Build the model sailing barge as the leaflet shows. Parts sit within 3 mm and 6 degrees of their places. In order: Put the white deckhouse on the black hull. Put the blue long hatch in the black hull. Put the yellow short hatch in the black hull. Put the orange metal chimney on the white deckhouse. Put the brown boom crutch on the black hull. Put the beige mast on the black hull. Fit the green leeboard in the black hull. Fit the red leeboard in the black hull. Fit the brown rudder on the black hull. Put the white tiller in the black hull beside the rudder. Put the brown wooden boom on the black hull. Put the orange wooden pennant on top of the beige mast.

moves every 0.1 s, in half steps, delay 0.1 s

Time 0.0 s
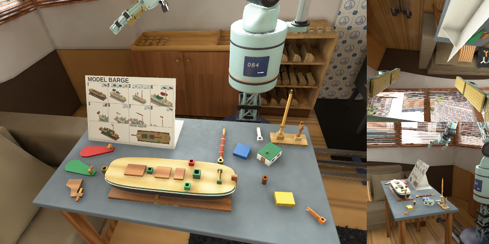C540 R425578512419558502488485402176e529418528

hold
B500497500
B500489500
B500479500
B500468500
B499458500
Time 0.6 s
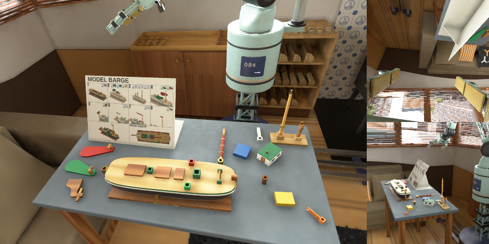C540 R419578513419558502488485402176e525418529

B499450500
B500444500
B500440500
B499438501
B499437501
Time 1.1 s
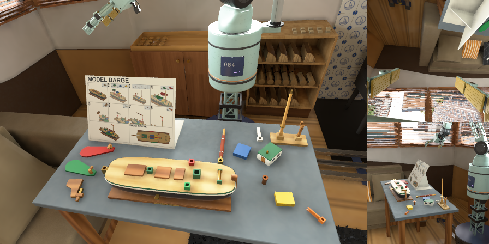C540 R391578519419558502488485402176e499418534

B499438500
B499440500
B500445500
B500453500
B499461500
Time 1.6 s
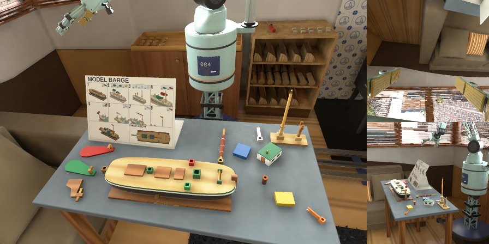C540 R360578526419559501488485402176e467418542

B499470500
B500480500
B500491500
hold
hold
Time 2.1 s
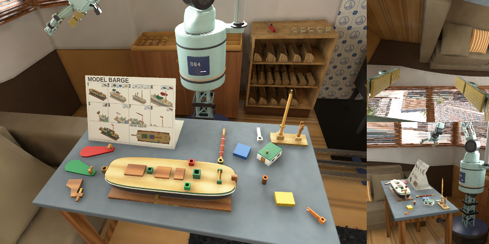C540 R348578529419559501488485402176e453418545

hold
hold
hold
R520500484499500497500
R543500468498502496500
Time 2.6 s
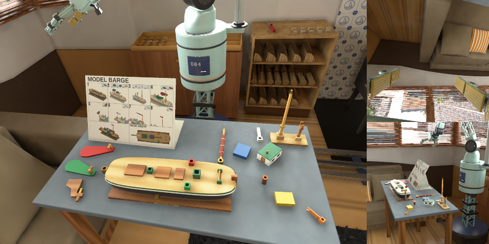C540 R349578528419559501488485402176e453418545

R567498451497504493500
R577500438497504491500
R584500431495504489500
R587502431496504488500
R585502430496506485500
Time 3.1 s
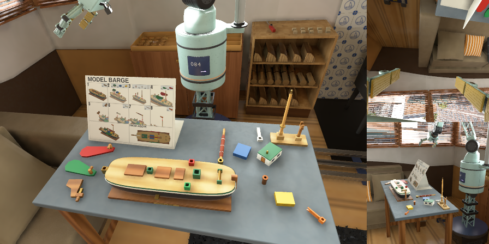C540 R368578513423564502483483403176e465415538

R585500430494506484500
R588500429492504483500
R587500431492504483494
R587500431492504483500
R585502430492504483488
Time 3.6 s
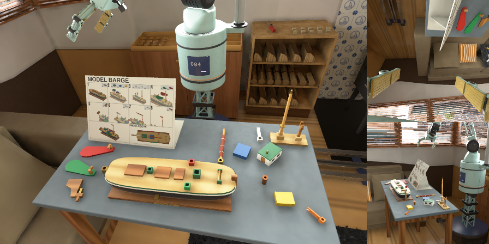C540 R394578493432573504474481405173e484411533

R587504431492504483500
R587504431492506480494
R588504433492506480500
R588502433492506480495
R589504435492506480500
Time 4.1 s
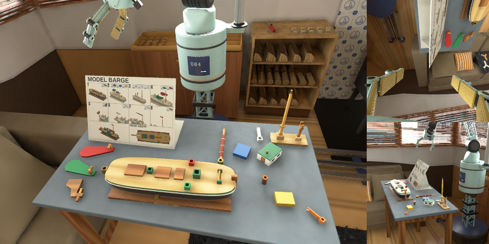C540 R417579475442582503466479408152e494410530

R589506435490506479494
R591506436490506479500
R592506438490506479494
R593508437491506477500
R592508438491506477494
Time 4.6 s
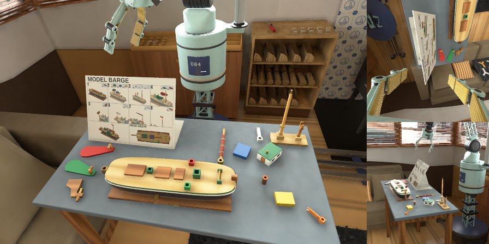C540 R442580458455589501456479413140e500410527

R592508438491506477500
R595508441491506477494
R595508441490506479500
R595510441490508479494
R597510442491508477500
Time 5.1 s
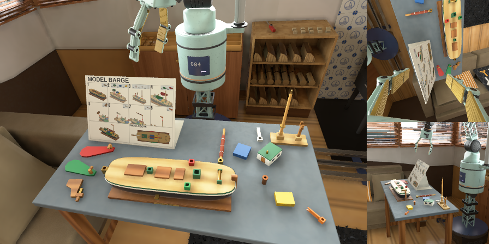C540 R464581444468595497448480417124e505411522

R595512443491506477495
R597510445489506476500
R596510446488506478494
R596512446490506479500
R598514447491506477497
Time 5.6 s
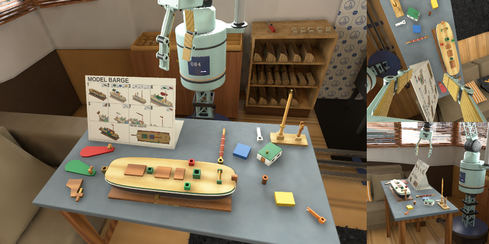C540 R493584428484598492439483423109e511414515

R598514447491508477500
R598514450492506480500
R600516451492506480500
R600516451492506480500
R599516453492506480500
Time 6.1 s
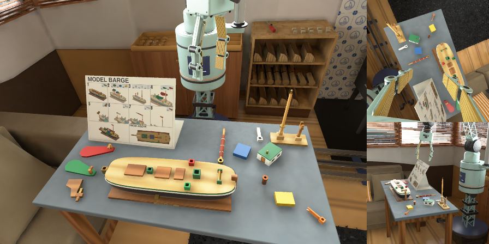C540 R519588415497599487432488428106e518418506

R599518453492506480500
R599520453491506482500
R599520456491506482500
R601520457491504482500
R600522454492504483500
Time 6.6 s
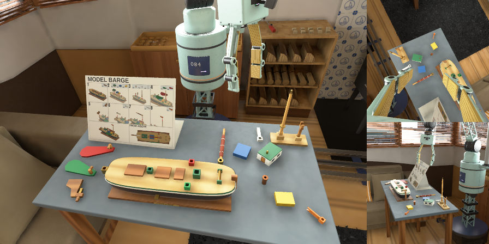C540 R545594403509598480426493433106e526423497

R601526457492504483500
R599528460492504483500
R592530463493504486500
R583532466494504487500
R563532475495504489500
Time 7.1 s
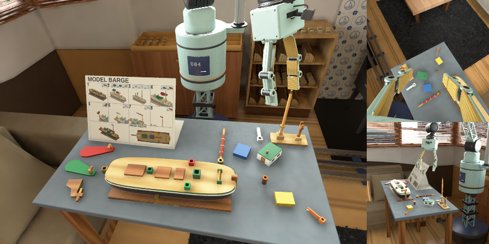C540 R568601394517596476423498436106e535428489

R538526482496502492500
R521518490
R511512495496500495500
R504506498498500496500
hold
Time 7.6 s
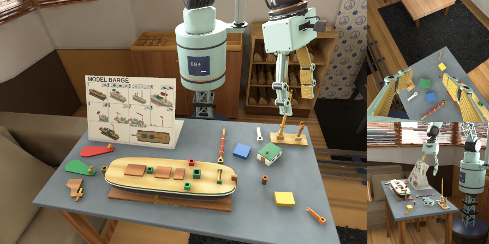C540 R576607391521594473422499437106e540433483

hold
hold
hold
R501506498
R500514500e500516500
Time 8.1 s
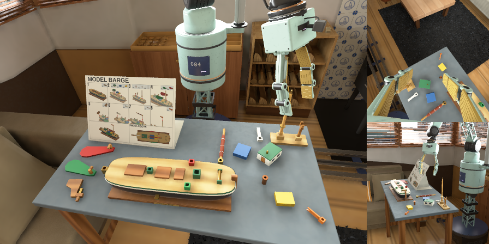C540 R576607391521594473422500437106e540434482

R500526500e499528502
R500536500e499538502
R501544498e501542498
R500554500e503548492
R500548500e501544496
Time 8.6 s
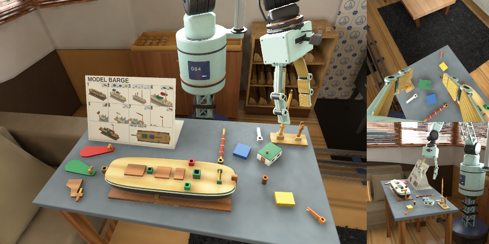C540 R576616390521594473422500437106e540441482

R500542500e500542500
R500538500e499540502
R500542500e500540500
R500540500e500540500
R500540500e500540500
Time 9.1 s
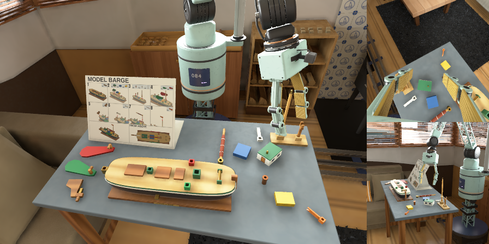C540 R576628391521594473422500437106e540453481

R500538500e499540502
R500542500e500542500
R500540500e499540502
R500540500e499540502
R500540500e500542500
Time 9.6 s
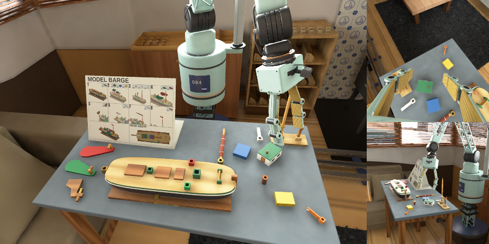C540 R576639390521594473422500437106e540464481

R500540500e500542500
R500542500e500542500
R500542500e500542500
R500542500e500542500
R500540500e499540502
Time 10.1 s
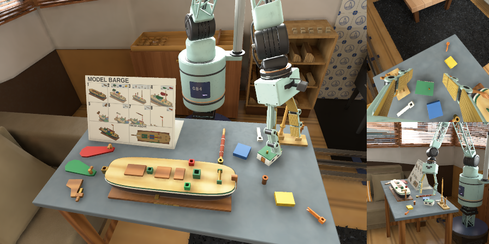C540 R576651390521594473422500437106e540477481

R500536500e499540502
R500532500e498536506
R500524500e497530508
R500512500
hold
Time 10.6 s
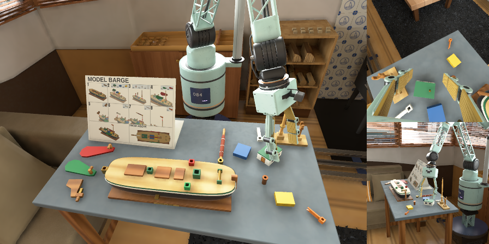C540 R576658390521594473422500437106e540485483

hold
hold
hold
R498504503
R490518515
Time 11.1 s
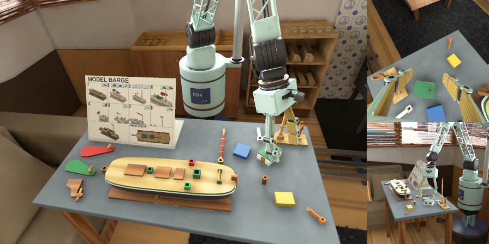C540 R576658390521594473422500437106e540485482

R480532530
R474538535
R474536535
R476532529
R478528526
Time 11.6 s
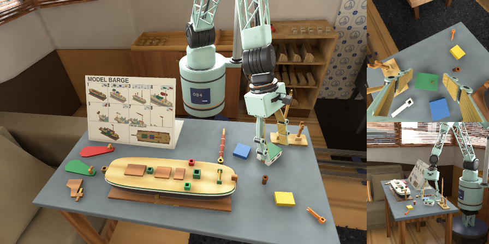C540 R571666398522594473422500437106e538486481

R485520519
R491514513
R496508507
hold
hold
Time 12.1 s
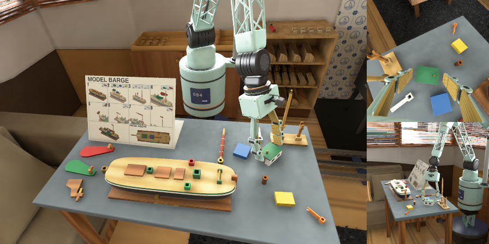C540 R568670402522594473422500437106e537487479

R500502500500500500468
hold
hold
hold
hold
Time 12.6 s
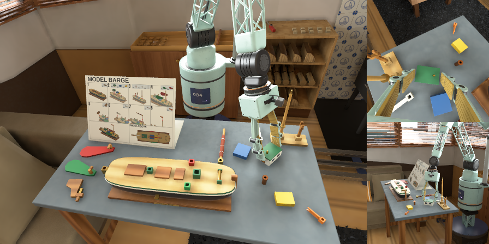C540 R568670402522594473422500437079e537487479

hold
R500496500
R500482500500500500494
R497464501
R486444500502504501500
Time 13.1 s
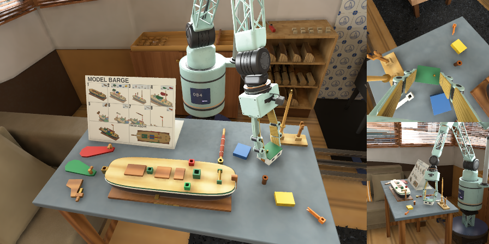C540 R568668402522594473422500437079e537486480

R472432496502510501500
R446430491500514500500
R425436486500514500500
R412444484500516500500
R406454483502518501500
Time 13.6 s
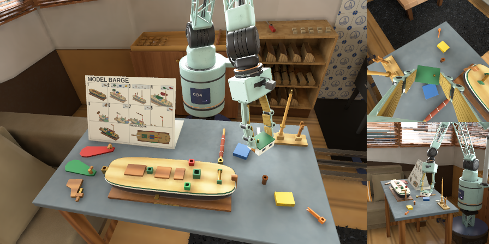C540 R555650399519594471417500445079e529477493

R400464481501520503500
R397470482501520503500
R396474483501522503500
R395478481499524504500
R395482481499524504500
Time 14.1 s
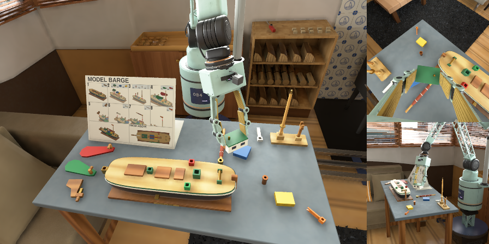C540 R528641395515594469408502461079e516473499

R395484481499524504500
R392488481501524503500
R394490482501524503500
R392492481498524503500
R394494479499524504500
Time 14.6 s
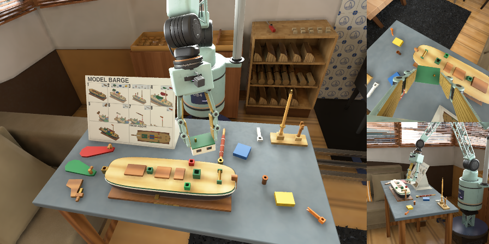C540 R497636389507594467401502483079e504473500

R394498479499522504500
R394502479499522504500
R392504481499522504500
R392506481498522503500
R394512482499520502500
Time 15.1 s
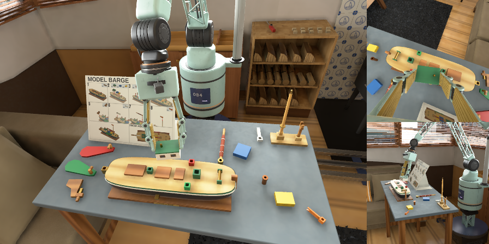C540 R469636384500594466400501503079e492476496

R397516482499518504500
R402524481499516504500
R415530484499514504500
R438534488498510503500
R467530492498506503500
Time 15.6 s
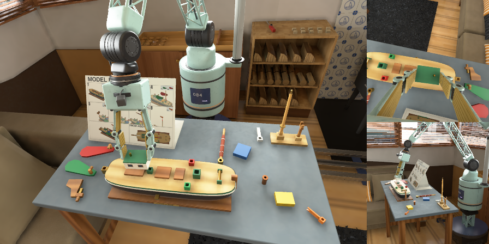C540 R445642380496594467401501515079e481483489

R483522496498504503500
R492516497
hold
hold
R500500500500502500500
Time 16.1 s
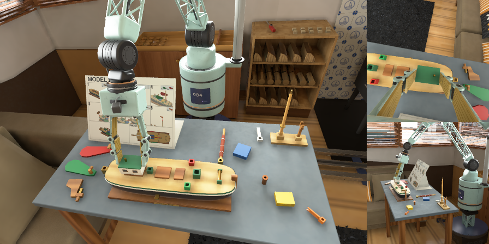C540 R443645379494594466401500517079e480484487

hold
hold
R502502501
R501504503
R499508502
R499508502
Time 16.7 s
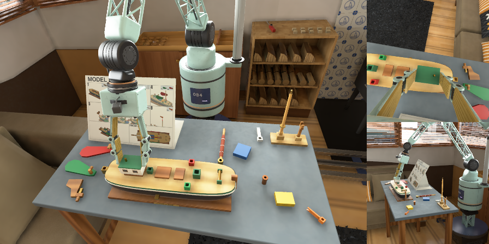C540 R443646380494594466402500518079e480485487

R502510501
R502508501
R500510500
R500510500
R500510500
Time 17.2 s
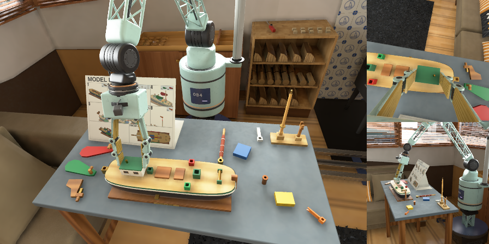C540 R443648380494594466402500518079e479486486

R499510502
R499508502
R500504500
hold
R500504500500500500500
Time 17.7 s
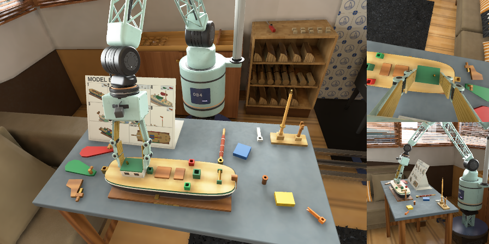C540 R443650380494594466402500518079e479486485

hold
hold
R500500500
hold
hold
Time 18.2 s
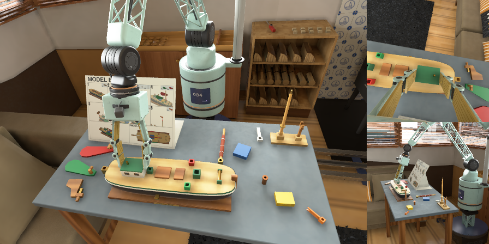C540 R443650380494594466402500517079e479486485

hold
R500500500500500500517
hold
hold
hold
hold
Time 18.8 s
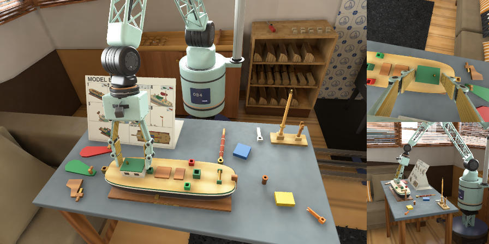C540 R443650380494594466402500517096e479486485

R501484503
R501464506
R508446513
R519446515500502500500
R548454522500504500500
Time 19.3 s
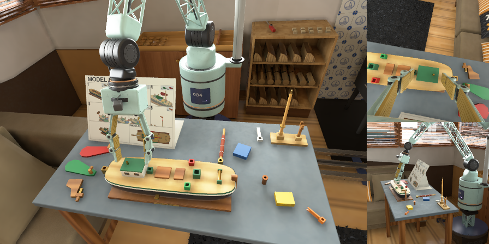C540 R444642382494594465402500518096e482481492

R579468529503506499500
R600486533503508499500
R605498534502510501496
R606508532501510498500
R607512531501510498493
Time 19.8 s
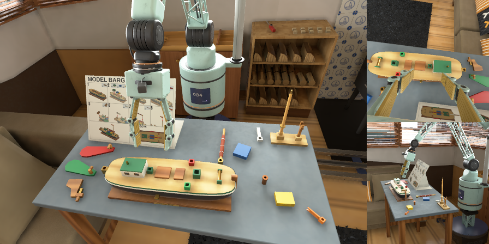C540 R467637390490593466403499525096e497474500

R607518531502510497500
R609520532502510497497
R605522529502510497500
R605526529502510497497
R605530529502512497500
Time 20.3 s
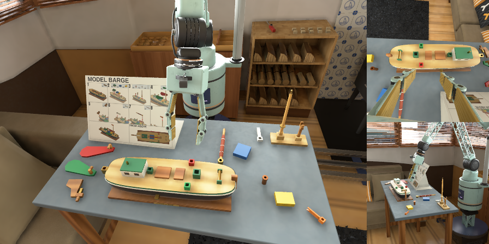C540 R492641397487593467406499534086e509472501

R607532531502512497500
R604536528502510497500
R602540527502510497500
R602542527502510497500
R600546526502508497500
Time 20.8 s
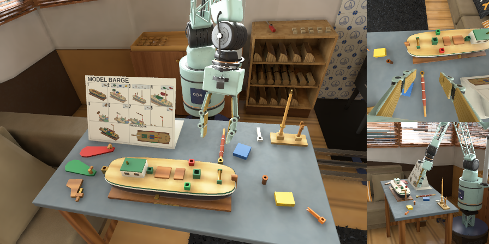C540 R523650405483594469411499545083e529474497

R593552523502508497500
R582556521502506497500
R560554514502504497500
R536544507501502496500
R518532502501502496500
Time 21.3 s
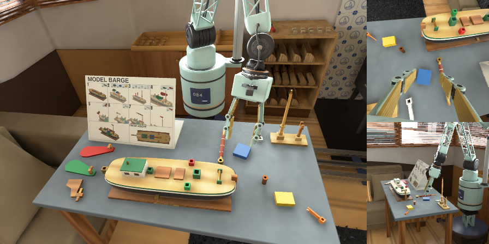C540 R543662410481594471414498550083e541480491

R506520502
R503510499
hold
hold
hold
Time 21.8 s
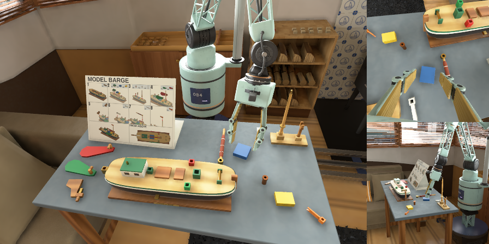C540 R546667410482594471414500551083e544483487

R497516498
R496530495
R497534493
R499524497
R499516497
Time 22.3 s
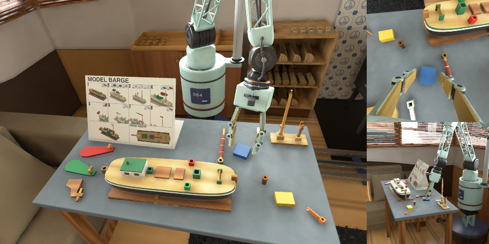C540 R545672409483594471414500551083e545487482

R498510499
R498504499
hold
hold
R500500500500500500467
hold
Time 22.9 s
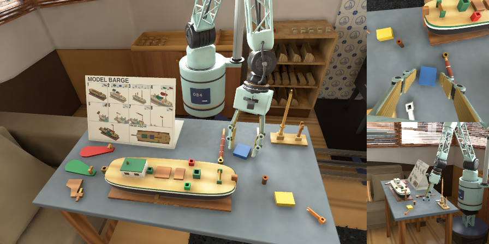C540 R545674409483594471414500551083e545488481

hold
hold
hold
hold
R500490500
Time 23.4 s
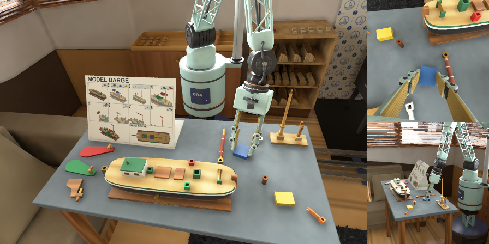C540 R545674409483594471414500551055e545488481

R500472500500502500494
R492450497500506500500
R484432492500514500500
R468424486500522500500
R451422477502530501500
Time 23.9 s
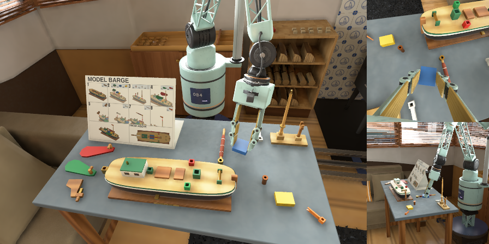C540 R543664408481594471417500555055e542482488

R433430467502534501500
R422442462501538503500
R417454459498538503500
R417462459498538503500
R416470461499538504500
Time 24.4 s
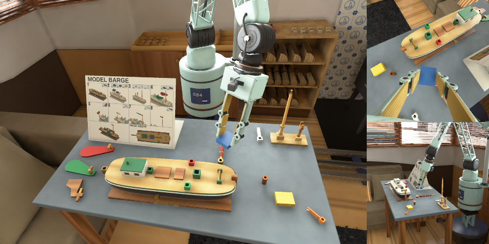C540 R524646399474595481441500581055e530478492

R418478460499538504500
R417482459498538506500
R416486461497538505500
R414490459498538503500
R411494457499538504500
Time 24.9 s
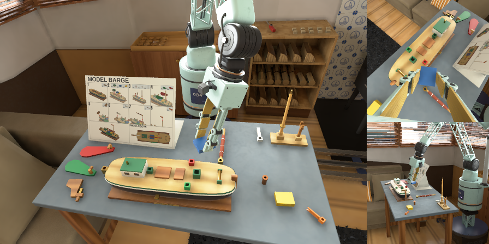C540 R504641390469595490469500595055e523481485

R407502455499536504500
R407508455497536505500
R407516455497534505500
R412528458498532503500
R428534467498524503500
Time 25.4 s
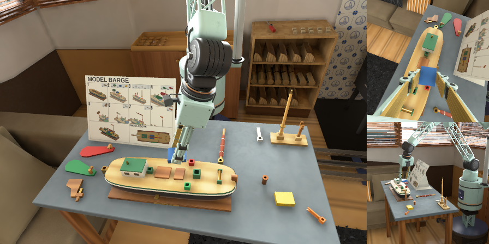C540 R478642377468595503506499600055e509494468

R454536479498514503500
R478528490497508505500
R491522496497504505500
R497512498
R500504500500500500500
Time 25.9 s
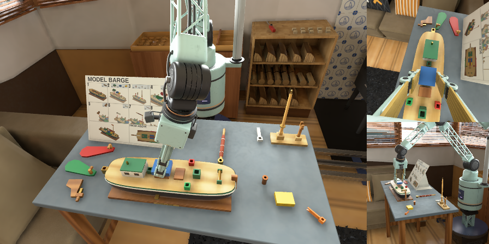C540 R469649373466594506517500598055e505500462

hold
R500500500
hold
R500502500
R500506500
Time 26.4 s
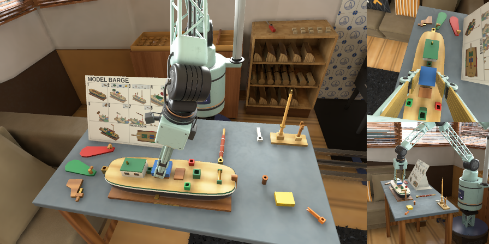C540 R469650373467594506517500598055e505500462

R500508500
R500508500
R500508500498502499500
R500510500
R500510500
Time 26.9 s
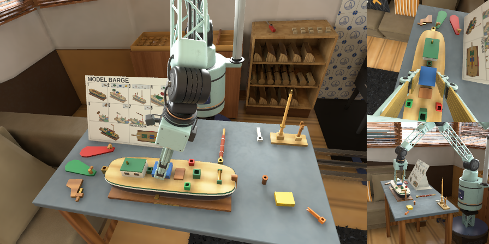C540 R469652373467594506518500598055e505501461

R500510500
R500510500
R500510500
R500508500
hold
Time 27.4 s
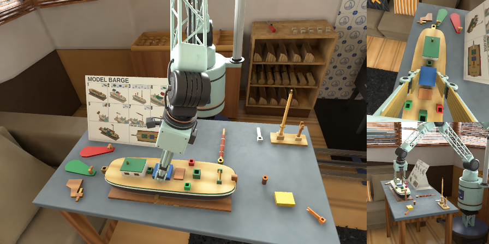C540 R469654373467594506518500598055e505501460

hold
R500500500
hold
hold
hold
R500500500500500500517
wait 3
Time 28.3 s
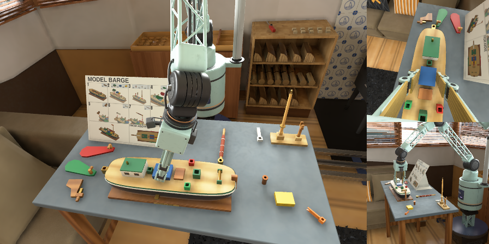C540 R469654373467594506518500598071e505501460

R501492498
R504474498
R513456499500496500500
R524446497500492500500
R542446494500484500500
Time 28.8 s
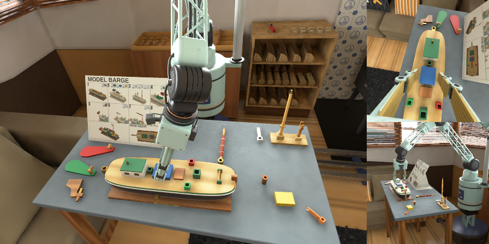C540 R471648373467594505516500599072e507498464

R569454491502474501500
R590466488502468501500
R598478486500464500500
R593488487500462500503
R589494490500462500500
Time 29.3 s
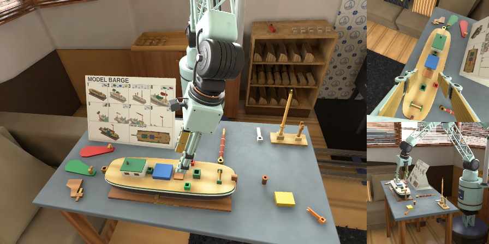C540 R491638370466594496489500599072e519492471

R584498489501464498500
R582500490499464497500
R580504488499462497500
R577506489499462497500
R575508488499464497504
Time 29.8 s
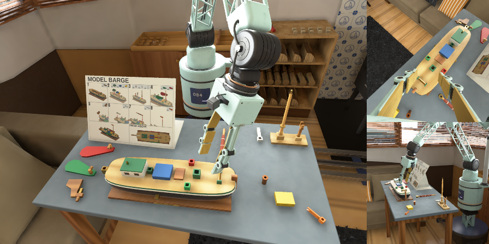C540 R512638367468594486459500591075e527490474

R574508489499464497500
R575510488499462497504
R575514488499462497500
R575518488501462498500
R575520488501462498500
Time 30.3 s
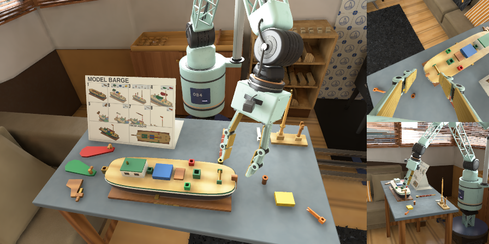C540 R534641364475594475428499569080e537490476

R577524486499462497500
R577528486499464497500
R578536485499464497500
R579546483501462496500
R574554482501462496500
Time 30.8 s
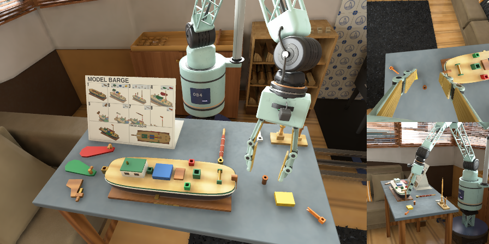C540 R555649360485594469408498540080e544494472

R563566482499466497500
R548568482498470496500
R529556488498478496500
R512538493498488496500
R503524495499494497500
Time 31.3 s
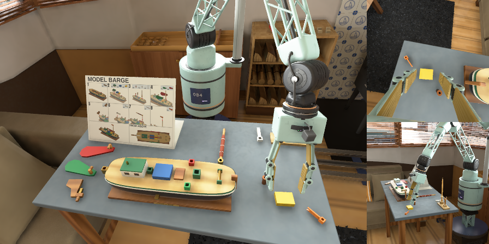C540 R568663356493594467401499516080e549502465

R501514496499496497500
hold
hold
hold
R499516497
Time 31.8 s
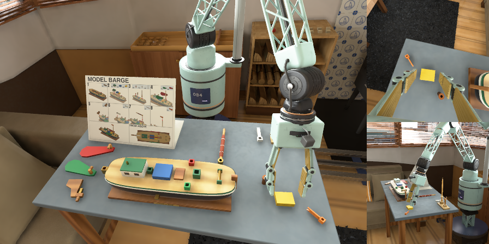C540 R569667355496594466401500513080e548503463

R499532494
R499536494
R499524497
R499514497
R499510497
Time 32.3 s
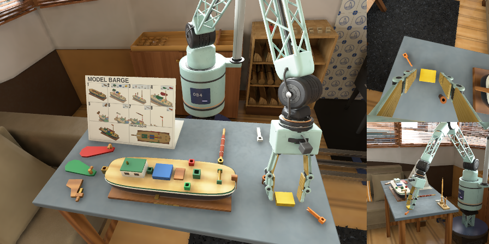C540 R568673354496594466401500513080e549507459

hold
R500502500
R500502500500500500470
hold
hold
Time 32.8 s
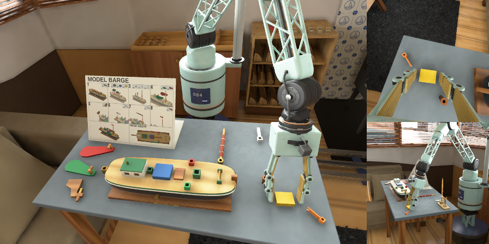C540 R568674353496594466401500513080e549508459

hold
hold
hold
R500496500
R499482502500498500494
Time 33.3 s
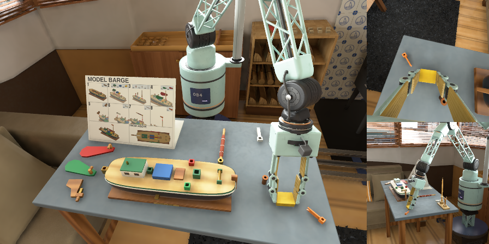C540 R568674353496594466401500513055e549508459

R496464499500496500500
R480446494500488500500
R462436489500480500500
R446438488501474498500
R440444486501470498500
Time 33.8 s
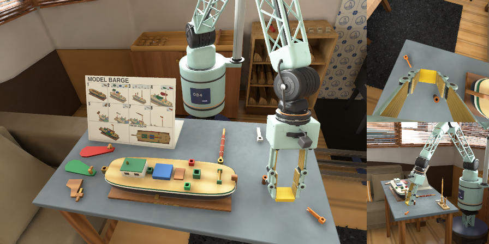C540 R563662352499594465400500502055e541500465

R433454484500470500500
R434460487500470500500
R432464491500468500500
R431466492500466500500
R431466495500464500500
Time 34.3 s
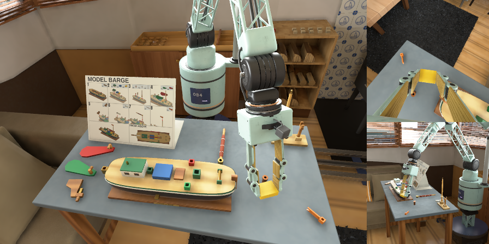C540 R547651349508594467403500476055e529496467

R430470497500462500500
R428474500502462501500
R427476504502464501500
R428480510500464500500
R428484514500464500500
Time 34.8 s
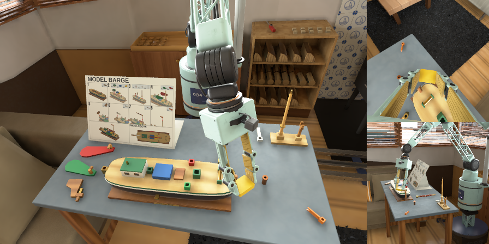C540 R526643349520594472419500442055e510494468

R426486518500462500500
R425490522500462500500
R425494527502464501500
R426498532502464501500
R425502537502462501500
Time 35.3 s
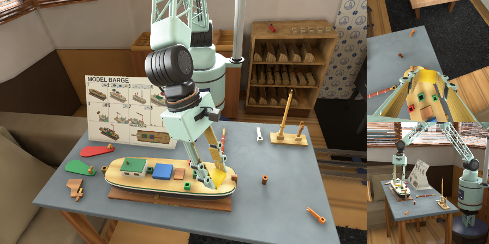C540 R506639355529594480443500418055e496495469

R423508543502464501500
R421516546502464501500
R426526547502466501500
R437532544502470501500
R457534532502480501500
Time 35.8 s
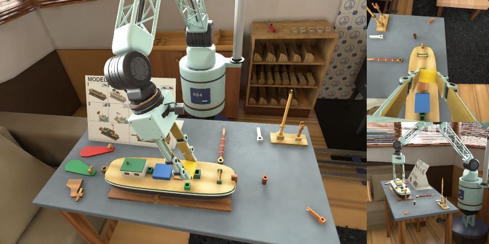C540 R486643367534594490473499404055e483498469

R475530519502488504500
R490524508502492504500
R498514503
hold
hold
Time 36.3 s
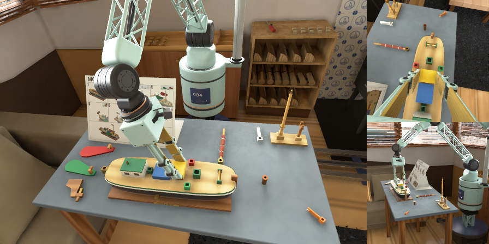C540 R481649371534594494482500402055e481500467

hold
R500500500
hold
R500504500
R500508500
R500508500
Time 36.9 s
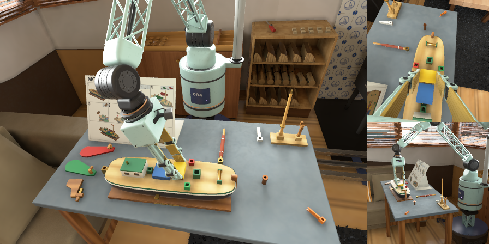C540 R481650371534594494482500402055e481500466

R500508500501500498500
R500510500
R500512500
R500510500
R500508500
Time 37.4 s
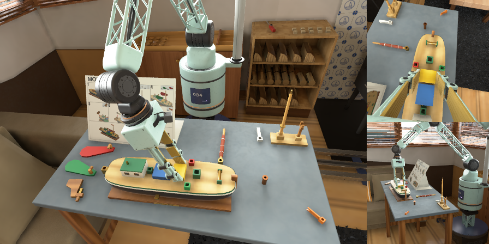C540 R481653371534594494482501402055e480502465

R500510500
R500508500
hold
R500500500
hold
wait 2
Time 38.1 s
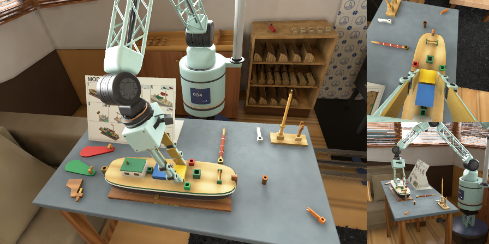C540 R481654371534594494482501402055e480502464

hold
hold
R500500500500500500517
hold
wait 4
R500496500
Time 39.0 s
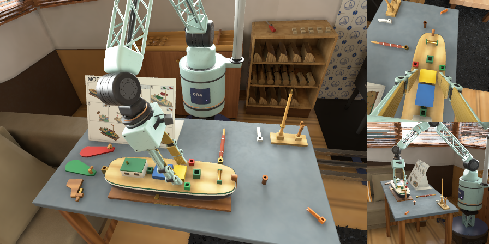C540 R481654371534594494482501402072e480502464

R497478501
R496456502
R508442503500504500500
R528440504500508500500
R562448505500512500500
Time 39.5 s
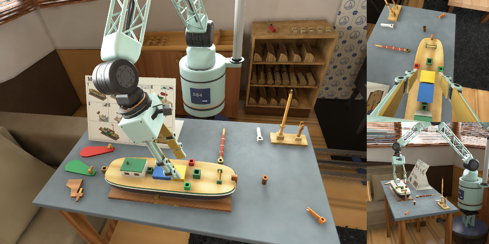C540 R482645371534594493480500402072e481499468

R589462507500516500493
R602478506500518500500
R604488507500520500487
R605498505501520498500
R606504503501522498494
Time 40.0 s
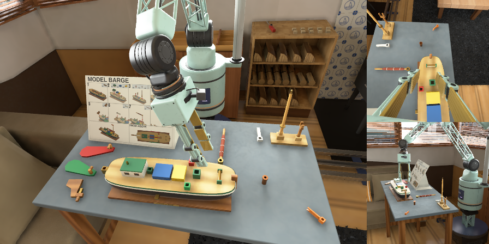C540 R509637373531594487462500407059e499488477

R603512504501522498500
R603518504498522499494
R600526502498522499500
R600532502499522497500
R595546498499520497500
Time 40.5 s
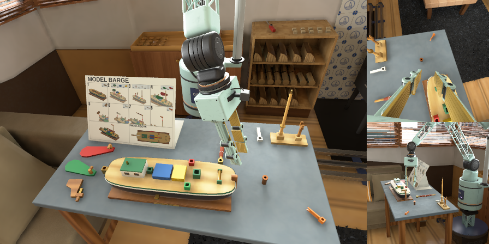C540 R537643373528594481443500418046e514486478

R586556497498518499500
R570564496498516499500
R553566497499514497500
R531556497499510497500
R515540496
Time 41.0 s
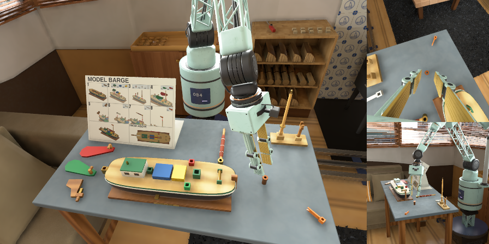C540 R554659373525594477432500427046e525492471

R505524496500502500500
R502514497500502500500
hold
hold
hold
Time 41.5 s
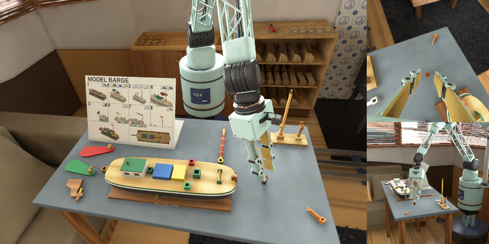C540 R555663372524594477431500427046e526494469

R502518497
R505536496
R506540494
R502528497
R501518498
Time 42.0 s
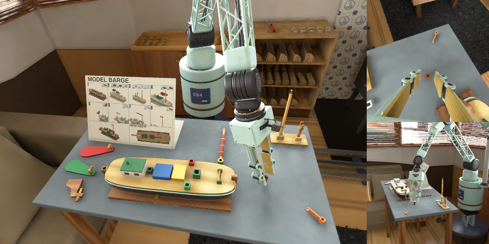C540 R556670371524594477431500427046e527498464

R501514498
hold
hold
hold
R500500500500500500468
hold
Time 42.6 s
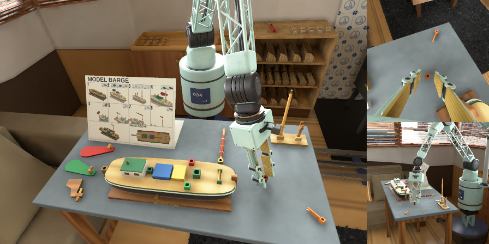C540 R556671371524594477431500427046e527499463

hold
hold
hold
hold
hold
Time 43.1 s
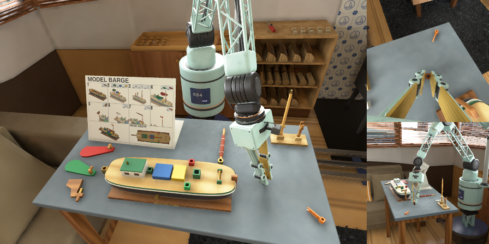C540 R556672371524594477431500427017e527499463

hold
R500490500500500500496
R500472500
R492450502500504500500
R479432503500512500500
R457424503500518500500
R437424504500520500500
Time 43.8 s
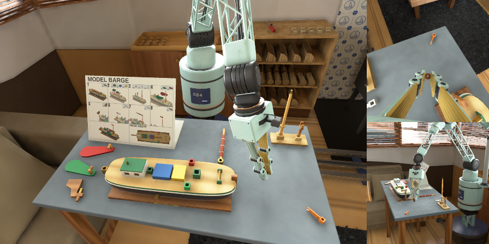C540 R553660371523594475427499432017e525491472

R417432505503524499500
R407440505503528499500
R402450507502530501500
R399456507501532503500
R396460508501534503500
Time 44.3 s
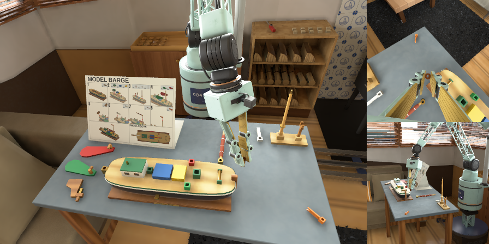C540 R532644373519594471414501449017e516483482

R395466507501536503500
R392470507501536503500
R392474507502536504500
R392478507502536504500
R392480507502536504500
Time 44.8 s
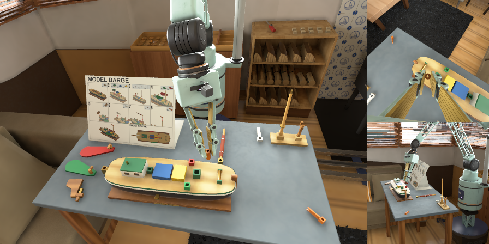C540 R504635375509594466402502478017e506478491

R389480508501536503500
R389486508501536503500
R387488507499536504500
R387492507501534506500
R389496508502532504500
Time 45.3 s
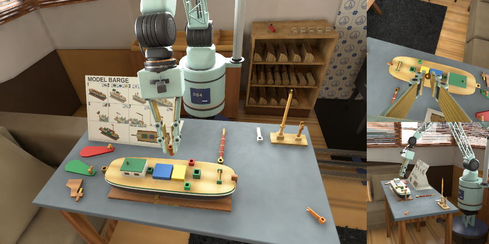C540 R472630377497594466401502513017e495476495

R387502507501530503500
R390510506499528504500
R396518508499524504500
R417524505499520504500
R446528505501514503500
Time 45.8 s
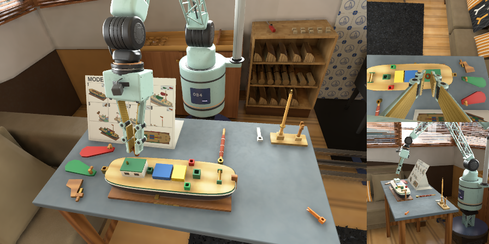C540 R444631379489594468407502537017e484480493

R470528502502510504500
R486520500
R496510499
R500504500499500502500
hold
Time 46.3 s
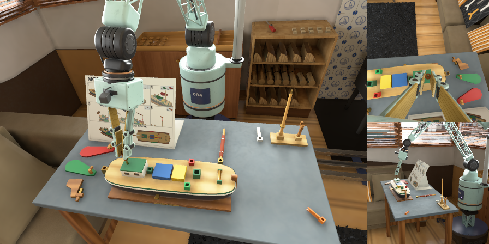C540 R438636380486594470409500542017e483482491

hold
hold
R498504499
R498508499
R499508497503500499500
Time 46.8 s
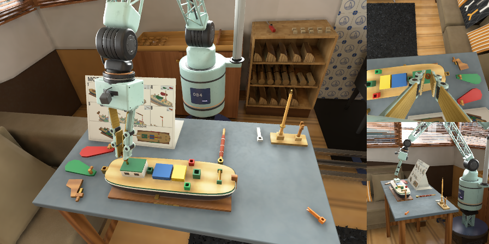C540 R438637379486594469409500542017e482482490

R501506498
R500508500502500501500
R500510500
R500510500
R500510500
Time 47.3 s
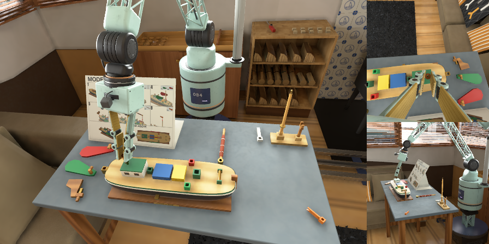C540 R438640379485594470409499542017e482483488

R500510500
R500510500
R500510500
R500510500
hold
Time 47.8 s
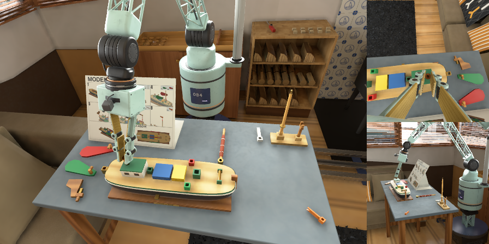C540 R438642379485594470409499542017e482484487

R500502500
hold
hold
R500502500500500500518
hold
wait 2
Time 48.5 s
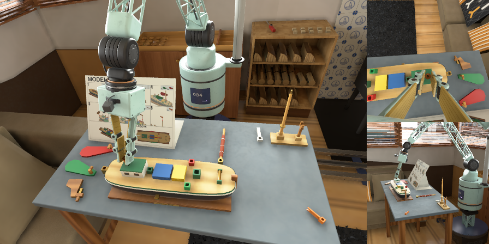C540 R438643379485594470409499542026e481484487

R500496500
R502478504
R504458508
R511446509
R523446508
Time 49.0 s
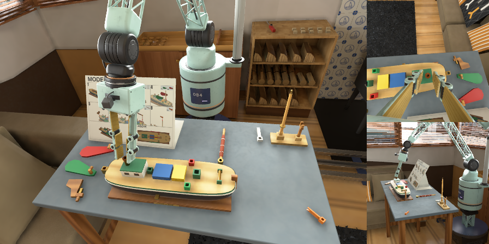C540 R438637380485594470409499542035e484481491

R554456509503498499500
R585468513
R602484510503496499500
R608490512
R607496509502496497500
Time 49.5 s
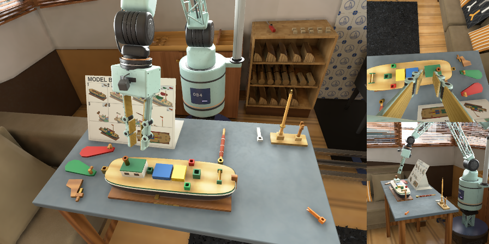C540 R455628383486595471409499541035e493476497

R609500510503496495500
R607502509505494496500
R609506510
R608506512503494495500
R608508512503494495500
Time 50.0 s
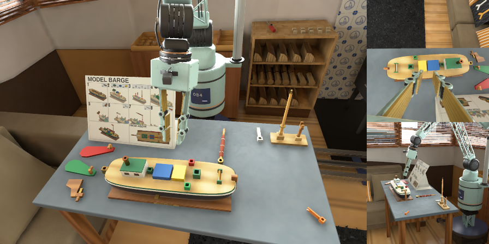C540 R486628386487595472407498537035e508473500

R606510511503494495500
R609510510503494495500
R606510511503494495500
R609510510503494495500
R609512510503494495500
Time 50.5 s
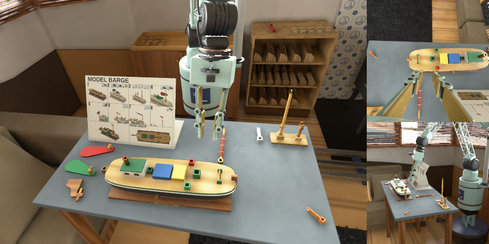C540 R515630389489596474406498533035e520472500

R608514512505494496500
R605516512505494496500
R608516512503494495500
R606516513503494495500
R606518513503494495500
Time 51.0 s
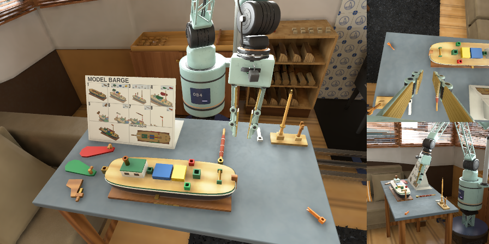C540 R544634392491597476404498528035e533474498

R606520513503494495500
R607518516503494495500
R607520516
R604522517503496495500
R603526518503494495500
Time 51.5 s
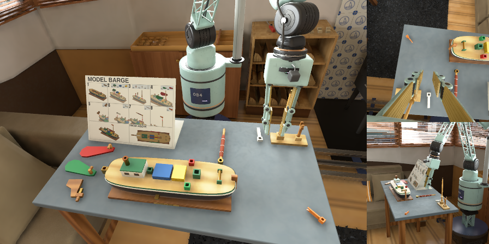C540 R572639396493597478403498525035e547478496

R601526522
R596528526501496496500
R583528527501496496500
R560526526
R537522520503498495500
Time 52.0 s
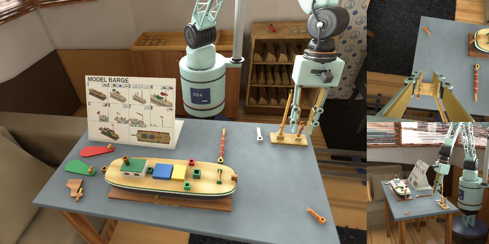C540 R595645402494598479402499522035e559482495

R519514515
R509510508
R504504505
hold
hold
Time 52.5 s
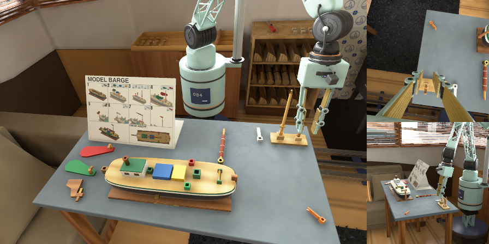C540 R601649405496598480402500521035e562483495

hold
R502516518
R507530536
R510536543
R508532542
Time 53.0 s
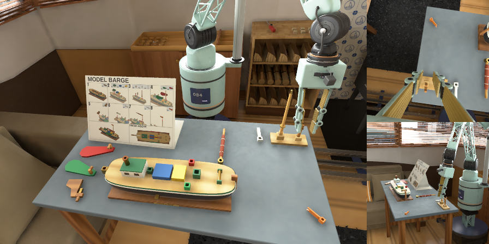C540 R602653410496598480402501521035e564483496

R509528537
R506524531
R504518522
R503512514
hold
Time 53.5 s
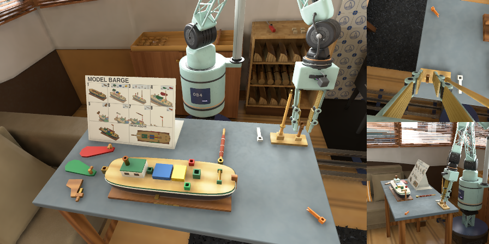C540 R604659418496598480402501521035e566484497

hold
R500500500
R500500500502500501472
hold
R500500500
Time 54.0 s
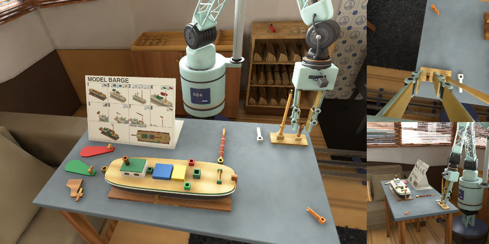C540 R604659419496598480402500521028e567484496

hold
hold
hold
R500498500500500500497
R500482500
R500464500
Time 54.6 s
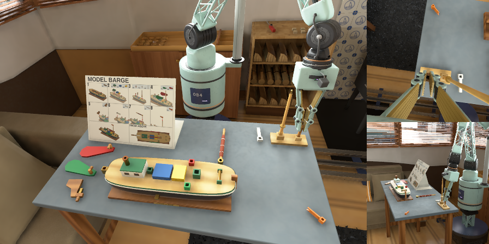C540 R604658419496598480402500521009e566483497

R498452499
R496450492
R486442471
R474434449
R463438430
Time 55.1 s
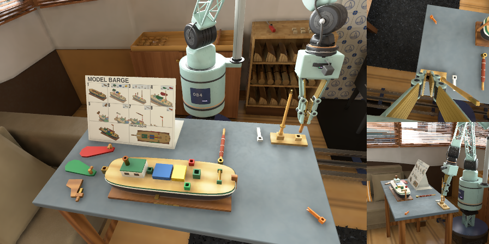C540 R601643413496598480402500521009e559478502

R457448416
R450456409
R447462410
R446466408497498501500
R441470408
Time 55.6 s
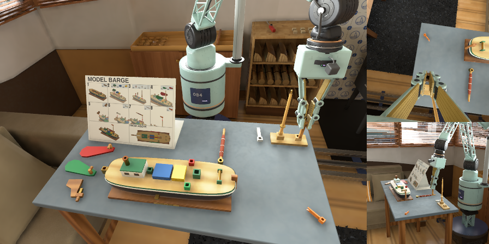C540 R589632393497598482402501521009e553480496

R435472411
R433474412
R428476416
R423478420496500502500
R419482427
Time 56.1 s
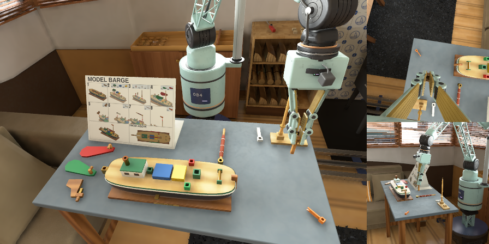C540 R569623367497598482402501520009e542485483

R413486432
R406486439
R403488447496500502500
R398492458
R393494469
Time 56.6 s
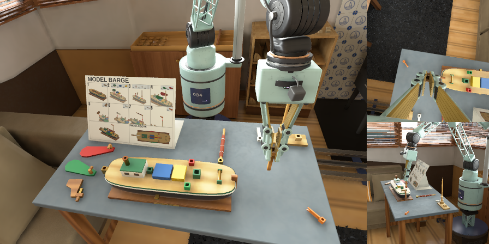C540 R544620352497598481402501519009e530490475

R390496482
R390500492
R391502502
R390506510499498502500
R391508519
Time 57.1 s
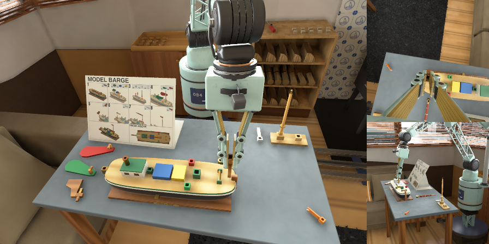C540 R518620350497598480402501519009e519489474

R391508526
R396510534
R396514537
R397518542
R400518546
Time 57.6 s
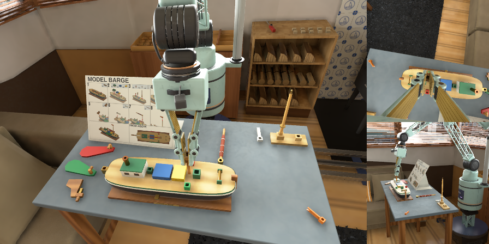C540 R489623358498598480402501518009e505486479

R403520548501500503500
R405524549
R412528549
R421530546
R442530533
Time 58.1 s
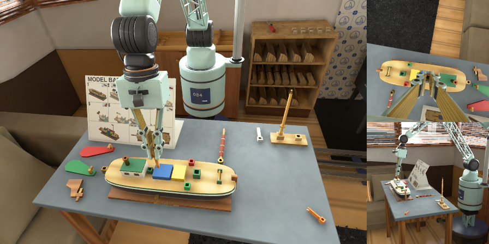C540 R462631372498598479402501517009e490483485

R464528522
R482520509
R491514506
R498508503501500503500
hold
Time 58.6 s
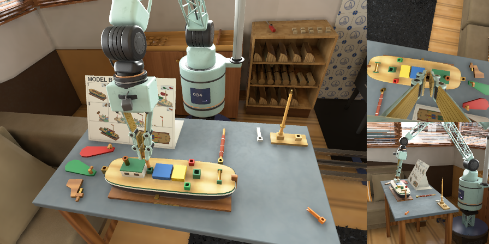C540 R456635376497598480402501518009e487484485

hold
hold
hold
R499502497500502500500
R499504497503504499500
R501508498503504499500
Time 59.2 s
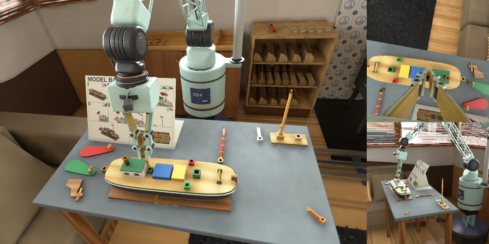C540 R456636376496598479402500518009e488484485

R501508498
R500508500500502500500
R500510500
R500510500
R500510500
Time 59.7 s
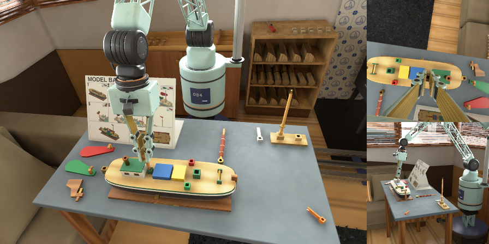C540 R456638375496598481402500520009e487486482

R500510500
R500514500
R500512500
R500510500
R500510500
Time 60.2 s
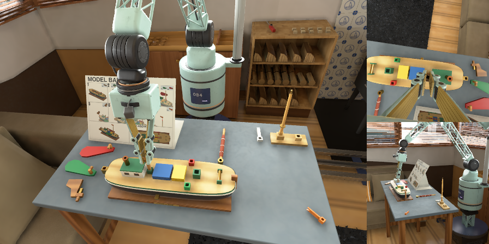C540 R456641375496598481402500520009e487487481

R500508500
R500506500
hold
hold
R500502500500500500517
hold
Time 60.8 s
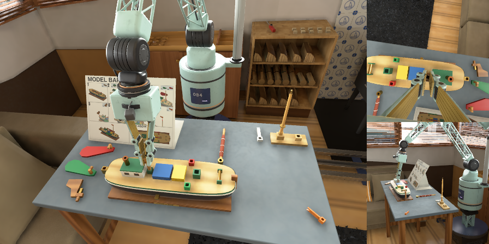C540 R456642375496598481402500520009e487487481

hold
hold
hold
hold
R500488500
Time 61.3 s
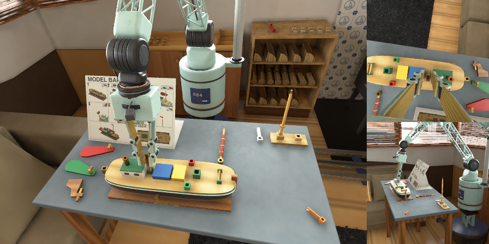C540 R456643375496598481402500520026e487487481

R501466503
R501448506
R501440506
R514444512500496500500
R535446523500490500500
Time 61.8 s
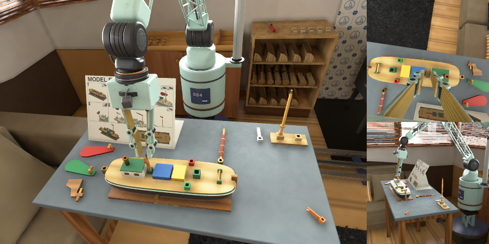C540 R457630377496598480402500519026e489482488

R562454537498484499500
R583468546498478499500
R595484552499472497500
R600492552499470497500
R601498551498468496503
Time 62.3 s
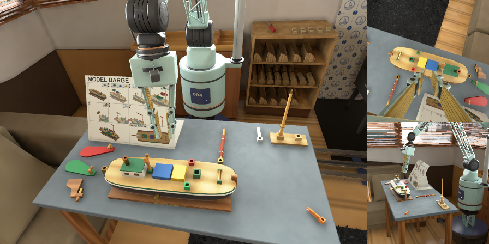C540 R479623389500597477400500499026e499472502

R602502549498466496500
R603506552499466494504
R604506550499464494500
R602508549499462494500
R603510547499462494500
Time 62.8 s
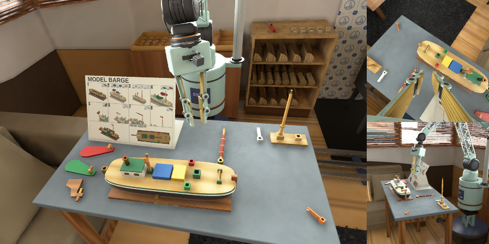C540 R504623401507597475404500471030e507467511

R603512547499462494504
R603512547500462493500
R603516547500462493500
R604518546497462493500
R604518543497462493500
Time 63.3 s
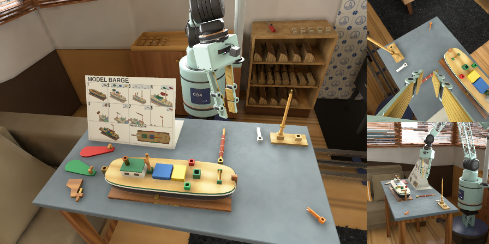C540 R531627413517596477420500440034e515465518

R604520543499464494500
R603522540499466494500
R604524538499468494500
R603528533500470493500
R599530528500474493500
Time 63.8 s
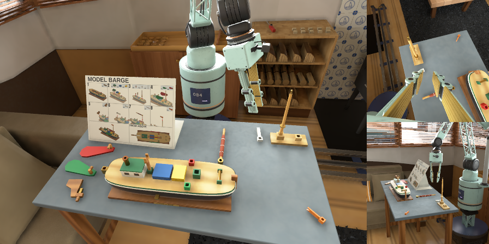C540 R559633424525595481442499419034e523465519

R583528519499480494500
R561524509499484494500
R539520499
R522512496501494496500
R513506499
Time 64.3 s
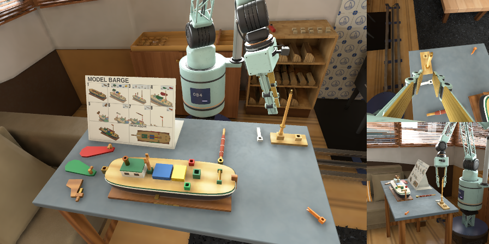C540 R576639427529594484454499411034e532468512

R504502498
hold
hold
hold
R514512493
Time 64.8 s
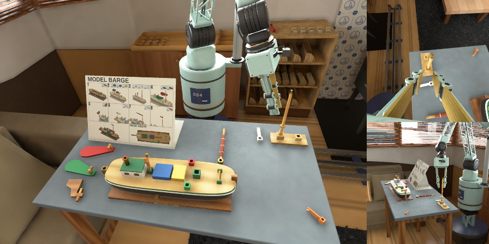C540 R577640427530594484455500411034e532468512

R528524487
R534532482
R529528486
R525522488
R521516490
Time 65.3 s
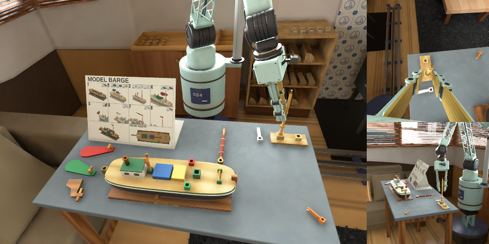C540 R584646424530594485455500411034e536472505

R513510492
R508508496
R504502498
hold
R500500500
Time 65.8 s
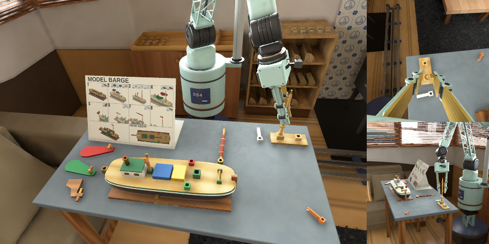C540 R586648422530594484455500411034e539474502

R500500500500500500473
hold
hold
hold
hold
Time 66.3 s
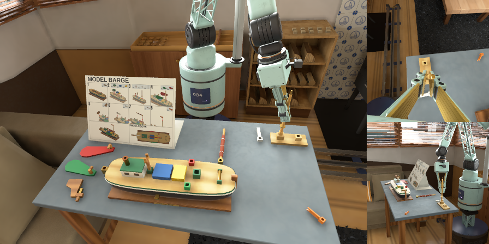C540 R586648422530594484455500411009e539474502

hold
R500492500500500500497
R500474500
R499458502
R497452501
R487448491
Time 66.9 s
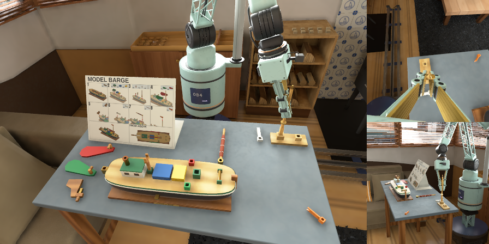C540 R586642422530594484455500411008e538471506

R467442478
R444440465
R425448454
R413456447500498500500
R408464443
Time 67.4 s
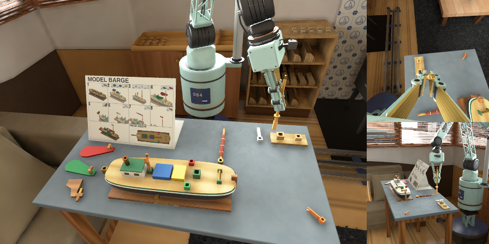C540 R570626413531594485455500411008e527467512

R407470441
R405474441
R406478442499500502500
R405480441
R403484440
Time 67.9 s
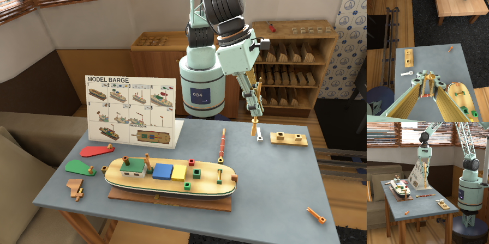C540 R545618398532594485456501410008e516470505

R403486440499500502500
R404488438
R404492438498500503500
R403496440498500503500
R403500440
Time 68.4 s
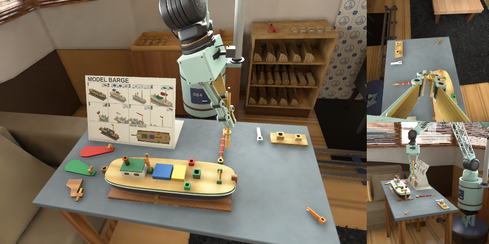C540 R522615383532594486457501410008e507474497

R405510441499500502500
R411518446
R429526455
R453530469
R477528484
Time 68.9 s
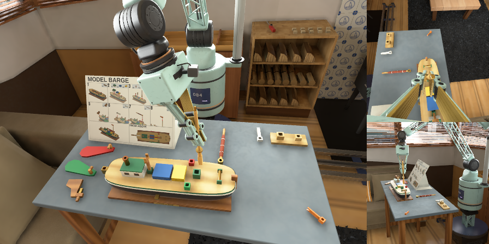C540 R498620369532594487458502409008e494485482

R488520492498500503500
R495512497
hold
hold
hold
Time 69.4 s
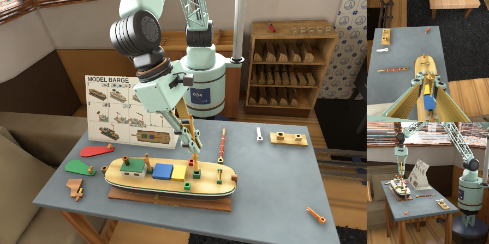C540 R497623368531594486458500409008e493486480

hold
R500504500499500502500
R502506501
R503508499
R501508498498502499500
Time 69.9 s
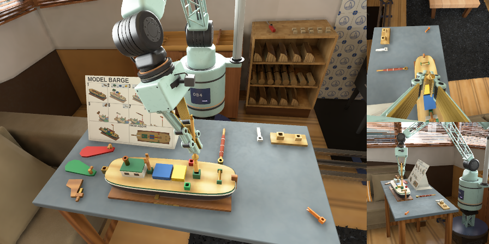C540 R497624368530594485458500409008e494486481

R498510499
R499508502
R500510500
R500512500
R500512500
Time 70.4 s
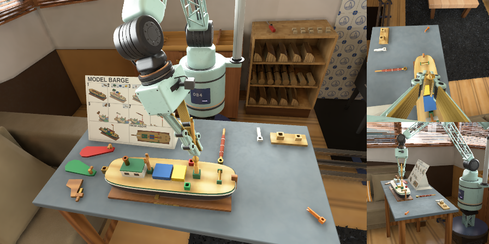C540 R497626368531594484457499410008e493486480

R500514500
R500510500
R500512500
R500512500
R500510500
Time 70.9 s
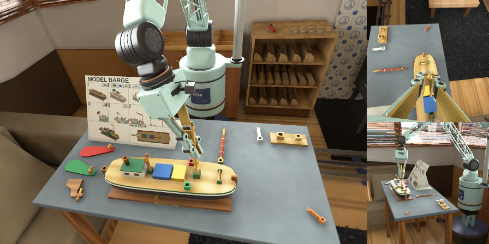C540 R497629368531594484457499410008e493487479

R500510500
R500508500
hold
hold
hold
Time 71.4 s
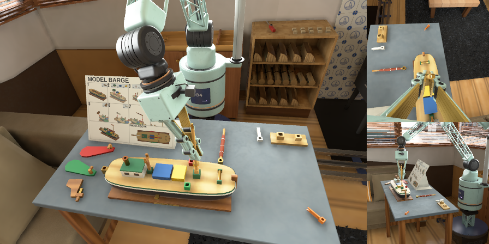C540 R497631368531594484457499410008e493488478

R500502500502500501517
hold
hold
hold
hold
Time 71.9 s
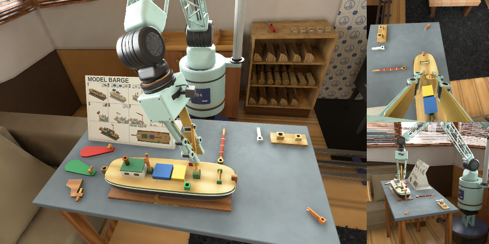C540 R497631368530594485457500410025e493488478

hold
R496496502
R482484509
R468470515
R461464519
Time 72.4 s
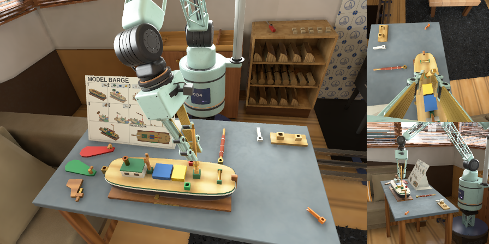C540 R493628370530594485457499410025e492487480

R456464519500502500500
R445462521503508502500
R431464524509516504500
R414476524514522507500
R398488523516528508500
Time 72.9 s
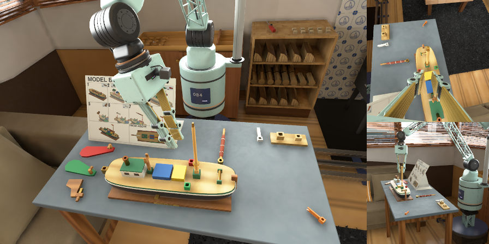C540 R479619375528595486449502414025e488483486

R396500519518530509500
R398512516519532511503
R405522513519534511500
R408526511519534511505
R412528509519532511500
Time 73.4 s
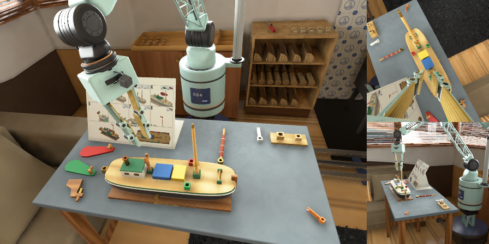C540 R453621380519598494427510433031e479487484

R415532508518532512500
R418536508518532512500
R421538507518534512503
R420540504518534512500
R422542506518532512500
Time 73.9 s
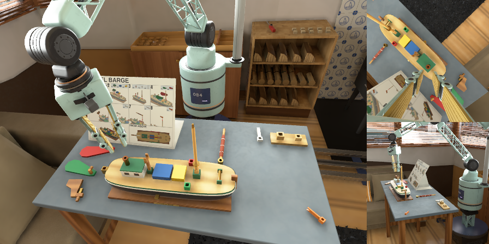C540 R429630382511599508408513463033e466499473

R422546506518532512500
R422550506519532511500
R422552506517532511500
R420558504517532511503
R419562506518532512500
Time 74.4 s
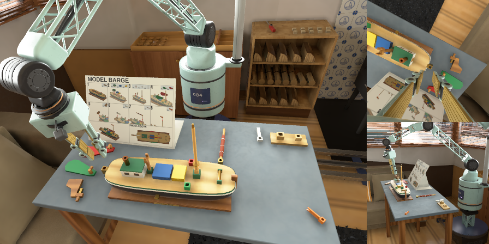C540 R407643384507597521401509494035e454517462

R422570506517532511500
R428576507515528510500
R441572509513524509500
R462560506510516507500
R479542506506510506500
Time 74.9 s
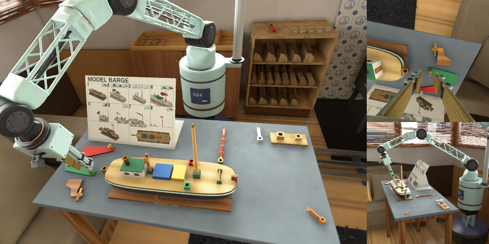C540 R390660386508594532402502519036e441538453

R493528503
R497516501501502503500
hold
hold
hold
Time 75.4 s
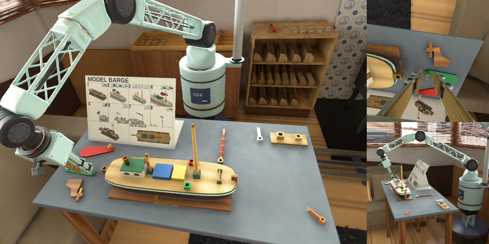C540 R389664387508594534402500522036e440541452

R501518503
R503536507
R503540507
R501528506
R501518503
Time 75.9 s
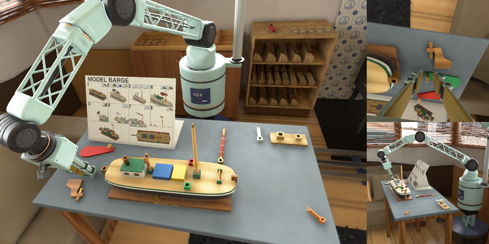C540 R390671388508594534402500521036e440543451

R501512503
hold
R500502500
hold
R500500500500500500471
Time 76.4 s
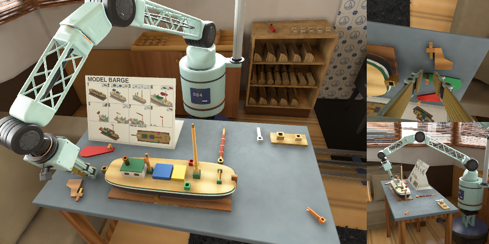C540 R390673388508594533402500521036e439543451

hold
hold
hold
hold
hold
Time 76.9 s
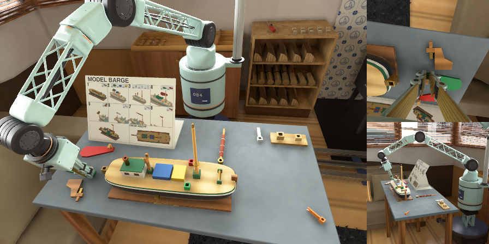C540 R390673388508594533402500521009e439543451

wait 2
R500490500500500500497
R500472500499500502500
R506448502498500503500
R516428506494502506500
R528418512492502509500
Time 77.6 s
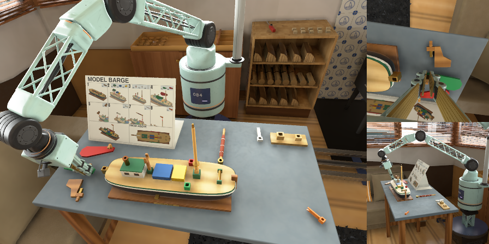C540 R391666388506595532402499522009e442535454

R547418519489504512500
R564426523489504512500
R575434528488504514500
R584444529487504513500
R593450533487504513500
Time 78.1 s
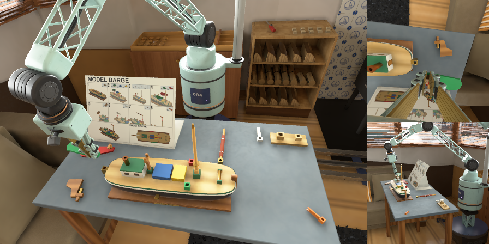C540 R404648393497597522404491525009e456510466

R599458532486506514500
R603466530484506516500
R605470527484506516500
R607476523486506514500
R608482519486506514500
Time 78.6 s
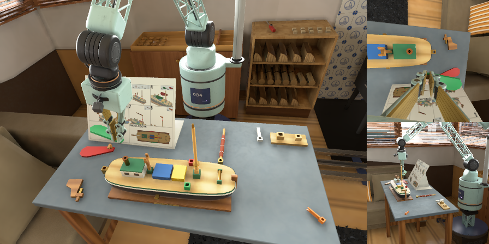C540 R433637402480598506408479533009e485483488

R607488516484506516500
R609490513483506518500
R611494507482506517500
R611498502482506517500
R608504497483506515500
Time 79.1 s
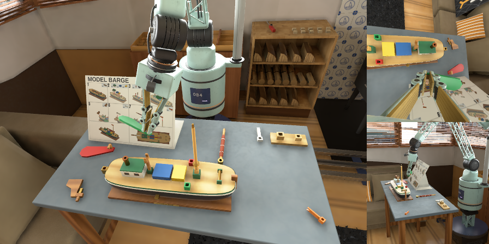C540 R463634405462592491414469542009e507474498

R605508493484506516500
R603510487484508516500
R605512483482508517500
R604518478482506517500
R605520472482504517500
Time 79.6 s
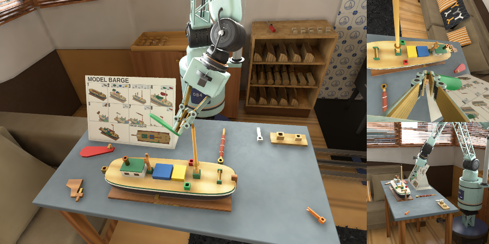C540 R491636402446581479423463552009e529477493

R604524466482506517500
R601524464481506518500
R600528458481504518500
R598530457482504517500
R596532453483504518500
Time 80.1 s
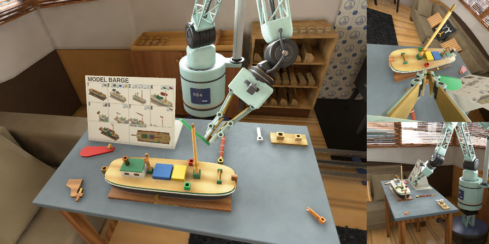C540 R516642394433568470432460562009e549488482

R594536450483504518500
R590540447482502517500
R587542445483502515500
R584546446484502516500
R580552445484502516500
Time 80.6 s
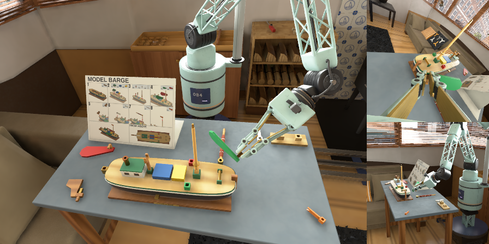C540 R543653379421550465443461572009e579515465

R575556449486500514500
R563556453488498511500
R542552466490498508500
R523542479492498504500
R508526491495496504500
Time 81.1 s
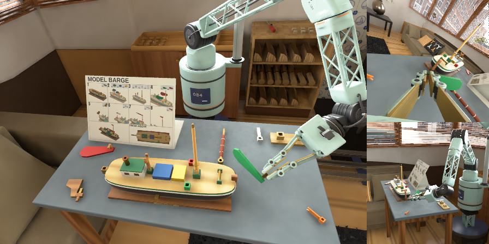C540 R560667368415538464450462578009e595540455

R503516495
R500508500
hold
hold
hold
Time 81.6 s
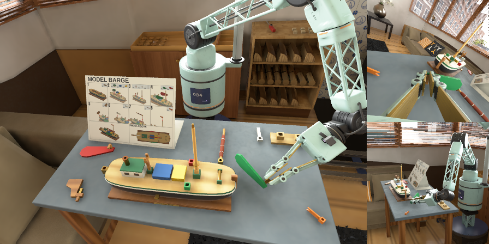C540 R561670367415536462449463578009e596542455

R498510499
R498518499498498499500
R500518500
R502508501
R500504500
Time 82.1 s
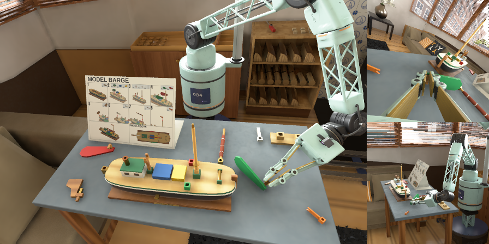C540 R561673367416536460448464577009e596543454

hold
R500500500
hold
R500500500500500500517
hold
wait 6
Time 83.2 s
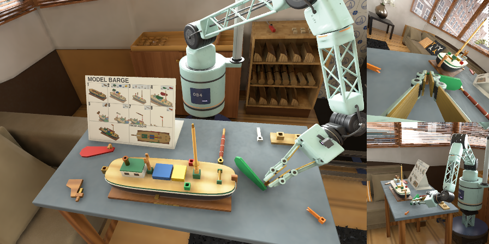C540 R561673367416536460448463577014e596544454

hold
hold
R502498501
R511482505
R521466509501500498500
R521462512505496496500
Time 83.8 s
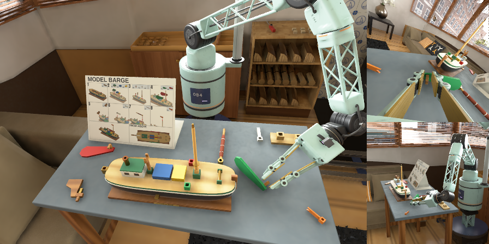C540 R562672367416536460448463577026e596543455

R511470509511488495500
R499474509516480491500
R490480508519476486500
R486484507523474484500
R486488507523474484500
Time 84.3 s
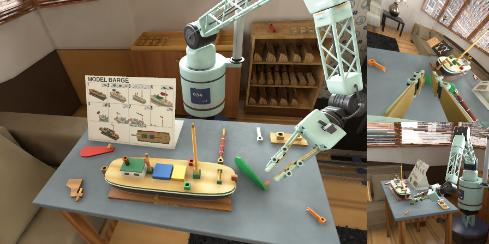C540 R564664370424545454436460566026e591527463

R484488506523474484503
R485490504523474484500
R484490506524474482500
R485492504524472482500
R485492504523472484500
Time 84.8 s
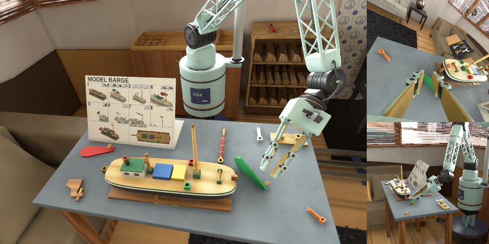C540 R559661372446566448416459535029e572504472

R485494504523474484500
R485492504523474484500
R482492505523472484503
R485494504523474484500
R485496504522476486504
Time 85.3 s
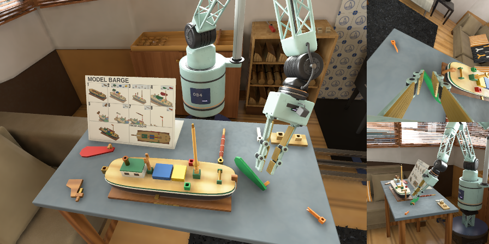C540 R556659373466580451407465508029e557494476

R488496504519478486500
R488496504515482488500
R489498502514484490500
R491500503516484491500
R491496503514484490500
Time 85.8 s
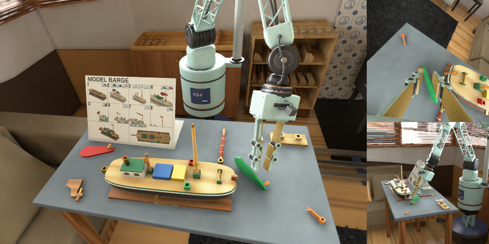C540 R552658374485590460404477483033e543489478

R491496503513484492500
R491498503513484492500
R491500503513484492500
R488498504513484492500
R488500504514484490500
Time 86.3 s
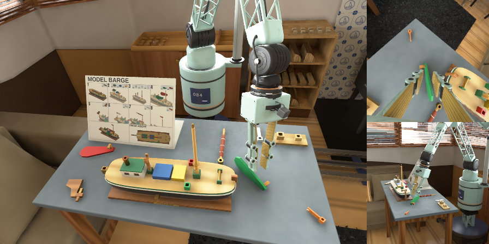C540 R549657375497595469407486467033e535488477

R485500504515482488500
R483502503517478489500
R484502506517478489500
R489506502514484490500
R493506503510488492500
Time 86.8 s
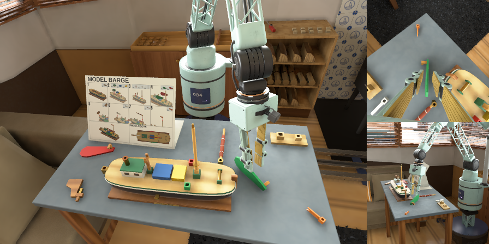C540 R546657376508598482412498452033e528490473

R497506501
R499504502502496497500
R500502500501498498500
R498502499
hold
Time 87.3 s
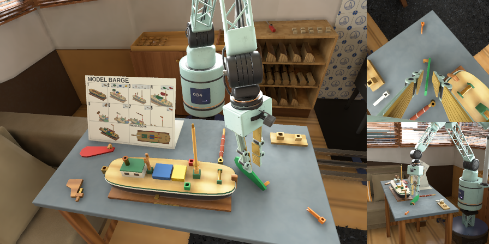C540 R545658376513598488416505446033e525492470

hold
R501522498
R504542498
R505552496
R504540498
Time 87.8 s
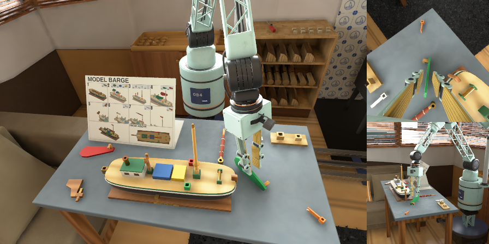C540 R545664376513598488416505447033e526496466

R501526498
R500516500
R500508500
hold
hold
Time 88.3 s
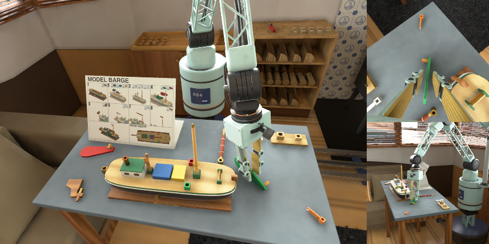C540 R546670375513598488416505447033e526498464

R500500500500500500467
R500500500
hold
hold
hold
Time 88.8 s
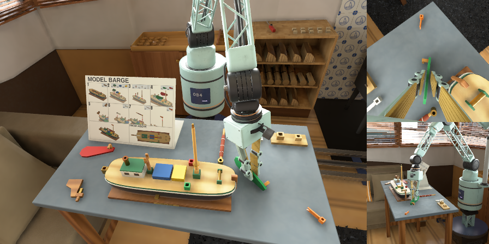C540 R546670375513598488416505447013e526498464

hold
hold
hold
R500496500
R500482500
R500462500498498499500
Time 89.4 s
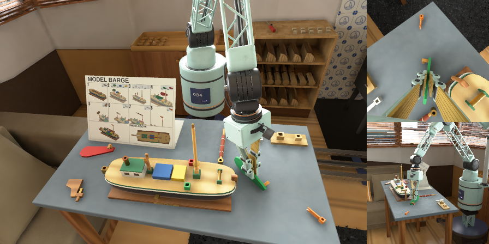C540 R546669375513598488416505447006e526498465

R498440496499494497500
R494424487498490496500
R489410473496486495500
R483406460497484493500
R478412447496484492500
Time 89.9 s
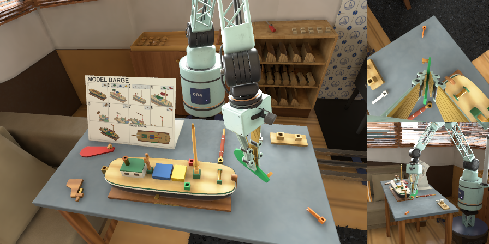C540 R545653372516598486420505441006e523491472

R473422436494482491500
R464428428491480492500
R458434422492480490500
R452446420492478490500
R442454421491478492500
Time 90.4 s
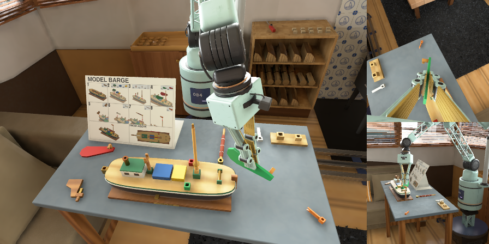C540 R535629354526595486433507426006e513494468

R431464427489478491500
R419474434488478489500
R405488451489478488500
R397500470491478489500
R395514492489480491500
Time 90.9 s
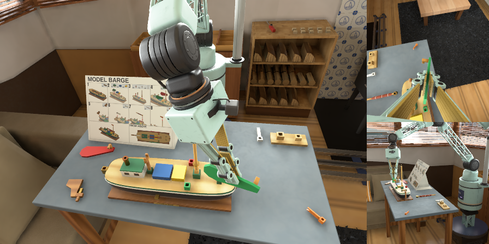C540 R514622338537592486451507413006e497505458

R397526510491480492500
R400534524493480493500
R405540535494480494500
R412548542494482494500
R420554545494482494500
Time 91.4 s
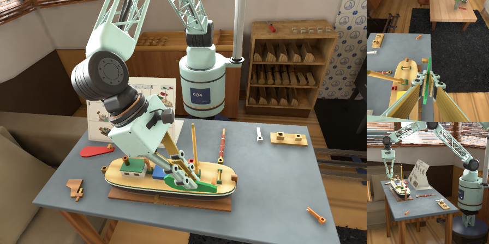C540 R488630343547587487469503405006e478510458

R432560541496484495500
R443562534498486499500
R463556523500490500500
R481542514500494500500
R491524506
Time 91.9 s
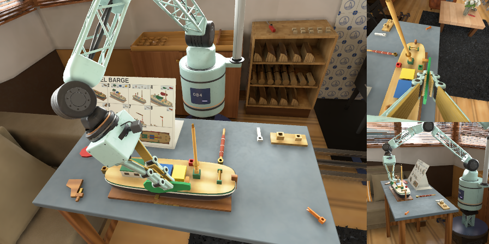C540 R473645352552585490481500402006e467517456

R496516502499498502500
hold
R500502500
hold
hold
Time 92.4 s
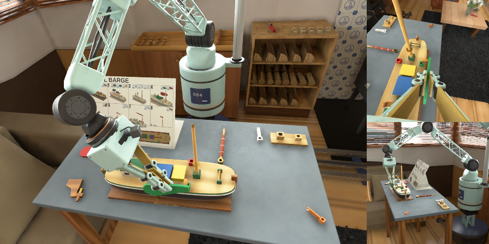C540 R472648352552585490482500402006e467517455

hold
R501502503
R503506507
R502506508
R502506508499500502500
R501508506
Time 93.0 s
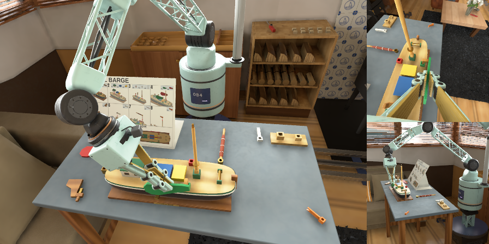C540 R472649354552585490482500402006e467517456

R501510503
R500510500
R500510500
R500510500
R500510500
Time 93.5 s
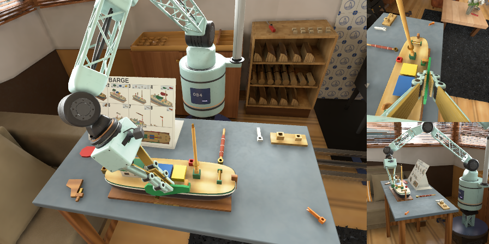C540 R472651354551585490482499402006e467517456

R500508500
R500508500
R500508500
R500510500
hold
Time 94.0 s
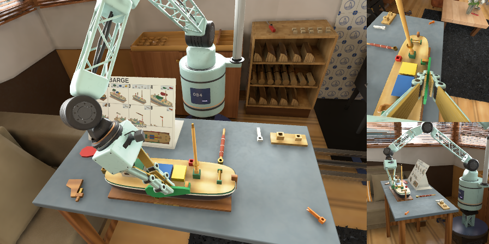C540 R472654354551585490482499402006e466518455

hold
hold
hold
hold
hold
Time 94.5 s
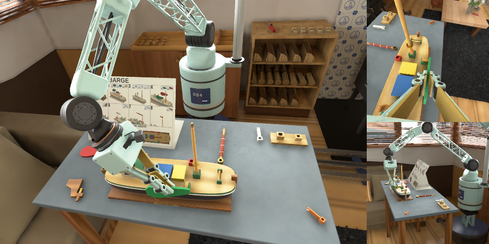C540 R472654354552585490482499402006e466518455

hold
hold
R500500500500500500517
hold
hold
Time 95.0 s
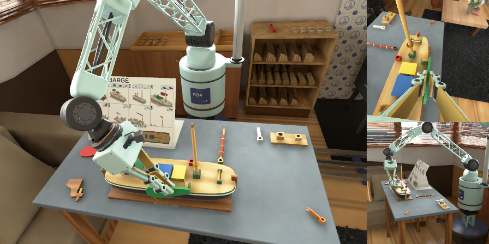C540 R472654354552585490482499402013e466519455

hold
R497492501
R492472502
R486454503500502500500
R483444503500504500500
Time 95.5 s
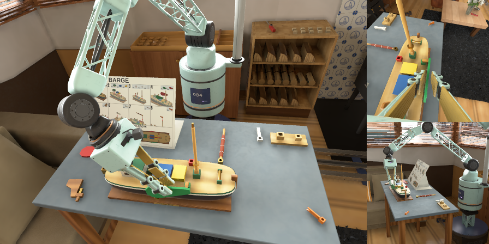C540 R471649354551585489482499402024e466516457

R476440508502508501500
R456432516503516502500
R436430527505526503500
R420444538508532503500
R415460544509534504503
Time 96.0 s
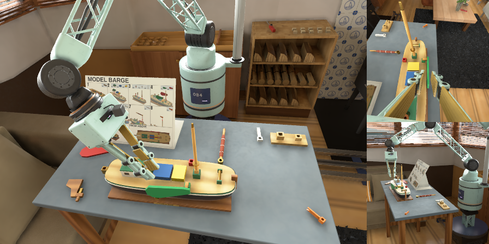C540 R457632360547587483464502407024e463505469

R413474548508536506500
R418484551510538507504
R421494553510538507500
R427502555510536507500
R433508561509536508500
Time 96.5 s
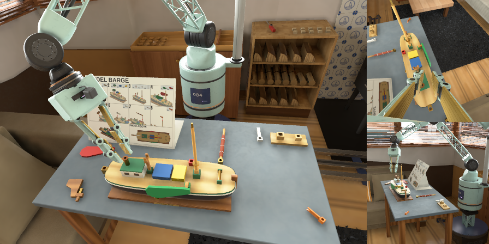C540 R436628374537590475434506425028e459495483

R438512560509536508504
R442518562510536507500
R445522564512536508500
R451526566512536508500
R456528569512536508504
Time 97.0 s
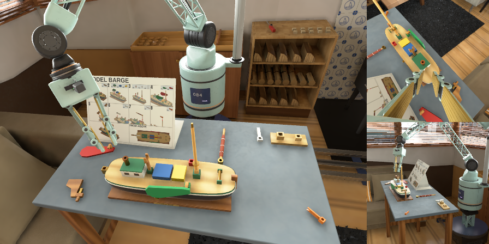C540 R421633389524593471414507450032e457489492

R459534572512538508500
R461540573511538509500
R464542575511536509500
R468548580512536508500
R472556582510538507500
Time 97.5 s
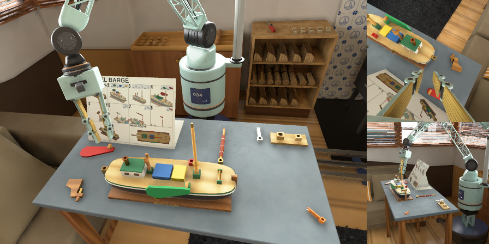C540 R410644411508596473401505486036e457483502

R474562582510536507500
R478566577510532507500
R482566563511526505500
R489556541509520504500
R496542521507512504500
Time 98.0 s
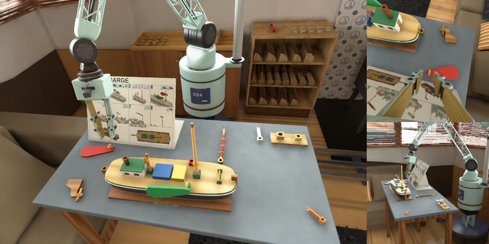C540 R404660429498597477401502514036e453485503

R499528512505506503500
R499514504
hold
hold
hold
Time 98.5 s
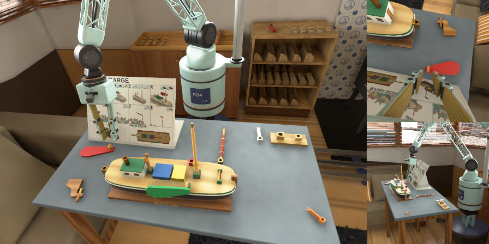C540 R404664430496598479401500517036e452486501

R499520497
R501536496
R501540496
R499528497500502500500
R498520499
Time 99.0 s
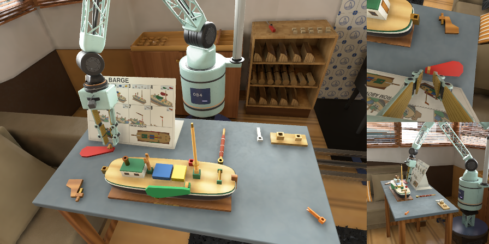C540 R404671429496598480401500517036e449490497

R500514500
hold
hold
R500500500
R500500500500500500471
hold
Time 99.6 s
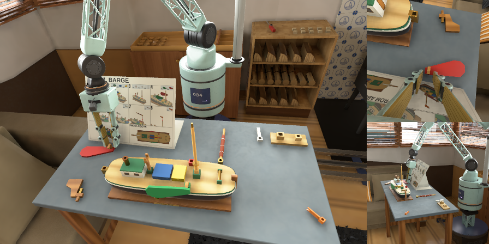C540 R404673429496598480402500517036e449491496

R500500500
hold
hold
hold
R501490498
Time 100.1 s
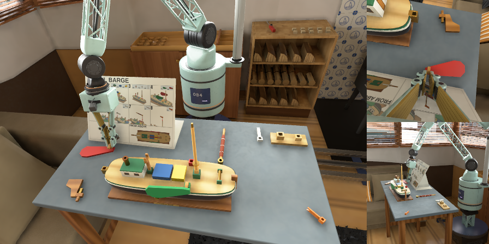C540 R404673429496598480402500517009e449491496

R503474495502498501500
R512458482504496505500
R527452463508492510500
R543446447513486516500
R553442442516482520500
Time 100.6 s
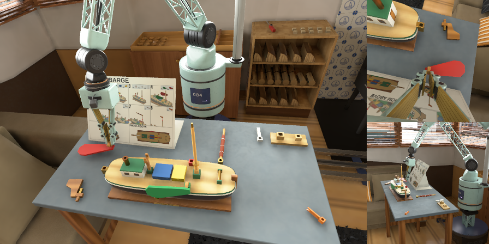C540 R408664424492598483401495513009e455487496

R559440443518480524500
R565440452517480526500
R569444457518478527500
R571448466518478527500
R572454471519478525500
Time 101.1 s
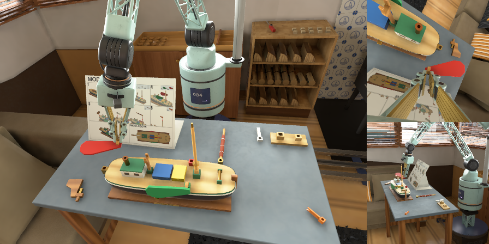C540 R425648411473596496404472491009e478483491

R573458481519478525500
R574460487519478525500
R575466492519478525500
R576470498519478525500
R577476503521478526500
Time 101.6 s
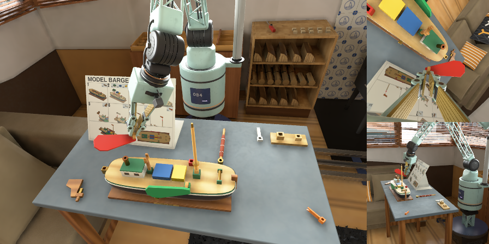C540 R447636407449586504419453464009e502481487

R578478509521480526500
R578486513519480525500
R577494522521480526500
R576502527521478526500
R574510530522480524500
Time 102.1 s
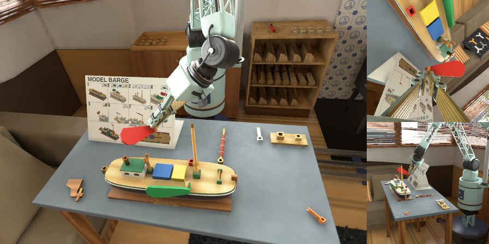C540 R467633411428570505442444440009e522483482

R571514538521480523500
R569526541521480523500
R564536548521480526500
R560544547521482526500
R553554550522482524500
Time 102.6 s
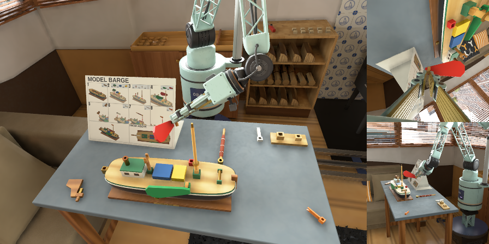C540 R485640422413550499470446421009e544492474

R548562554522482524500
R543574555521480523500
R537580553519482522500
R528582548517484521500
R521578538515488517500
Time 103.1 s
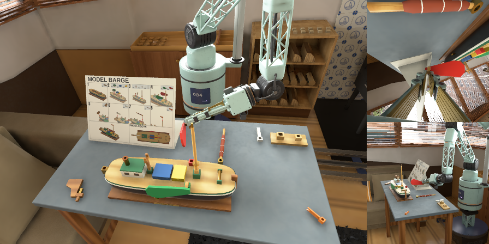C540 R496659435405530488498457410009e570517459

R512562525512492511500
R506546513508496506500
R503528507
R501516503503500499500
hold
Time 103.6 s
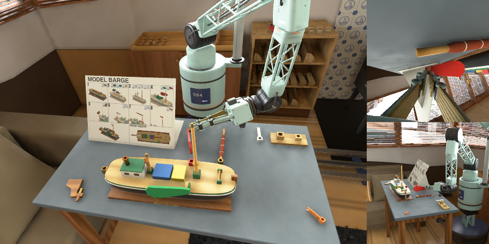C540 R498670439404523484506462408009e580532452

R500504500
R500500500
hold
R500502500
R500512500
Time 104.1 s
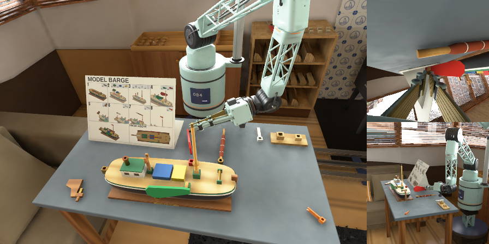C540 R498670439404524485506463407009e580532452

R500520500
R500518500
R500510500
hold
hold
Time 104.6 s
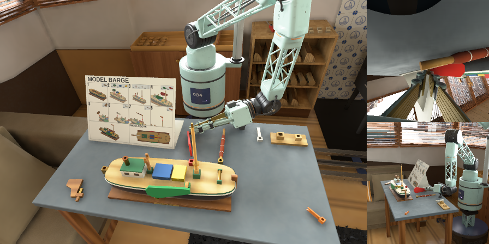C540 R498674439404524485506463407009e581536450

R500500500500500500500
hold
hold
hold
R500500500500500500517
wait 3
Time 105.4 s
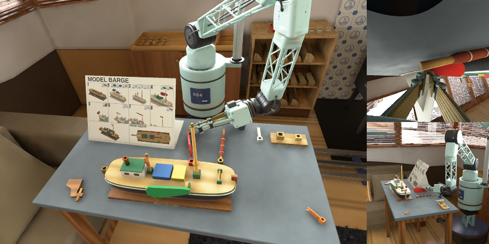C540 R498674439404523485506463407021e581536450

hold
hold
R500496500
R500480500
R500462500498500499500
R498458499497504493500
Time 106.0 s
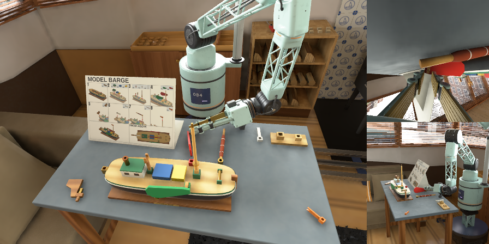C540 R498672439404523484506463407026e580534451

R497468498494510487500
R496476495491516482500
R496482492487520477500
R494486491487522472500
R494488491487522472500
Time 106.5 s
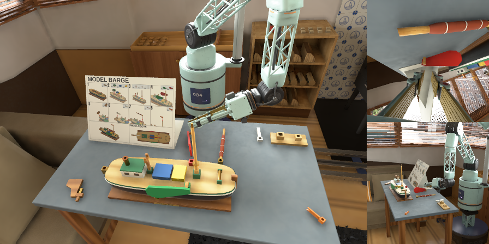C540 R497663438408538494488456411026e566513460

R494488491487522472500
R493490488487522472503
R492492490487522472500
R495492489486522471500
R496492492486522471500
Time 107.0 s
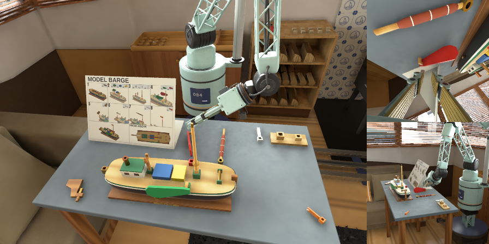C540 R496661436418557505461452421026e552501467

R494492491486520471504
R495492489487520472500
R494492491487522472500
R494492491487522469500
R494492491487522469500
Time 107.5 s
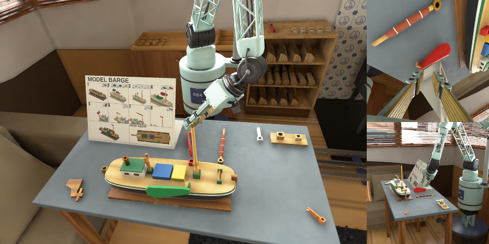C540 R495659433439579512433458439031e533487478

R494492491486522471500
R496494488487522472503
R495494489487522472500
R495494489486522471500
R494494491486522471500
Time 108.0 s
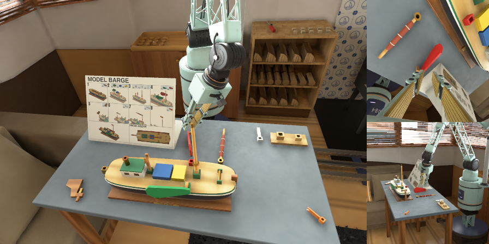C540 R493657430464593511413471460034e518480487

R492494490486522471500
R493496488486522471500
R493496486486522471500
R493496486487520472500
R492498487489518473500
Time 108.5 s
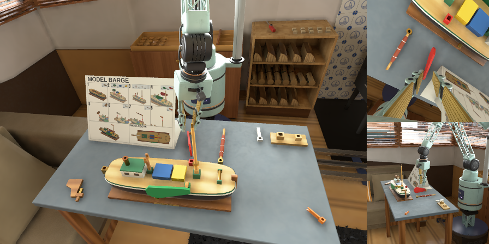C540 R492656427488599504403489480034e508477493

R495502489492514480500
R497504493494510487500
R498506496496506492500
R498504499
R500502500498500499500
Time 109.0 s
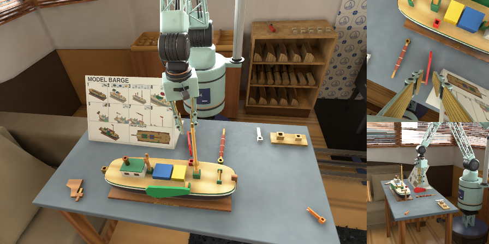C540 R490656425504600498400504492034e500476495

hold
hold
hold
R500518500
R502538501498502499500
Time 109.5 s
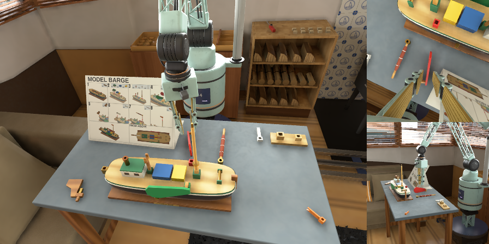C540 R490656425504600497400504492034e499476495

R501550498
R500544500500500500500
R502536501
R502528501
R502518501
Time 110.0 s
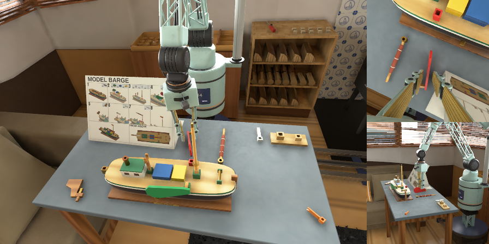C540 R490668425505600498400505492034e498482485

R498512499
R500504500
hold
hold
R500500500500500500466
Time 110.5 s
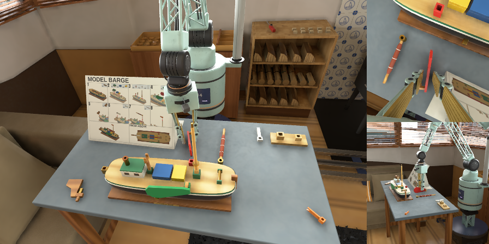C540 R491670425505600497400505493034e497483484

hold
hold
hold
hold
hold
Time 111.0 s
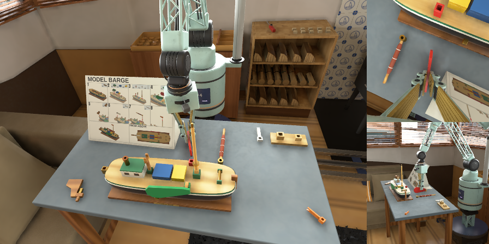C540 R491670425505600497400505492007e498483484

R500496500
R500484500
R498468499501504498500
R498462499502514497500
R499462497505524496500
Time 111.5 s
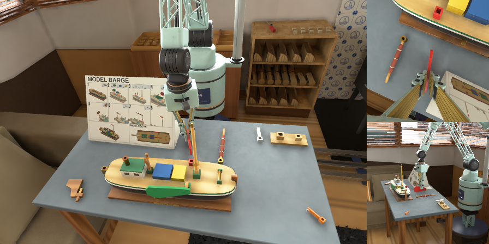C540 R490665424505600497400505495006e498480488

R498462492506530494500
R496462488506534494500
R494468487507536493500
R496472485507536493500
R495474482507534493500
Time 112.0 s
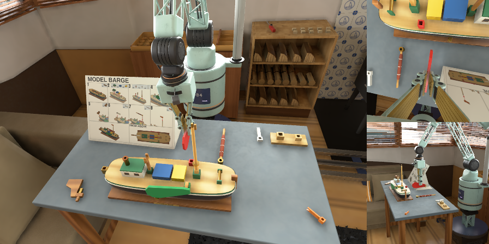C540 R490656422510600501404510526006e496478492

R494474479506534494500
R494478479506536494500
R493480478506536494500
R493484478507536493500
R494484477507536493500
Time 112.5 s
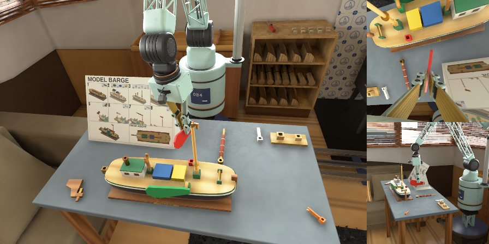C540 R488649417516599503418511556006e494479491

R492486476506536494500
R491486477506536494500
R492486476504536493500
R492488476504534493500
R492490473506536494500
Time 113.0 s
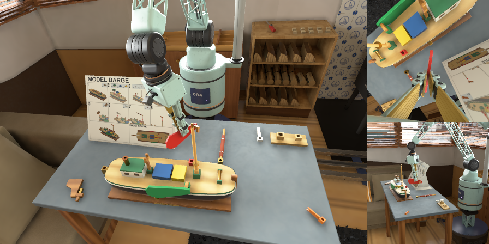C540 R486646410522597503443511581006e490481489

R490492472506536494500
R490494472506536494500
R490494472504536493500
R491496470504536493500
R491498467506536494500
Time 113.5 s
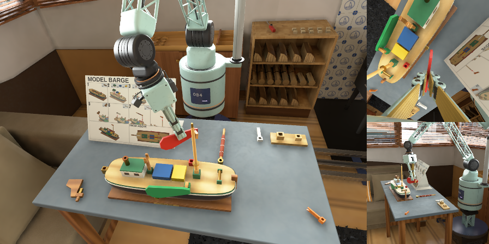C540 R484644403527596501470508595006e487483486

R491502467506536494500
R489504466504536493500
R488508468503534495500
R489512469503530495500
R494516477502524497500
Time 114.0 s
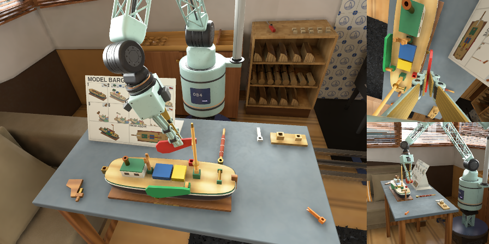C540 R481645394533594496506502600006e482488481

R496516488501516498500
R499510494500510500500
R499506497500506500500
hold
hold
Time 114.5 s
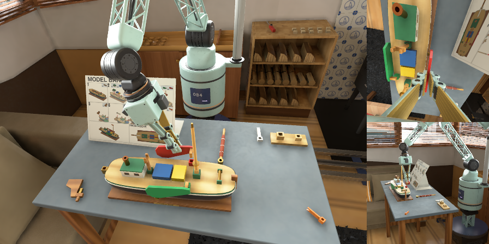C540 R480648391534594494517500598006e481490479

hold
R498502499
R499506494
R498508492498500499500
R500508493
R499508494
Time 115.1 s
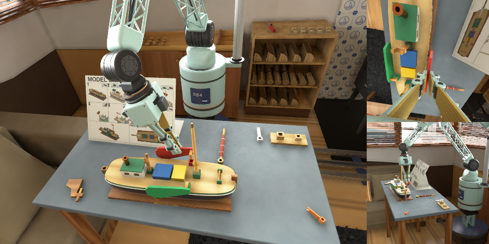C540 R480649390534594494517500598006e480491478

R501508496
R501508498
R500508500
R500510500
R500510500
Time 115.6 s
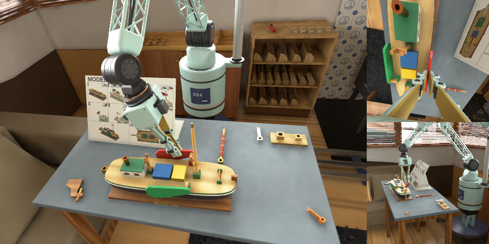C540 R480651389534594493517501598006e480492477

R500510500
R500510500
R500510500
R500508500
R500506500
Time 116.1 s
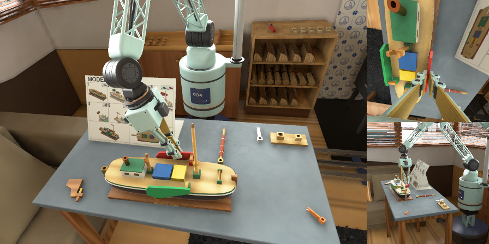C540 R480654389534594493517501598006e480493475

hold
hold
hold
hold
R500502500501500498517
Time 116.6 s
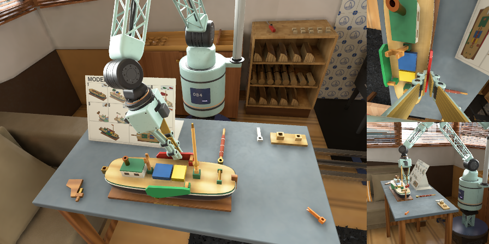C540 R480654389534594493517501598006e480493475

hold
hold
hold
hold
hold
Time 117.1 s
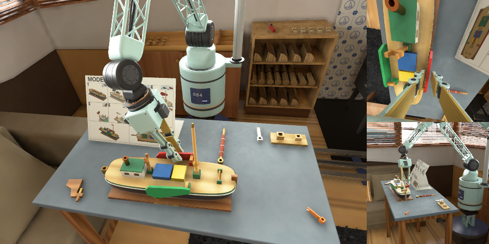C540 R480655389534594494517500598024e479494475

hold
R496482502
R492462502
R489446502500498500500
R484444502500496500500
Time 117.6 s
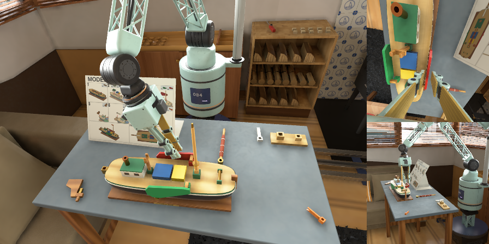C540 R479649390534594494517500598024e480492477

R463446509500486500500
R434452516500476500500
R416464518501468498500
R407476520501464498510
R407488517503462499500
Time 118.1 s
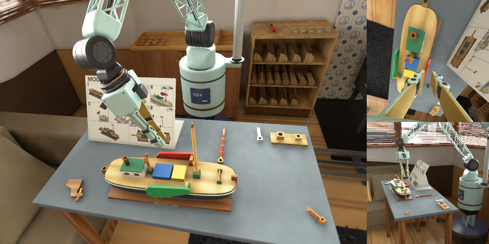C540 R461636394535594501495501600024e472490482

R411494515502462501518
R414500510502462501500
R416502507502462501527
R418508503502462501500
R422512501501462503521
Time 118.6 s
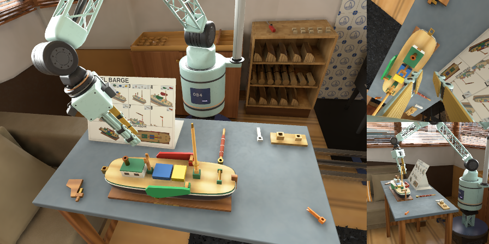C540 R438635396533593513461501592051e460500476

R423514497501462503500
R425516493501462503508
R426520489501462503500
R428522488501462503508
R429526484501462503500
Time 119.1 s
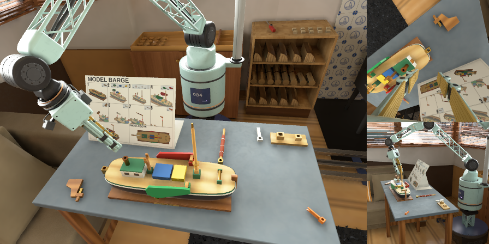C540 R418639394527594523432501573075e451512468

R428526481501462503508
R429530477501462503500
R430534475501462503500
R430536472501460503500
R428540471499460504500
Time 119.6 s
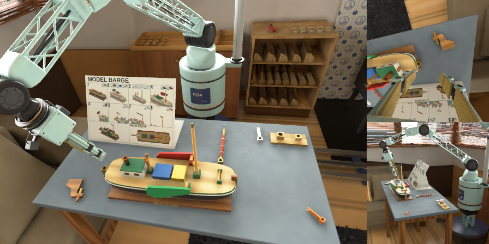C540 R399646388517594531411501546083e443529458

R428546467498462503500
R428550464498462503500
R431558463499464504500
R436562467499466504500
R452556475499474504500
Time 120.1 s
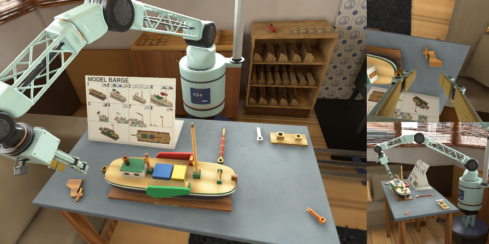C540 R381659380506594534401501514083e436551448

R471546486498482503500
R486532493498490503500
R494522498499494502500
R499512497499496502500
hold
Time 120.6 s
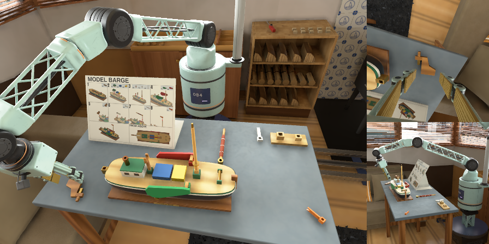C540 R376667378503594535400501505083e435558446

hold
hold
R499516502
R499530504
R499534504
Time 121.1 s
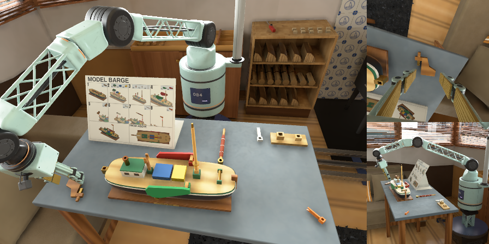C540 R376669378502594534400500505083e435557446

R501524506
R501516503
R499510502
hold
hold
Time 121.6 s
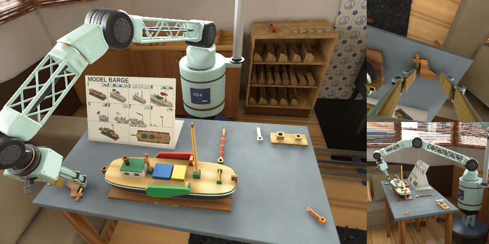C540 R376674379502594534400500505083e435559445

R500500500500500500469
hold
hold
hold
hold
hold
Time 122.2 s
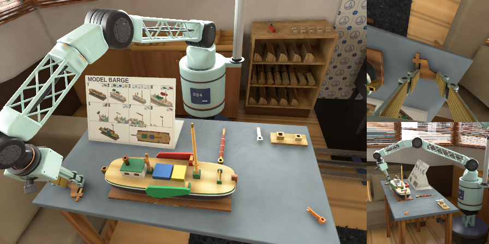C540 R376674379502594534400500505057e434559446

R500498500
R500484500498500499494
R501472498496498499500
R503470499488496497500
R506480499477494494500
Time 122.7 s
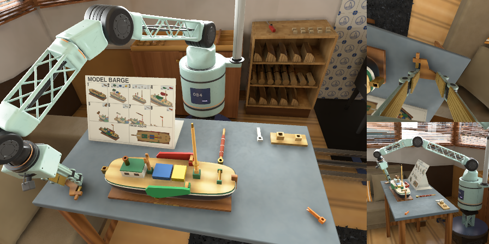C540 R377670379502595532400501504057e435556447

R506484499469492492500
R508482498466490489500
R508484498465490488500
R511484498462490489500
R508486498462490489500
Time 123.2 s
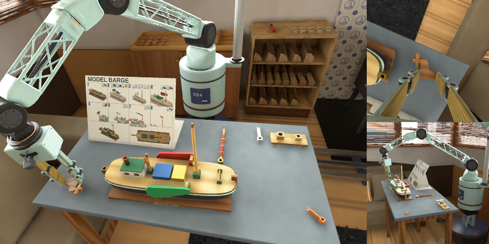C540 R379667378507600507400508494057e435535459

R510486499462490489500
R508490498465490488500
R511490498465490488500
R511494498465488488500
R513494499465488488500
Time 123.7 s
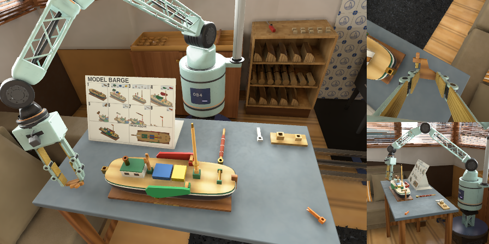C540 R382664378516596476403512480057e432520473

R510498499465490488500
R511502498465490488500
R508508498465488488500
R507510500465488488500
R504512501463488487500
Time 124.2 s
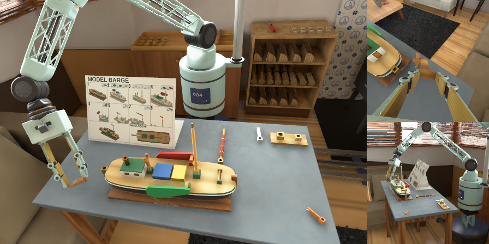C540 R385664377528583451406511467057e425517482

R504512498463490487500
R502514497463490487500
R503514499463488487500
R500514500463488487500
R501516498465490488500
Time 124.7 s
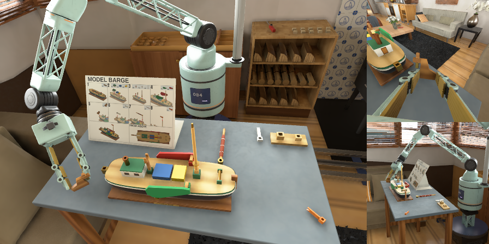C540 R386667377541561432411507454057e413527486

R501516498466490489500
R500516500468490491500
R497514501475492491500
R500510500481496492500
R500506500488498497500
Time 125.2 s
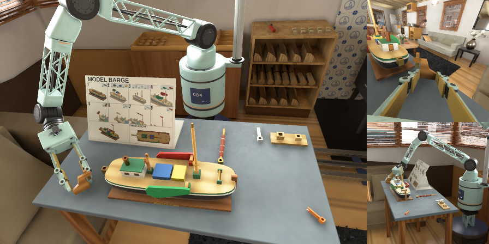C540 R386671377551537422416501446057e399545485

R500504500
R500502500498500499500
hold
hold
R500510500500498500500
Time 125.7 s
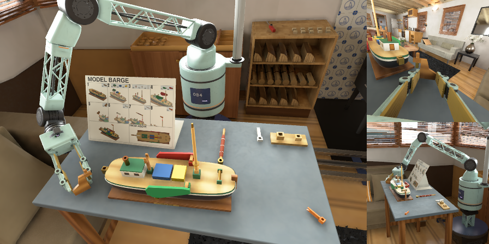C540 R386672377551534421416500445057e398547485

R501518498
R501518498
R500510500
hold
R500502500
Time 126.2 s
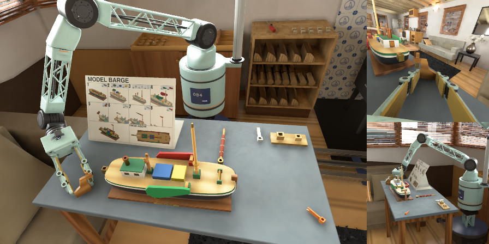C540 R386675377552534422417500445057e397550485

hold
hold
R500500500500500500517
hold
hold
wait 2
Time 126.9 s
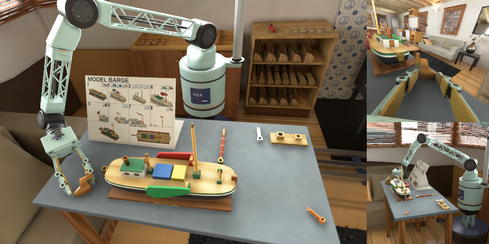C540 R386675377552534422417500445074e397550484

hold
R493496510
R483488525
R473480540505500503500
R473474544515500510500
R479462542523498516491
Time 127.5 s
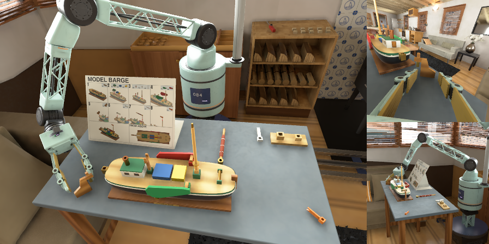C540 R382673383551537422416500445074e396544490

R493452532531498518500
R508448517534498521480
R519448503535498523500
R523454494537498524483
R528456487537500524500
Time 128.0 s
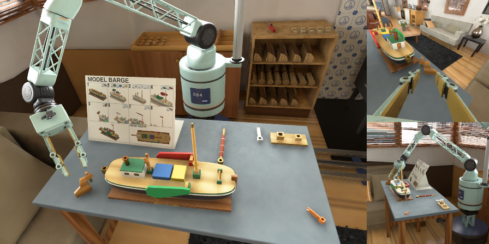C540 R383660388543563436417500445051e413520493

R531458482535500523491
R533460479535500523500
R537464474535498523500
R539468471533498522500
R536476471527500521500
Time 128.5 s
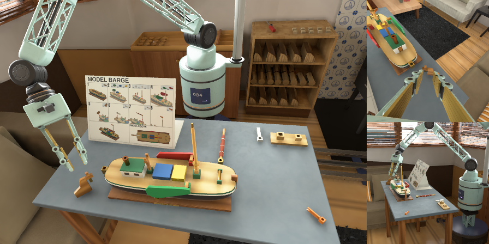C540 R391650384528587459417501445036e435506487

R530488477519500515500
R521496483513500509500
R512504489508500506500
R506504494
hold
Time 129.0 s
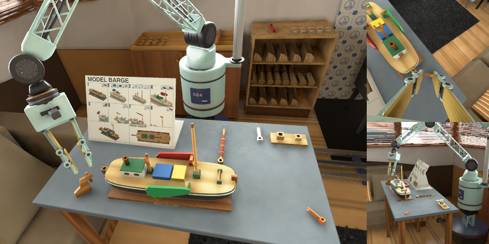C540 R397648379519594471417500445036e443505481

R500500500
hold
hold
R501516498
R503532495
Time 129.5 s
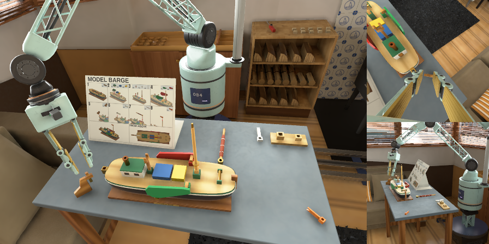C540 R397648379519594471417500445036e442505481

R502536494
R501524496
R501514498
R501510498
R501504498
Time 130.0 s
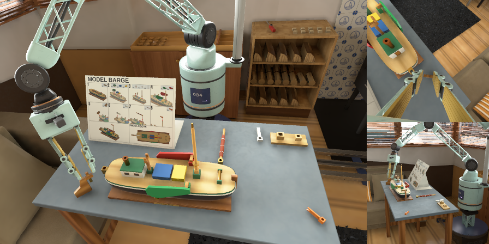C540 R398655378519594471417500445036e441508479

hold
R502500501498500499471
hold
R500500500500500500500
hold
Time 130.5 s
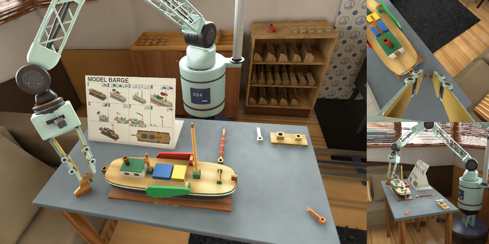C540 R398655378519594470417500445031e441508479

hold
hold
hold
hold
R500492500500502500497
R500476500
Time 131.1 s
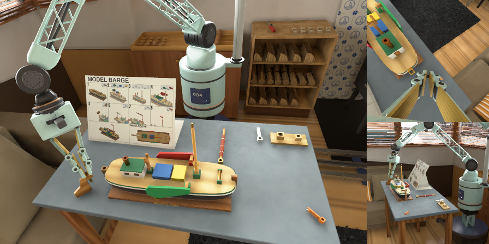C540 R398655377519594471416500445009e441508479

R505466503500508500500
R510468507500520500500
R516472508500530500500
R521476509500536500500
R522480510502538501500
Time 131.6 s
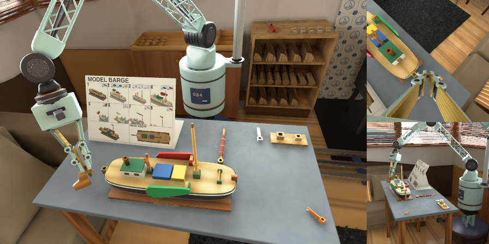C540 R400648379514594468408500460009e446502483

R521482512502538501500
R521484512503538499500
R523486513503538499500
R524486511502536501500
R524488511502534501500
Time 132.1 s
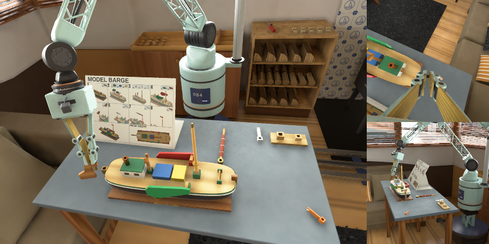C540 R407643382500594465400500499009e458491489

R522492510500528500500
R519500508501520498500
R510502507503514499500
R507506504503508499500
hold
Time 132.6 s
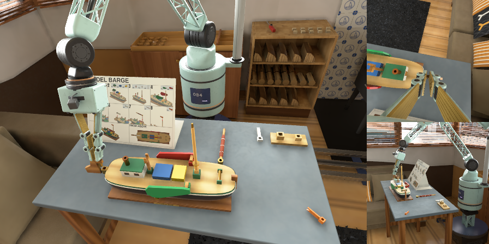C540 R411643384494594466401500517009e463488490

hold
R501500498500500500500
hold
R500500500
R500502500
R503504499
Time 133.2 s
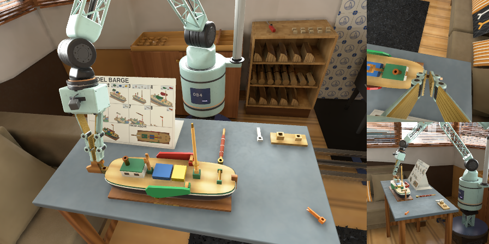C540 R411643384494594466401500517009e463488490

R506506499
R507506497
R504508498
R501510498
R500510500
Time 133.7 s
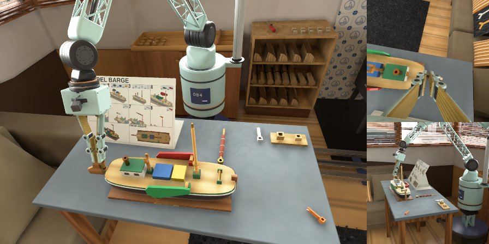C540 R412645384494594467401500517009e464489489

R500508500
R500508500
R500510500
R500512500
R500510500
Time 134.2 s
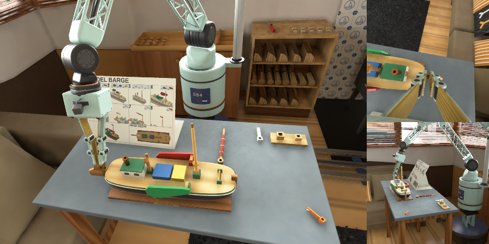C540 R412647384494594466401500517009e463490488

R500510500
R500510500
R500512500
R500512500
R500508500
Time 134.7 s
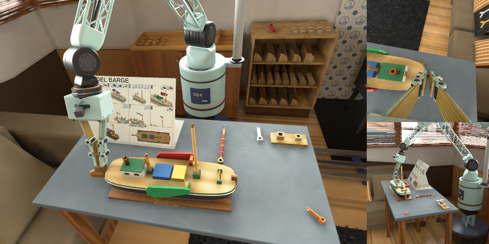C540 R412650384494594466401500517009e462491487

hold
hold
R500502500500500500516
hold
hold
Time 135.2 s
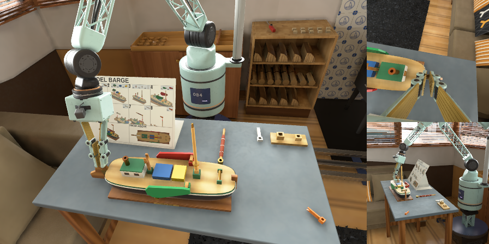C540 R412651384494594466401500517022e462491486

hold
hold
R501486503
R501464506
R517448514
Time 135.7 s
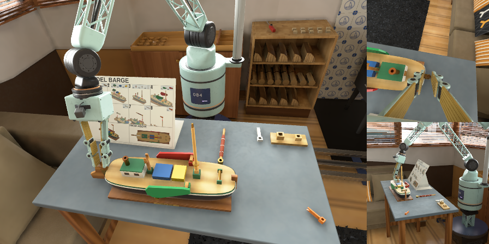C540 R412649384494594466401500517025e462491487

R539446521
R569456527
R590468531
R604480531
R608484533501498498503
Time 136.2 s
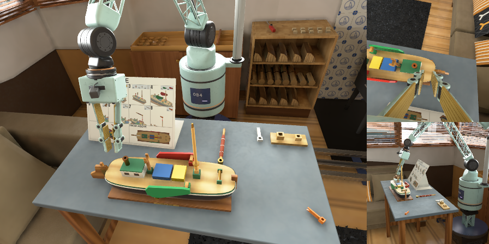C540 R431637391493594465402499517025e477479498

R609490534
R608494533504498498506
R609498532
R611502531502498497503
R610502530
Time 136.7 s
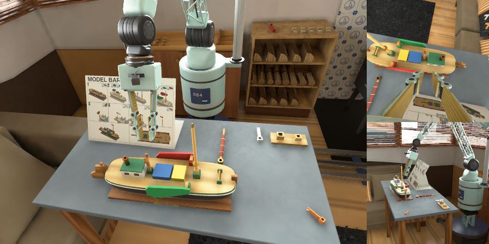C540 R458636399493594466401499517033e489472505

R609504532502498497503
R610506530
R611508531502498497503
R610510530
R610510530502498497503
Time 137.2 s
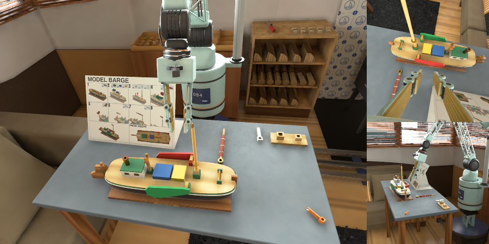C540 R487637407493593465401498516040e503468511

R611514528
R611516528502498497503
R611518528
R611520531
R611524528
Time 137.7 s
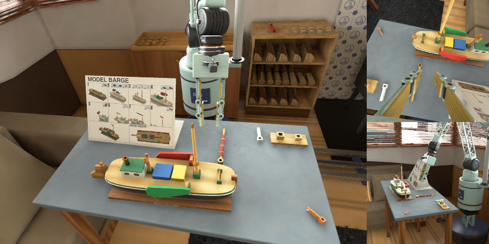C540 R516640415493594465401498516046e517466514

R611528528
R611534528
R610538530
R606544528503496495500
R604550524
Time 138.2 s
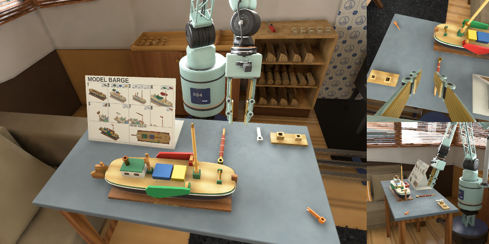C540 R547648423493594466401498515046e535469511

R597558521
R587568517501498496500
R561566509
R537556503
R516538498
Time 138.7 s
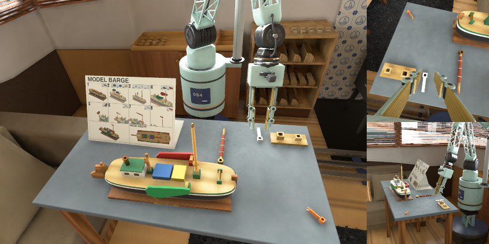C540 R566663426494594466401499515046e550477500

R507524497
R502510497
R501504498
hold
hold
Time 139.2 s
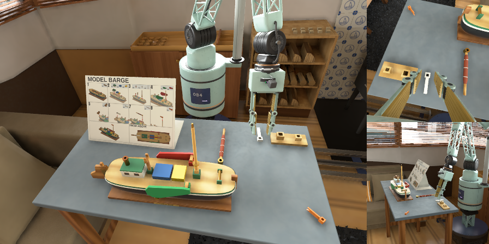C540 R567667426495594466401500514046e551479497

R499502497
R499516497
R499530494
R499532494
R501522496
R499514497
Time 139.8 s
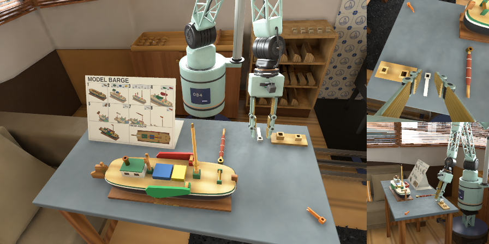C540 R567672425495594466401500514046e553483491

R499510497
hold
hold
hold
R500500500500498500469
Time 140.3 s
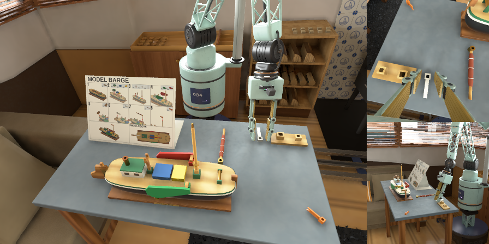C540 R567674425495594466401500514046e554484490

hold
R500500500500500500500
hold
hold
hold
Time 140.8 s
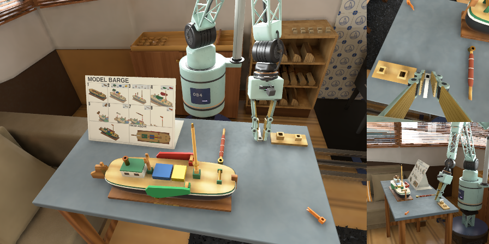C540 R567674425495594466401500514020e554484490

hold
hold
R500490500500500500494
R498474499
R489458498500504500500
R476452493500508500500
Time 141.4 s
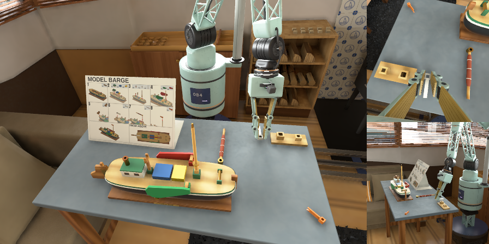C540 R567670424495594466401500514020e553482492

R465452491500510500500
R453448488500514500500
R439444483502518501500
R426442482502520501500
R417440476502524501500
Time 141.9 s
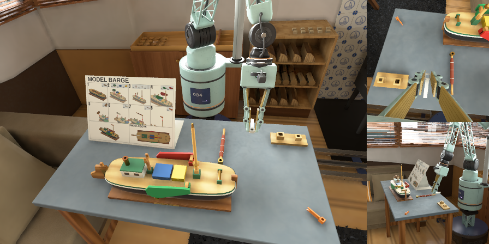C540 R552654421492594468404501528020e539473504

R411440474499528502500
R407442477501528503500
R407444474499530504500
R404448474501532503500
R401452472499532504500
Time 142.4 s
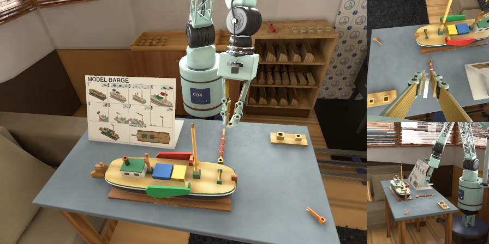C540 R528639414485595471414502552020e526468511

R398454473499532504500
R400460474499534504500
R396462472499536504500
R397466470499536504500
R395470471499536504500
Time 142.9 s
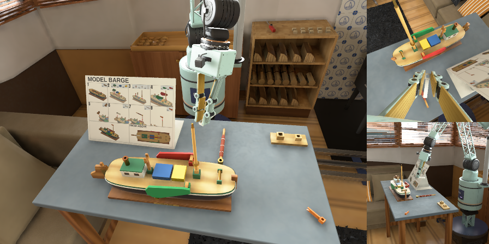C540 R503629408479595477432503573020e518467512

R395476471499534504500
R392480471499534504500
R392484471501534506500
R390488470501536506500
R391494468499534504500
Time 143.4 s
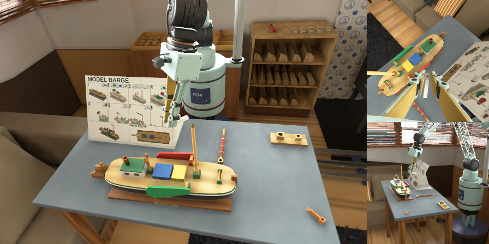C540 R472623399474596487461501592020e506471503

R390498470499532504500
R390502470499532504500
R390508470499532504500
R392514471498530506500
R392522471498530506500
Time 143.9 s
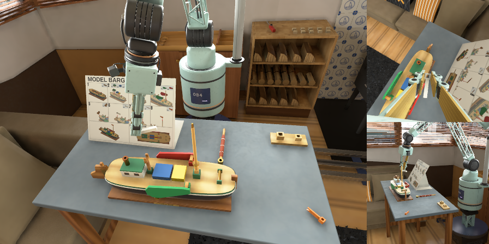C540 R444624392472596496489501599020e493479491

R395530471498528506500
R396538472499526504500
R402548473499522504500
R415558477499520504500
R435560483498518506500
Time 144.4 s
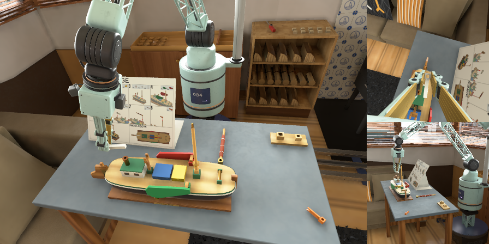C540 R418634385472596504512499599020e478493476

R461552491498512506500
R482538495497506505500
R494526498498504503500
R497516498
hold
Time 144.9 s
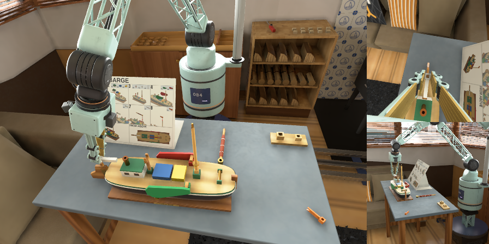C540 R413644383470595505519501598020e474499471

hold
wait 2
R500502500
R501506498
R501510498
R501510498
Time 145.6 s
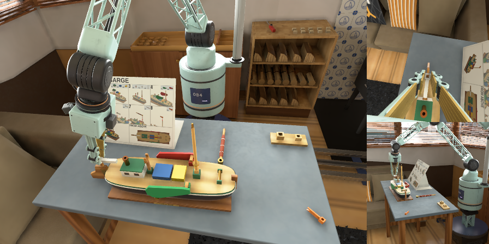C540 R412644383470595505519501598020e474499470

R500510500
R500510500501500498500
R500510500
R500510500
R500512500
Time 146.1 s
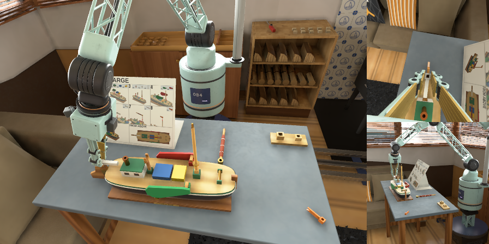C540 R413647383471595506519500598020e473500469

R500500500
hold
hold
hold
hold
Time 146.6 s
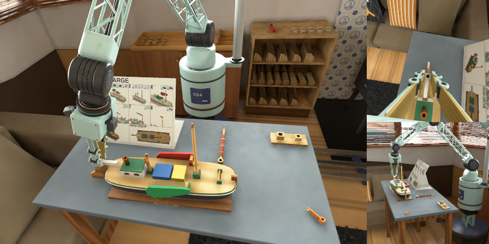C540 R413647383471596506519500598020e473500469

hold
hold
R500498500499500502500
R500496500
R500496500501500503500
R500498500
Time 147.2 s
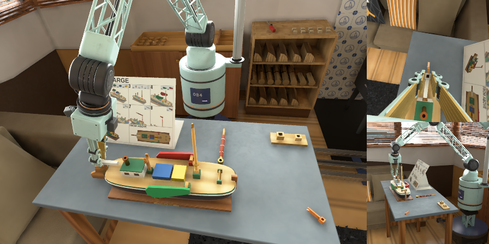C540 R413646383470595505519501598020e474500469

R500500500501500503500
hold
hold
hold
R500502500
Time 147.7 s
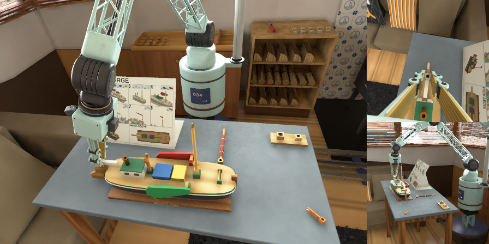C540 R413646383469595506519500598020e474500469

R500506500
R500510500
R500512500
R500512500
R500512500
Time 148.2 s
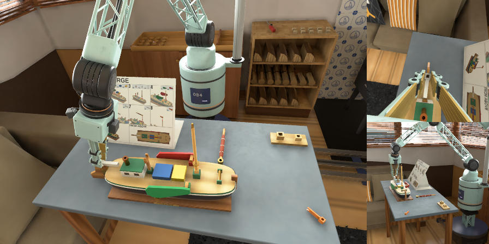C540 R412648383469595506519500598020e474501468

R502512501
R502512501
R500508500
R500504500
hold
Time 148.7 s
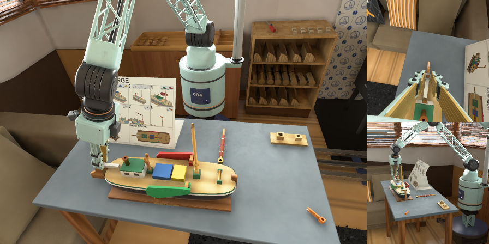C540 R413651383469595506519500598020e474502467

hold
R500502500500500500516
hold
hold
hold
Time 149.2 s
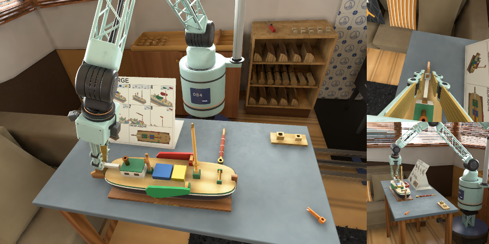C540 R413651383469595506519500598036e474502467

hold
hold
R503488499
R506468499
R517452504500498500500
R531446511500494500500
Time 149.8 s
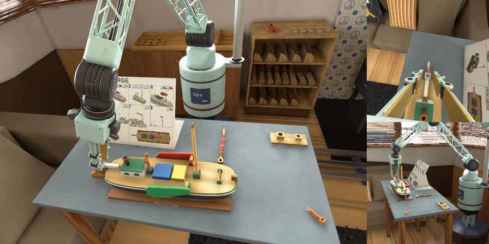C540 R414646383469595505519501598036e475499470

R551450524500486500500
R574460537500482500500
R588474544501478498500
R594482546503476499500
R595490544503474499503
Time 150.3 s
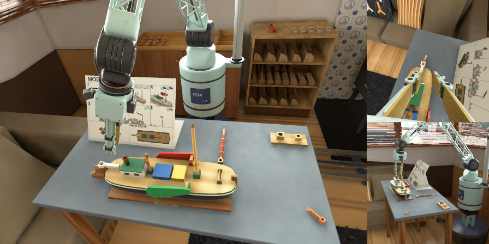C540 R431636391467595500503501600036e488485484

R598496541501472498500
R600502538502472497505
R600508533504472498500
R602514527504470498500
R603516523502468497500
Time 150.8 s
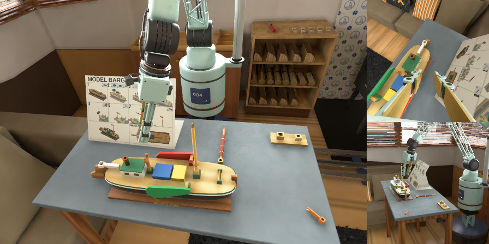C540 R455636401467594492479501598042e500477493

R604522517502468497504
R603526511502468497500
R602530506502468497500
R603534501502470497500
R602540496502470497500
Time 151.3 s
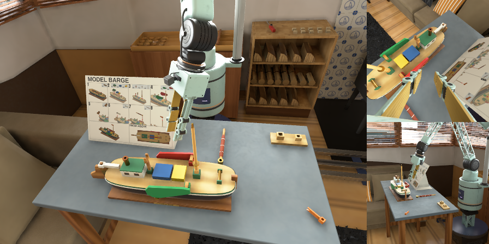C540 R485642405470594482449500586046e514474497

R598544491501470496500
R597548488501472496503
R593552483501474496503
R587556481501476498503
R575558481499478497500
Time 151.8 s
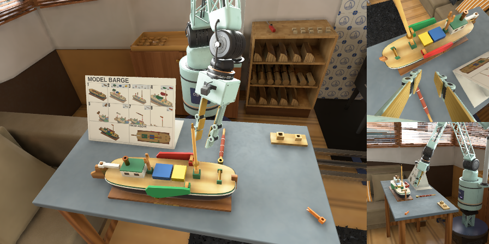C540 R511654402475594476429499570049e526479489

R559556484501482496500
R535544487501488496500
R517532492499494497500
R508522496498496496500
R504512498
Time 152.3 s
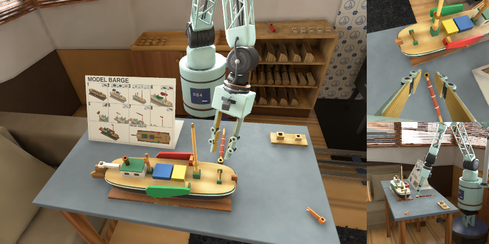C540 R522666399478594474421499562049e531485480

hold
R500500500
hold
hold
R498516496
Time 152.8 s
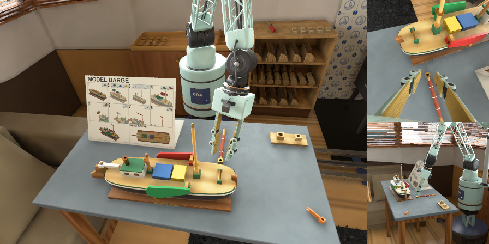C540 R522667398479594473421500561049e530485480

R496530495
R496534495
R498522499
R499516497
R499510497
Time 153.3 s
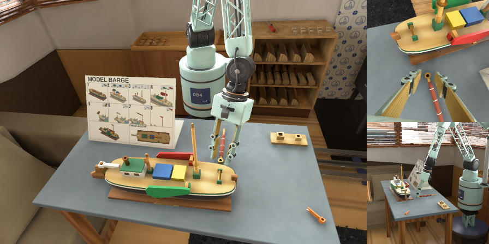C540 R522673398479594473421500561049e531489475

R498504499
hold
hold
R500500500500500500463
hold
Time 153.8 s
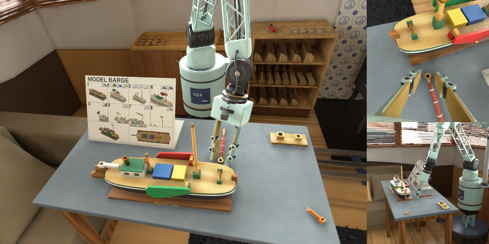C540 R522674397479594473421500561048e531490474

hold
hold
hold
hold
R500496500
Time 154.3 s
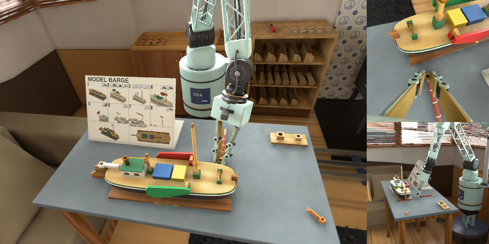C540 R522674397479594473421500561020e531490474

R500482500500498500500
R498462499500496500500
R496438495500486500500
R494424491502476501500
R492422490500472500500
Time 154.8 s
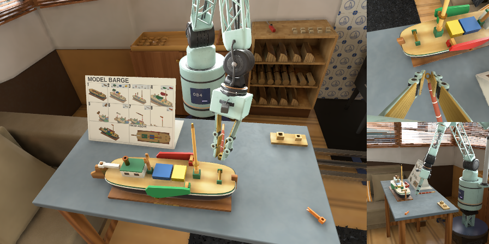C540 R521664397481594471416500555020e529485480

R491430489501472498500
R489436488500472500500
R489440488500472500500
R492444487500472500500
R489446488500470500500
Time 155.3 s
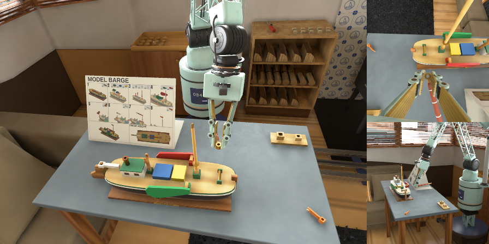C540 R518645393490594467404500529020e521475496

R490446486500470500500
R489446488500470500500
R489444488500468500500
R489444488500466500500
R487440484500464500500
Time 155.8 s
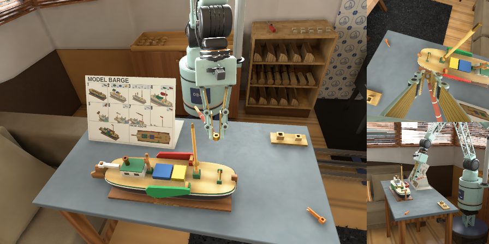C540 R515630390500594466400500500020e515470505

R487436484500464500500
R485436483500462500500
R484438480500460500500
R483436479500462500500
R481436478500462500500
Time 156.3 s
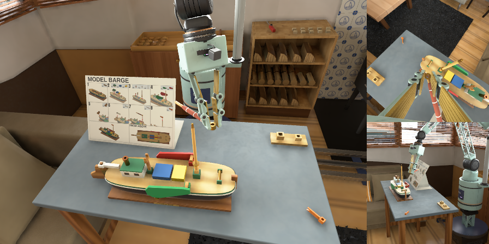C540 R512614386510594468405500469020e511468510

R479434477500462500500
R477436473500462500500
R474434471500462500500
R470436466498462499500
R465444459500462500500
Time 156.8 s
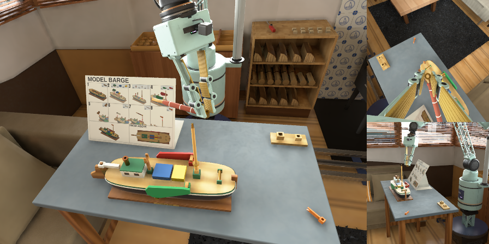C540 R506596379521594473422500438020e505469509

R457454452500464500500
R461482454500472500500
R472510467498480499500
R486524481498488499500
R493520493
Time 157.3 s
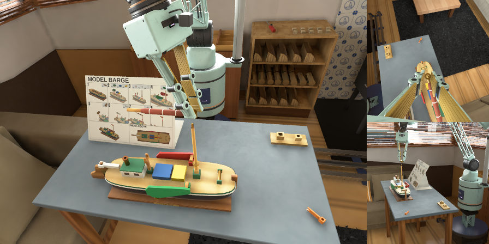C540 R497590368528594481442501419020e497476495

R497510498499498502500
hold
R499502502
hold
hold
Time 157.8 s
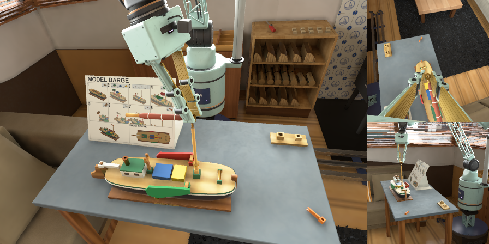C540 R496592368528594480443500418020e497476495

R500504500
R500506500499498502500
R500508500497496501500
R499506502497496501500
R499508502
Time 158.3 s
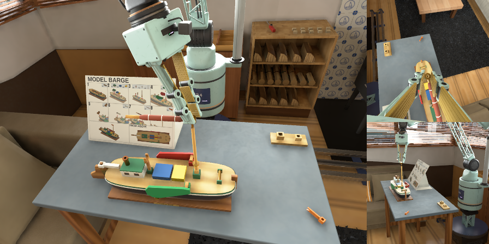C540 R496593368528594480445499417020e497476495

R500510500
R500512500
R500512500
R500512500
R500512500
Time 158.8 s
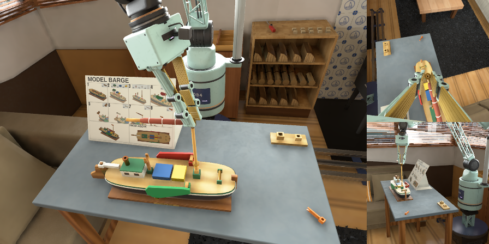C540 R496596368528594480445499417020e497477494

R500510500
R500510500
R500510500
R500512500
hold
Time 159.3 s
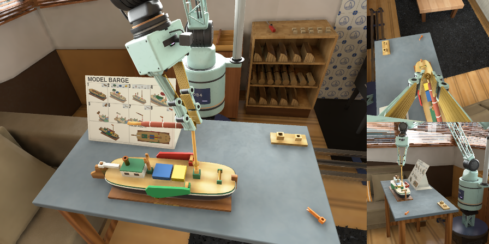C540 R496599369528594480445499417020e497477493

hold
hold
R500500500
R500502500
R500518500
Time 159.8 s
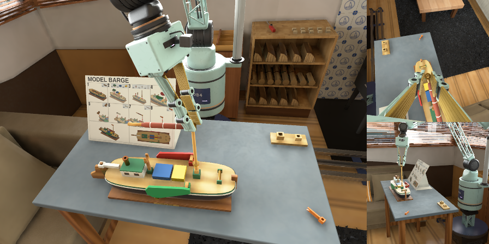C540 R496600368528594480445499417020e497477493

R500540500
R500558500
R500564500
R500566500
R500566500
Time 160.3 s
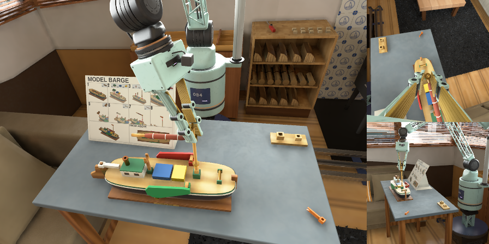C540 R496612368528594480445499417020e496480489

R499564502
R499566502
R500562500
R500556500
R500544500
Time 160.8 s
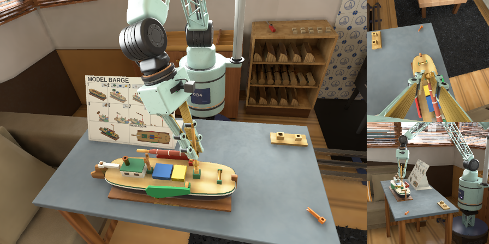C540 R496631369528594480445499417020e494486481

R500530500
R499518502
R500514500
R500510500
hold
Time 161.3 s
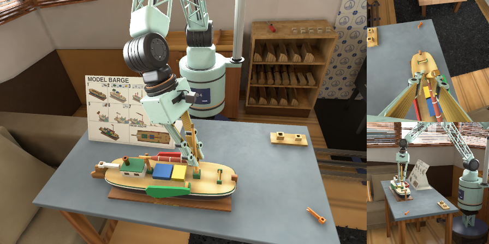C540 R496637368528594480445499417020e493487479

hold
R500502500500500500517
hold
hold
R500500500
hold
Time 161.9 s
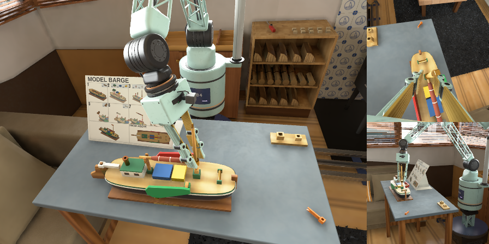C540 R496637369528594480445498417038e493488478

R509490494
R524478485
R534468477
R538464475
R537464477
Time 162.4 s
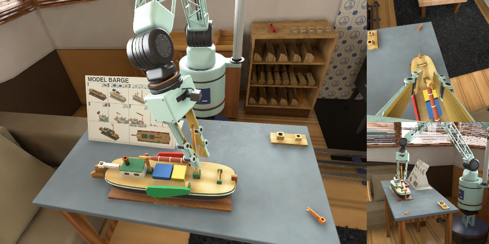C540 R501633366528594480445498417038e496487479

R537464477
R541466475
R544468474
R558478471500504500500
R580492467501508498500
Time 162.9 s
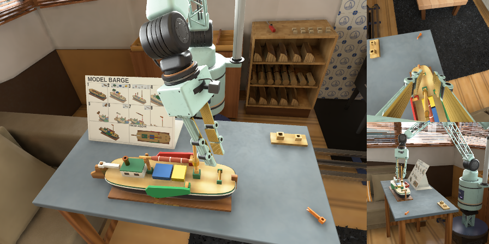C540 R512623358527594480444498417038e504487478

R595508465499510497500
R596522468498512499500
R597530471498512499500
R597536471498514499500
R595542472497514498500
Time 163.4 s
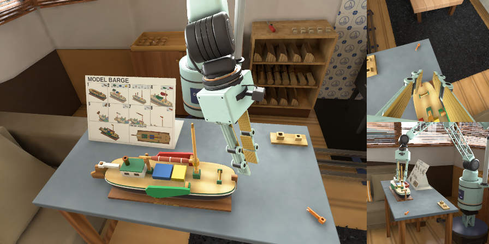C540 R535626351526594479437500422038e514490472

R593548476497514498500
R590550476498516499500
R590552476498516499500
R590556476497514498500
R587558478497514498500
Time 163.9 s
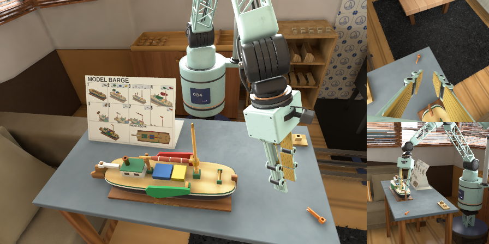C540 R562640343522594475426500433038e532500463

R582562478498514499500
R580566477498514499500
R572570478498512499500
R563570482497510498500
R545560487497506498500
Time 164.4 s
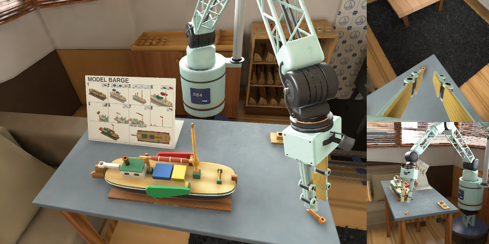C540 R582655337519595473419500442038e543510455

R526544491497504498500
R512528493
R505518496498502499500
R501510498
hold
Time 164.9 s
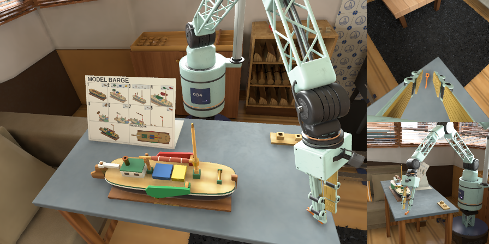C540 R589667335518594472416500445038e549517451

R500500500
hold
hold
R501510498
R502526497
R503534495
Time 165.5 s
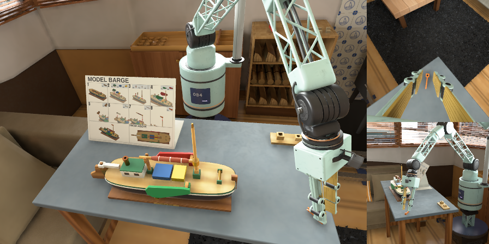C540 R589668335518594471416500445038e549519449

R502528497
R501518498
R501512498
R501506498
hold
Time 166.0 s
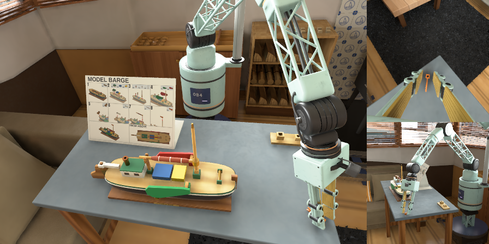C540 R590674334518594471416500445038e550522447

R500500500500500500471
hold
hold
hold
hold
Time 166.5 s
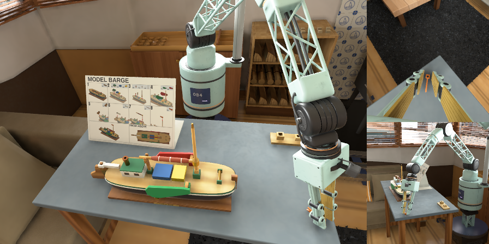C540 R590674334518594471416500445015e550522447

hold
R500494500
R498476499
R493456500500498500500
R478436500500494500500
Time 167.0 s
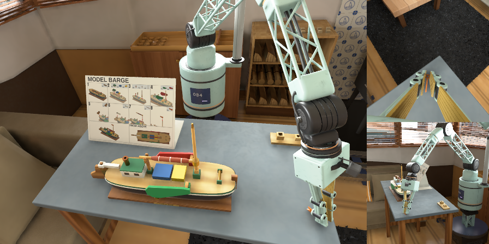C540 R590671334518594471416499445013e549519449

R462424499501488498500
R445414497503486499500
R433414496503484499500
R426416499503482499500
R422416501500480500500
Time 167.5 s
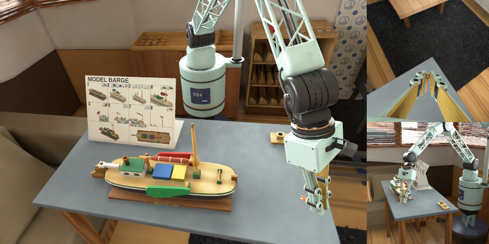C540 R579652333521594473422500437013e540510454

R421418503502480501500
R422420506502480501500
R420422509503478499500
R418424510502478501500
R417424517502478501500
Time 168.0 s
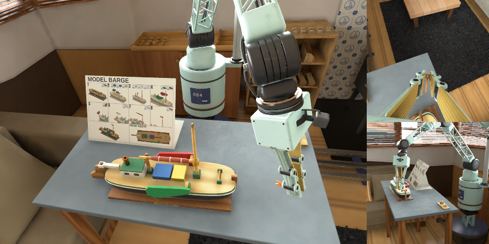C540 R556628335527594478437499422013e523500462

R418428522502476501500
R416428525502476501500
R415432530503478499500
R416434535503478499500
R416436540502478501500
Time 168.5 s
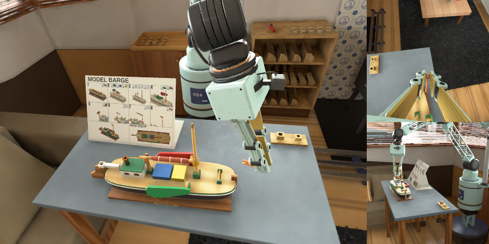C540 R536610341530594483453499412013e513494468

R417440545502478501500
R415444552503480502500
R416452557504480501500
R420458562504482501500
R422466566504484501500
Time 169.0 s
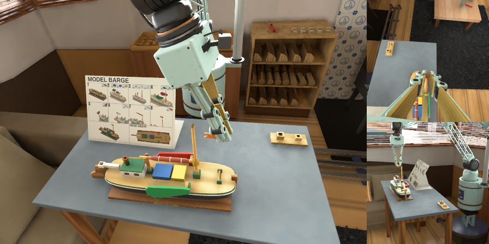C540 R511593355533594489473498404013e499486479

R430478562503486502500
R448498545503490502500
R468514529503492502500
R483518515
R492514509
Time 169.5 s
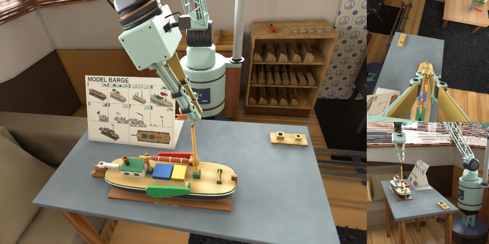C540 R497591368534594493482499402013e494483485

hold
hold
hold
hold
R498504499
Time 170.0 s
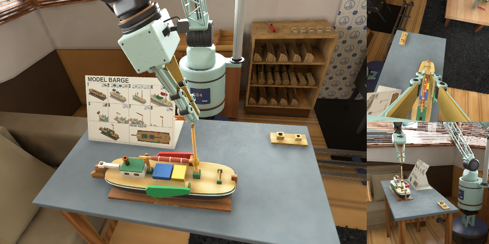C540 R497592368533594493482499402013e494483485

R498508499500502500500
R500508500
R499508502497502501500
R500508500
R500510500
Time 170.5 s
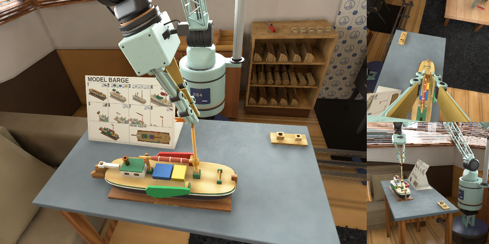C540 R496594368533594493481499402013e494483485

R500512500
R500512500
R500510500
R500510500
R500512500
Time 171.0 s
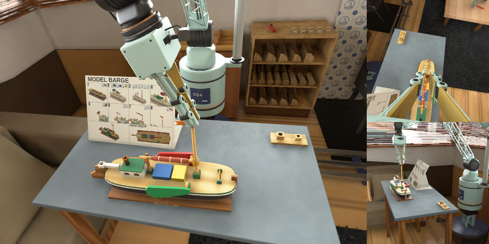C540 R496597368533594492481498402013e494483485

R500510500
R500506500
hold
hold
R500502500502500501516
hold
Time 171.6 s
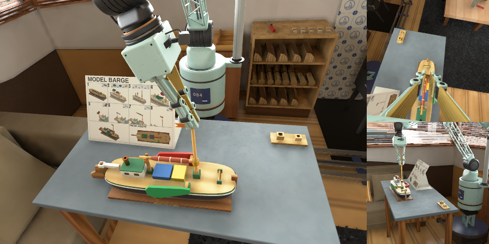C540 R496598368533594492481498402013e494483485

hold
hold
hold
hold
R500492500
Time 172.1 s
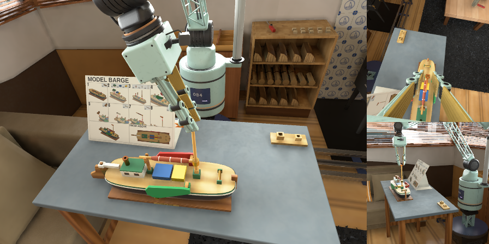C540 R496598368533594492481499402029e494483484

R494474501
R492454502
R489438502
R489434502
R489434502
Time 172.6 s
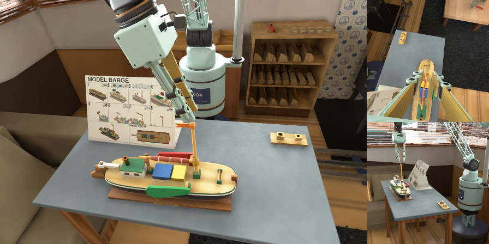C540 R494586369532594492481498402029e494481488

R491440503
R493452503
R494468501
R498482499
R498488499
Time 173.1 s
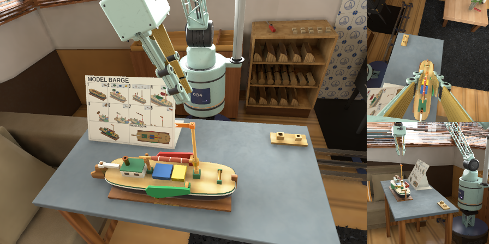C540 R492574369532594492481499402029e493480489

hold
hold
hold
hold
hold
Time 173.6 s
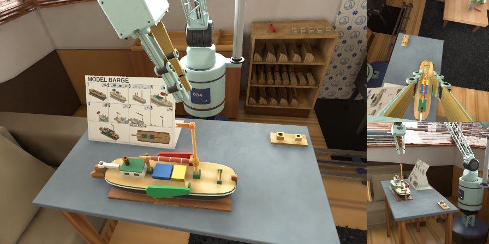C540 R492574369533594492481499402029e493480489

hold
hold
hold
hold
hold
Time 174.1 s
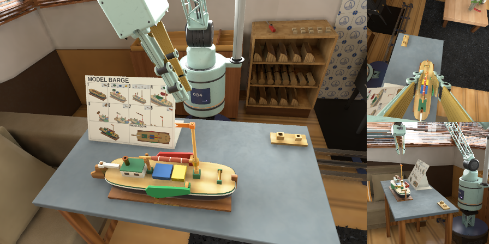C540 R492574369533594492481499402029e493480489

done
